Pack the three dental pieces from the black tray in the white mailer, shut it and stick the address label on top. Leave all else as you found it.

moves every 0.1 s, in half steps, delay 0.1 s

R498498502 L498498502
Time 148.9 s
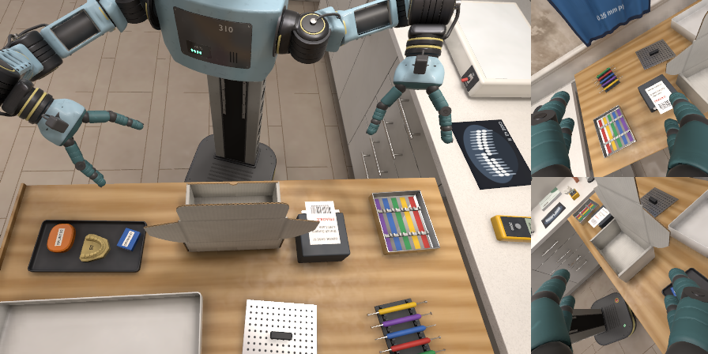C562 R436642335573567486450537421112t519434631i519566631m481566631r481434631e371648401 L577621342498566425411533531112t519566631i519434631m481434631r481566631e600624444

B499499505
B495497519
B491494538
R501498508 B487491554
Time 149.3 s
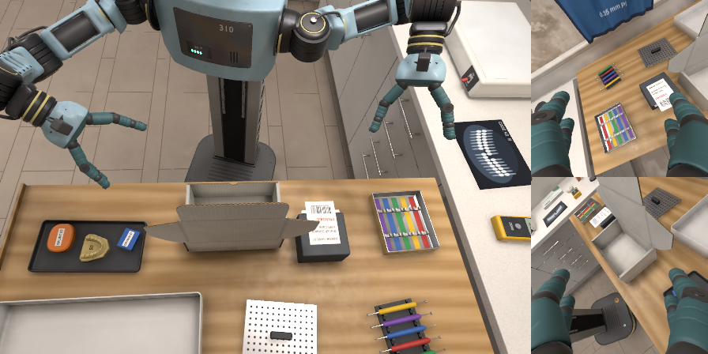C562 R439642334573567489453537420112t519434631i519566631m481566631r481434631e372648400 L580621345501566425410533528112t519566631i519434631m481434631r481566631e600624447

B484489562
L499498506 B484488564
B485489560
B488491549
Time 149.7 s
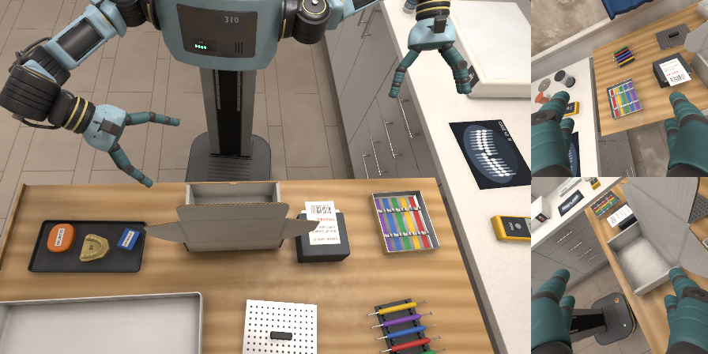C562 R457641337574567501468537413112t519434631i519566631m481566631r481434631e379648389 L594621373514566426406533512112t519566631i519434631m481434631r481566631e596624474

B492495532
B497498513
hold
hold
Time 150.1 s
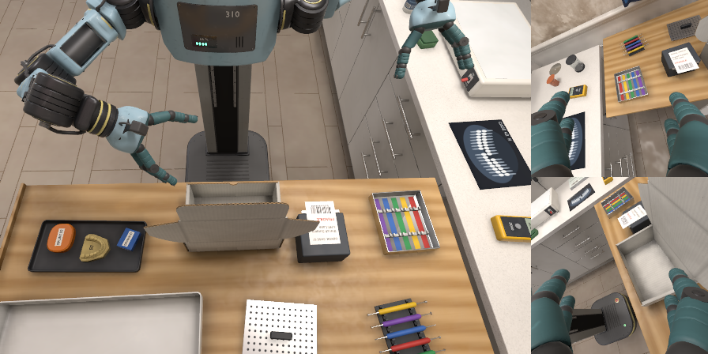C562 R465642338574567507475537411112t519434631i519566631m481566631r481434631e384648383 L598621384520566428406533505112t519566631i519434631m481434631r481566631e591624489

hold
R496498504
hold
hold
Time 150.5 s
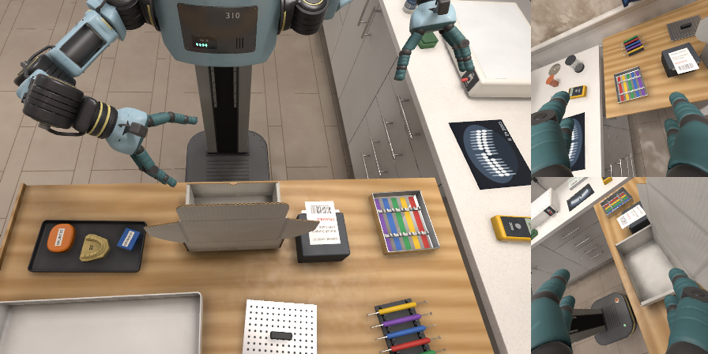C562 R465642338574567507475537411112t519434631i519566631m481566631r481434631e384648383 L598621384520566428406533505112t519566631i519434631m481434631r481566631e591624489

hold
R496500500t500501500i500499500m500499500r500501500
R488504499498504500500t500512500i500488500m500488500r500512500
R473512495496512502500
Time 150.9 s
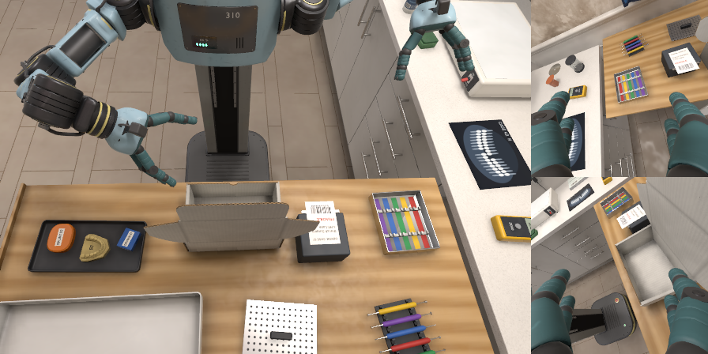C562 R464642338574567507474537411109t519438632i519563632m481563632r481437632e384648383 L598621384520566428406533505112t519566631i519434631m481434631r481566631e591624489

R453524489494522505500t500511500i500489500m500489500r500511500
R432536481493530507500t500511499i500490499m500490499r500510499
R415546477493538509500t500511500i500489500m500489500r500511500
R405550474491542511500t500501500i500499500m500499500r500501500
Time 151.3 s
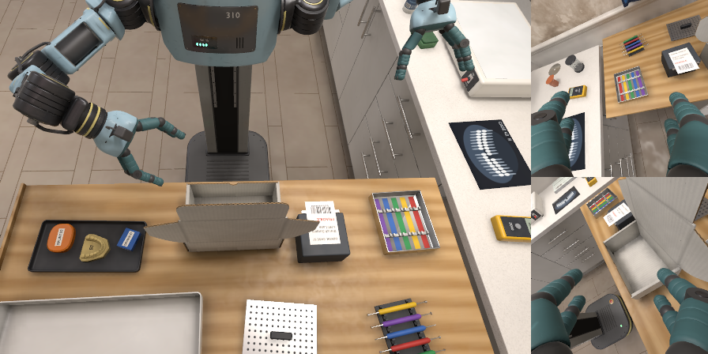C562 R455647334571570493460533415079t519453631i519549631m481549631r481451631e376650389 L598621384519566428406533505112t519566631i519434631m481434631r481566631e591624489

R402552472491544511500t500510500i500484500m500484500r500516500
R402552472489544511500t500503500i500496500m500496500r500504500
R404554472489544511500
R404554472489544511500
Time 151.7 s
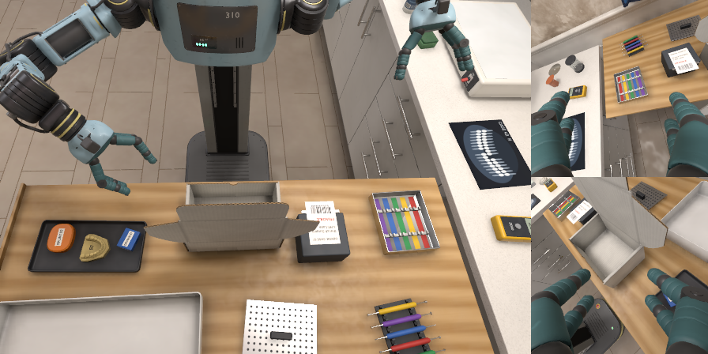C562 R440655330564573474440526425066t519459631i519541632m481541632r481459632e367651398 L598621384520566428406533505112t519566631i519434631m481434631r481566631e591624489

R402552472491544511500
R402552472491544511500
R404552472491544513500
R404554472489544513500
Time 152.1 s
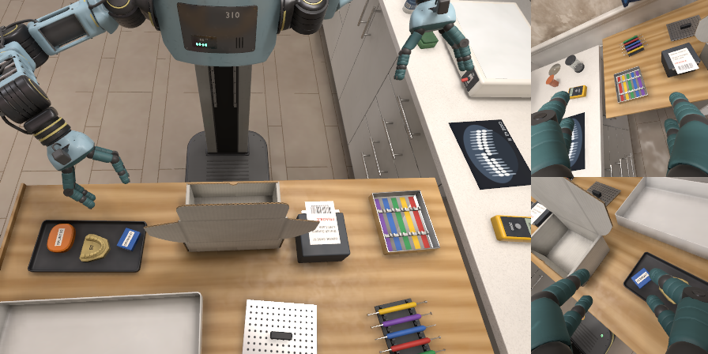C562 R424664324550574456421518441069t519458631i519543631m481543631r481457631e359650409 L598621384520566428406533505112t519566631i519434631m481434631r481566631e591624489

R404554472489544513500
R404554472489544511500
R406554472489544511500
R406554472489546511500
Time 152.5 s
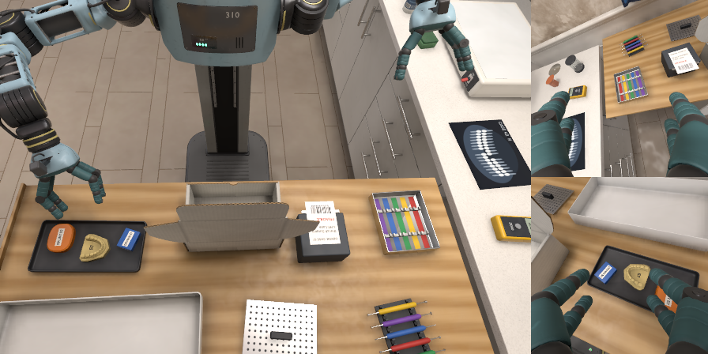C562 R407674319532574441408510462069t519458631i519543631m481543631r481457631e355647417 L598621384520566428406533505112t519566631i519434631m481434631r481566631e591624489

R408552472489544511500
R417546473491540511500
R433538479493532509500
R452528485495524507500
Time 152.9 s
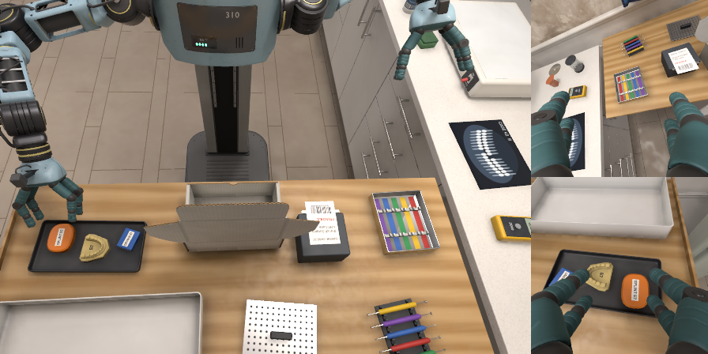C562 R392682314512572432401502485069t519458631i519543631m481543631r481457631e354646421 L598621384520566428406533505112t519566631i519434631m481434631r481566631e591624489

R473514493
R488506497
hold
hold
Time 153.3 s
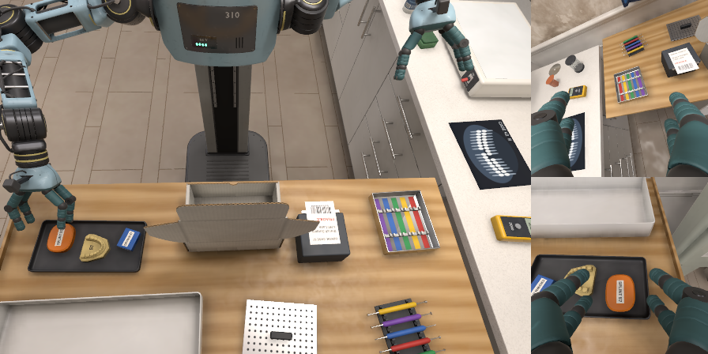C562 R387685312505571430400500493069t519458631i519543631m481543631r481457631e354647421 L598621384520566428406533505112t519566631i519434631m481434631r481566631e591624489

hold
hold
hold
R500496504
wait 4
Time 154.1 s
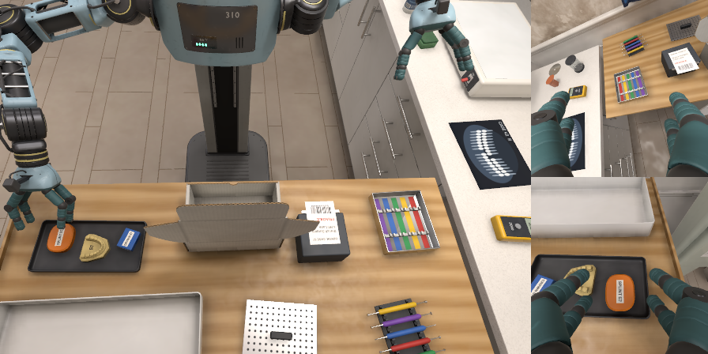C562 R387685312505571430400500493069t519458631i519543631m481543631r481457631e354647421 L598621384520566428406533505112t519566631i519434631m481434631r481566631e591624489

R500508498500504500500
R499520494500506500500
R501538488500512500500e508516483
R500550482498514500500
R502554480498512500500
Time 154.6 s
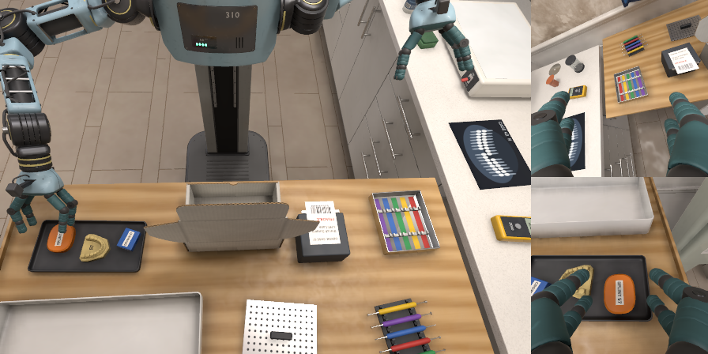C562 R387689311502571430400500498069t519458631i519543631m481543631r481457631e354648420 L598621384520566428406533505112t519566631i519434631m481434631r481566631e591624489

R500550482500510500500
R500544484
R499538486
R499528490
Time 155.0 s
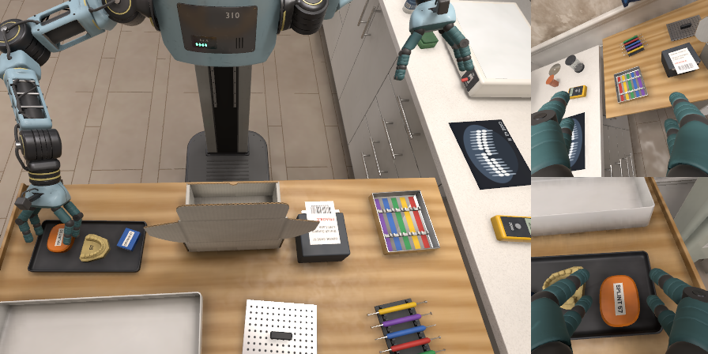C562 R387698307498571430400500503069t519458631i519543631m481543631r481457631e357654415 L598621384520566428406533505112t519566631i519434631m481434631r481566631e591624489

R499520494498500500500
R500510498
hold
hold
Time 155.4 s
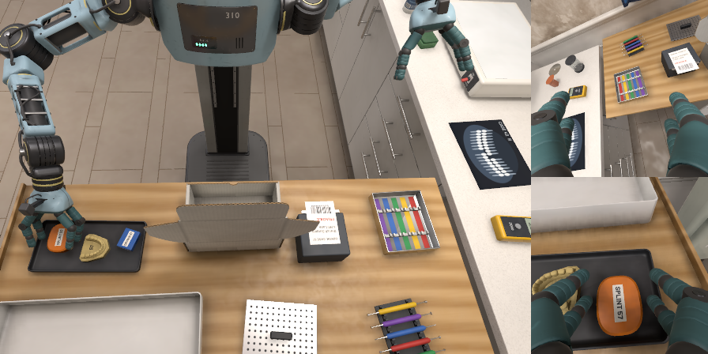C562 R387701306498571429400500503069t519458631i519543631m481543631r481457631e358655415 L598621384520566428406533505112t519566631i519434631m481434631r481566631e591624489

hold
R500502500t500505500i500495500m500495500r500505500
R500504500t500512500i500489500m500489500r500511500
R500506502i500489500m500489500r500511500
R500506502t500506500i500489500m500489500r500511500
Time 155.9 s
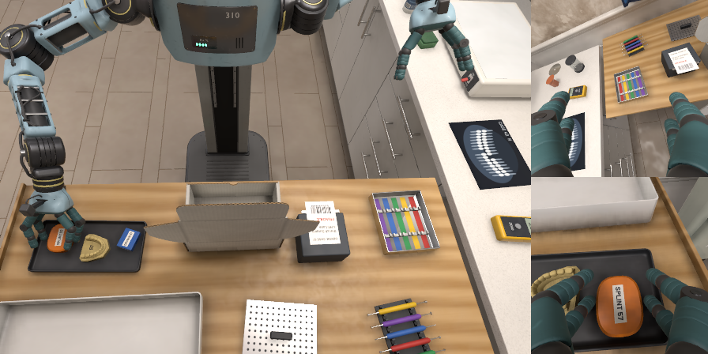C562 R387701305498571429400500503055t519465631i519537632m481537632r481463632e358655415 L598621384520566428406533505112t519566631i519434631m481434631r481566631e591624489

Rt500502499i500496499m500495499r500505499
Rt500504499i500493498m500490498r500510498
Rt500508498i500488497m500483497r500517497
R498500502m500483497r500517497
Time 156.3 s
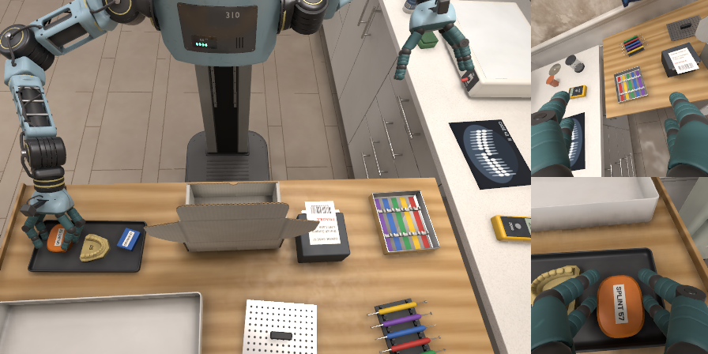C562 R387702306498570429400500503038t519472630i519526630m481535631r481466631e358656415 L598621384520566428406533505112t519566631i519434631m481434631r481566631e592624489

R498494502t500505499
R500486502
R504466504500498500500t500501500i500499500m500484497r500515497
R511446507500496500500t500495502i500509503m500492500r500507500
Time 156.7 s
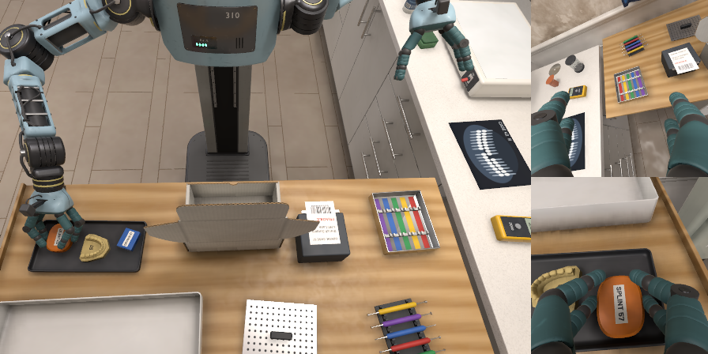C562 R387701306498571429400500503026t519477629i519519629m481534631r481466631e358656415 L598621384520566428406533505112t519566631i519434631m481434631r481566631e592624489

R532434515500488500500m500491500r500508500
R554432520500478500500i500508502m500490500r500510500
R584438529500468500500m500488499r500511499
R602442535500460500500m500487498r500513498
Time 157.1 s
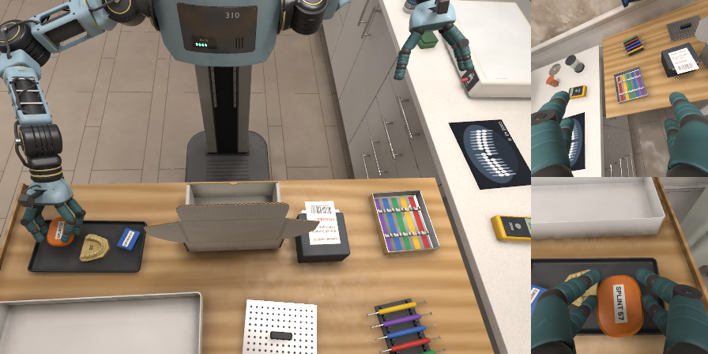C562 R395689308505571429400500493039t519472631i519527631m481534632r481465632e357652415 L598621384520566428406533505112t519566631i519434631m481434631r481566631e591624489

R615448540500454500500m500486498r500514498
R621450541500452500500m500485498r500515498
R623454541500452498500m500484497r500516497
R625460541500452498500m500483497r500517497e517504470
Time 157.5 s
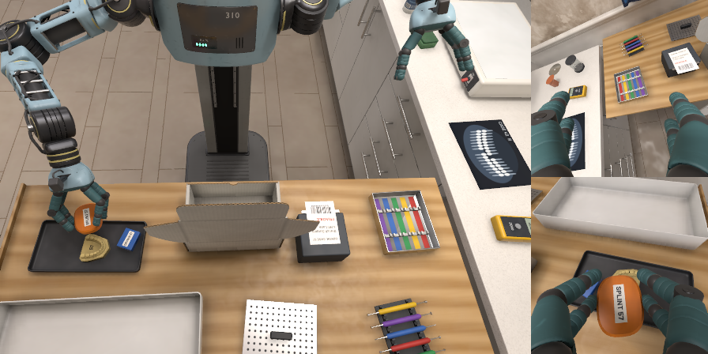C562 R412682314521571432404499470040t519472631i519528631m481534632r481466632e357652414 L598621384520566428406533505112t519566631i519434631m481434631r481566631e592624489

R627468543500452498500m500482496r500518496
R627474543500452500500m500481496r500520496
R629478543500452500500m500480496r500521496
R629480541500452500500m500479495r500522495
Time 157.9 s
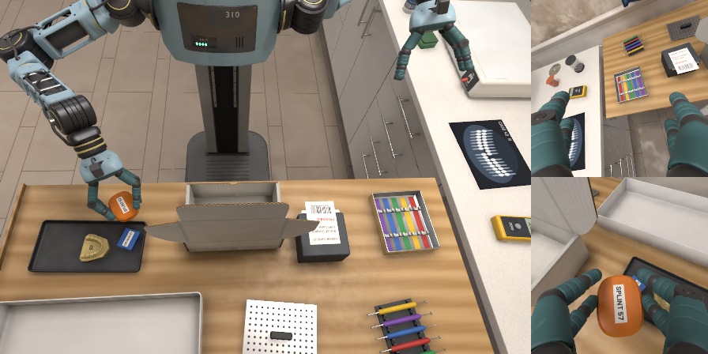C562 R437676321540571442418499443040t519472631i519528631m481534632r481466632e362654406 L598621384520566428406533505112t519566631i519434631m481434631r481566631e591624489

R630484534500452498500m500478495r500523495
R632488526500452498500m500477494r500524494
R632498514500452498500m500476494r500525494
R635502504500452500500m500475493r500526493e585516429
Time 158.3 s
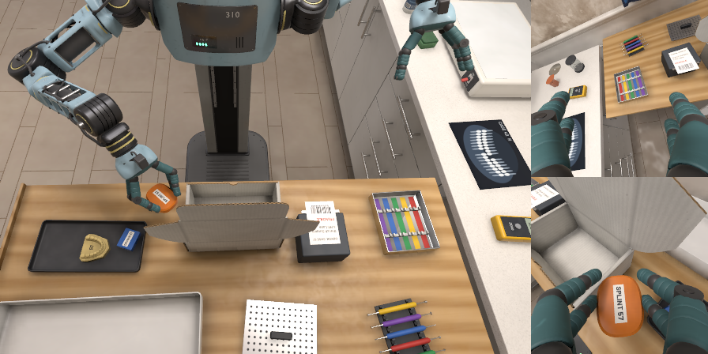C562 R459675326555571455437500423040t519472631i519528631m481534632r481466632e372659396 L598621384520566428406533505112t519566631i519434631m481434631r481566631e591624489

R635506498500454500500m500474493r500527493
R636508496500454500500m500473493r500528492
R636508496500454498500m500472492r500529492
R636508496500454498500m500471492r500530491
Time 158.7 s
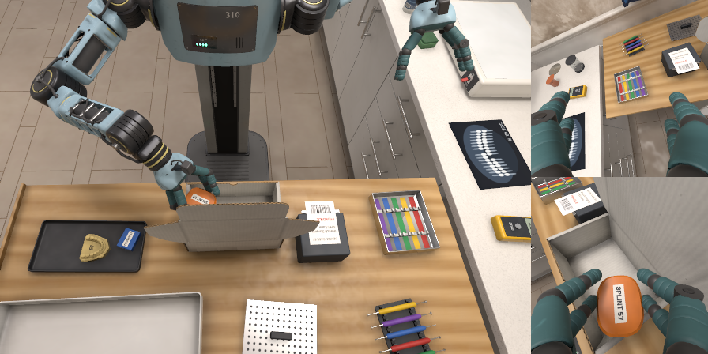C562 R483676325564571472460500408040t519472631i519528631m481533632r481466632e389661384 L598621384520566428406533505112t519566631i519434631m481434631r481566631e591624489

R630506496500456498500m500470491r500531490
R620508497498458500500r500532490
R596506498498466498500m500469490r500533489
R568504497498476498500m500468490
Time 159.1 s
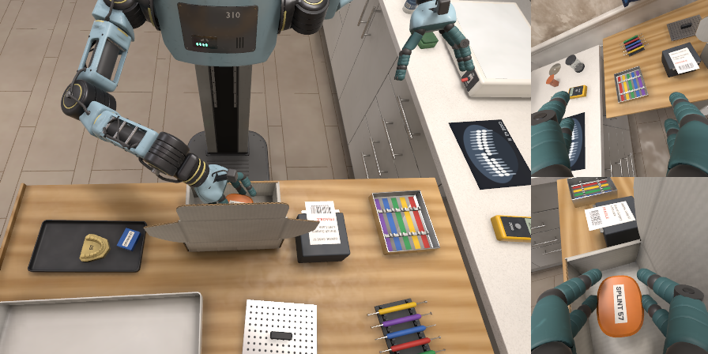C562 R504677324570571489484500401040t519472631i519528631m481534632r481466632e408659377 L598621384520566428406533505112t519566631i519434631m481434631r481566631e591624489

R536502498m500467489r500534488
R514500501m500466489r500535488
Rm500465488r500536487
R498498502500500500500r500537487
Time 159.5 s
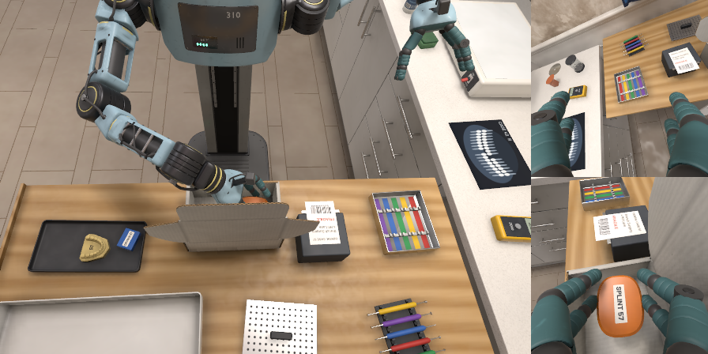C562 R509678324570571493490500401040t519472631i519528631m481533632r481467632e414659376 L598621384520566428406533505112t519566631i519434631m481434631r481566631e591624489

Rm500463487r500537486
Rm500463486r500538485
Rm500462486r500539485
Rm500461485
Rr500540485
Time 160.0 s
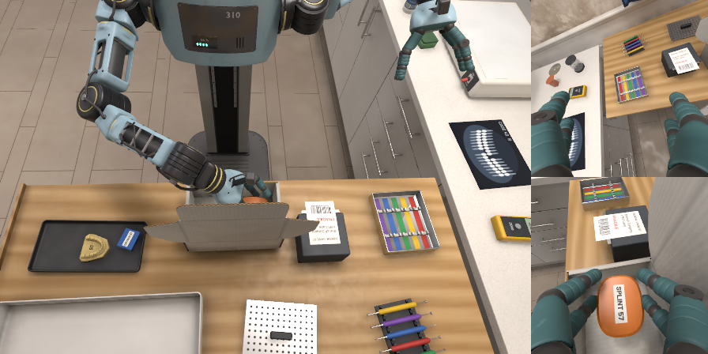C562 R509678324570571493490500401040t519472631i519528631m481533632r481467632e414658376 L598621384520566428406533505112t519566631i519434631m481434631r481566631e591624489

R494500501m500460485
Rm500459484r500541484
Rr500542484
Rm500458484
Rm500458483r500543483
Rm500457483
hold
R500504502500498500500
R506514503500494500500
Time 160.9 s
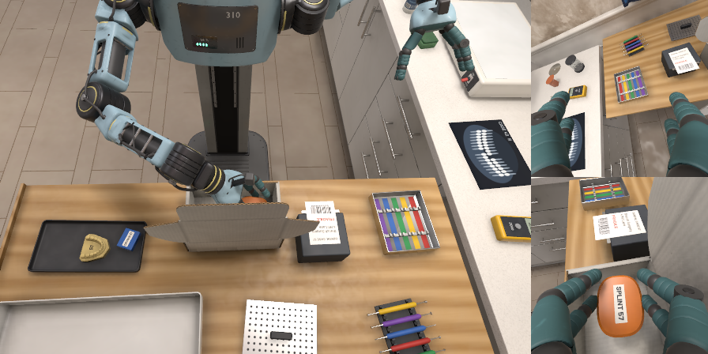C562 R509678324570571493490500401040t519472631i519528631m481533632r481467632e414659376 L598621384520566428406533505112t519566631i519434631m481434631r481566631e591624489

R515534506500492500500
R519556506498490500500
R517576506498490500500
R509590505e511530511
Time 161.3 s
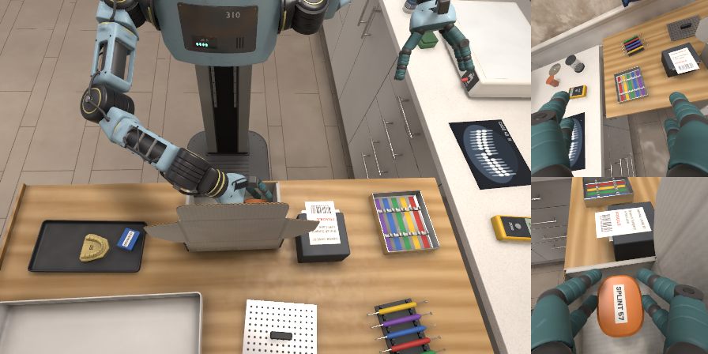C562 R511684324570571496494500400040t519472631i519528631m481533632r481467632e417661377 L598621384520566428406533505112t519566631i519434631m481434631r481566631e591624489

R502588504
R496576502
R496554500
R498536502
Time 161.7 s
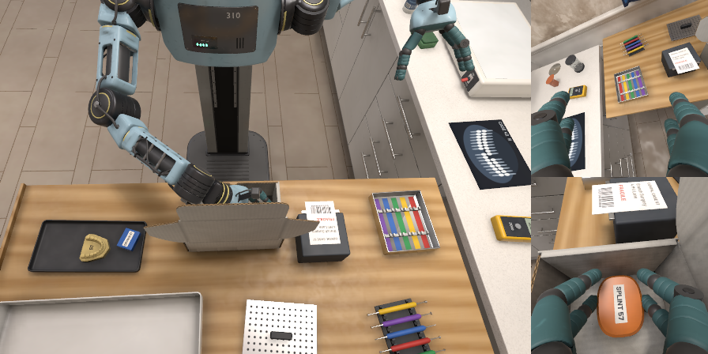C562 R512698324571571497497500400040t519472631i519528631m481533632r481467632e418666379 L598621384520566428406533505112t519566631i519434631m481434631r481566631e591624489

R498520502
hold
hold
hold
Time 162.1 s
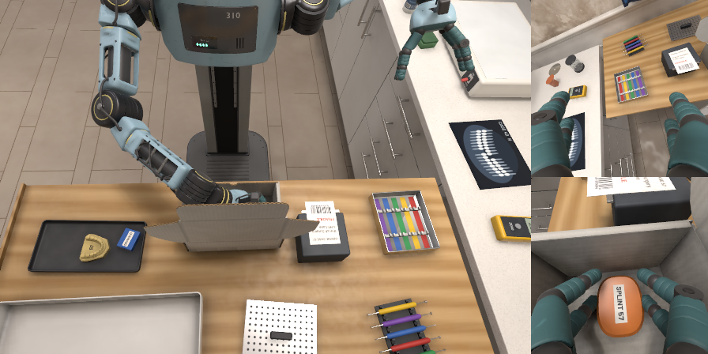C562 R512702325571571497497500400040t519472631i519528631m481533632r481467632e418667379 L598621384520566428406533505112t519566631i519434631m481434631r481566631e591624489

Rt500489501i500507501m500503500r500497500
Rm500507500r500493500
Rt500490500i500507500m500507500r500493500
Rt500492499i500506500m500507500r500493500
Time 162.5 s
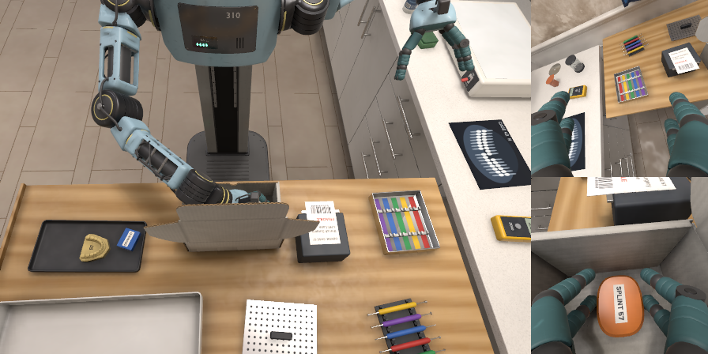C562 R512702325570571497497500400054t519463632i519533632m481537632r481463632e418667379 L598621384520566428406533505112t519566631i519434631m481434631r481566631e591624489

Rt500494499i500506500m500507500r500493500
Ri500506500
Ri500506499m500502499r500497499
Ri500505499
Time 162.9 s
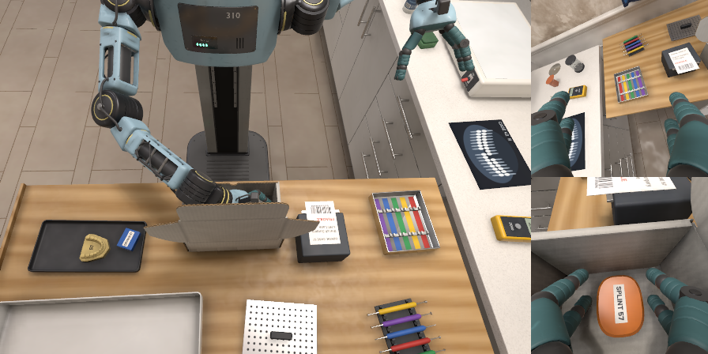C562 R512702325571571497496500400067t519456631i519540632m481544632r481456632e418667379 L598621384520566428406533505112t519566631i519434631m481434631r481566631e591624489

hold
hold
R496482502t500505500i500495500m500495500r500505500
R494462503i500495500
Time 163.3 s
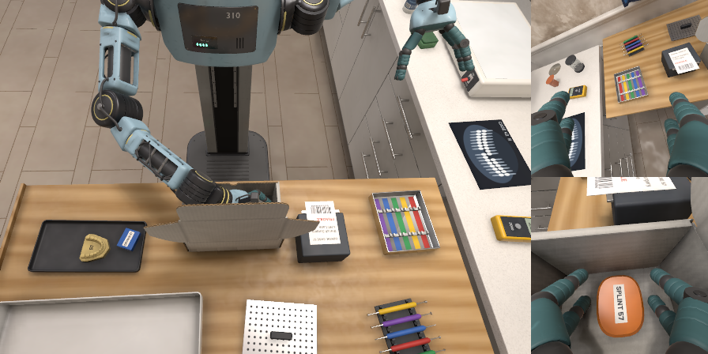C562 R512702324571571497496500400071t519456631i519544631m481544631r481455631e418667379 L598621384520566428406533505112t519566631i519434631m481434631r481566631e591624489

R490426503t500505500i500495500m500495500r500506500
R484400504t500501500i500498500r500503500
R472388505500502500500t500505500i500492500m500492500r500508500
R456394507502504502500t500502500i500497500m500497500r500503500
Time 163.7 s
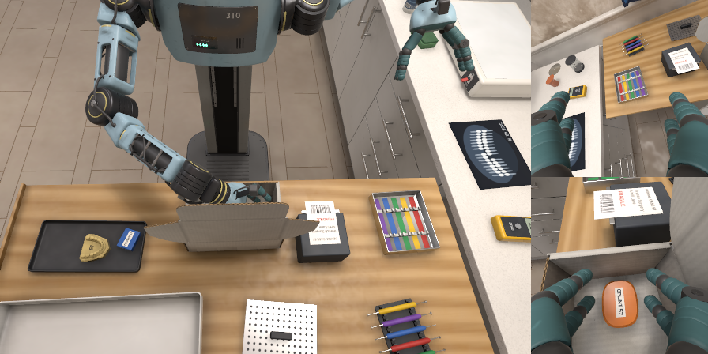C562 R511690325571571497496499400061t519461631i519539631m481539631r481461631e416664378 L598621384520566428406533505112t519566631i519434631m481434631r481566631e591624489

R426420506502508504500t500507499i500490499m500490499r500510499e437470497
R398444505503512506500t500499500i500502500m500502500r500499500
R374470505503516508500
R362482505503518508500
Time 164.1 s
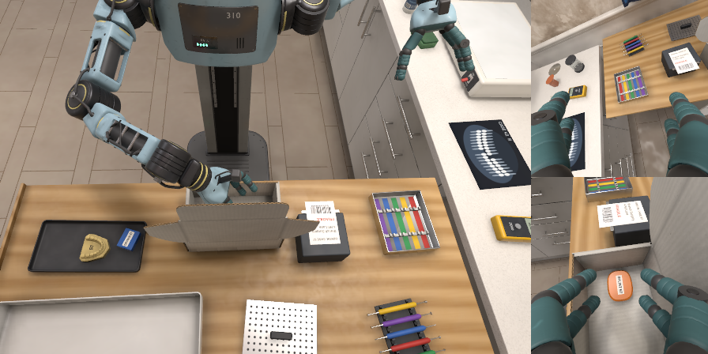C562 R498677325569572494491500400052t519465631i519533631m481533631r481467631e407659377 L598621384519566428406533505112t519566631i519434631m481434631r481566631e591624489

R356488505503518510500t500499500r500497500
R356492505503518510500
R356492505503518510500
R357494501503518510500e411482548
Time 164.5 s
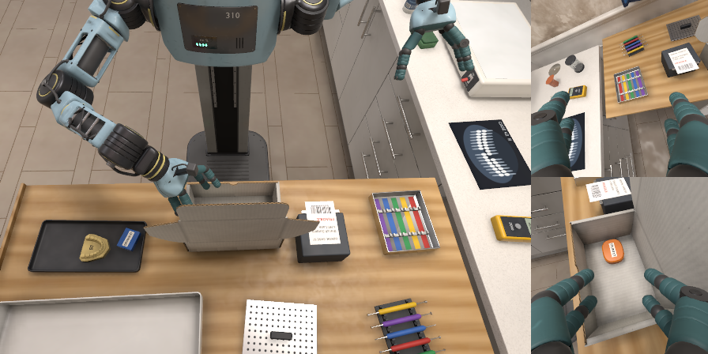C562 R475675326564576487480500402058t519463631i519537631m481537631r481463631e390659383 L598621384519566428406533505112t519566631i519434631m481434631r481566631e591625489

R360500493503518510500
R365508478503518510500
R373522459505520510500
R381532442503520512500
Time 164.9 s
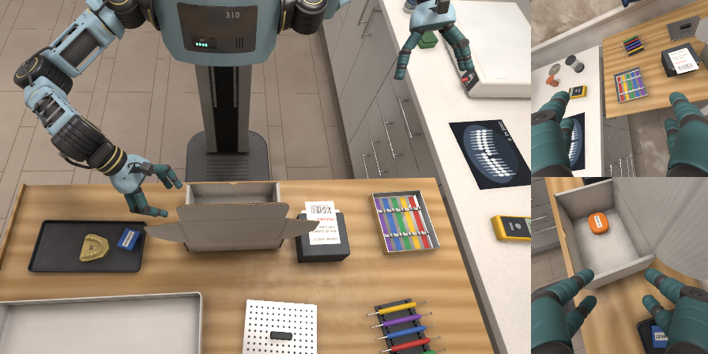C562 R452675324558579482470500405058t519463631i519537631m481537631r481463631e376656391 L598621384520566428406533505112t519566631i519434631m481434631r481566631e591624489

R390538433503518510500
R398540432501518510500
R418534444501514508500
R439526460501512508500
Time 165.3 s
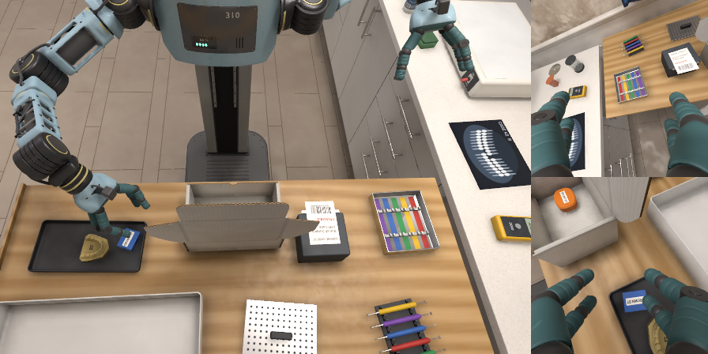C562 R432682312551583477459501409058t519463631i519537631m481537631r481463631e374655393 L598621384520566428406533505112t519566631i519434631m481434631r481566631e591624489

R466514480
hold
hold
hold
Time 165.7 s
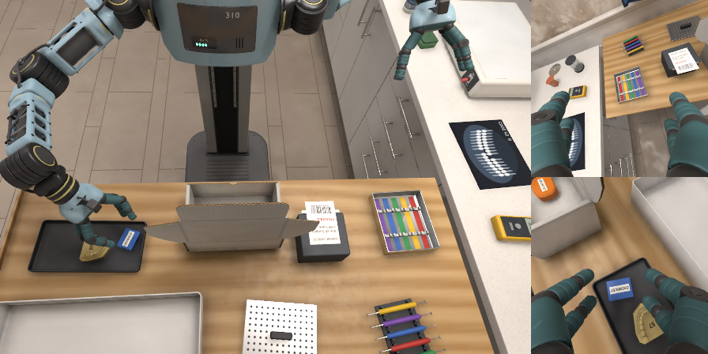C562 R428684309549584476456500410058t519463631i519537631m481537631r481463631e374655392 L598621384520566428406533505112t519566631i519434631m481434631r481566631e591624489

hold
hold
hold
R502500502
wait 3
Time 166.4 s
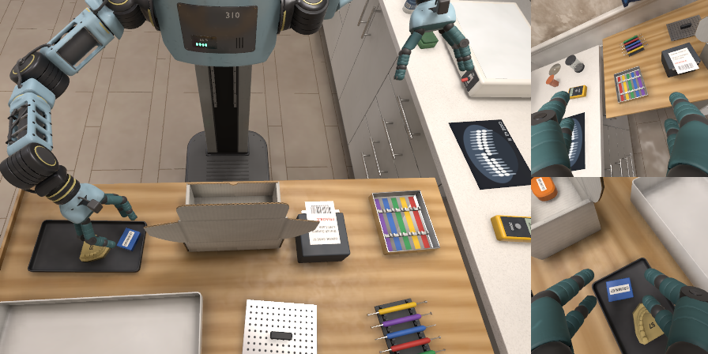C562 R428684309549584476456500410058t519463631i519537631m481537631r481463631e374655392 L598621384520566428406533505112t519566631i519434631m481434631r481566631e591624489

hold
R502510500
R504522500
R510540497
R512552497
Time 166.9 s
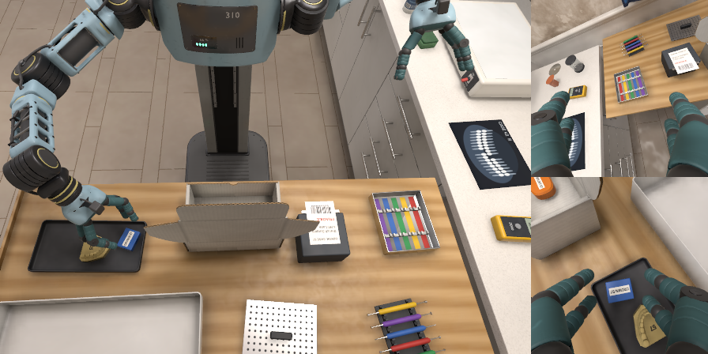C562 R429687309549584476456500410058t519463631i519537631m481537631r481463631e375656392 L598621384520566428406533505112t519566631i519434631m481434631r481566631e591624489

R514556497
R512556497
R512548497
R510542497
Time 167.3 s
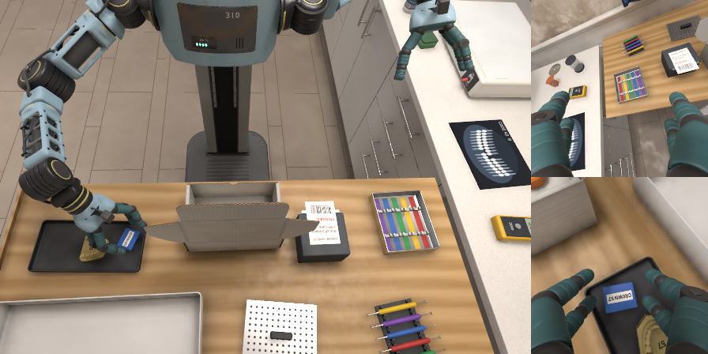C562 R431697308549584476456500410058t519463631i519537631m481537631r481463631e377660392 L598621384520566428406533505112t519566631i519434631m481434631r481566631e591624489

R508530497
R504522500
R504512500
hold
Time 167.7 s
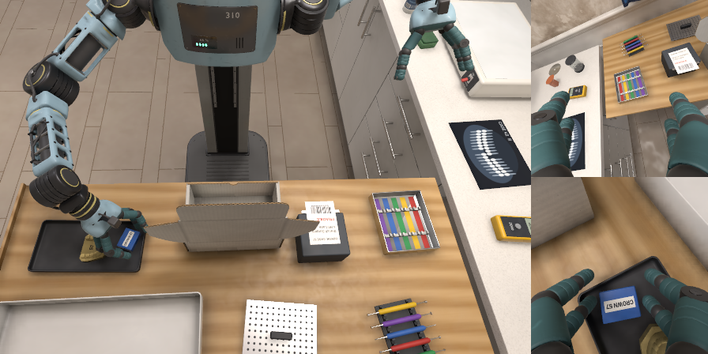C562 R432701307549584476456500410058t519463631i519537631m481537631r481463631e378662392 L598621384520566428406533505112t519566631i519434631m481434631r481566631e591624489

R500500502
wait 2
R498502502t500512500i500488500m500488500r500512500
R498504502
R498506502t500501500i500498500m500498500r500503500
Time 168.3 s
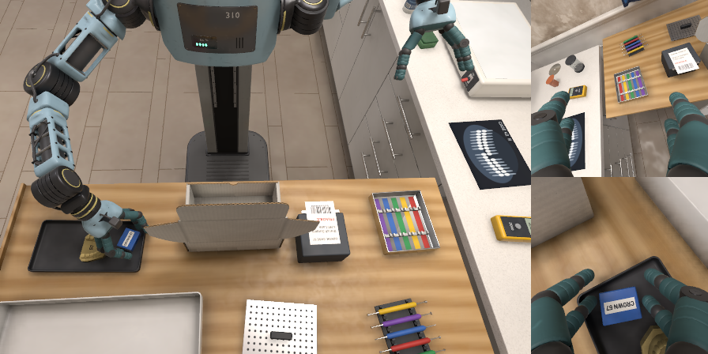C562 R432702307549584476456500410047t519469631i519532631m481533631r481467631e378662392 L598621384520566428406533505112t519566631i519434631m481434631r481566631e591624489

R500506502t500501499i500495499m500493499r500507499
Rt500504498i500490497m500487497r500513497
Rt500509498i500485496m500482496r500517496
Ri500489497
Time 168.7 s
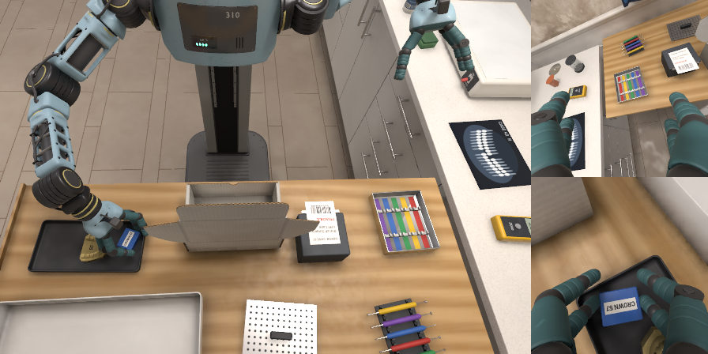C562 R432703307549584476456500410033t519474630i519523630m481531631r481469631e378662392 L598621384520566428406533505112t519566631i519434631m481434631r481566631e591624489

R498500500
R498496500i500498500e498492498
R498488502
R500468504
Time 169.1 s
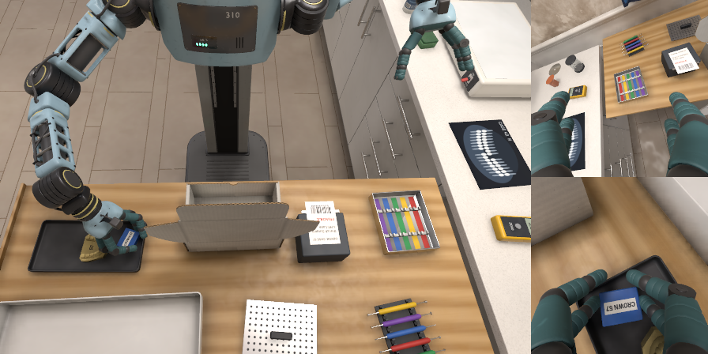C562 R432703307549584476456500410021t519479629i519515628m481531631r481469631e378662392 L598621384520566428406533505112t519566631i519434631m481434631r481566631e591624489

R505448508500498498500
R514428517500496498500
R525416529500492500500
R543410546500486500500
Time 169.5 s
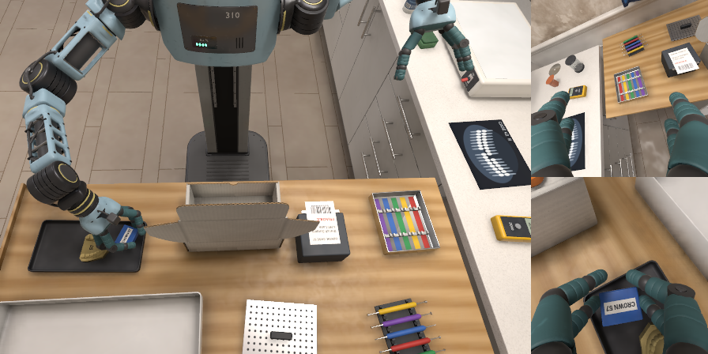C562 R434694308550584476457500410020t519479629i519515628m481531631r481469631e377658391 L598621384520566428406533505112t519566631i519434631m481434631r481566631e591624489

R559410558500482500500
R572420569500480500500
R582432574500478500500
R596452566500478500500
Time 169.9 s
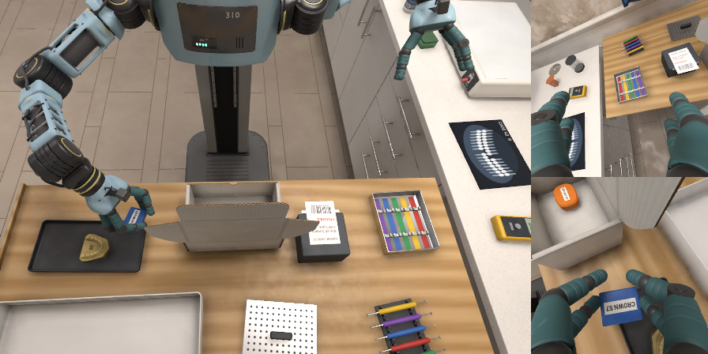C562 R443680318551584481466499406020t519479629i519515628m481531631r481469631e376655390 L598621384520566428406533505112t519566631i519434631m481434631r481566631e591624489

R606470553502478498500e541494467
R618488530502478498500e562496457
R626500513502478498500
R631508502500478500500
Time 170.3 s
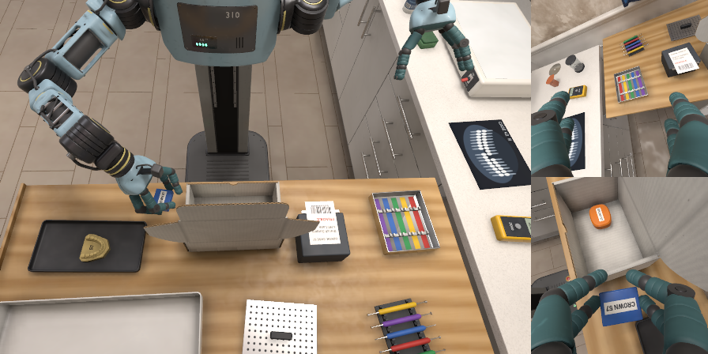C562 R462675325553584488478500402020t519479629i519515628m481531631r481469631e385655384 L598621384520566428406533505112t519566631i519434631m481434631r481566631e591624489

R633512498500478500500
R628512496498480500500
R620512495498482498500
R594508496498486498500
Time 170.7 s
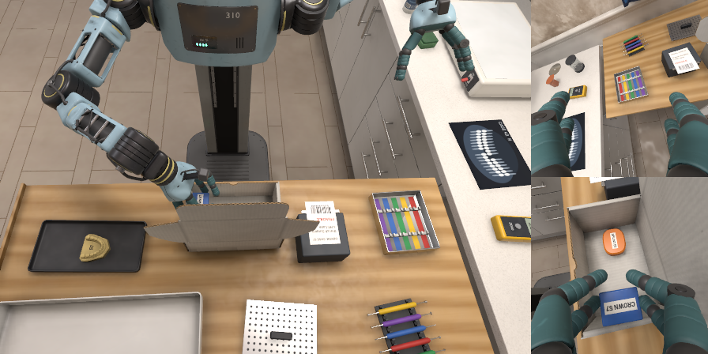C562 R484677325554584495490500400020t519479629i519515628m481531631r481469631e403654377 L598621384520566428406533505112t519566631i519434631m481434631r481566631e591624489

R568506499498490498500
R536502500
hold
hold
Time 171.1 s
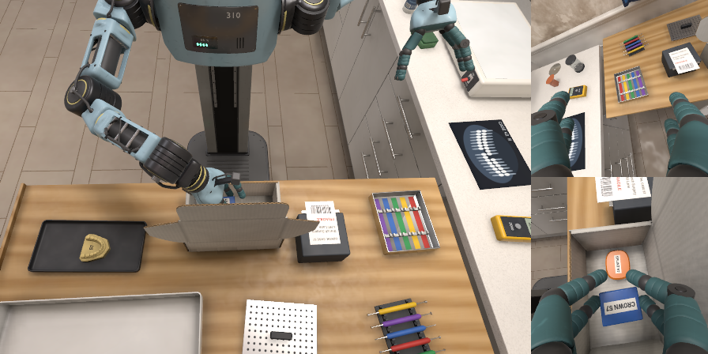C562 R495678324555584498496500400020t519479629i519515628m481531631r481469631e411653375 L598621384520566428406533505112t519566631i519434631m481434631r481566631e591624489

R498500500500500500500
hold
hold
hold
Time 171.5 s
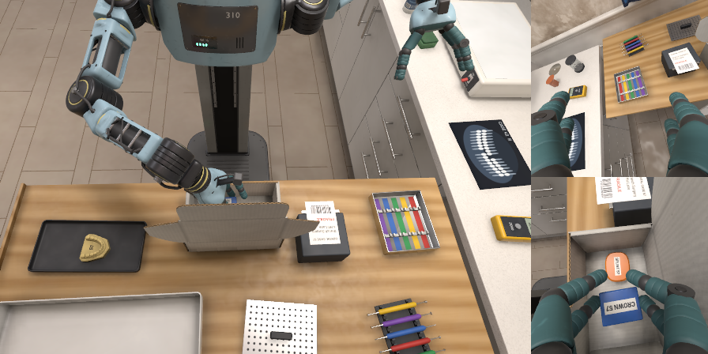C562 R496678324555584498496500400020t519479629i519515628m481531631r481469631e411653375 L598621384520566428406533505112t519566631i519434631m481434631r481566631e591624489

hold
R500510502
R504526502
R508552501
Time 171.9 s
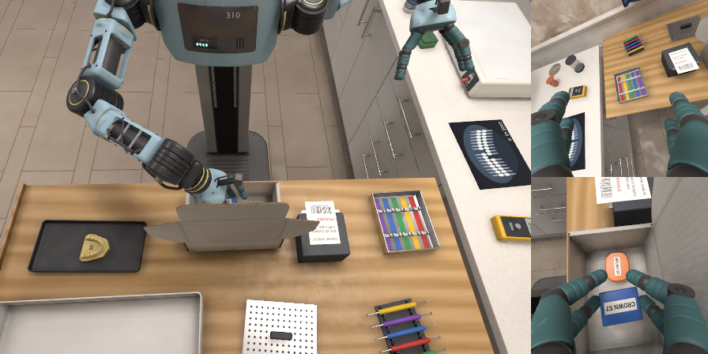C562 R496679324555584498496500400020t519479629i519515628m481531631r481469631e411653375 L598621384520566428406533505112t519566631i519434631m481434631r481566631e591624489

R508572501
R506588501500502500500e501532510
R502592502
R500580502
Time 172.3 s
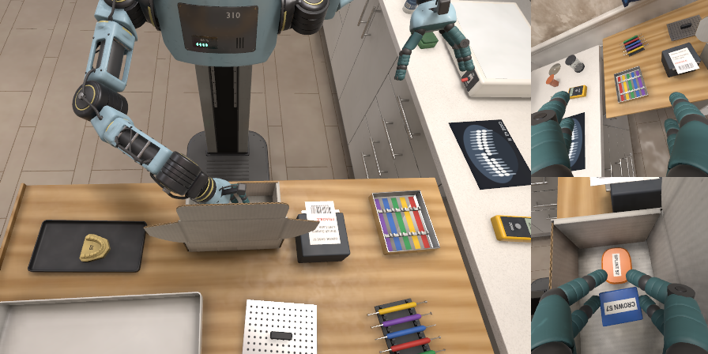C562 R498693323554584498496500400020t519479629i519515628m481531631r481469631e412659376 L598621384520566428406533505112t519566631i519434631m481434631r481566631e591624489

R502564504
R502542504
R502526504
hold
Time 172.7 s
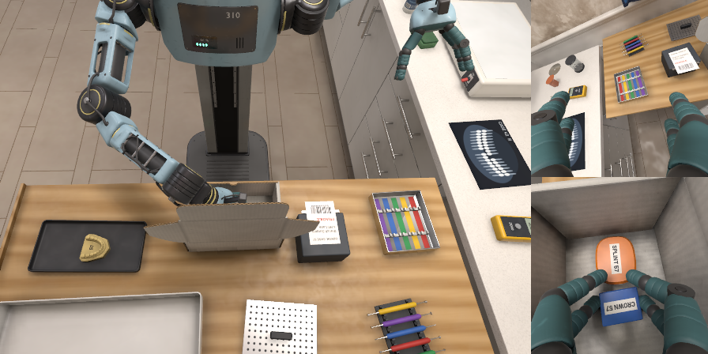C562 R498702324554584498495500400020t519479629i519515628m481531631r481469631e413662378 L598621384520566428406533505112t519566631i519434631m481434631r481566631e591624489

R500504502
hold
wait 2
Rt500489502i500507502m500507500r500493500
hold
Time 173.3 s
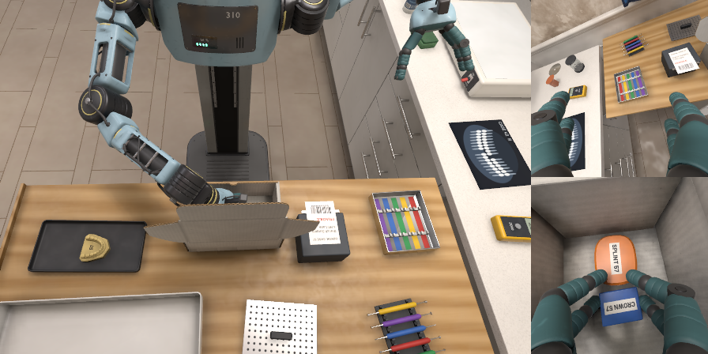C562 R499703324554584497495500400021t519478629i519515628m481531631r481469631e413663378 L598621384520566428406533505112t519566631i519434631m481434631r481566631e591624489

Rt500489502
Rt500490500i500507501m500507500r500493500
Rt500492500i500507501
Ri500507501m500503500r500497500
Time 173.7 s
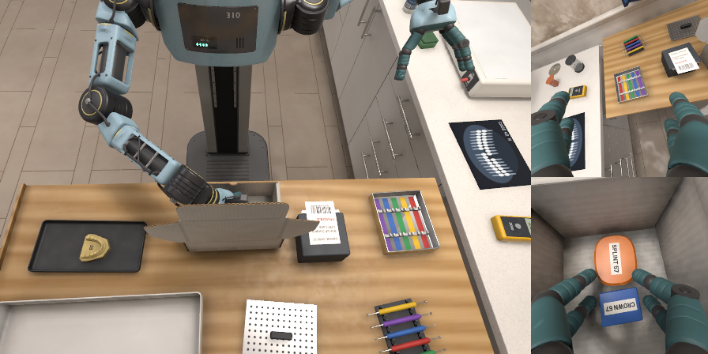C562 R499703324554584497495500400043t519464631i519523630m481539631r481462631e413663378 L598621384520566428406533505112t519566631i519434631m481434631r481566631e591624489

Ri500507501
Ri500507501m500499500
Ri500507501
Ri500506500
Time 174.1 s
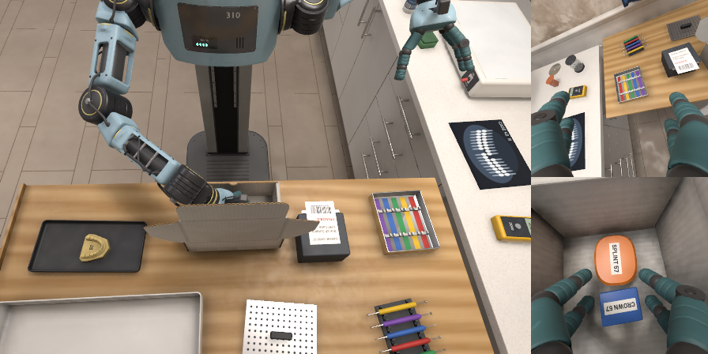C562 R499703324554584497495500400055t519461631i519531631m481540631r481460631e413663378 L598621384520566428406533505112t519566631i519434631m481434631r481566631e591624489

Ri500506500
hold
Ri500504499
hold
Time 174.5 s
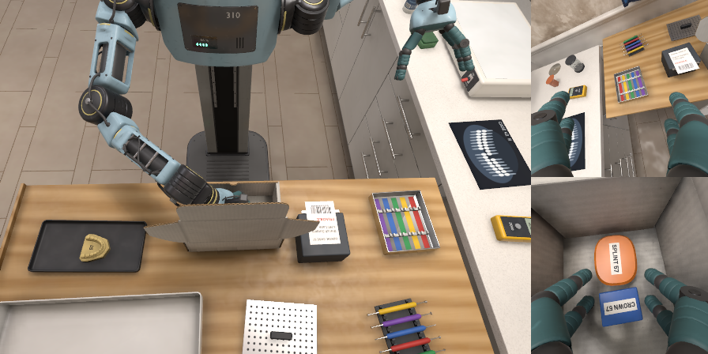C562 R499703324554584497495500400062t519460631i519539631m481540631r481460631e413663378 L598621384520566428406533505112t519566631i519434631m481434631r481566631e591624489

Ri500502500
R498496502m500501500
R496482502
R494464503
R492432505
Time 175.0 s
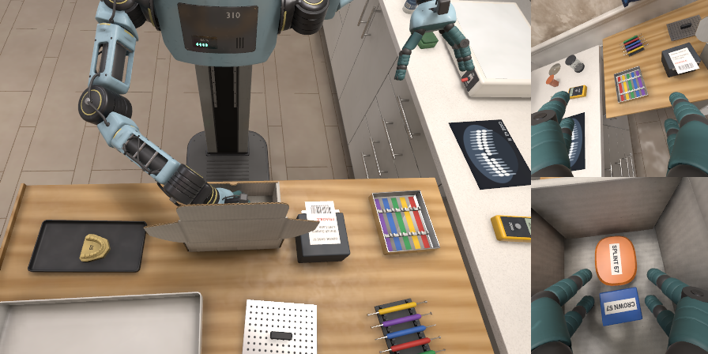C562 R498702324554584497495500400063t519460631i519540631m481540631r481460631e413663378 L598621384520566428406533505112t519566631i519434631m481434631r481566631e591624489

R490404505
R485390506500502500500
R472392505502508502500
R452414505504518504500
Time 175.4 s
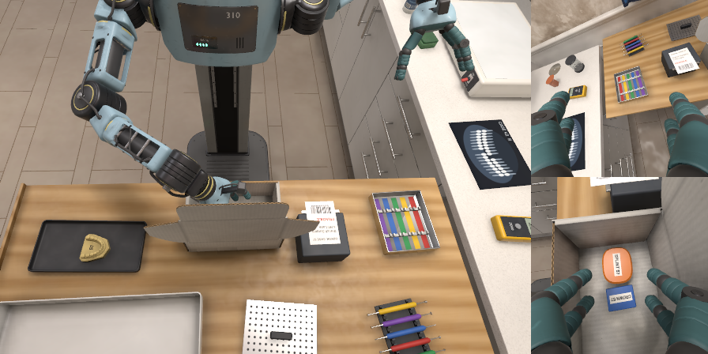C562 R497687324554584497495500400063t519460631i519540631m481540631r481460631e411658376 L598621384520566428406533505112t519566631i519434631m481434631r481566631e591624489

R434440505509528507500e452468499
R416464507511536509500e438480507
R406480508511540511500
R400488507511542511500
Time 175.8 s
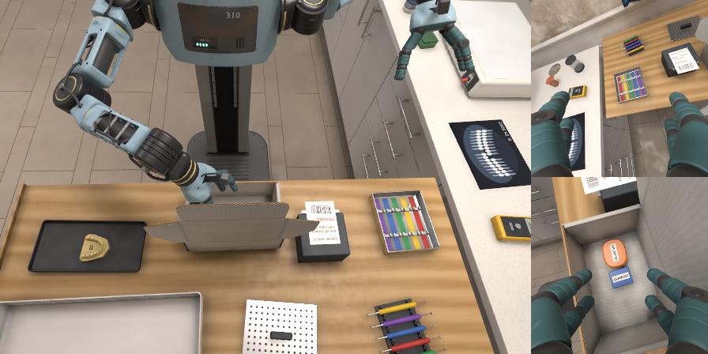C562 R486677325550586492478504402063t519460631i519540631m481540631r481460631e404653376 L598621384519566428406533505112t519566631i519434631m481434631r481566631e591624489

R400490507511544511500
R400492507513544513500
R400492505513544513500
R400494505513544513500
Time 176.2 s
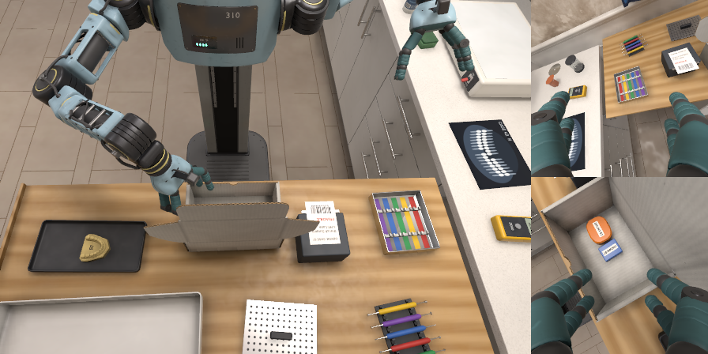C562 R469675326542590486454508411063t519460631i519540631m481540631r481460631e392652379 L598621384519566428406533505112t519566631i519434631m481434631r481566631e591624489

R400494501513546513500
R403500492511546513500
R406504482511546513500e467484516
R408512470511544511500e477484511
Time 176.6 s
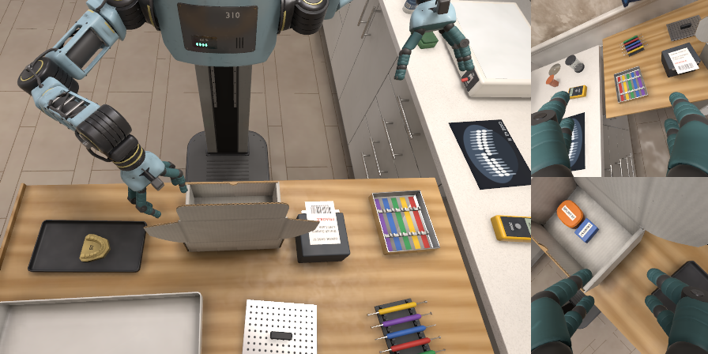C562 R453674325531593483432510427063t519460631i519540631m481540631r481460631e384650383 L598621384520566428406533505112t519566631i519434631m481434631r481566631e591624489

R409514461511544511500
R411518457511544511500
R411520457511544513500
R413520457511544513500
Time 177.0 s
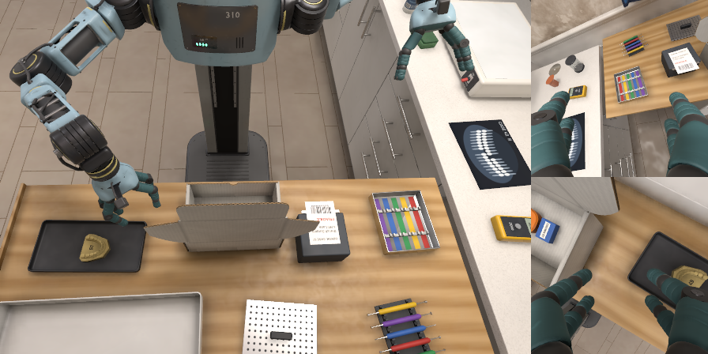C562 R437677319521596483415509448063t519460631i519540631m481540631r481460631e381648385 L598621384520566428406533505112t519566631i519434631m481434631r481566631e591624489

R415520457511546513500
R415520457511546513500
R415522457511544513500
R417522459509542513500
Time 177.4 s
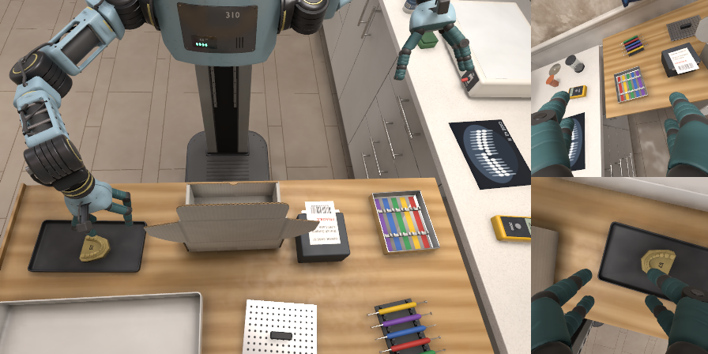C562 R423681311511598486404506473063t519460631i519540631m481540631r481460631e382647384 L598621384520566428406533505112t519566631i519434631m481434631r481566631e591624489

R423520460509540511500
R438514468507532509500
R455510479505524508500
R475506489
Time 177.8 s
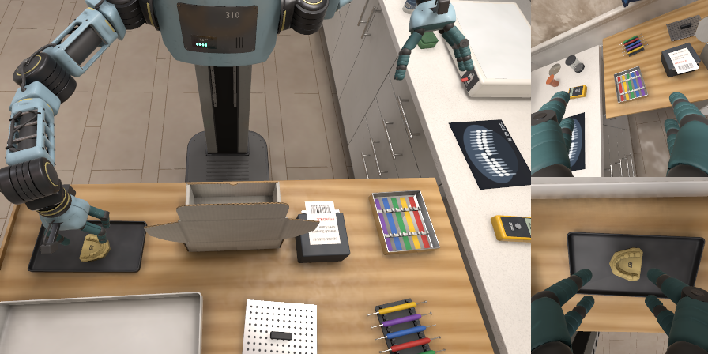C562 R410684305502600491400502496063t519460631i519540631m481540631r481460631e386645381 L598621384520566428406533505112t519566631i519434631m481434631r481566631e591624489

hold
hold
hold
R498512500500502500500
R498528500
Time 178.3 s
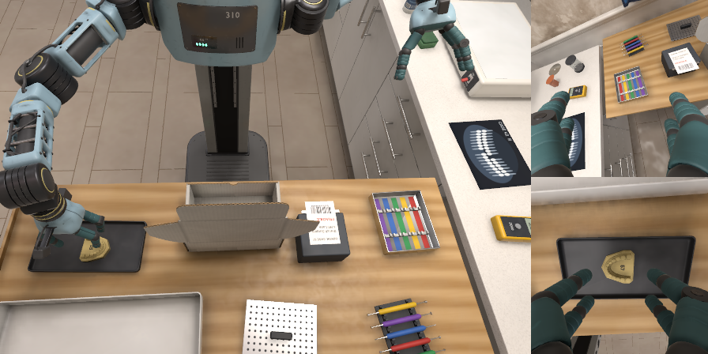C562 R408685304500600491400500498063t519460631i519540631m481540631r481460631e387645381 L598621384520566428406533505112t519566631i519434631m481434631r481566631e591624489

R498548498500504500500
R500562496498504500500
R500564498
R500560498498502500500e502518502
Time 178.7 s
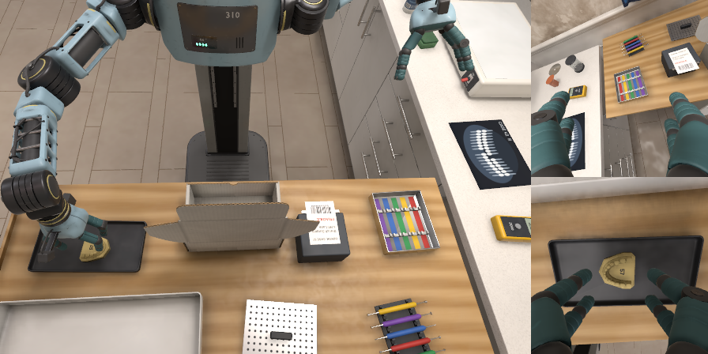C562 R408691303500600491400500500063t519460631i519540631m481540631r481460631e387648381 L598621384520566428406533505112t519566631i519434631m481434631r481566631e591624489

R500552500
R498546500
R498536502
R498528502
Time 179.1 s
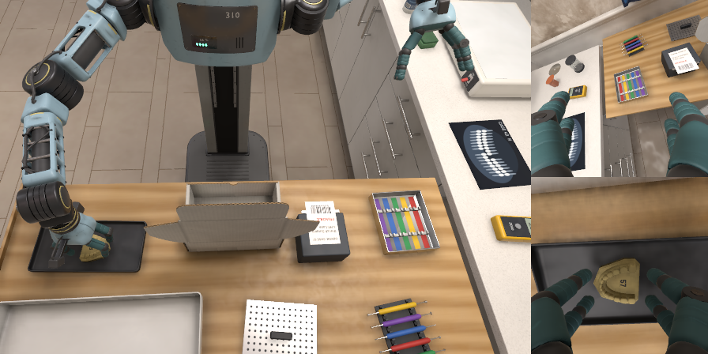C562 R408701303500600491400500501063t519460631i519540631m481540631r481460631e388651381 L598621384520566428406533505112t519566631i519434631m481434631r481566631e591624489

hold
R500506502
hold
hold
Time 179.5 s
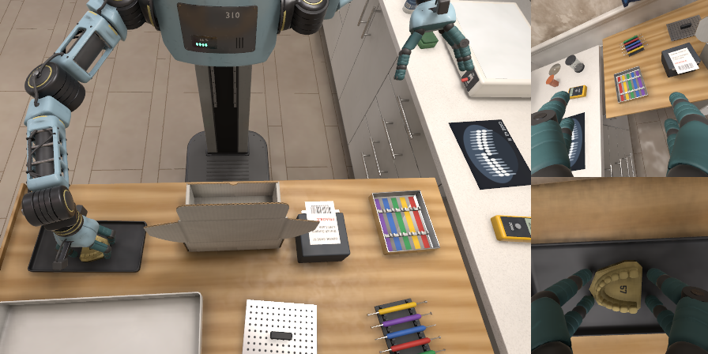C562 R408705303500600491400500501063t519460631i519540631m481540631r481460631e388652382 L598621384520566428406533505112t519566631i519434631m481434631r481566631e591624489

hold
Rt500512500i500489500m500488500r500512500
Ri500488500
Rt500512500i500488500m500488500r500512500
Rt500512500i500488500m500488500r500512500
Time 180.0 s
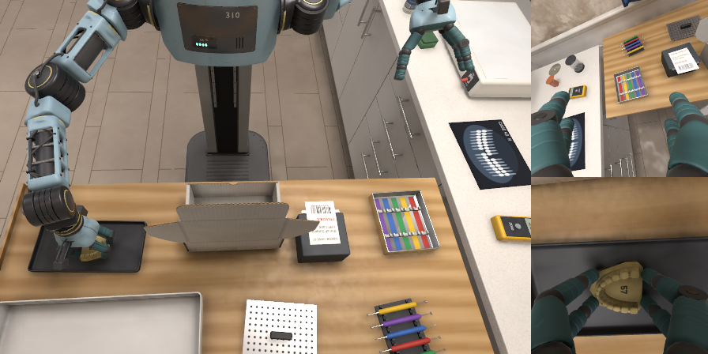C562 R408705303500600491400500501044t519471631i519531632m481532631r481468631e388652382 L598621384520566428406533505112t519566631i519434631m481434631r481566631e591624489

Rt500503499i500495499m500495499r500505499
Rt500508497i500486496m500486496r500513497
Rt500513495i500477492m500476493r500522493
Rt500515496i500475492m500475493r500524493
Ri500477493m500476493r500524493
hold
Ri500477493
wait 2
R498490502 L491500495500506498500t500488500i500512500m500512500r500488500
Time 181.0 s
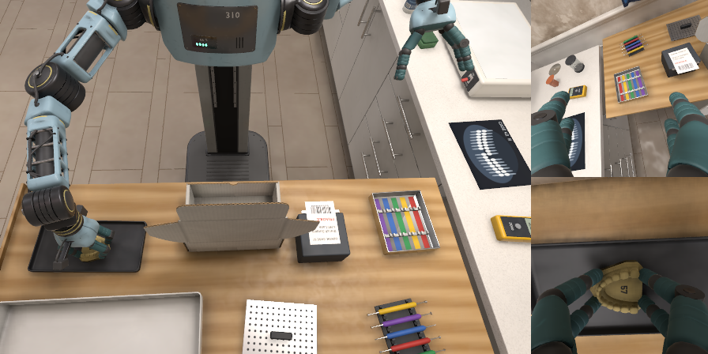C562 R408705303500600491400500501039t519474630i519529631m481530631r481470631e388652382 L598621384520566428406533505112t519566631i519434631m481434631r481566631e591624489

R500476502 L480502482498512496500
R503456506500496500500 L464506464497522492500t500489500i500511500m500511500r500489500
R509438511500490500500 L448510449495530488500t500489499i500511499m500511499r500489499
R518430522500480500500 L437512436494538485500t500489500i500511500m500511500r500489500
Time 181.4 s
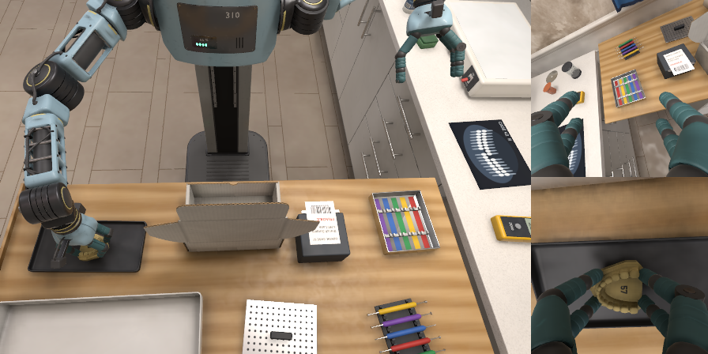C562 R409700303500600491400500500039t519474630i519529631m481530631r481470631e388651382 L594621380516565426407536512091t519553631i519446631m481446631r481554631e593625487

R528428533500470500500 L430512429492544485500t500489500i500511500m500511500r500489500
R535432545500460500500 L428512425492546485500t500488500i500512500m500512500r500488500
R539432548502454500500 L428512425492546485500t500488500i500511500m500511500r500489500
R544434550502452500500 L428512425492546483500t500489500i500511500m500511500r500489500
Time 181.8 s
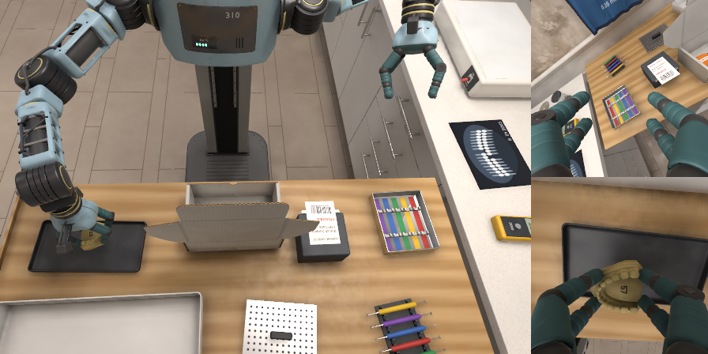C562 R413689308501600490402500482039t519474630i519529631m481530631r481470631e384648383 L583624368502561421416545532063t519538631i519459631m481459631r481541631e598625478

R544436550502452500500e488478503 L428512425492546483500t500495500i500505500m500505500r500495500
R546438549502450500500 L427512423492546483500t500497500i500505500m500505500r500495500
R547442549502450500500 L427512423492544485500t500498499
R555452544502450500500 L427514423492544485500t500491498i500513497m500513497r500487497
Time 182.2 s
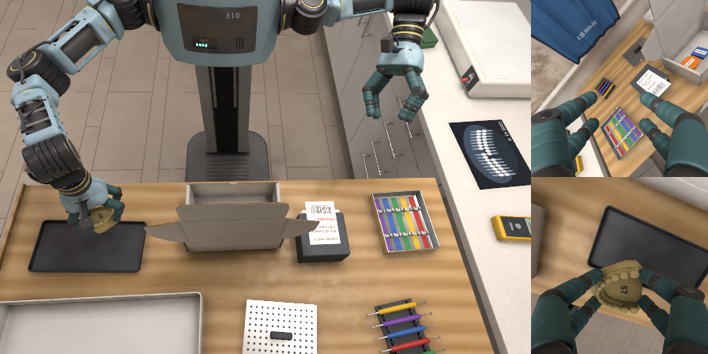C562 R421678316503600491410499456039t519474630i519529631m481530631r481470631e381645384 L570626355487559420432554550048t519531631i519467631m481467631r481533631e603628463

R564466537500452500500 L427512423492544485500t500496499i500505499m500505499r500495499
R574482532500452500500 L427512423494544483500t500502501i500501500m500501500r500499500
R583494525500452500500 L428510425494544483500i500496501m500496501r500504501
R585500523502450500500 L424504426498536480500i500497501m500497501r500503501e474534366
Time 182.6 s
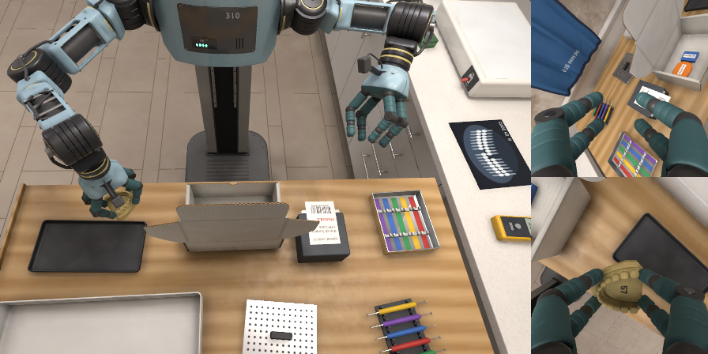C562 R432673322505600493426499432039t519474630i519529631m481530631r481470631e383644383 L558628341472558424453561564039t519528631i519473630m481473630r481527630e605635443

R587502523502450500500 L420498426503528475500t500501500
R587504521502452498500 L412486429511516469500
R586506517500452498500 L406478432516506464500
R585510509500452498500e558494478 L400470432520498460500
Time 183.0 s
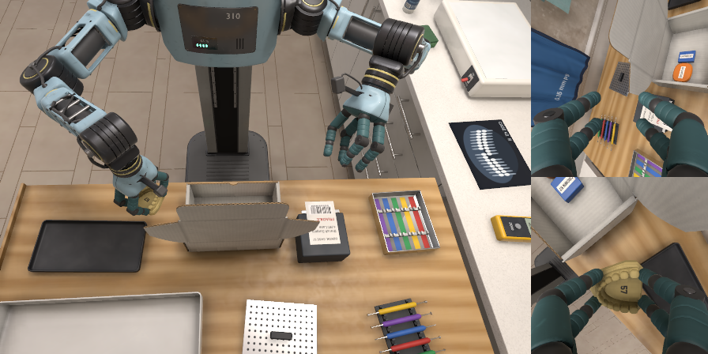C562 R447674325507600495448499414039t519474630i519529631m481530631r481470631e391644379 L545628329469565430473564572043t519530631i519471631m481470631r481529631e598639420

R585514503500452500500 L400468434522494457500
R586518497500452500500 L401466436521492455500
R586520493500452500500 L405468438520492458500
R584520493500454498500 L418472446516492464500
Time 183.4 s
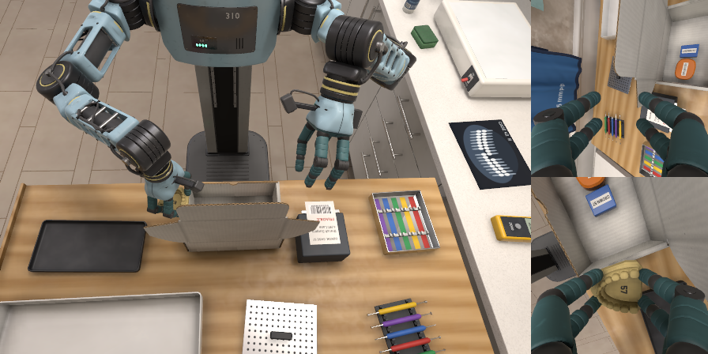C562 R464677324508600498478500402039t519474630i519529631m481530631r481470631e404643374 L527623316491580441488558580043t519530631i519470631m481470631r481530631e573626393

R578518492500456498500 L435478457513494470500
R564514495498464498500 L459486474508496481500
R546510497498474500500 L481492488503498490500
R526506499498486500500t499512497i501477493m501476493r501524493 L496496498500498496500
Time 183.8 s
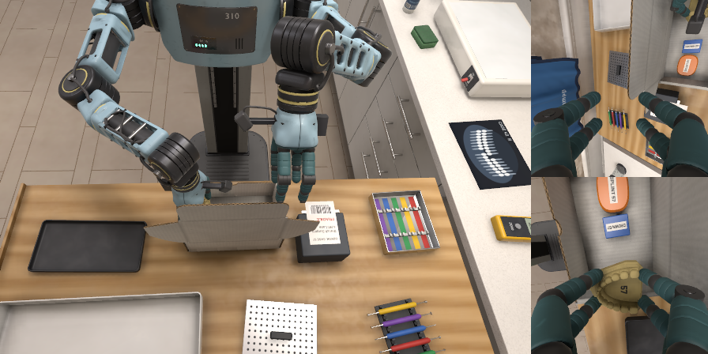C562 R474680323508600500498500400039t519474630i519529631m481530631r481470631e413643373 L518621310503584446494554584043t519530631i519470631m481470631r481530631e559618387

L500496502
hold
hold
hold
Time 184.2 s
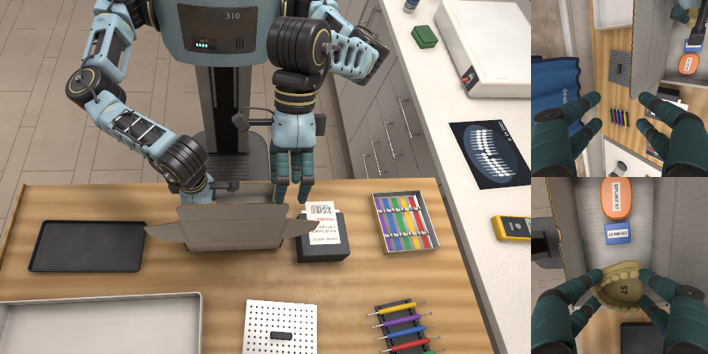C562 R477680323508600500503500400039t519474630i519529631m481530631r481470631e417642373 L518620310504584446494554584043t519530631i519470631m481470631r481530631e558617387

hold
Ri501477493m501476493r501524492
hold
L499498506
R498498504 L499498506
hold
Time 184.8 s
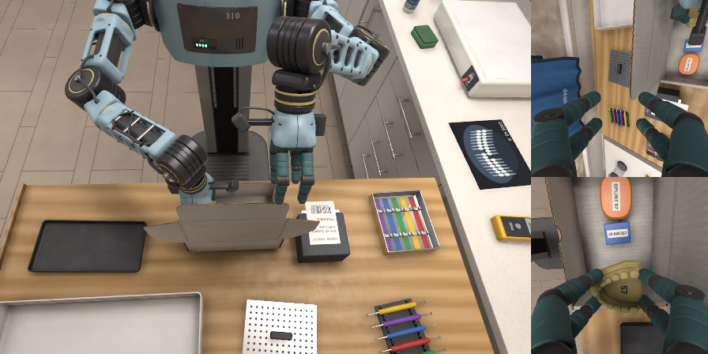C562 R477680322508600500503500400039t519474630i519529631m481530631r481470631e416643373 L518620310504584446494554584043t519530631i519470631m481470631r481530631e558617387

hold
hold
R504510502 L492500501
R508526503 L486500499
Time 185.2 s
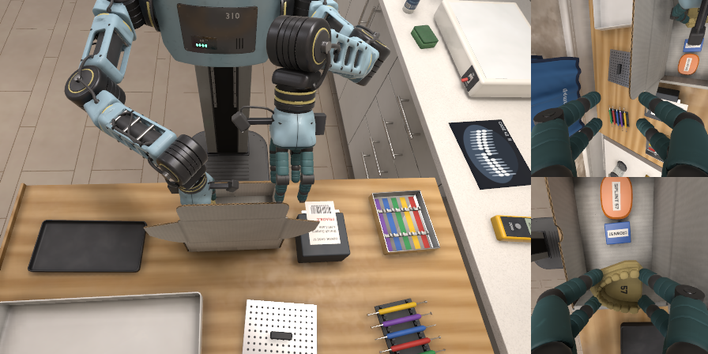C562 R477680323508600500503500400039t519474630i519529631m481530631r481470631e416643373 L518620310504584446494554584043t519530631i519470631m481470631r481530631e558617387

R513552505 L474502497
R513574505 L465504496
R508588503500500498500 L459504494
R504592504 L457504495
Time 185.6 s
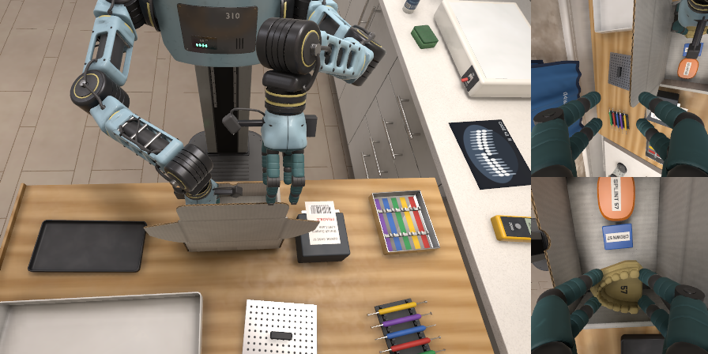C562 R479692323508600500503500400039t519474630i519529631m481530631r481470631e418648373 L513621309504584446494554584043t519530631i519470631m481470631r481530631e554617386

R502578504e504528504 L457504495
R504560504 L457504495
R504536504i501477493m501476492r501524492 L457506495
R504520504i501477493m501476492r501524492 L459506494
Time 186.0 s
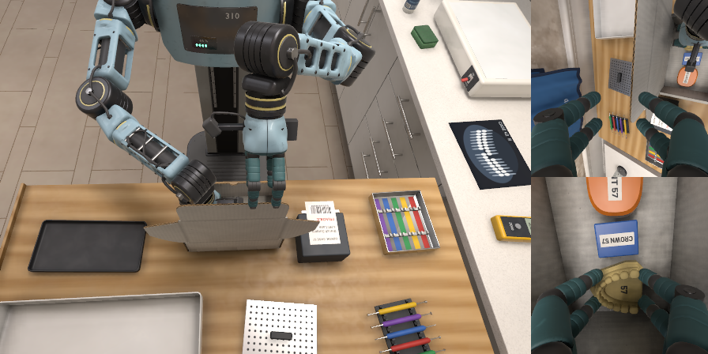C562 R480703323509600500503500400039t519474630i519529631m481530631r481470631e418652374 L507622308504584446494554584043t519530631i519470631m481470631r481530631e549616385

Ri501477493m501476493r501524492 L465504496
R500502502 L474502497
L484500500
Ri501477493m501476493r501524492
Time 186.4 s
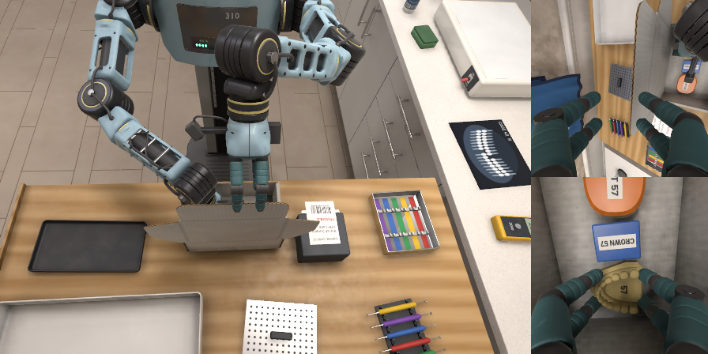C562 R480705323509600500503500400039t519474630i519529631m481530631r481470631e418653374 L501623306504584446494554584043t519530631i519470631m481470631r481530631e544616384

Ri501477493m501476493r501524492
Ri501477493m501476493r501524492
Ri501477493m501476493r501524492
Ri501477493m501476493r501524492
Rt500487501i500509501m500509501r500491501
Rt500484501
Rt500484501r500491501
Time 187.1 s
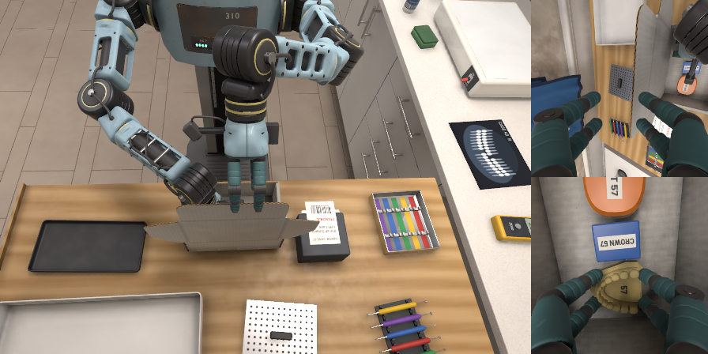C562 R480705323509600500503500400041t519472631i519529631m481531631r481469631e418653374 L500623306504584446494554584043t519530631i519470631m481470631r481530631e543616384

Rt500489499i500508500m500508500r500492500
Rt500497499i500506499m500505499r500495499
Rt500501499
Rt500503500r500499499
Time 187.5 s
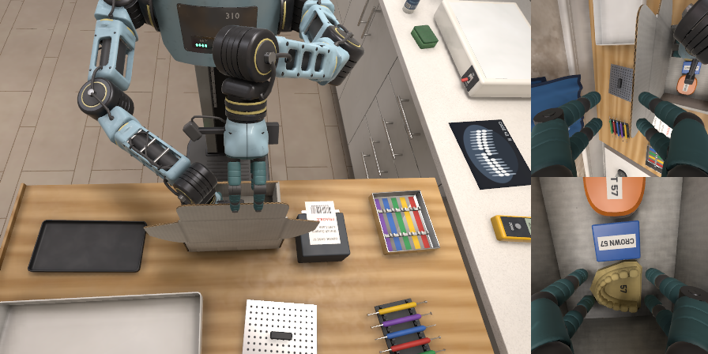C562 R480704323509600500503500400068t519456631i519539632m481540632r481459632e418653374 L500623306504584446494554584043t519530631i519470631m481470631r481530631e543616384

hold
hold
hold
R500478504 L500502504t500495500i500505500m500505500r500495500
R500454504 L500506504
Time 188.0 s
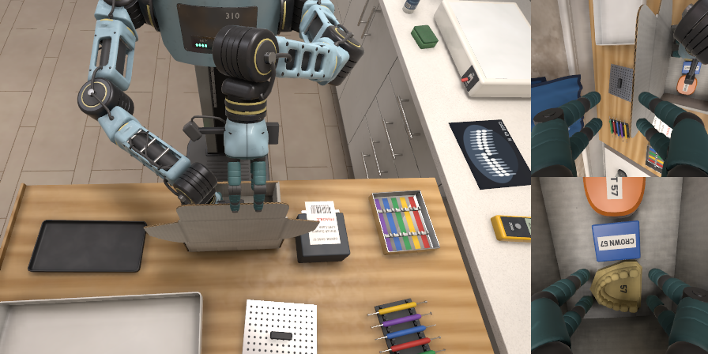C562 R480704323509600500503500400067t519458631i519542631m481542631r481458631e418652374 L500623306504584446494554584041t519529631i519471631m481471631r481529631e543616384

R503418506 L500510504t500495500i500505500m500505500r500495500
R503394506 L500514504t500495500i500505500m500505500r500495500
R499380506 L500516502t500495500i500505500m500505500r500495500
R487384507498500496500 L500518502t500495500i500505500m500505500r500495500e506506499
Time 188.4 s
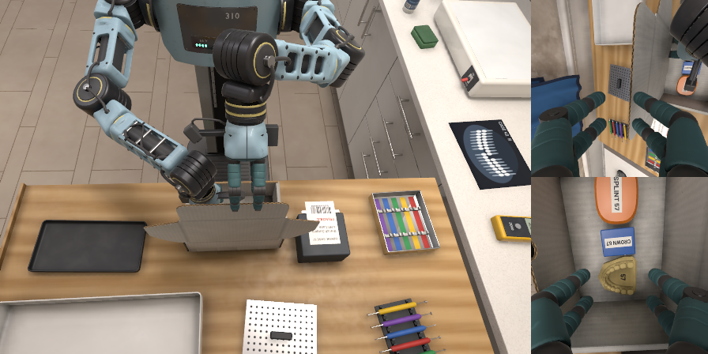C562 R480688323509600500503500400067t519458631i519542631m481542631r481458631e418646373 L500625306504584446494554584028t519522631i519477631m481477631r481523631e544617384

R453406511493502489500 L500520502t500495500i500505500m500505500r500495500
R419432513488502481500 L500522504t500495500i500505500m500505500r500495500
R389454516485504473500e356514527 L498530504t500495500i500505500m500505500r500495500
R375466515483504472500 L496540504t500495500i500505500m500505500r500495500
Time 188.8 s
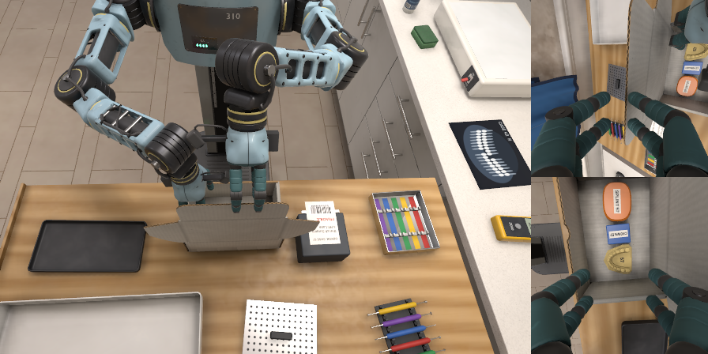C562 R470675325518598493501493400067t519458631i519542631m481542631r481458631e404645375 L501629306504584445494555584017t519516631i519483631m481483631r481517631e546619384

R375464513483504470500 L497542512t500495500i500505500m500505500r500495500
R382454509483504470500 L499538524t500495500i500505500m500505500r500495500
R395434499481504470500 L498528542t500495500i500505500m500505500r500495500
R410420489480504468500 L500518554t500495500i500505500m500505500r500495500
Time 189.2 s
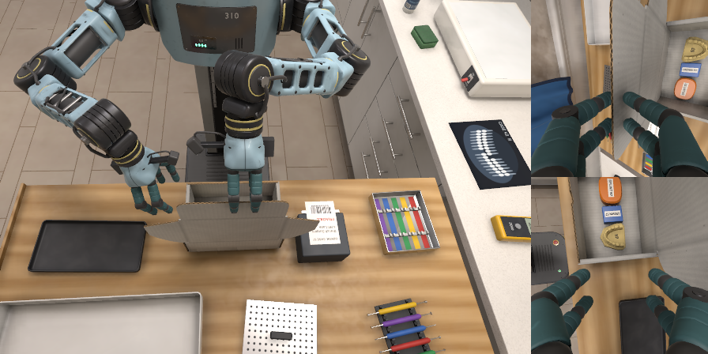C562 R451667326535592482496482402067t519458631i519542631m481542631r481458631e381647385 L500635309504584445494555583005t519510631i519488631m481488631r481511631e551624384

R437416471480504468500 L498510559t500495500i500505500m500505500r500495500
R464424449481504470500 L498506553t500501500i500501500m500500499r500495500
R498436424481504470500 L500506534t500498499i500504498m500504498r500498499
R520448407481504470500 L502506520498500500500t500495497i500509496m500509496r500494497
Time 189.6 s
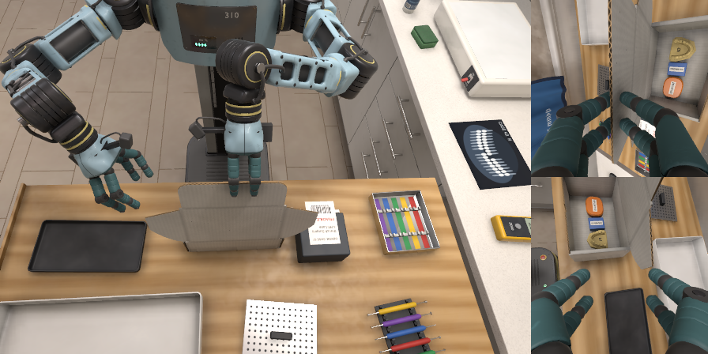C562 R443655320549583473491473404067t519458631i519542631m481542631r481458631e375646389 L499637317504583445494555583002t519508631i519489632m481489632r481507632e555626384

R529458412483504474500 L502508516488500497500t500491496i500514494m500514494r500489494
R527470431486504481500 L502514518475500497500i500514494m500514494r500488494
R518480460491504489500 L501520524465500496500
R512490483 L501528526457500497500e548530515
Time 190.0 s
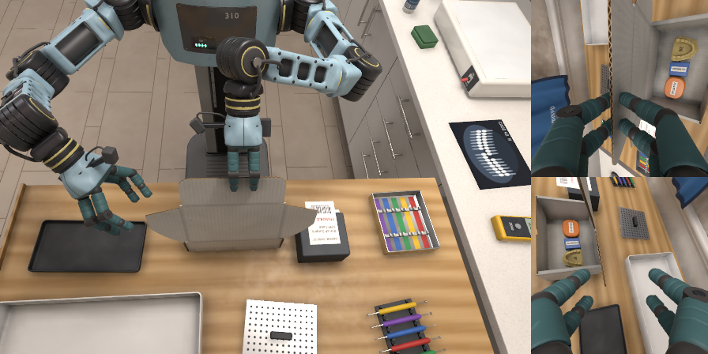C562 R446649306559573465485467407067t519458631i519542631m481542631r481458631e381646384 L499638320505578438495562578000t519506630i519491631m481491631r481506630e558627385

L500534522453500497500r500490495e544530515
L502538518453500497500e540528516
L503542512453500497500
L503546508453500495500i500515493m500515493r500493497
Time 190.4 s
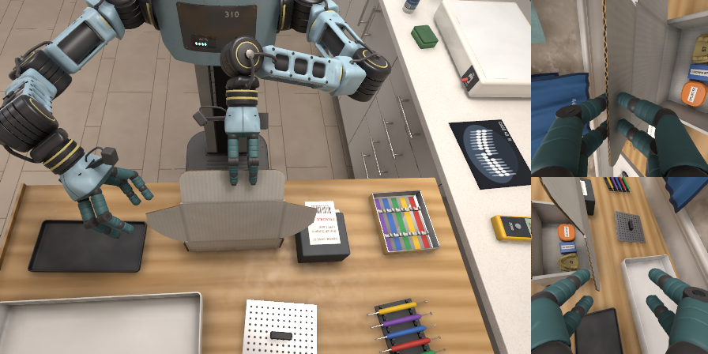C562 R447647305560571463484466407067t519458631i519542631m481542631r481458631e383646383 L499641324506559419496581559000t519503629i519489632m481489632r481503628e565631387

L502550504453500495500
L502548502453500495500
L502544502451500497500i500515493m500515494r500492496
L502542504451500495500
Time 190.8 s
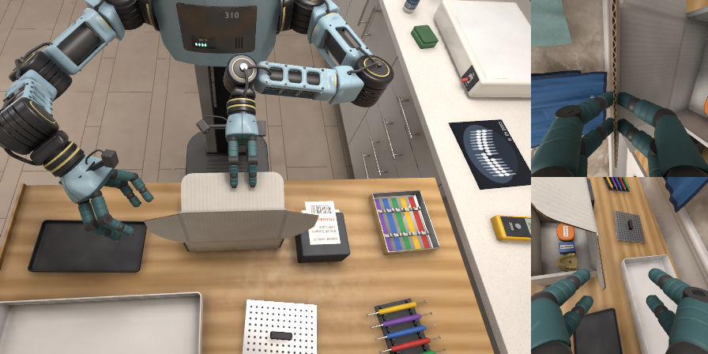C562 R447648304560571463484466407067t519458631i519542631m481542631r481458631e383646383 L499647324507534406498594534000t519504629i519490632m481490631r481504629e570637389

L502540502451500495500
L504542498451500495500e496536502
L503542494451500495500t500494497i500514494m500513494e494534501
L503542492451500495500e490534499
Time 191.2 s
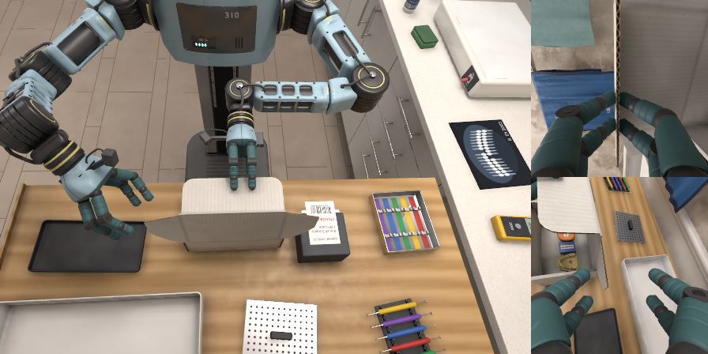C562 R447648304560571463484466407067t519458631i519542631m481542631r481458631e383646383 L499653324508506400500600506000t519504630i519490631m481490631r481504629e570644390

L503542490451500495500e484540498
L503540490453500495500e479538496
L503534492459502496500i500513495m500513495r500490495e479532496
L503528494468502497500
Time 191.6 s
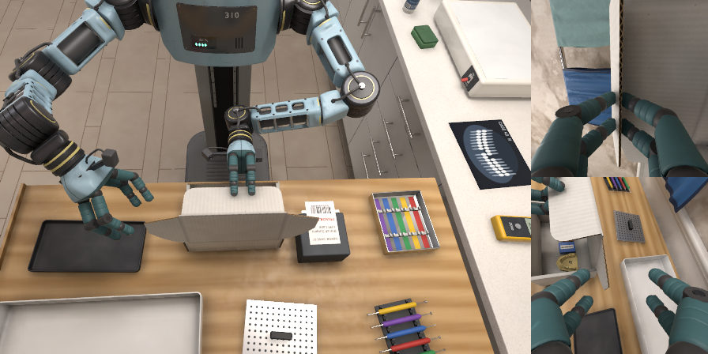C562 R447648304560571463484466407067t519458631i519542631m481542631r481458631e383646383 L499658322508478403502598478000t519504630i519490631m481490631r481505630e568650390

hold
L502512500492500499500
hold
hold
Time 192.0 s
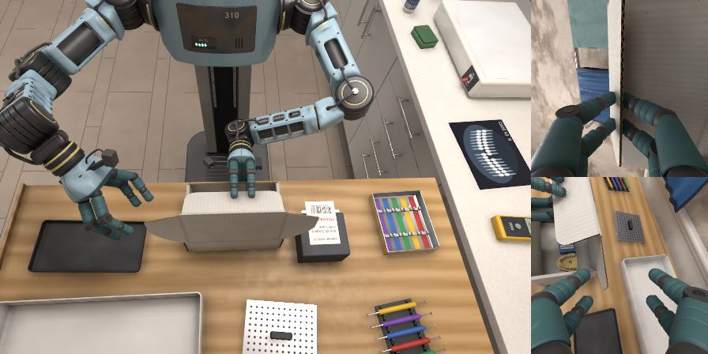C562 R447648304560571463484466407067t519458631i519542631m481542631r481458631e383646383 L499660322507467406502594467000t519505630i519489632m481490631r481505630e566653389

Lr500489494
L502502500
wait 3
R504498502
hold
hold
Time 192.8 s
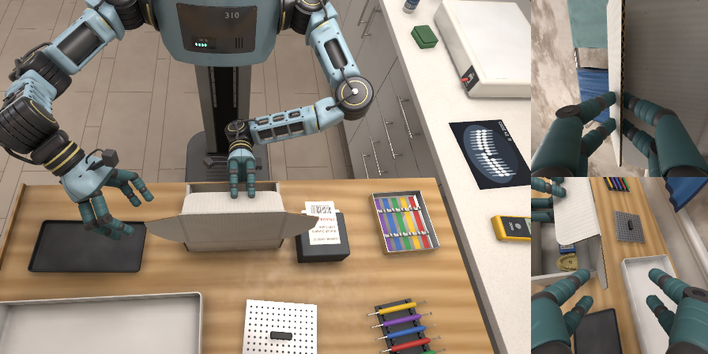C562 R447648304560571463484466407067t519458631i519542631m481542631r481458631e383646383 L499660322507467406502594467000t519505630i519489632m481490631r481505630e566653389

R502500502
Lt500492496i500512495m500512495r500488493
hold
Rt500512500i500488500m500488500r500513500 Lt500496498i500506498m500506498r500494497
L502500502502500500500t500501500i500501500m500501500r500501500
Rt500512500i500488500m500488500r500512500 L502496504506500499500t500502500i500498500m500498500r500502500
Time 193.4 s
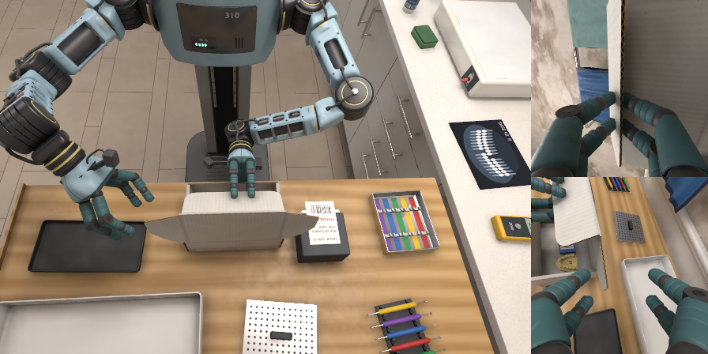C562 R447648304560571463484466407056t519464631i519537631m481537631r481463631e383646383 L499660322507467406502595467000t519505630i519489632m481489632r481505630e566653389

Rt500501500i500498500m500498500r500502500 L501492508510500501500t500504500i500496500m500496500r500504500
Rt500505499i500493499m500493499r500507499 L499488512514500501500t500512500i500491499m500491499r500511500
Rt500504500i500495500m500495500r500505500 L500486516516500502500t500517501i500485498m500484498r500517501
R500498502500498500500 L499488526520500502500t500515501i500486498m500485498r500515501
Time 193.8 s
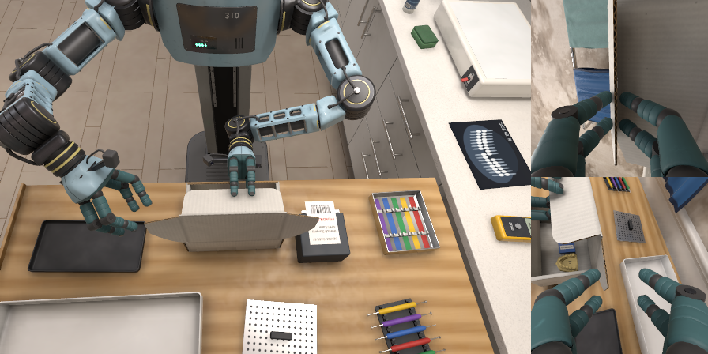C562 R448648304560571463484466407040t519472631i519528631m481529631r481472630e383646383 L499659323507473404502596473016t519513630i519481632m481481632r481512630e567652390

Rt500502500i500496500m500496500r500503500 L498490540522500502500i500489498m500489498r500510501
Rt500499500i500499500m500500501r500499500 L501490550527498505500e515488504
Rt500500501m500499500r500500501 L508484551531496509500i500498498
L519474544534494514500i500502499m500501499
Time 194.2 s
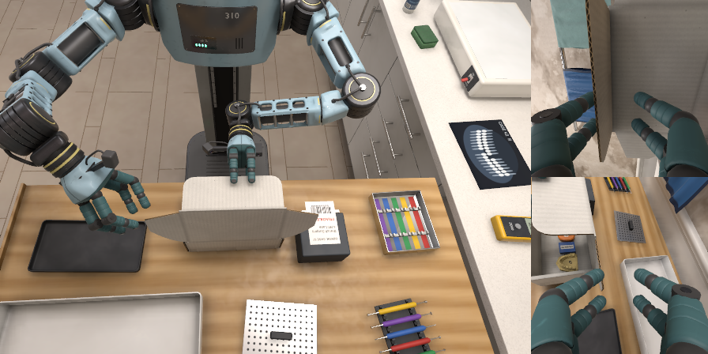C562 R447648304560571464485466407034t519474631i519525631m481525631r481475631e383646383 L499658329507487401500599487041t519525631i519467630m481467630r481524631e570650391

Rt500501500 L530464535536492518500i500506501m500503500r500501500
L539454528537490522500i500507501m500507501
L545450523539490524500e530472515
L547446521539490526500i500503501m500505501
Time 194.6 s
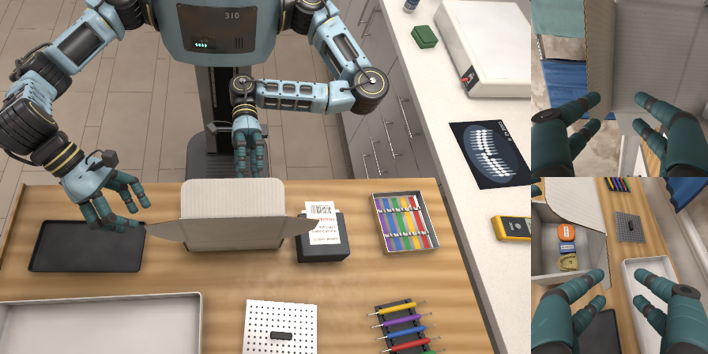C562 R447648304560571464485466407033t519475631i519525631m481525631r481475632e383646383 L504653334512509401490599508036t519525631i519473630m481471630r481525631e574647393

L547446521539490526500
R500498502 L546448517539490526500
L546454513539494524500
L548466499537500524500
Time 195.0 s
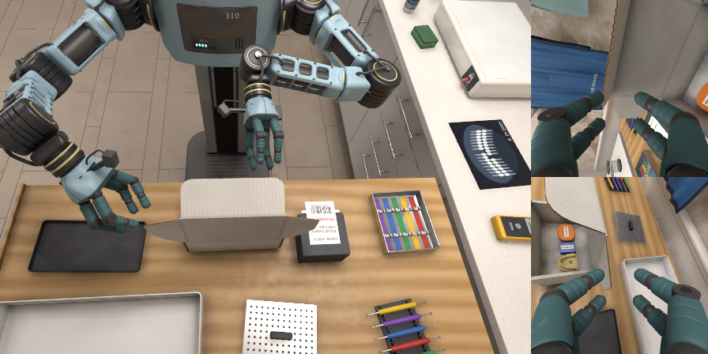C562 R447648304560571464485466407033t519475631i519525631m481525631r481475632e383646383 L512645337514534407475592529034t519525631i519474631m481475631r481525631e579642396

L549484485535508524500
L551500470533516527500
R502502502 L552510458529524527500
R506506503 L551516452527528527500
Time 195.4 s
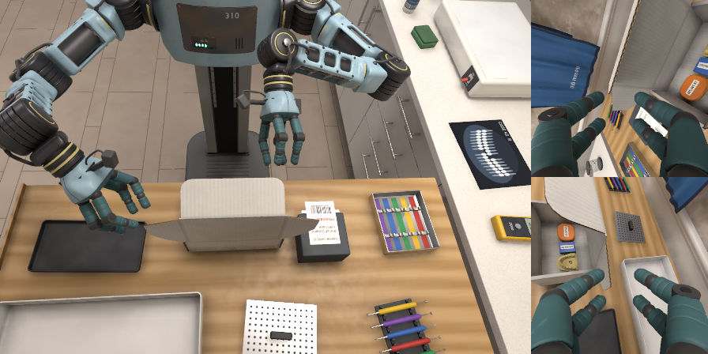C562 R447648304560571464485466407033t519475631i519525631m481525631r481475632e383646383 L519642335506551414466582547034t519525631i519475631m481475631r481525631e584642400

R508510503 L551518448527528527500
R512512503 L551518448527528529500
R512514503 L551518448527528529500
R512514503e502502500 L551518448525530529500e509504513
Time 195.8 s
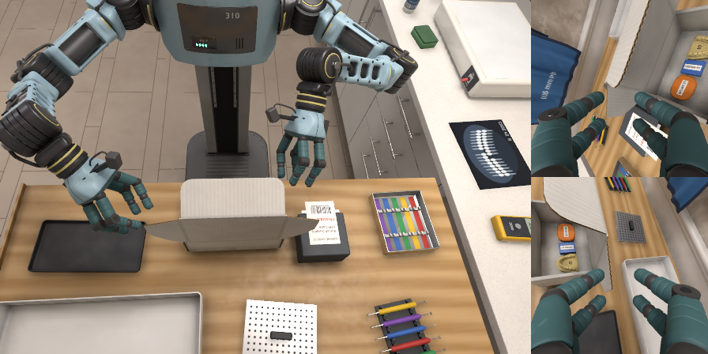C562 R449649304560571464485466407033t519475631i519525631m481525631r481475632e383646383 L526646327484565425463566565034t519525631i519475631m481475631r481525631e591644408

R508512503 L551518448525530529500e498506498
R504508504 L551518448525528527500
L547518451525526526500
L540516456520522522500
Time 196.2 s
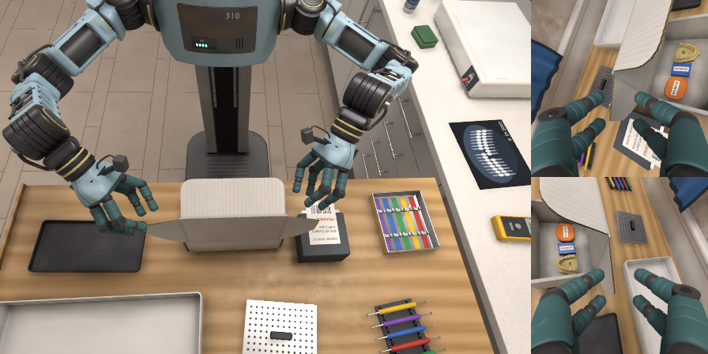C562 R450652304560571464485466407033t519475631i519525631m481525631r481475632e383647383 L535649318461571441466548581034t519525631i519475631m481475631r481525631e591645409

L529514467516518518500
L518508480509512511500
L509504493505506506500
hold
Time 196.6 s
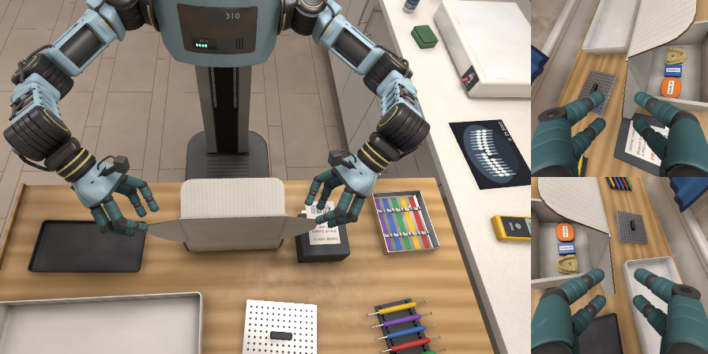C562 R451652304560571464485466407033t519475631i519525631m481525631r481475632e383647383 L540652311446571455471535589034t519525631i519475631m481475631r481525631e587646403

hold
hold
hold
hold
hold
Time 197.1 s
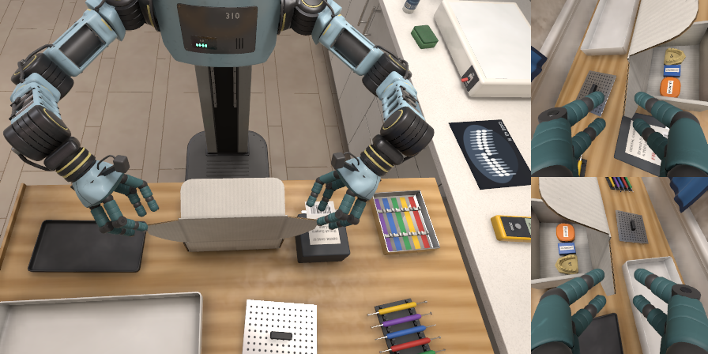C562 R451652304560571464485466407033t519475631i519525631m481525631r481475632e383647383 L540652311445571455472534589034t519525631i519475631m481475631r481525631e586646403

R498498502
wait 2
R504508502t500505500i500495500m500495500r500506499 L492508499502498500500t500496500i500506500m500505500r500495500
R510518501502500500500 L483518496504498500500
R520532502t500505500i500495500m500495500r500506500 L471530495504498500500t500496500i500506500r500495500
R528540501t500505500i500495500m500495500r500505500 L465538494504498500500t500496500i500506500m500505500r500495500
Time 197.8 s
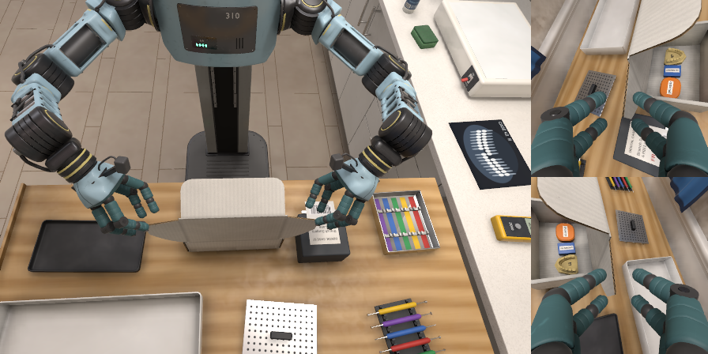C562 R451653304560571464485466407027t519479631i519522631m481522631r481478631e383647383 L540653310446571456471534590028t519522631i519478631m481478631r481522631e586646403

R532544503t500505500i500495500m500495500r500505500 L465542496t500496500i500506500m500505500r500495500
R533540505t500505500i500495500m500495500r500505500 L468540497t500496500i500506500r500495500
R525530505t500505500i500495500m500495500r500505500 L474530501t500496500i500506500m500505500r500495500
R517520504t500505500i500495500m500495500r500505500 L482520502t500496500i500506500m500505500r500495500
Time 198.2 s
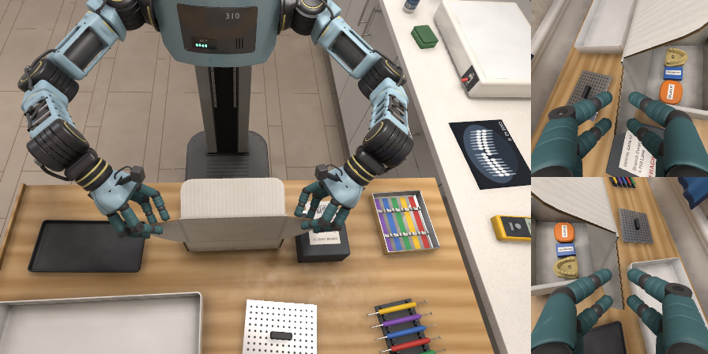C562 R456660304560572465485467407016t519484631i519516631m481516631r481484631e385650383 L534660309446572457470532590016t519517631i519485631m481483631r481516631e584649401

Rt500505500i500495500m500495500r500505500 Lt500496500i500506500r500495500
Rt500505500i500495500m500495500r500505500 Lt500496500i500506500m500505500r500495500
Rt500505500i500495500m500495500r500505500 L498500502t500496500i500506500m500505500r500495500
Rt500505500i500495500m500495500r500505500 Lt500496500r500495500
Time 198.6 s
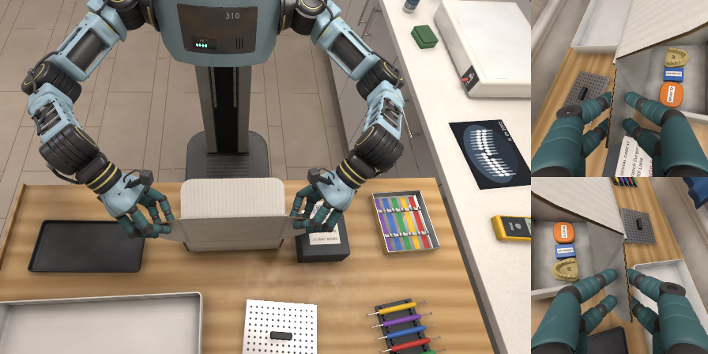C562 R458662304560572465485467407003t519491631i519510631m481510631r481490631e386652383 L532662309446572457470532590004t519512631i519492632m481489631r481510631e584650401

Rt500501499i500499499m500499499r500501499 Lt500496500i500501499m500505500r500501500
Rt500506497i500490496m500491496r500509496 Lt500495500m500505500r500501500
Rt500511494i500482491m500483491r500517491 Lt500496498i500511495m500508497r500491496
Rt500514493i500477488m500478488r500522488 Lt500491495i500520490m500515492r500481491
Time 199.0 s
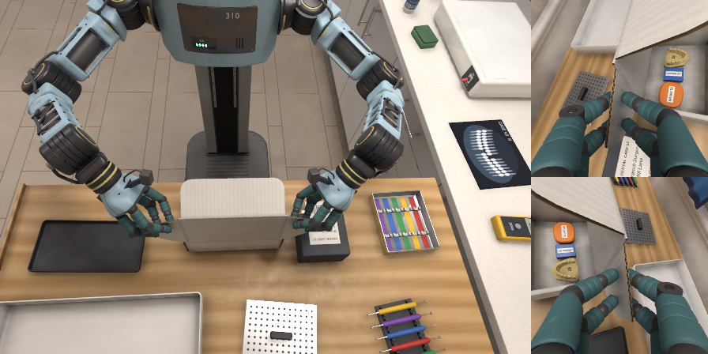C562 R458663304560572465485467407000t519493631i519509631m481508631r481492631e386652383 L532662309446572457470532590001t519509632i519492632m481492632r481510631e584650401

Lt500487492i500526485m500521487r500475486
Ri500479488 Li500524487m500520488r500477488
Rm500480489 Lr500478488
L500498504500498500500t500488494
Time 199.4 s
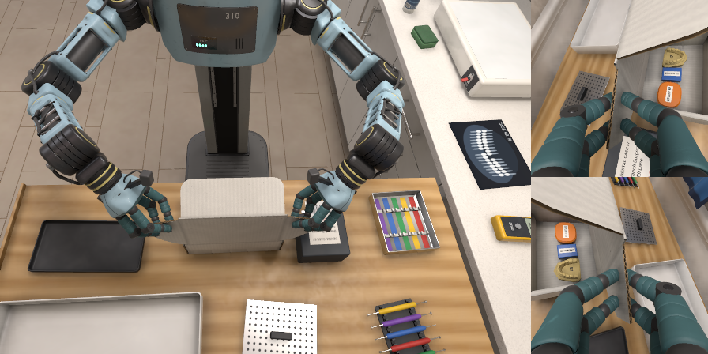C562 R458663304560572465485467407000t519494630i519508631m481507630r481493631e386652383 L532663309446572457470532590000t519508630i519494631m481493631r481508631e584650401

R499498506502506498500 L499498506502494502500
R499498508506514497500 L497498508504486504500
R501498514510526497500 L495498513508476503500
R502498518514536497500 L494498517513468505500
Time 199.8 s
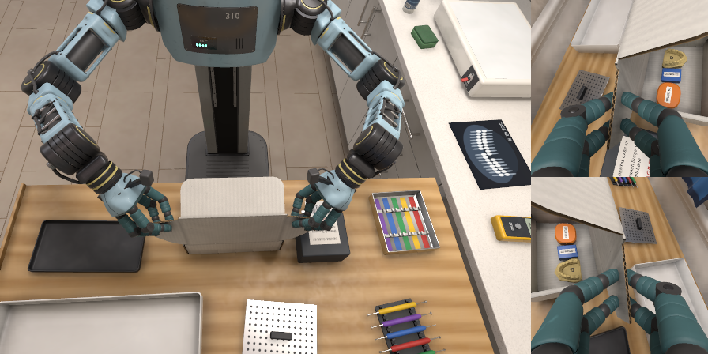C562 R458663304559572464480469407000t519493630i519507631m481507630r481493630e385652383 L532663309447572456466530589000t519508630i519495631m481493631r481507630e585650402

R504498522516540496500 L492498519515462506500
R504498522518542496500 L490498521515460506500e511492511
R506500521517542494500 L490498519515458508500
R508500521517544490500 L488498519513458511500i500521488r500480489
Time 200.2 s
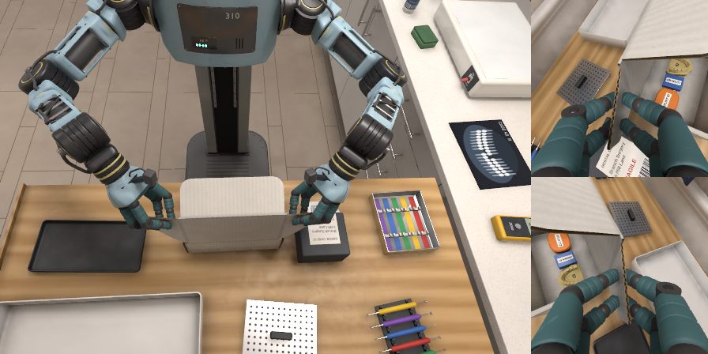C562 R459663307552575458459478411000t519493630i519507631m481507631r481494630e384651384 L531663312455575451447521582000t519509630i519495631m481493631r481507630e587649404

R511500523515544488500e498498500 L486500520511458513500
R512500523513544487500e500500500 L484500520511458513500
R512500523513542487500e502496498 L482498518512456515500
R514500521512542485500e506502497 L480498518510458517500
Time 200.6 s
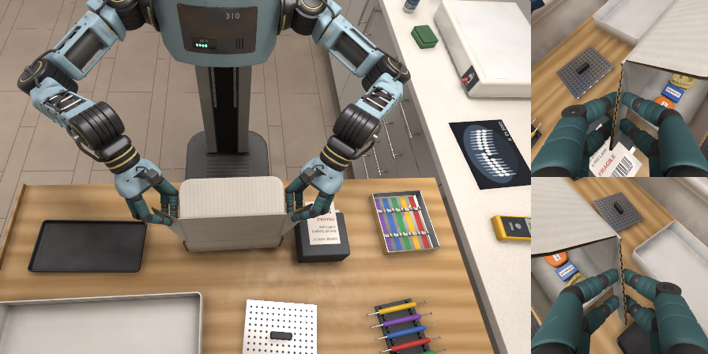C562 R460663310544575452437488423000t519493630i519507630m481507630r481494630e383651384 L529663315463576447427512567000t518509630i519495631m481493631r481506630e588649405

R514500521514540480500 L480500516510460521500
R516502520514536476500 L480502518509464525500
R516502520513532470500 L480502518507466529500
R516504520511530467500 L480502518506470534500
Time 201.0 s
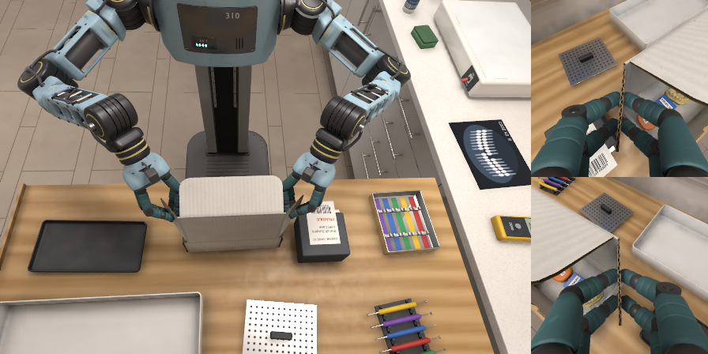C562 R462663313541575448420501439000t519493631i519506630m481507630r481493631e383653384 L527663317467575443413499549000t518509630i519496631m481493630r481507630e588650406

R516502520506530465500 L478502516502470536500
R518504520504530465500t500514493i500482490m500482490 L477504514498470536500
R518506518500532466500 L477504514493468533500t500486493i500519490
R520506518497532468500 L479506514489468531500
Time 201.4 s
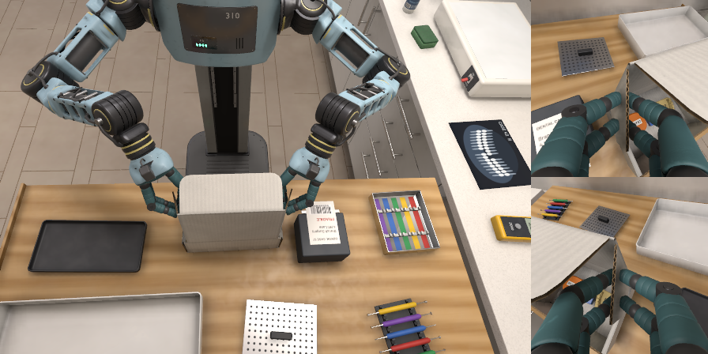C562 R465664316545569443413520455000t519493631i519506630m481506629r481493631e382657387 L524664320464569438407480532000t518510631i519496630m481494629r481507631e590653409

R518508518489530471500 L479508514485470528500
R516512520483524474500 L482510518478474524500i500518490m500518490
R509516525476512478500i500483491m500484492r500522487 L486516524472488517500
R503522532468500483500 L491520529463500512500m500517491r500478487
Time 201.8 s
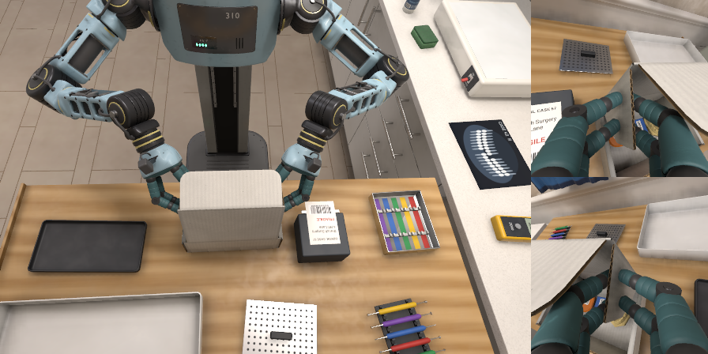C562 R467665318544557431411531468000t519492631i519506629m481506629r481492631e380663391 L521665322466558426407469518000t518511631i519497630m481495629r481508631e592657415

R500526534460492486500 L493524533456508507500
R498530536457490489500t500515492i500484492 L494528535454510503500t500484492i500517491m500516492
R500534536455490491500 L494532535454510501500
R500536534453492493500e484562574 L491536533452508499500e503548568
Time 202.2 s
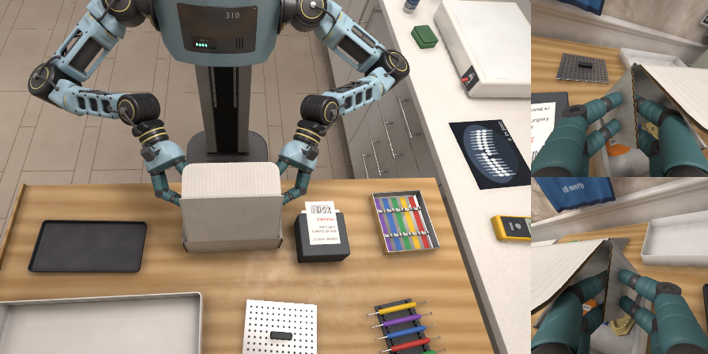C562 R467669323549538422413530460000t519491631i519505629m481506629r481492631e374670401 L520669327462538416408471528000t518511631i519497630m481495629r481508631e597661426

R501540532451494493500e499578583 L491538531452508499500e487572570
R501540530453494493500e514588591 L491540529454506499500e470592574
R503536526459496494500e523580584 L493536525460504498500e461594569
R502528520470496497500e526564570 L494530519468502497500e458580557
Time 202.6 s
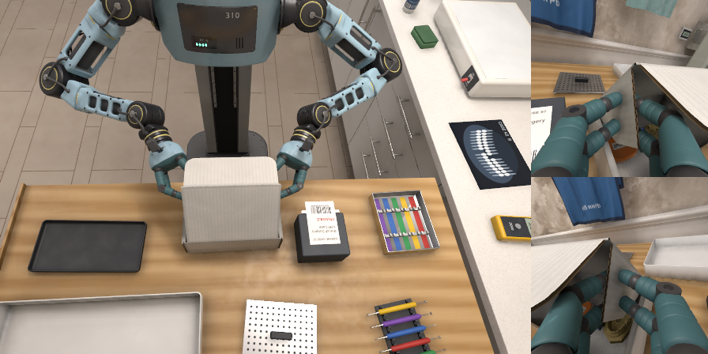C562 R467674327552515416415520451000t519492631i519506629m481506629r481492631e375683415 L520674331460516410409480537000t518511631i519496630m481494629r481508631e594673437

R503518514480498498500e521540544 L495520513480502498500e468554538
R503510508t500516491i500485493m500484493r500522486e512520523 Li500516492r500477487
Re505508508
hold
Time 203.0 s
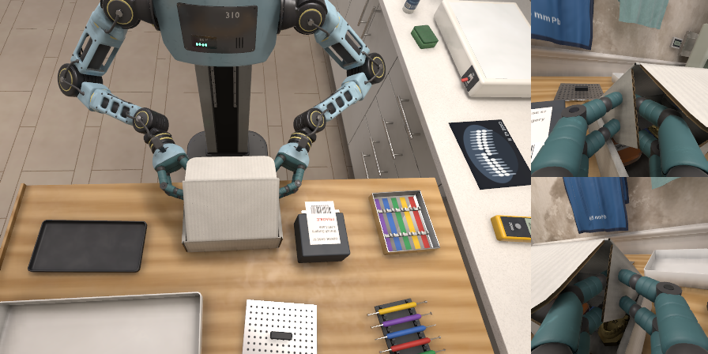C562 R466677329552505414415515450000t519492631i519506629m481506629r481493631e377688421 L520677333460506408409485538000t518511631i519496630m481494629r481508631e590680442

R504500502500496500500
hold
hold
Lt500483491m500516492r500477486
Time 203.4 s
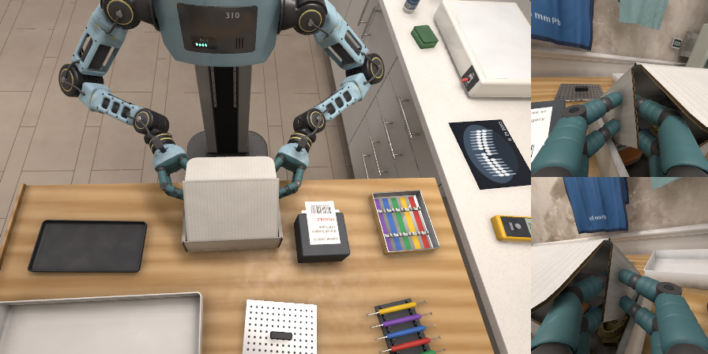C562 R467677329552505415415515450000t519492631i519506629m481506629r481493631e377688421 L520677333461506408409485538000t518511631i519496630m481494629r481508631e590680442

Rt500513493i500490496m500490496r500518489 Lt500491496i500508497m500508497r500488494
R502498502t500510495i500494499m500493499r500514492e502504504 Lt500501500i500501500m500501500r500500501
R498498502t500509496i500497500m500496500r500512494e503506508 Lt500502500i500498500m500498500r500502500e494508503
R496500502t500507497i500498500m500497500r500509495e503506510 Lt500504500i500496500m500496500r500504500
R492500501t500506497i500498500m500497500r500507496e501504510 L500502500t500510500i500486500m500488501r500511499
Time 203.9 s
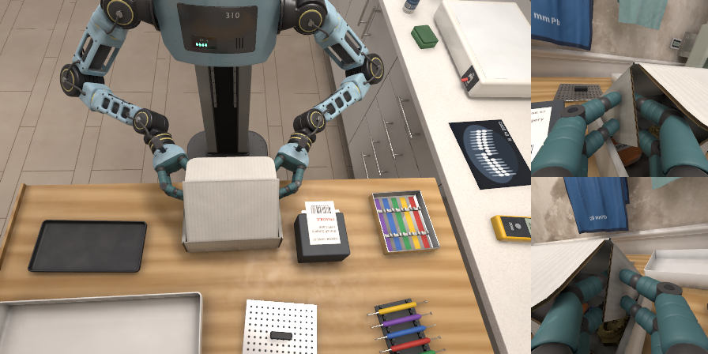C562 R466677329552505415415515449000t519491631i519507630m481508630r481492631e378688421 L520677333460506409409485539004t518514631i519493631m481492629r481511632e589681443

R492500501t500506497i500499500m500498500r500506497e501504510 L502502500t500516499i500476499m500478501r500518498e494506503
R490500501t500505497r500505497e501506512 L502504502502502498500t500511500m500477501r500515499e496504504
Rt500505498m500499500r500504498e505508512 L501504508502502496500i500489500m500487501r500508500
Ri500500501 L500504518497506490500m500497500r500503500
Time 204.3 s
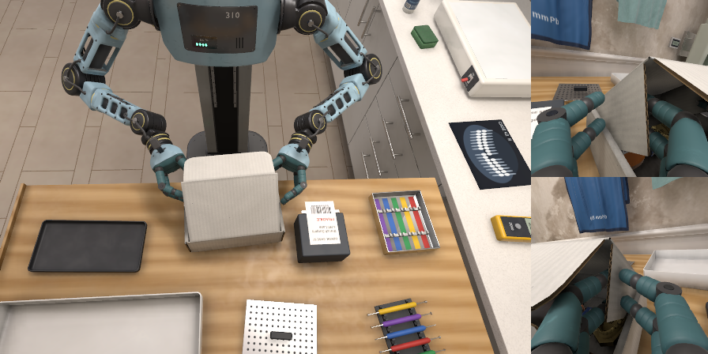C562 R465677329553506415416515448001t519490631i519507630m481508630r481492631e378689423 L520678333459506409409485540038t518527631i519473630m481472631r481526631e589681443

Rr500503498 L497504530492508485500i500501501m500502500e505496528
Rt500505498i500501500 L496502541488510479500m500503500e510490533
Rm500498500 L495502547489512475500e516482535
Rr500502499 L498500540495512472500e534454514
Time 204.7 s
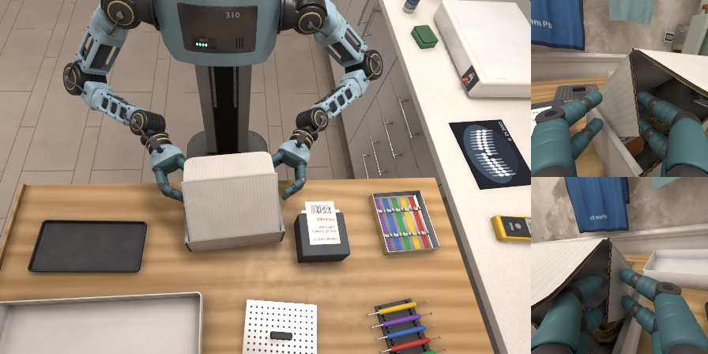C562 R465677329553505415416515448002t519490632i519508631m481509630r481492630e378690424 L520679339455506411411497545038t518527631i519473631m481472631r481527631e591679449

Ri500498499 L503496530507512471500
Rm500498500 L508494517521510470500
L515492510531508471500
L519492506535506470500
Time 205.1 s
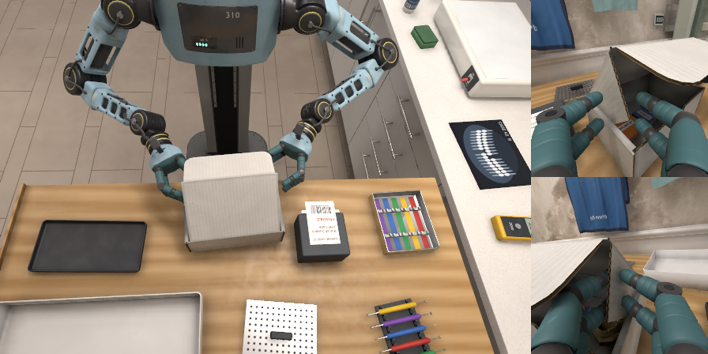C562 R465677329553505415416515448001t519490632i519507630m481509630r481492630e378690424 L520678343452521415414508551038t518527631i519473631m481473631r481527631e600664445

Ri500499500 L523492506537504470500
L521490506539504468500
L517490506539506468500
L515490506539508470500
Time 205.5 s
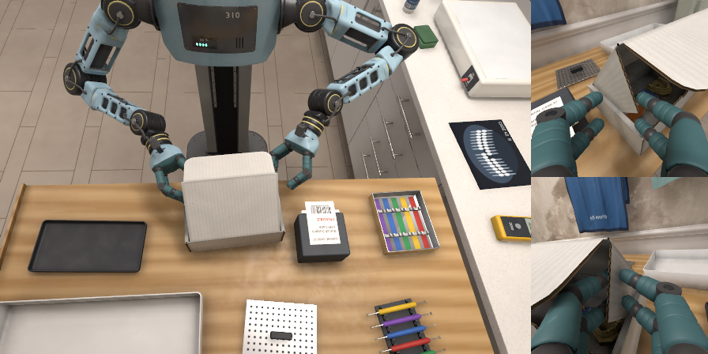C562 R465677329553505415416515448001t519490632i519507630m481510631r481492630e378690424 L524678343456544422417512554038t518527631i519473631m481473631r481527631e603653440

L513492507539508470500
L515484508537508474500
L517472510534512478500
L523446512527516491500
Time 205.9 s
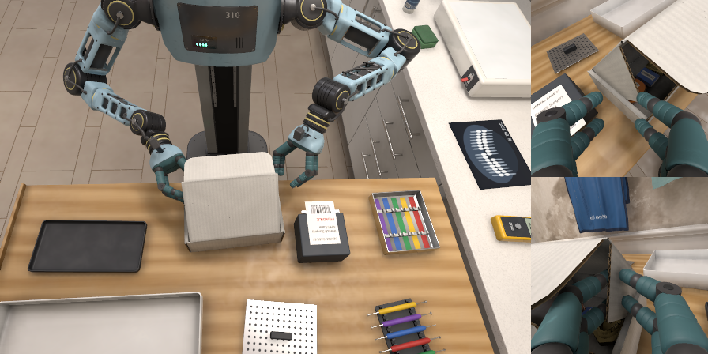C562 R465677329553505415416515448001t519490632i519507631m481510631r481492630e378690424 L527676344462568437422513561038t518527631i519473631m481473631r481527631e601652432

L530416515521522506500
L524396514516526516500
L505392512512530521500
Ri500499499r500501500 L466408502514532519500
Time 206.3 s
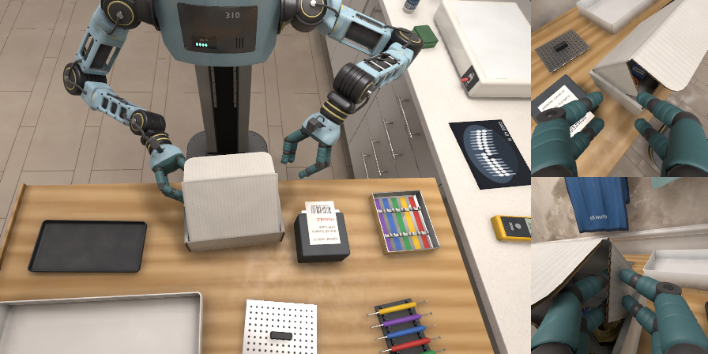C562 R465677329553505415416515448001t519490632i519507631m481510631r481492630e378690424 L531661347451572451431502573038t518527631i519473631m481473631r481527631e602648430

L421434492517534512500
L386456484523536506500
L365468480522538502500
L359470481522536500500
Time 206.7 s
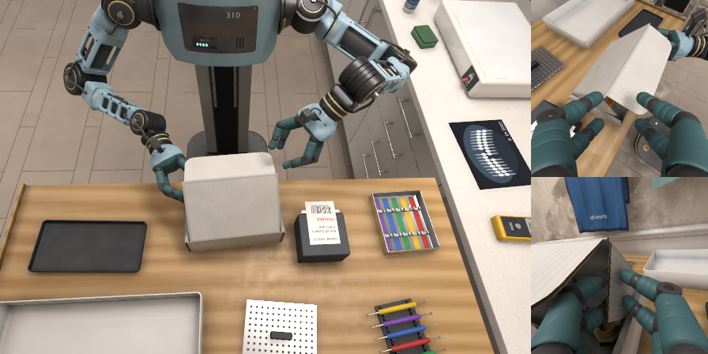C562 R465677329553506415416515448001t519490632i519507630m481510631r481492631e378690424 L516652345439574472448489585038t518527631i519473631m481473631r481527631e591651410

L359472481522536500500
R498498502 L365478478520536498500e386470395
L372488471514536497500e390456413
L381502460503536494500e390458429
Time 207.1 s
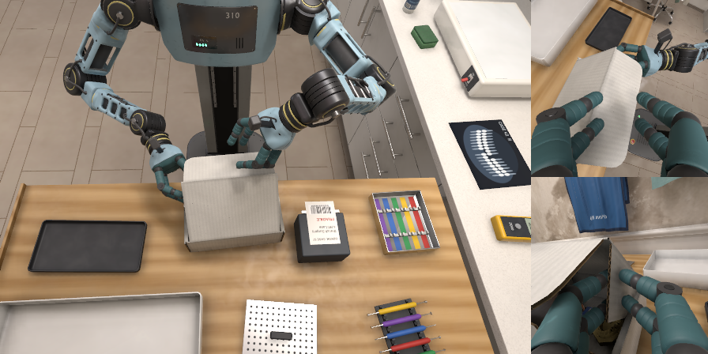C562 R465677329553505415416515448001t519490632i519507630m481510631r481492631e378690424 L493648342437577495467479592038t518527631i519473631m481473631r481527631e572647391

L390512451495536492500
L404524448489536491500
L418532452489532491500
L440536464489522495500
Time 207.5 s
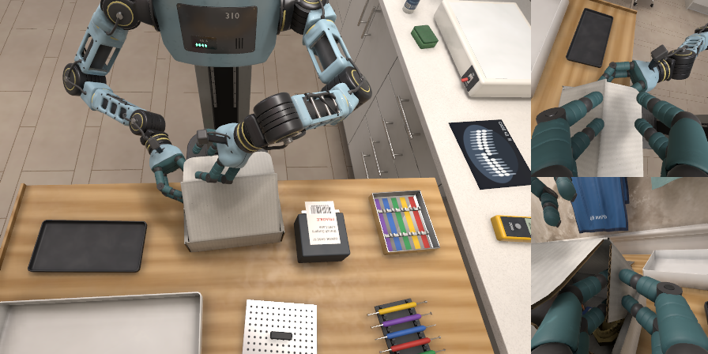C562 R465677329553505415416515448001t519490632i519507630m481510631r481492631e378690424 L476651334441580506487483598038t518527631i519473631m481473631r481527631e553641383

L465534478494512497500
L487526489
hold
hold
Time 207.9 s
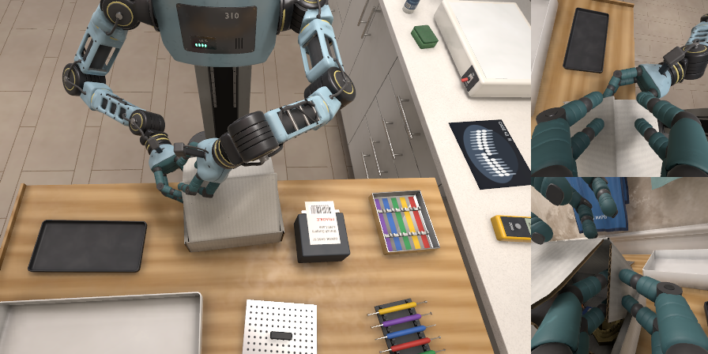C562 R465677329553505415416515448001t519490632i519507630m481510631r481492631e378690424 L471656331443581508492485599038t518527631i519473631m481473631r481527631e547641382

L502502502
hold
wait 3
Rt500502499m500499500r500501500 L500500502
Rt500501500i500501500m500499500r500499500 L500504502498496500500
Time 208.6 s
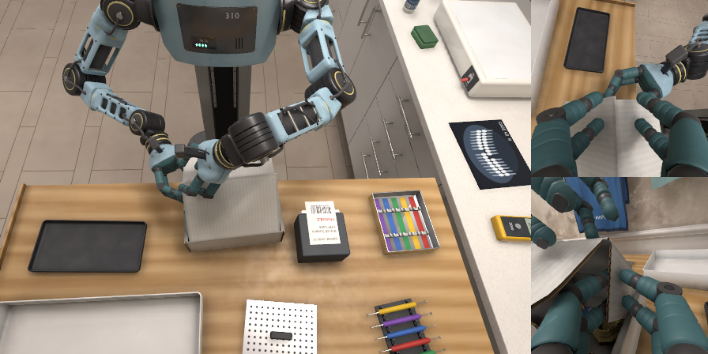C562 R465677329553505415416515448001t519490632i519507630m481510631r481492631e378690424 L471656331442581507492486599038t518527631i519473631m481473631r481527631e547641382

R498498502t500498500i500502500m500502500r500498500 L498508502498494500500
Rt500497499i500505500m500505500r500495500 L498510502500492500500
R496500500t500490499i500511501m500511500r500490500 L498508502500492502500
R496500500500498500500t500486498i500514501m500515500r500486500 L498506502500492502500
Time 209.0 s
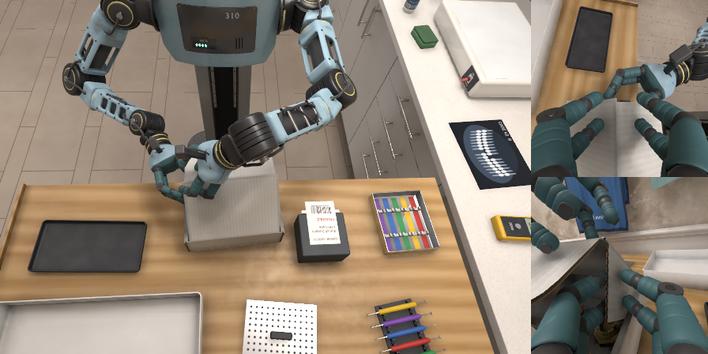C562 R465677329553505415416515448008t519486632i519510630m481513631r481489631e378689424 L471658330442581505488486598038t518527631i519473631m481473631r481527631e549643382

R496502500500494500500t500489499i500512501m500510500 L498504502
R496502502502490500500t500496500m500505500
R496502504502486502500t500501500
R495502509503484506500
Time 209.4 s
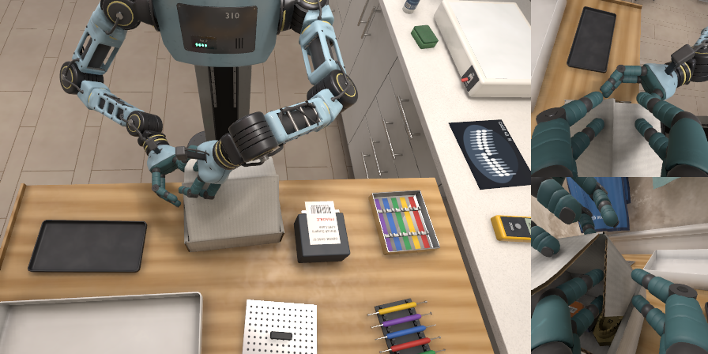C562 R464678329555505417417515446032t519474631i519522631m481524631r481477631e376688423 L470658330441581503486486598038t518527631i519473631m481473631r481528631e549643382

R493500525500484516500t500501500 Lr500499500
R488500541499482528500 Lm500500501
R486500558498482536500
R484500562497480543500
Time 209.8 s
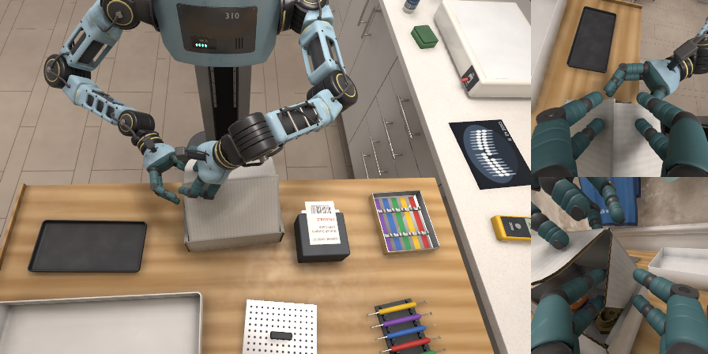C562 R463678333563512423422507438031t519476631i519524631m481524631r481476631e366676421 L470658330441581503486486598038t518527631i519473631m481473631r481528631e549643382

R483496550495480545500
R483492532495478545500
R481486512493478543500
R480484498493476543500 Lm500501500
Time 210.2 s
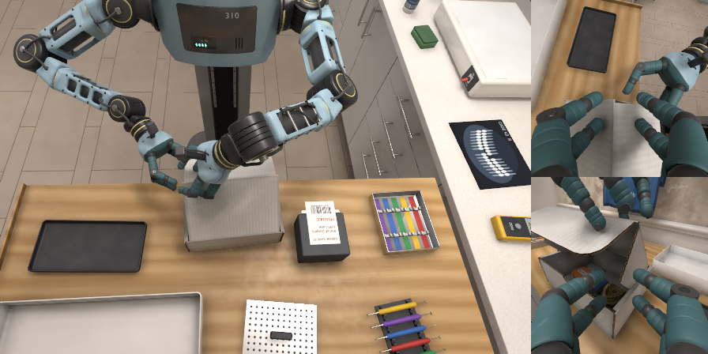C562 R460678341566526430431487429031t519476631i519524631m481524631r481476631e358660419 L470658330442581503486486598038t518527631i519473631m481472632r481527631e549643382

R481480490492476541500
R483480488490476541500
R482480486490476541500
R484482484488474539500
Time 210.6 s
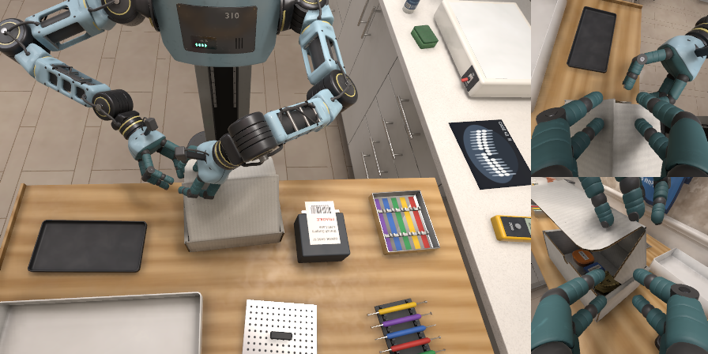C562 R457676339567538437444470423031t519476631i519524631m481524631r481476631e356652417 L470658330442581503486486598038t518527631i519473631m481472631r481527631e549643382

R484482478484472536500
R483484474479470532500 Lm500501499
R483486470475470529500
R482486468475468527500
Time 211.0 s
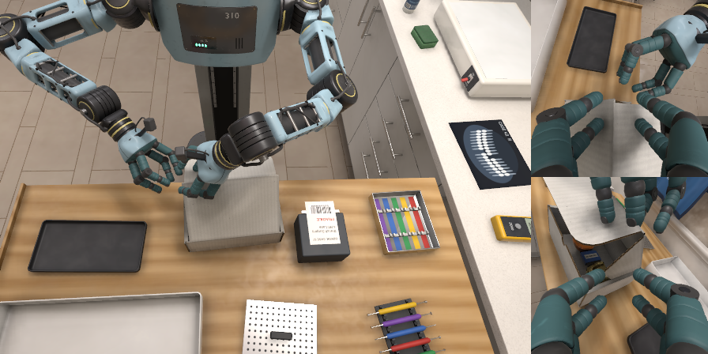C562 R453673335568548444467451419031t519476631i519524631m481524631r481476631e357647414 L470658330442581503486486598038t518527631i519473631m481473631r481528631e549643382

R484486465475468527500
R484486465475468527500
R484486467473468527500
R484486467473468527500
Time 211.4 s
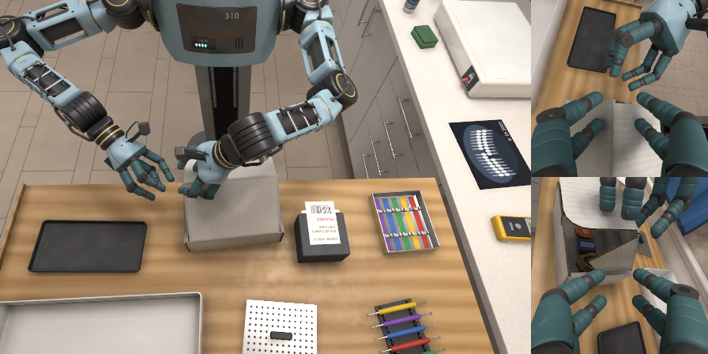C562 R450671329570551450491437423032t519476631i519524631m481524631r481476631e358647411 L470658330442581503486486598038t518527631i519473631m481473631r481528631e549643382

R484488465473468527500
R490492459475468527500 Lm500502501
R504504445474466523500
R521516429476462519500e553522432
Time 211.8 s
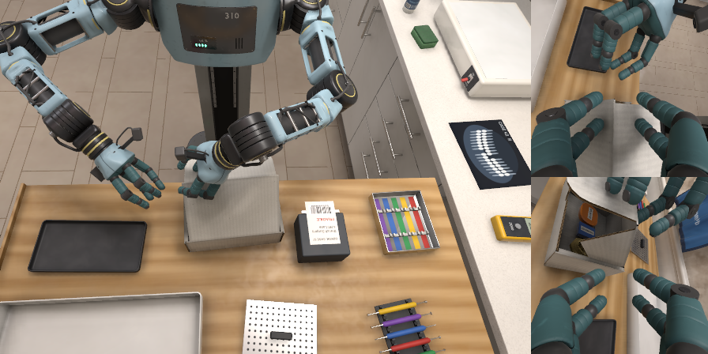C562 R448669323571555455515426434032t519476631i519524631m481524631r481476631e361649405 L470658330442581503486486598038t518527631i519473631m481473631r481527631e549643382

R533530416478460516500 L502500502500500500500
R541536409477460514500
R545538409477460514500
R545538409475460515500
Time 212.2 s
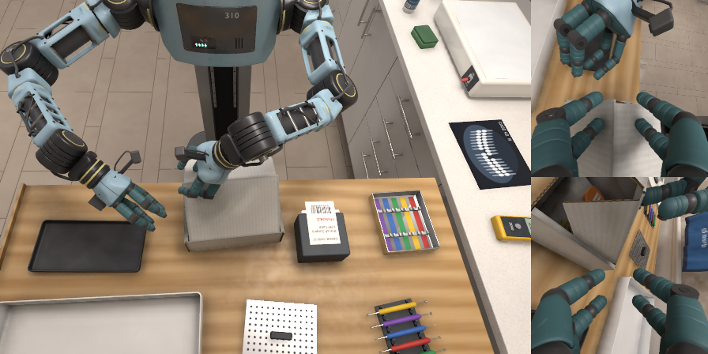C562 R452673311575556464534422447032t519476631i519524631m481524631r481476631e370652395 L470658330442581503486486598038t518527631i519473631m481473632r481528631e549643382

R547542416477464514500 Lm500501499
R551546428477468512500
R555554454479474510500
R558558478479480508500
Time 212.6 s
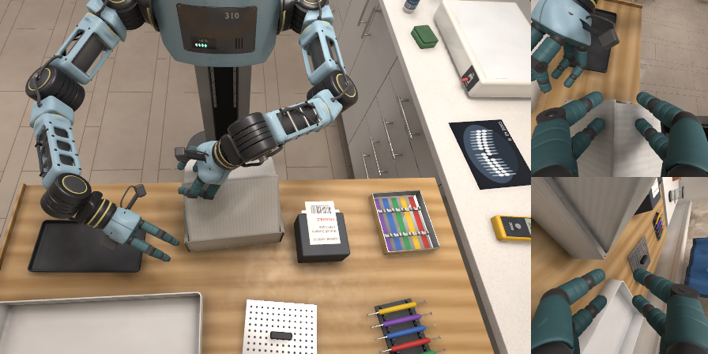C562 R460681295578558475550419469031t519476631i519524631m481524631r481476631e393655380 L470659330442581503486486598038t518527631i519473631m481473631r481528631e549643382

R552554496483488508500
R541542506487492505500
R527526511 L500500504m500501500r500498500
R513512511 Lm500501500
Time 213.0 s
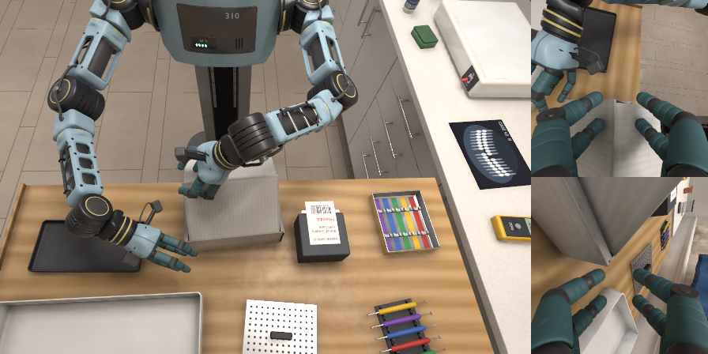C562 R468690293578558476555419481031t519476631i519524631m481524631r481476631e399658379 L470659330442581503486486598038t518527631i519473631m481473631r481528631e549643382

R507502509 Lm500500501
Lm500500501
Lm500501500
Lm500501500
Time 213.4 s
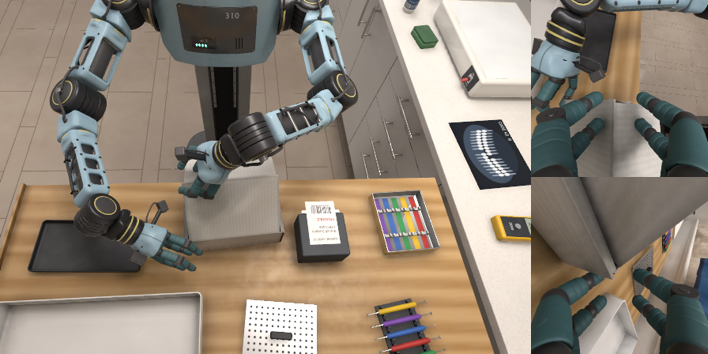C562 R470691294577559476556419482031t519476631i519524631m481524631r481476631e399659379 L470658330442581503486486598038t518527631i519473631m481473632r481527631e549643382

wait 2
L501502506494500499500
L501506508486500498500
L503510512473500495500m500500499
R503498506 L503514514465502494500
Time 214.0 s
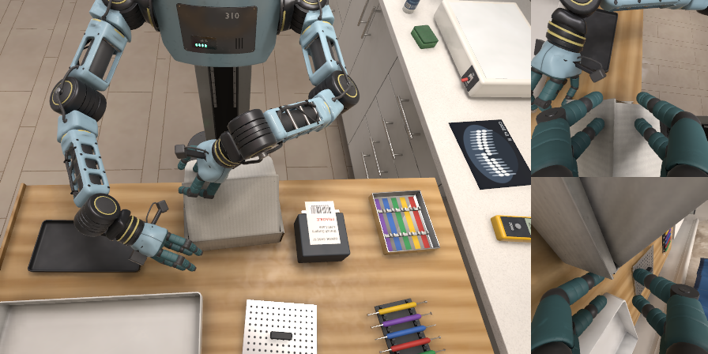C562 R470691294577559476556419482031t519476631i519524631m481524631r481476631e399659379 L470659331442582499485491598038t518527631i519473631m481473631r481527631e550644382

R503500506498502500500 L504514516459502494500
L502514516457502495500
L501514514455502495500
R502498502 L499512512455500495500
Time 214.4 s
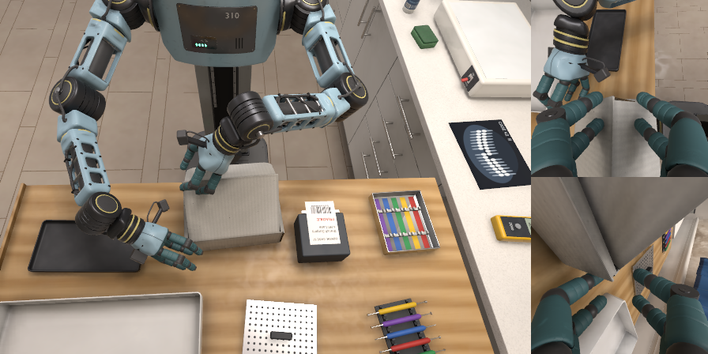C562 R470691294577558475556419482031t519476631i519524631m481524631r481476631e398659379 L471661332445581481486514598038t518527631i519473631m481473631r481527631e557647384

L499512510455500493500
L499514510455500493500m500500501e532508515
L499514510455500493500
L499518512455502495500
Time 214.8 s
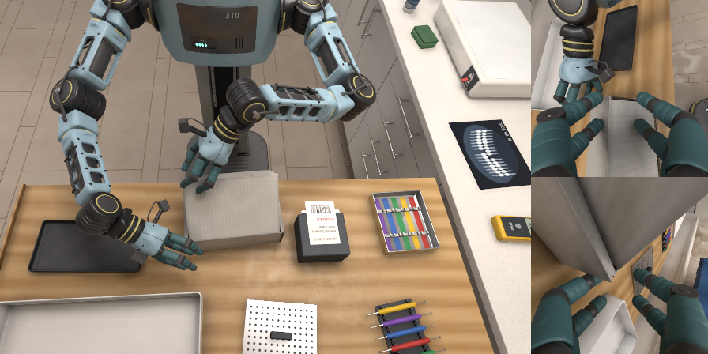C562 R470691294577558475556419482031t519476631i519524631m481524631r481476631e398659379 L471664334449574457487543590038t518527631i519473631m481472631r481526631e564649388

L499520514455502495500m500501500r500501500
L498524514455500495500
L498528516457500493500
L498532516457500493500m500503500
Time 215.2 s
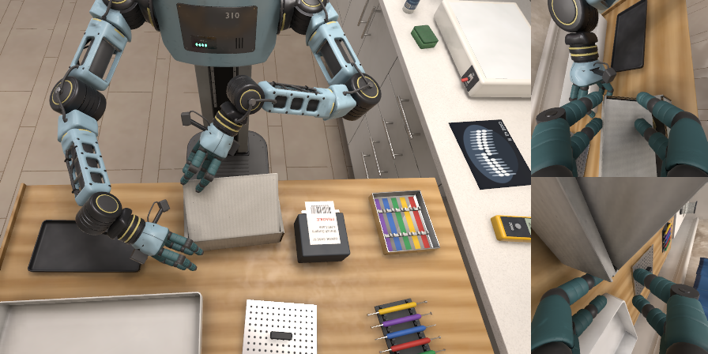C562 R470691294577558475556419482031t519476631i519524631m481524631r481476631e398659379 L470667336451563440489564576038t518527631i519473631m481471631r481527631e568653390

L498536520457500493500
L496542523459500494500m500503499r500499500
L497544525472500497500
L497544525m500504499e505526513
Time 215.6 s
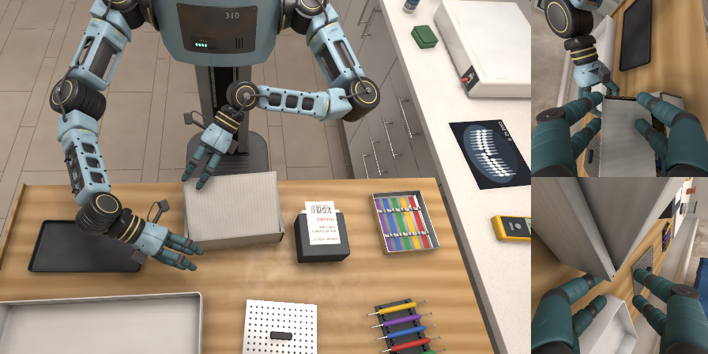C562 R470691294577558475556419482031t519476631i519524631m481524631r481476631e398659379 L470673339452549427492580559038t518527631i519473631m481471631r481528631e570659394

L498536520500500500500e503514508
L498526514508500501500m500506499
hold
Lm500507499
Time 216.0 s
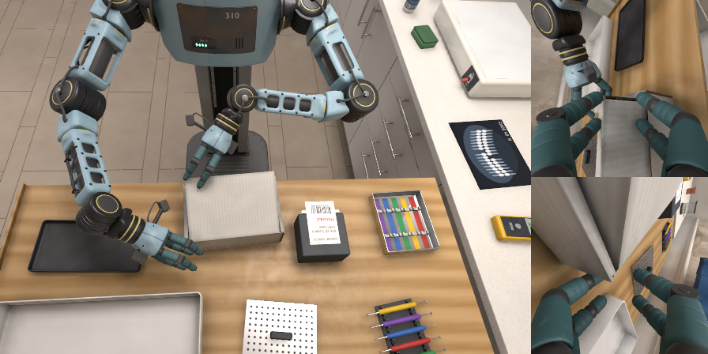C562 R470691294577558475556419482031t519476631i519524631m481524631r481476631e398659379 L470678341452550428492579560038t518527631i519473631m481470631r481528631e570661395

hold
L500502502502500500500m500507499
Lm500508499
L500500502
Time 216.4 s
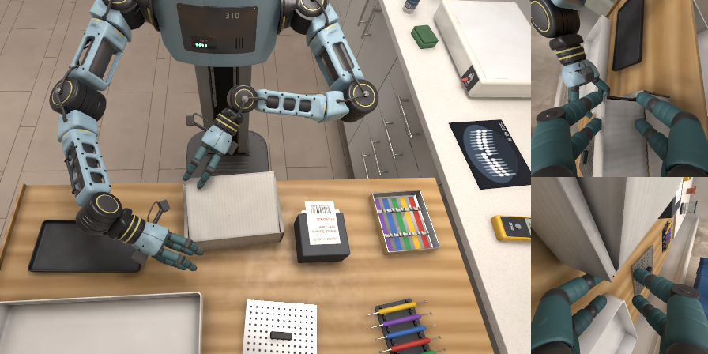C562 R470691294577558475556419482031t519476631i519524631m481524631r481476631e398659379 L470678341452551428492579561038t518527631i519473631m481471631r481527631e570661395

hold
hold
Rt500497500i500504500m500503500r500497500 L500498502506500501500m500507498
L500498502514500502500
Ri500503500 L500498502525498503500
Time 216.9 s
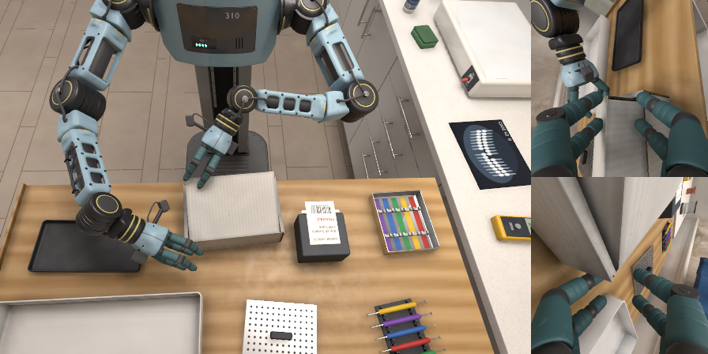C562 R470691294577558475556419482034t519475631i519525631m481525631r481475631e398659379 L470678341452552429492578562038t518527631i519473631m481473631r481527631e570660394

L500500504535498504500
L499508506539498506500
R498496504 L499518510539500508500
R492488503 L499530510531500507500m500504500
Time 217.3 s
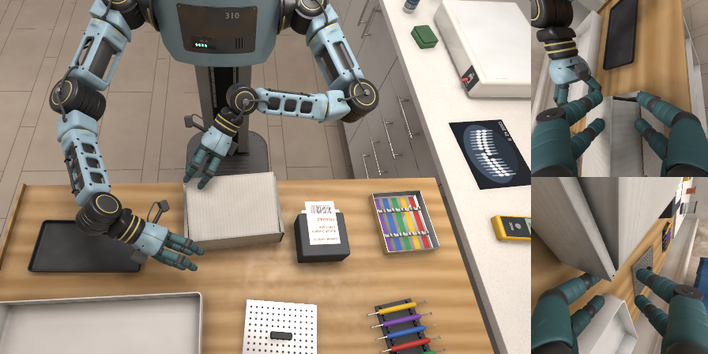C562 R470691294577558475556419482038t519473631i519527631m481527631r481473631e398659379 L469679342452561438490567574038t518527631i519473631m481475630r481527631e569659393

R482474502e490482497 L499536510523500504500
R464450502502500500500 L499536508514500502500m500503500
R452430501504504500500 L499532506508500501500
R450432501512510499500 L500526504
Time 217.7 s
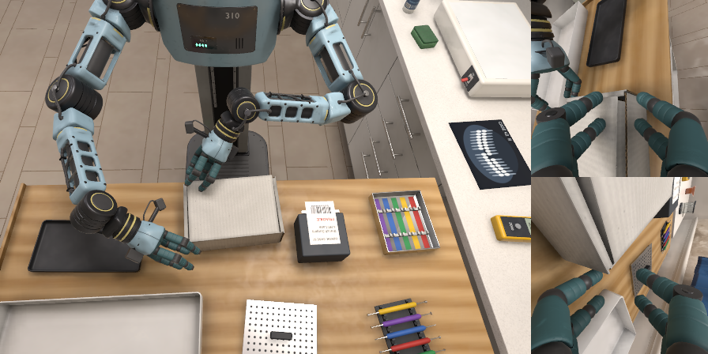C562 R468688294577558475556419482038t519473631i519527631m481527631r481473631e396657379 L469684343450569448488554583038t518527631i519473631m481475631r481527631e569660393

R462444504520516496500 L500518504m500502500
R477464509527522493500 L500512502
R485474510531528493500 Lm500502500
R491480511533530492500
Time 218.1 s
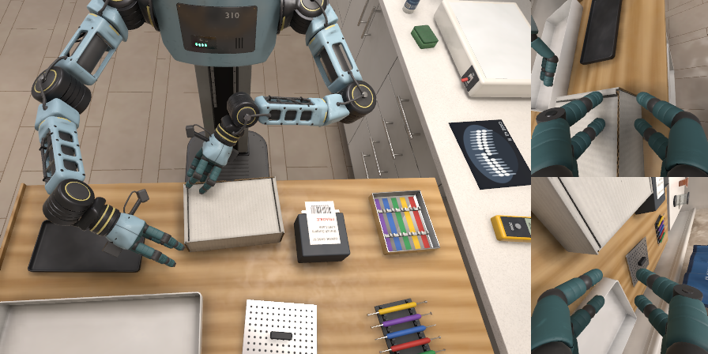C562 R460678294576559474552420470038t519473631i519527631m481527631r481473631e391652380 L469688343450570449488553584038t518527631i519473631m481474631r481527631e569662394

R491484511533530492500 Lm500502500
R493486511535530492500 L500496502m500502500
R493484509535530492500 L500488502
R491484509535530492500 L502468504m500501500e501480492
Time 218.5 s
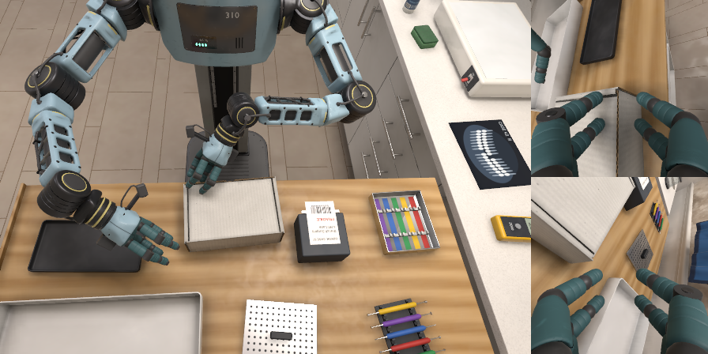C562 R459675296574561473541426447038t519473631i519527631m481527631r481473631e388651381 L469688344450570449488553584038t518527631i519473631m481474631r481527631e569662394

R493482511533530492500 L507448505e503470490
R491484513533532492500 L527442505496498496500m500498500
R491482513533532492500 L551444505491496493500
R493484511535530492500e494480501 L585456503485492490500
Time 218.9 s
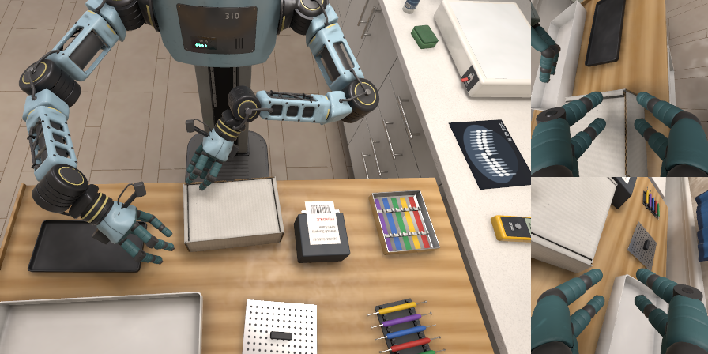C562 R457672297572564472524439424038t519473631i519527631m481527631r481473631e385649382 L471680344451569448488554583038t518527631i519473631m481474631r481527631e572657394

R495484511535530492500 L611466502480490486500
R493484511535530492500 L629472500478488484500
R493482511533530492500 L635476500478488482500
R491484511535530492500 L635480500478486480500
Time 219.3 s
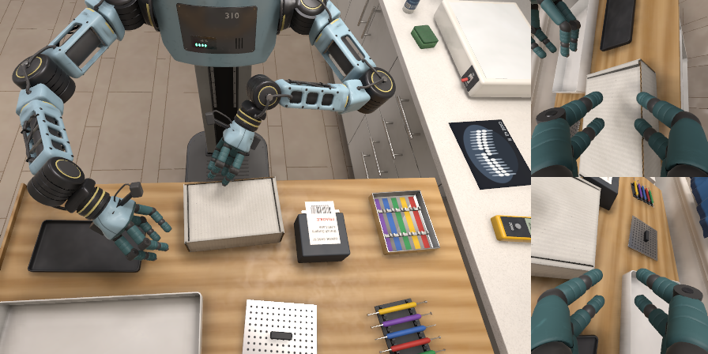C562 R456670299570566473507456411038t519473631i519527631m481527631r481473631e384646383 L489674343459566438488564576038t518527631i519473631m481473631r481527631e585653403

R491484511535530492500 L633488502478486480500e576470590
R491484511535530492500 L633502502476486480500
R491484511534530494500 L633516504476488482500
R491484511534530494500 L633530506476488482500
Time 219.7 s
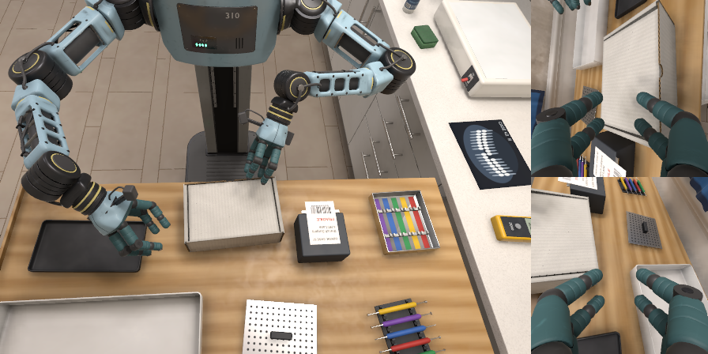C562 R454668300569568474491472404038t519473631i519527631m481527631r481473631e384644383 L509672343469562428489573567038t518527631i519473631m481473631r481527631e595649415

R493484511533530492500 L631536506478488482500
R499488512531528493500 L630538508478488480500
R506492515525524493500 L625542507478488482500
R520500518516516496500 L607550503480490484500
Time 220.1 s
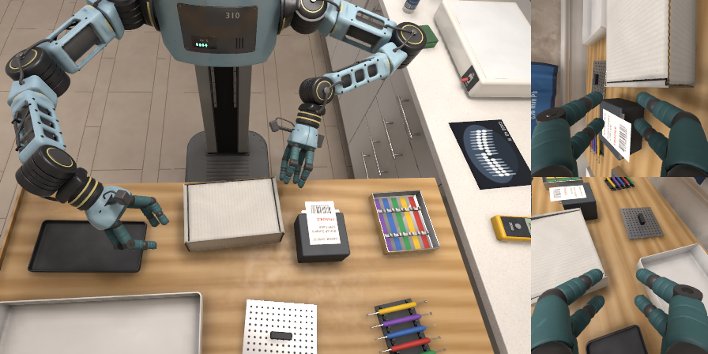C562 R453665302567570476473492404038t519473631i519527631m481527631r481473631e383642383 L532678343480554418493582556038t518527631i519473631m481473631r481527631e603645435

R530506521508508499500 L584556499485492488500
R541512524 L552554494
R545514525 L525544493
R547516525e506502497 L508526495500498498500
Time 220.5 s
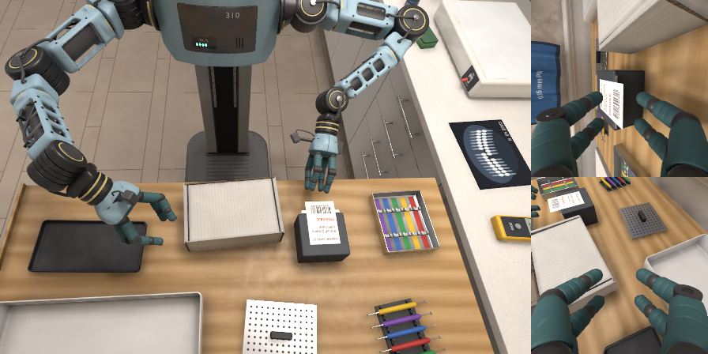C562 R459666305566571476466500406038t519473631i519527631m481527631r481473631e383643383 L548687342488546412497588547038t518527631i519473631m481473631r481527631e605642445

R547516527 L500510498
R545514527
R543512526
R536510520
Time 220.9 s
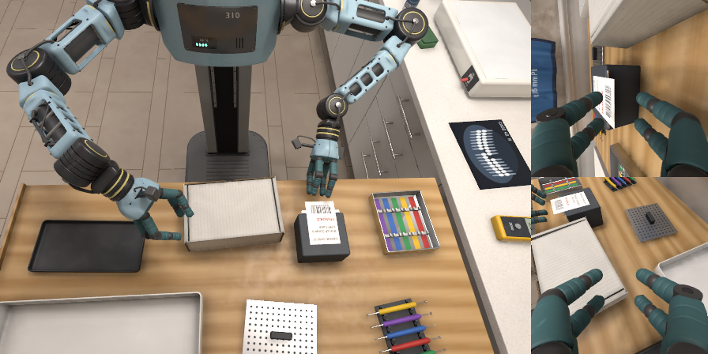C562 R467669309566571476467499406038t519473631i519527631m481527631r481473631e384643382 L549690341489547412497588547038t518527631i519473631m481473631r481527631e605643444

R528508515
R515504510
hold
hold
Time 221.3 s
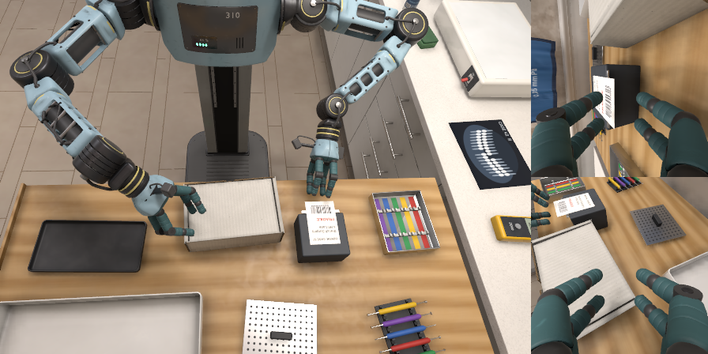C562 R471671311566571476467499406038t519473631i519527631m481527631r481473631e385643382 L549690341489547412497588547038t518527631i519473631m481473631r481527631e605643444

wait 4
L498498500
hold
hold
hold
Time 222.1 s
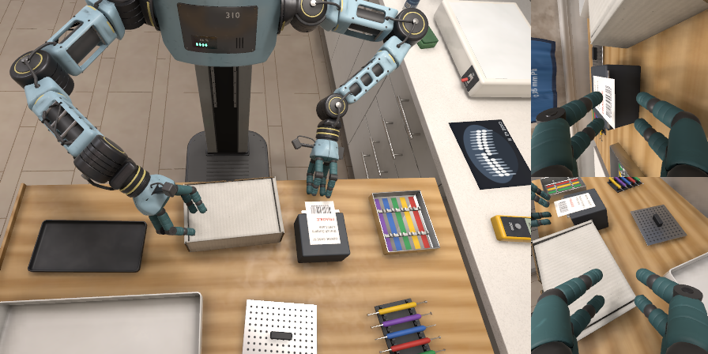C562 R471671311567571476467499406038t519473631i519527631m481527631r481473631e385643382 L549689341489547412497588547038t518527631i519473631m481473631r481527631e605643444

L501500490t500494500i500505500m500505500r500495500
L502500478498498500500
L502500464t500494500i500505500m500505500
L502500460t500494500i500505500m500505500r500495500
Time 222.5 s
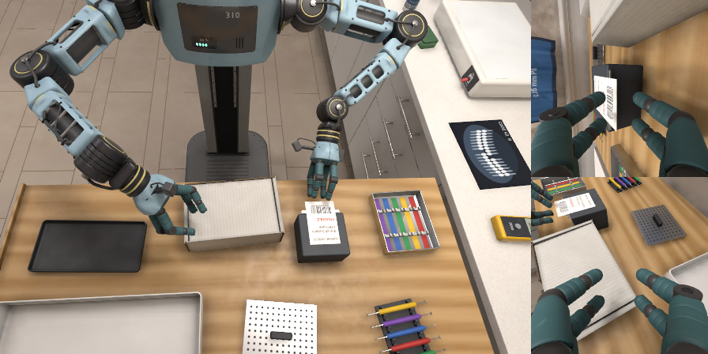C562 R471671311567571476467499406038t519473631i519527631m481527631r481473631e385643382 L549690338489546412496588547028t518522631i519477631m481477631r481523631e604645441

L502500466t500494500i500505500m500505500
L501498476t500494500i500505500m500505500r500496500
Lt500494500i500505500m500505500r500496500
Lt500494500i500505500m500505500r500496500
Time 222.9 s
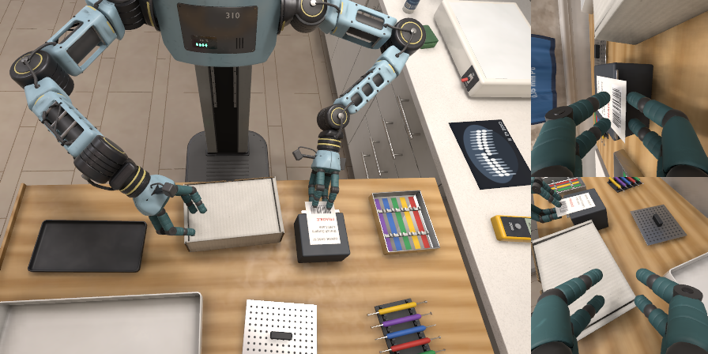C562 R471671311567571476467499406038t519473631i519527631m481527631r481473631e385643382 L549690332489546412496588547015t518514631i519483631m481483631r481518631e604647438

Lt500494500i500505500m500505500r500496500
Lt500494500i500505500m500505500r500496500
Lt500494500i500505500m500505500r500496500
Li500505500m500505500r500496500
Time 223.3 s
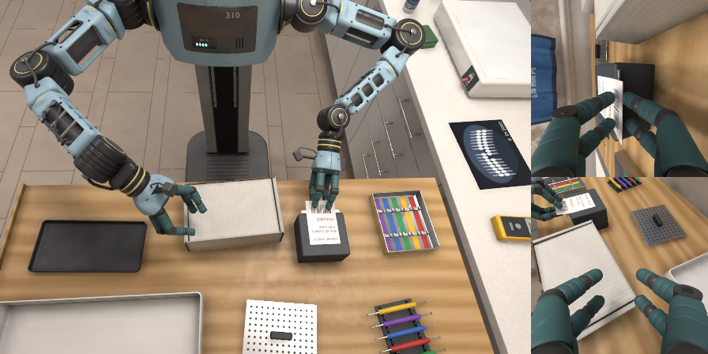C562 R471671311567571476467499406038t519473631i519527631m481527631r481473631e385643382 L549690332490546412496588547002t518507632i519488631m481489631r481514631e604647438

L498496502i500505500m500505500r500496500
L498492504i500501500m500501500r500496501
L499476506t500498499r500496500
L497458510r500495500
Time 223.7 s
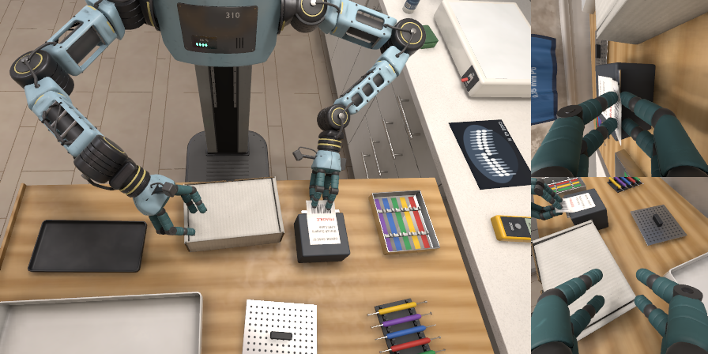C562 R471671311567571476467500406038t519473631i519527631m481527631r481473631e385643382 L549689332490546412496588547000t518506632i519490632m481490632r481509631e604646438

L491434513502500500500t500496499i500504499m500504499r500497499
L481416512504500502500t500493497i500510496m500510496r500493496
L464406506508498501500t500490495i500516493m500516493r500488494
L444404500510498501500t500489494i500518491m500516492r500486492e490494447
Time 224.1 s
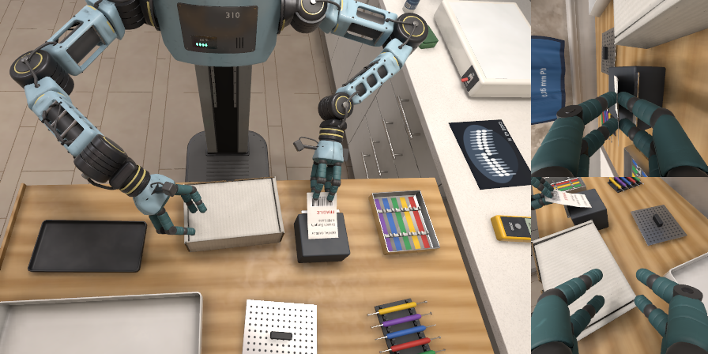C562 R471670311567571476467499406038t519473631i519527631m481527631r481473631e385643382 L548678334490547412496588548000t518504631i519491631m481493631r481507630e604644439

L417418493512496501500
L394434489514496502500m500514493
L378450487514496502500
L372460488514496502500
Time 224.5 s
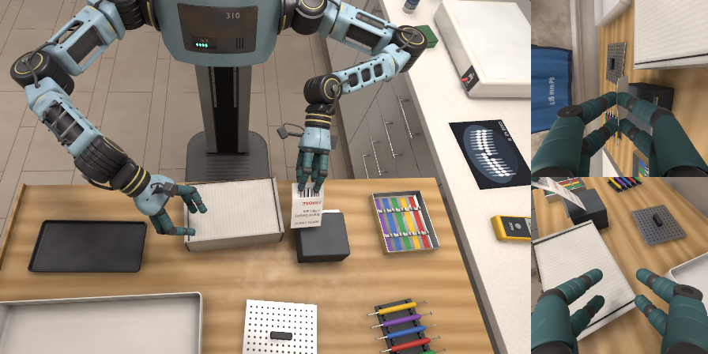C562 R471671311566571476467499406038t519473631i519527631m481527631r481473631e385644382 L532665332491555417494583555000t518503631i519492631m481494630r481506630e599645421

L368472490512496501500r500487494
L366482492512496501500e402504374
L365492494512496501500e393494385
L369496496512498503500
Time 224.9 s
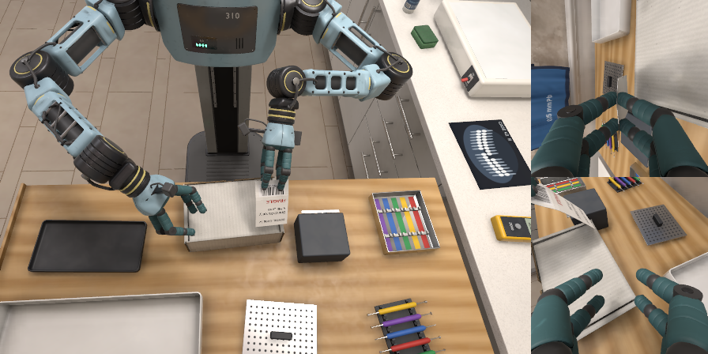C562 R471671311567571476467499406038t519473631i519527631m481527631r481473631e385643382 L510661331493561421492578562000t518503631i519492631m481494630r481506630e583646400

L387498498510498503500
L413498499508498501500
L448498502
hold
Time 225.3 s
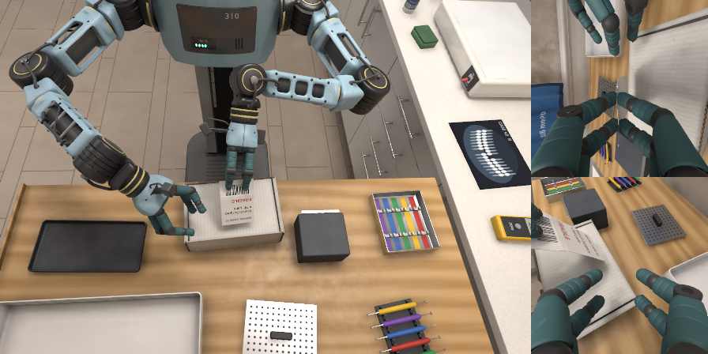C562 R471671311567571476467500406038t519473631i519527631m481527631r481473631e385644382 L493661330494565425491575566000t518503631i519492631m481494630r481506630e569645389

hold
hold
hold
R500500502
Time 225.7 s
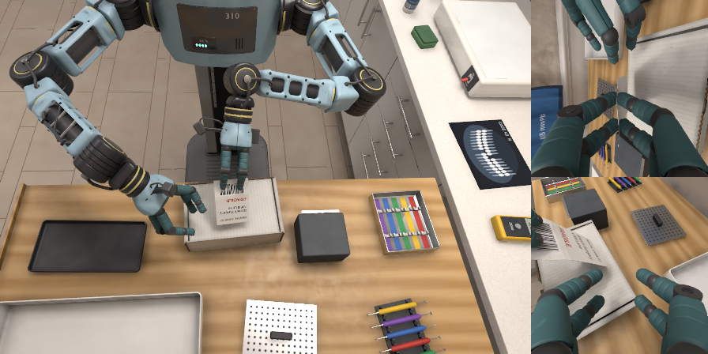C562 R471671311567571476467499406038t519473631i519527631m481527631r481473631e385644382 L493661330494565425490575566000t518503631i519492631m481494630r481506630e568645389

L500506502t500492496i500514493m500510495r500490495
L502516502500500502500t500493497i500513494m500509496r500492496
R506500503 L500532504t500494497i500511495m500507497r500494497
R516500502498498500500 L501548510i500510495m500506497
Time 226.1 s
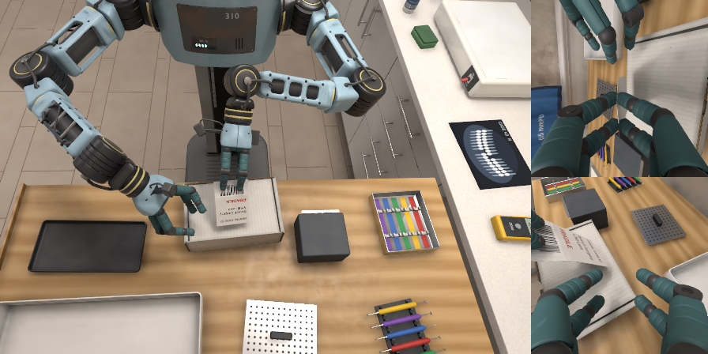C562 R471671311567571476467500406038t519473631i519527631m481527631r481473631e385644382 L493663330493565425490575566000t518503631i519492631m481494631r481506630e568646389

R534504500496496500500 L500556516502500500500t500495498i500510496m500505498r500495498
R552506496494494503500 L498556522i500509496
R566510497494492503500e550494477 L499554524m500505498r500496498
R574510496492492503500e554496478 L498552522
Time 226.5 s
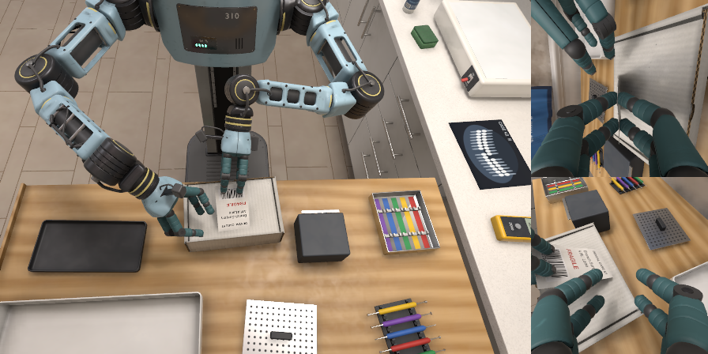C562 R477672310567571476469498405038t519473631i519527631m481527631r481473631e388644380 L492672332493566425490574566000t518504631i519492631m481493631r481506630e569650390

R574510496492492503500 L498548518t500495498i500508496m500504498
R572512498490492503500 L498538514
R562520499 L497528510
R547530503494496501500 L499514506
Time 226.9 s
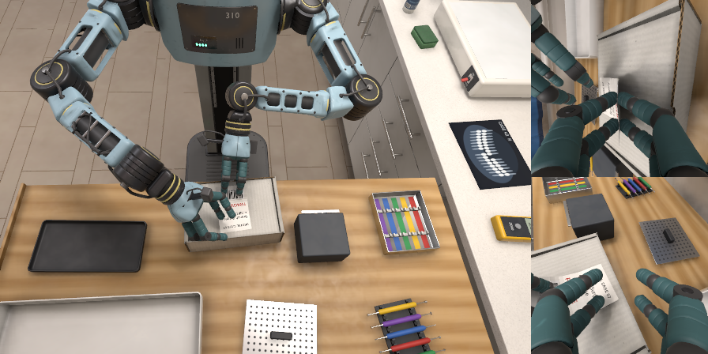C562 R491674309567571477474492404038t519473631i519527631m481527631r481473631e399644376 L492680335494566425490574566000t518504631i519491631m481493631r481506630e570654392

R531536505
R519538506
R509534505
R503526506
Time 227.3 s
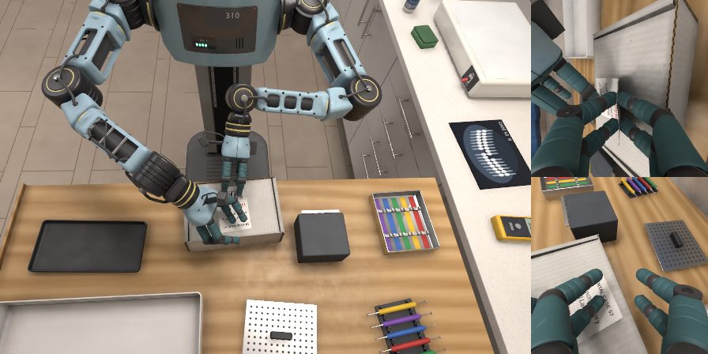C562 R495681309567571476475491404038t519473631i519527631m481527631r481473631e402647375 L492681335493566425490574566000t518504631i519491631m481493631r481506630e570655392

R500516504
Li500508497r500497499
hold
Rr500498501
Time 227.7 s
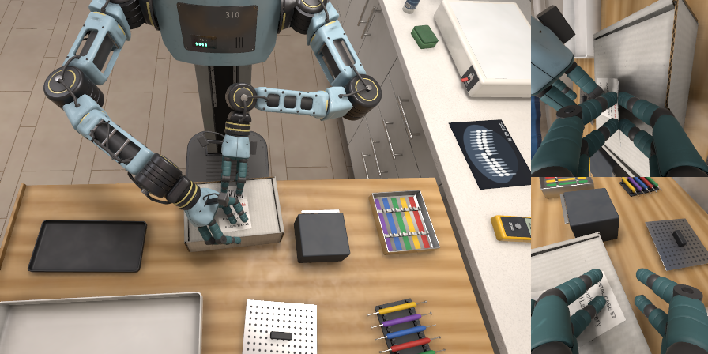C562 R495681310567570476475492404038t519473631i519527631m481527631r481475630e402647375 L492681336494566425490574566000t518504631i519491631m481493631r481506630e570655392

Rr500497501
hold
Rr500496502 Lt500496498i500506497m500503499r500498499
Lt500499500i500502500m500501500r500499500
Lt500501500i500499500m500499500r500501500
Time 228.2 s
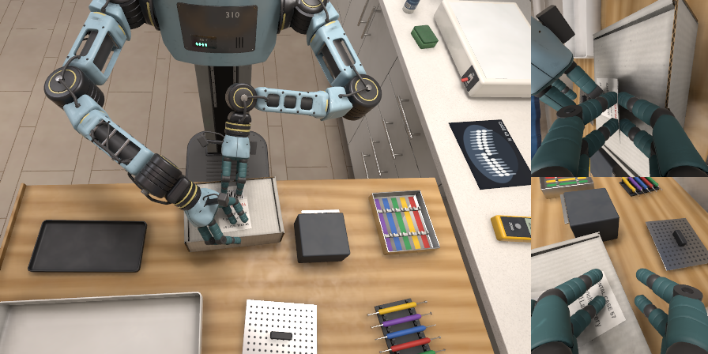C562 R495681310567570477475492404038t519473631i519527631m481527631r481475630e403647375 L492681336494566425490574566000t518504631i519491631m481493631r481506630e570655392

Lt500503500i500497500m500497500r500503500
Rr500495502 Lt500505500i500495500m500495500r500506500
Lt500513499i500492500m500491500r500512501
Lt500513499i500495500m500494500r500513501
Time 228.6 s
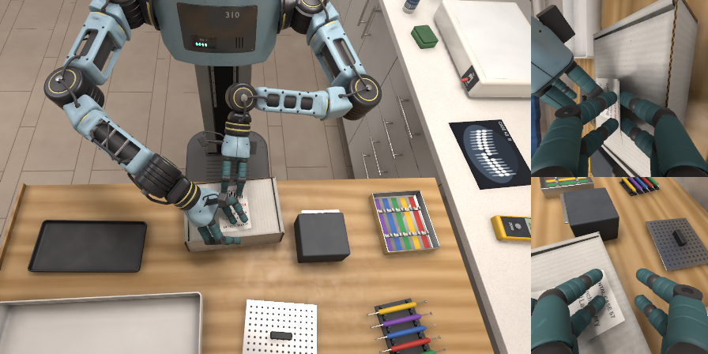C562 R495682310567570477475492404038t519473631i519527631m481527631r481474631e403647375 L492681336494566425490574566002t518507631i519489631m481490631r481509630e570655392

Lt500511499r500512501
Rr500495501 Lr500509500
L499498506i500502499m500501500r500502500
Lt500495499i500507497m500506498r500492498
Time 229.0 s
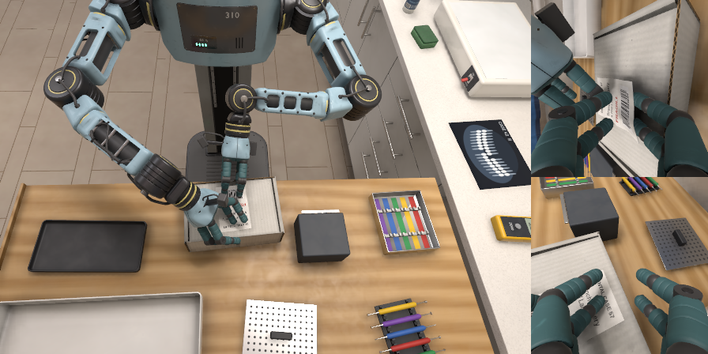C562 R495681310567570477475492404038t519473631i519527631m481527631r481473631e402647375 L492681335494566425490574566020t518520631i519484631m481485631r481522631e570655392

L499496508t500493499i500508497r500490498
L499496510i500506498m500505498
Rr500495502 L499496512r500497499
L498496516t501498500i500502500m500502500r500498500
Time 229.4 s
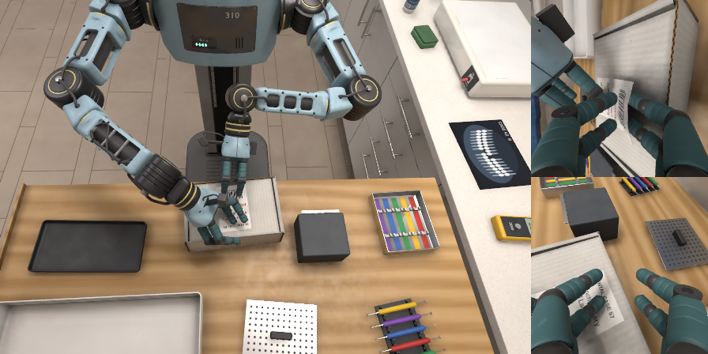C562 R495682310567570477475492404038t519473631i519527631m481527631r481473631e402647375 L492681336494566425490574566008t518515630i519491629m481490629r481514630e570655392

L496494521
L496494523i500500501m500500501r500499500e502494498
L496496523
Rr500502500 L496496523i500499501r500501500
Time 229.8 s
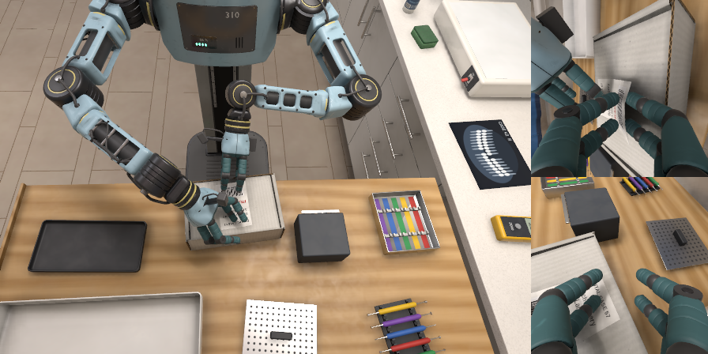C562 R495681310567571477475492403038t519473631i519527631m481527631r481466632e402647375 L492680338494566425490574566005t519513630i519492629m481491629r481513630e570654392

Rr500505500 L497494525
Rr500508500 L495492527i500499501m500499501
Rr500511500 L497492530t500503501i500493501m500493501r500503501
Rr500513499 L497492530i500493501
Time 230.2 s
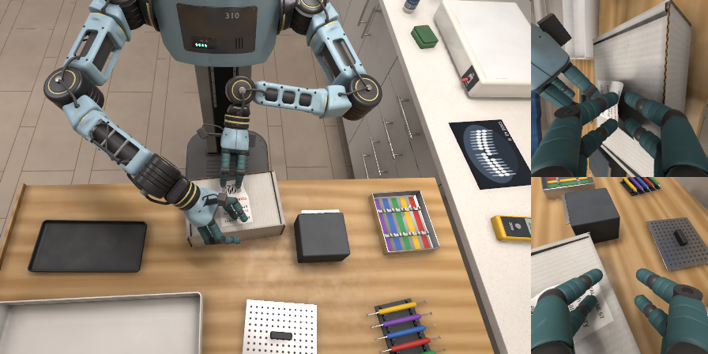C562 R495681310567571478475493403038t519473631i519527631m481527631r481463632e403647375 L491680341493566425490574566006t519513630i519491630m481490630r481514631e570654392

Rr500515499 L497492528r500503501
Rr500516498 L497494525r500502500
Rr500517498 Lr500501500
Rr500515498 Lr500500499
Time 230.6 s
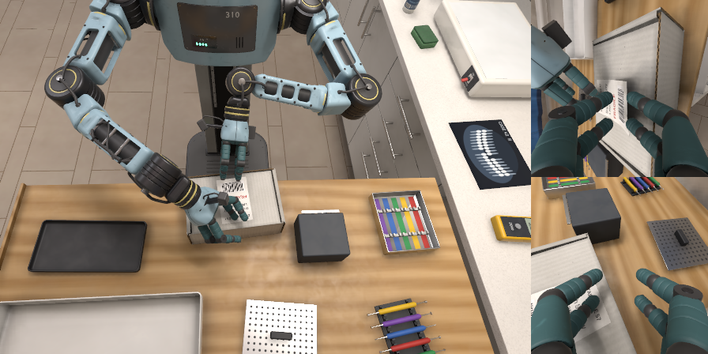C562 R495681311567571477475493403038t519473631i519527631m481527631r481470631e403648375 L491679346493566425490574566015t519516631i519484631m481484631r481517631e569655392

Lr500499500
Rr500510499 L500500500
hold
hold
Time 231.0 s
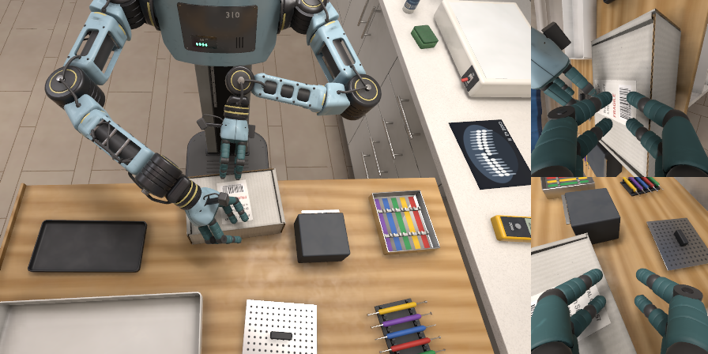C562 R495682310567571477475492403038t519473631i519527631m481527631r481477630e403648375 L491679346493566425490574566016t519516631i519484631m481484631r481516631e569655392

Rr500503500
Rr500502500
Rr500501500
Rr500501500 L500502498
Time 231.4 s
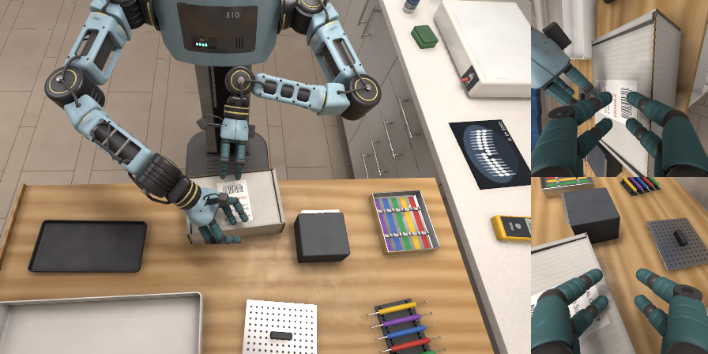C562 R495682310567570477475492403038t519473631i519527631m481527631r481477630e403648375 L490679346493566425490574566016t519516631i519484631m481484631r481516631e569655392

Rr500500501
hold
Rr500499501
hold
Rr500498501
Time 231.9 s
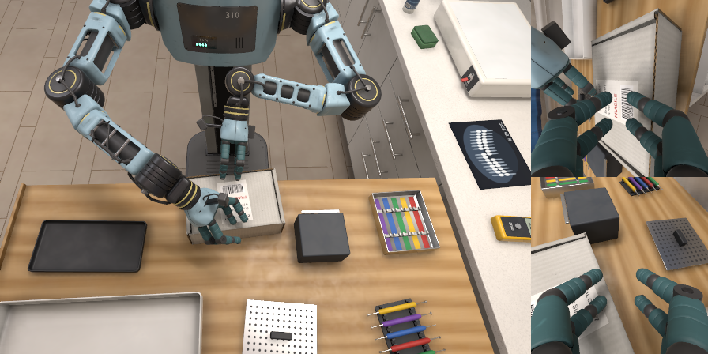C562 R495682310567570477475492404038t519473631i519527631m481527631r481476631e403648375 L490679346493566425490574566016t519516631i519484631m481484631r481516631e569655392

R498504500 L505494506t500512500i500488500m500488500r500512500
R498494500r500497501 L511484513t500524500i500476500m500476500r500524500
R498484504r500497501 L526472519500498500500t500525500i500475500m500475500r500525500
R499472514500500500500r500497501e490482501 L543460528500496500500r500518499
R500470534502502498500r500498500 L565456521
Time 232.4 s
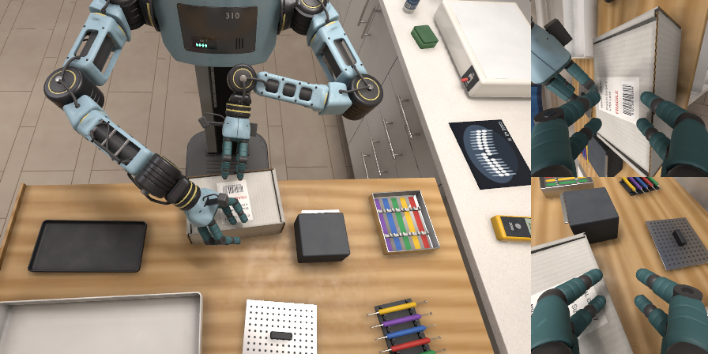C562 R495681310567571477475492404038t519473631i519527631m481527631r481474631e402647375 L492677347493566425490574567054t519536631i519466632m481466631r481534632e571654392

R500480558506504497500r500499500 L583460507
R502492574508506497500 L599468489e586472567
R501500580510508497500 L606472477e589470579
R500506576510506497500 L610474472
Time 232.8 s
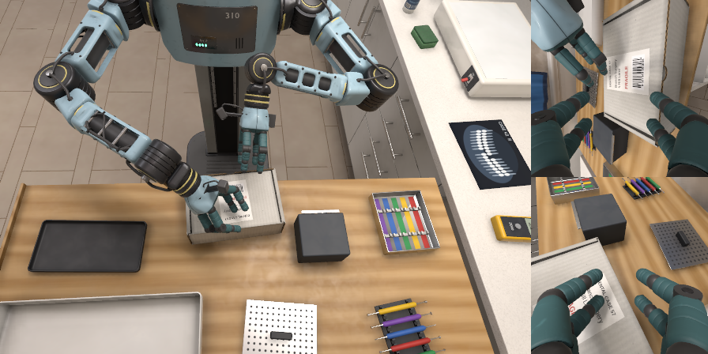C562 R495677317567570477473494404038t519473631i519527631m481527631r481473632e397645376 L505671349494566425489574566069t519543631i519458631m481457631r481543631e582651399

R501512566510506497500 L609476470
R501520548 L609476470
R499528528 L611476470
R499530514 L604478473
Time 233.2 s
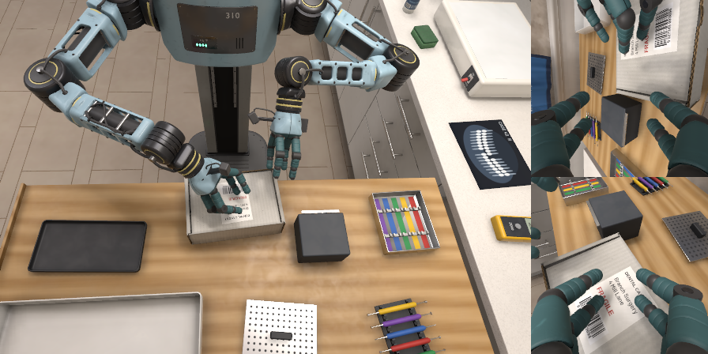C562 R496680329567570477469499405038t519473631i519527631m481527631r481473632e391646379 L525666342494566425489574566070t519543631i519457631m481457631r481543631e597645418

R498524504 L590480476
R498510502 L565484483
R498502502 L537492492
R496492504
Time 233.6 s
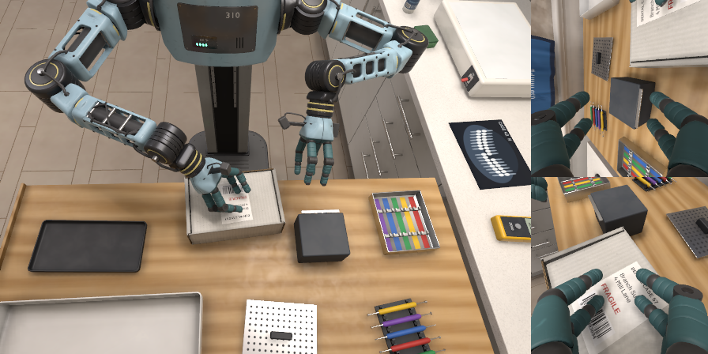C562 R496682330568570477469499405038t519473631i519527631m481527631r481473632e391647379 L540663338494566425489574566070t519543631i519457631m481457631r481543631e601642427

R495478513
R494474523 L498498500
R492482537e483486506
R492502537
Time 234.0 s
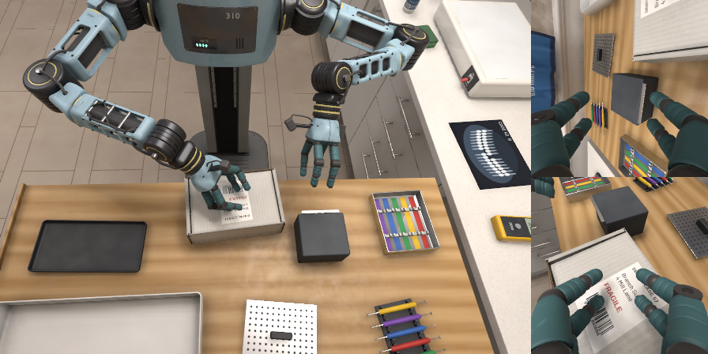C562 R495680332567570478469500405038t519473631i519527631m481527631r481473632e390646380 L541663338495566425489574566070t519543631i519457631m481457631r481543631e601642427

R495520525
R497526512
R498524504
hold
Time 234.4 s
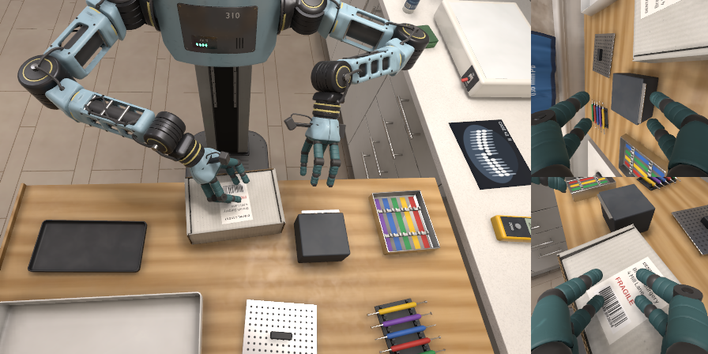C562 R495682336568570478469500405038t519473631i519527631m481527631r481473632e388646380 L541663338495566425489574566070t519543631i519457631m481457631r481543631e601642427

R498502502
R496488502
R490468501
R476446499
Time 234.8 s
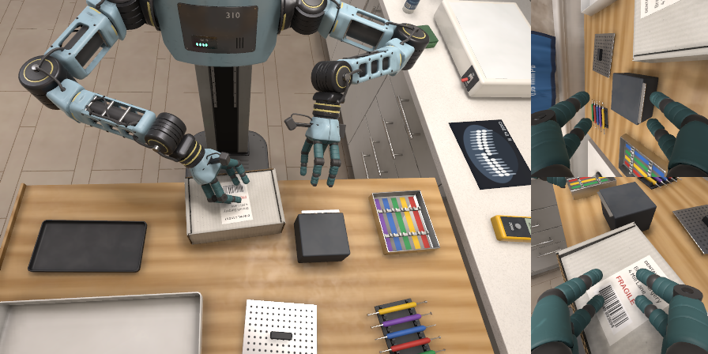C562 R495682336567570478469499405038t519473631i519527631m481527631r481473632e388646380 L541663338495566425489574566070t519543631i519457631m481457631r481543631e601642427

R453432497
R427430494
R402434490
R384440486e434478543
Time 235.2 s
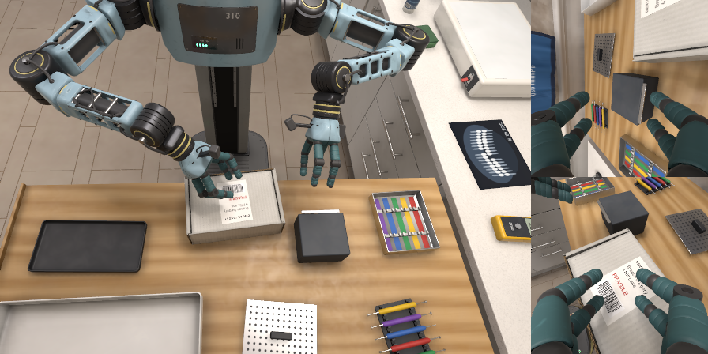C562 R486671335567570478469500405038t519473631i519527631m481527631r481473632e381642384 L541663338495566425489574566070t519543631i519457631m481457631r481543631e601642427

R374444483e433480551 Le502496500
R369444482e439482551
R369446482e443486552
R380452485
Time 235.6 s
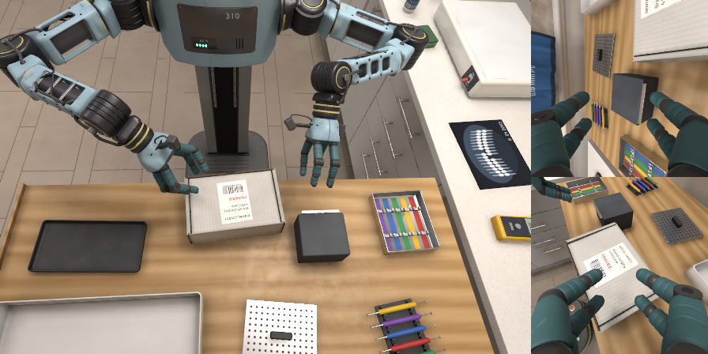C562 R466662332568570478469500405038t519473631i519527631m481527631r481473632e370639393 L541663338495566425489574566070t519543631i519457631m481457631r481543631e601642427

R402460488
R433472493
R463484496
hold
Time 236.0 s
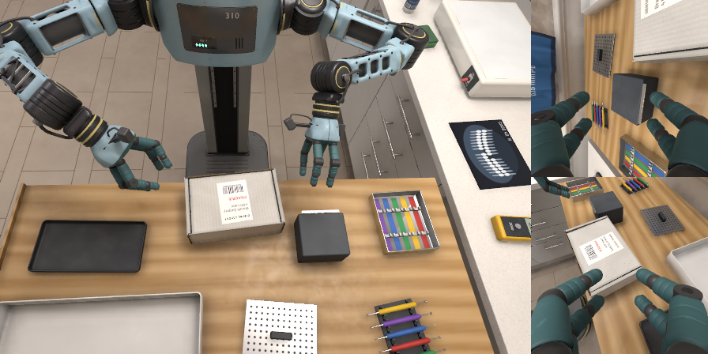C562 R451656330568570478469500405038t519473631i519527631m481527631r481473632e365638398 L541663338495566425489574566070t519543631i519457631m481457631r481543631e601642427

hold
hold
hold
hold
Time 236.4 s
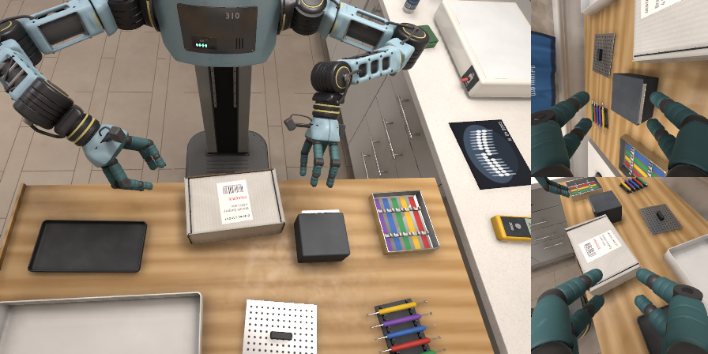C562 R449655330568570478469500405038t519473631i519527631m481527631r481473632e365638398 L541663338495566425489574566070t519543631i519457631m481457631r481543631e601642427

hold
L500498504
hold
hold
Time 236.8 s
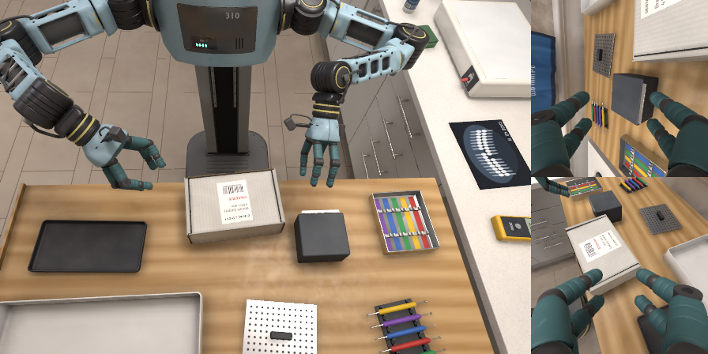C562 R449655330567570478469500405038t519473631i519527631m481527631r481473632e365638398 L541663338495566425489574566070t519543631i519457631m481457631r481543631e601642427

hold
hold
hold
hold
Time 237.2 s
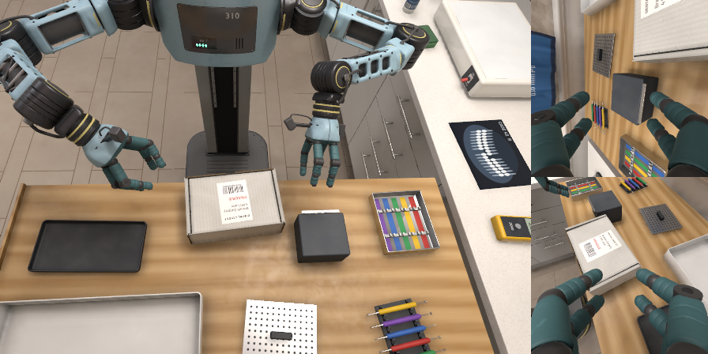C562 R449655330567570478469500405038t519473631i519527631m481527631r481473632e365638398 L541663338495566425489574566070t519543631i519457631m481457631r481543631e601642427

done
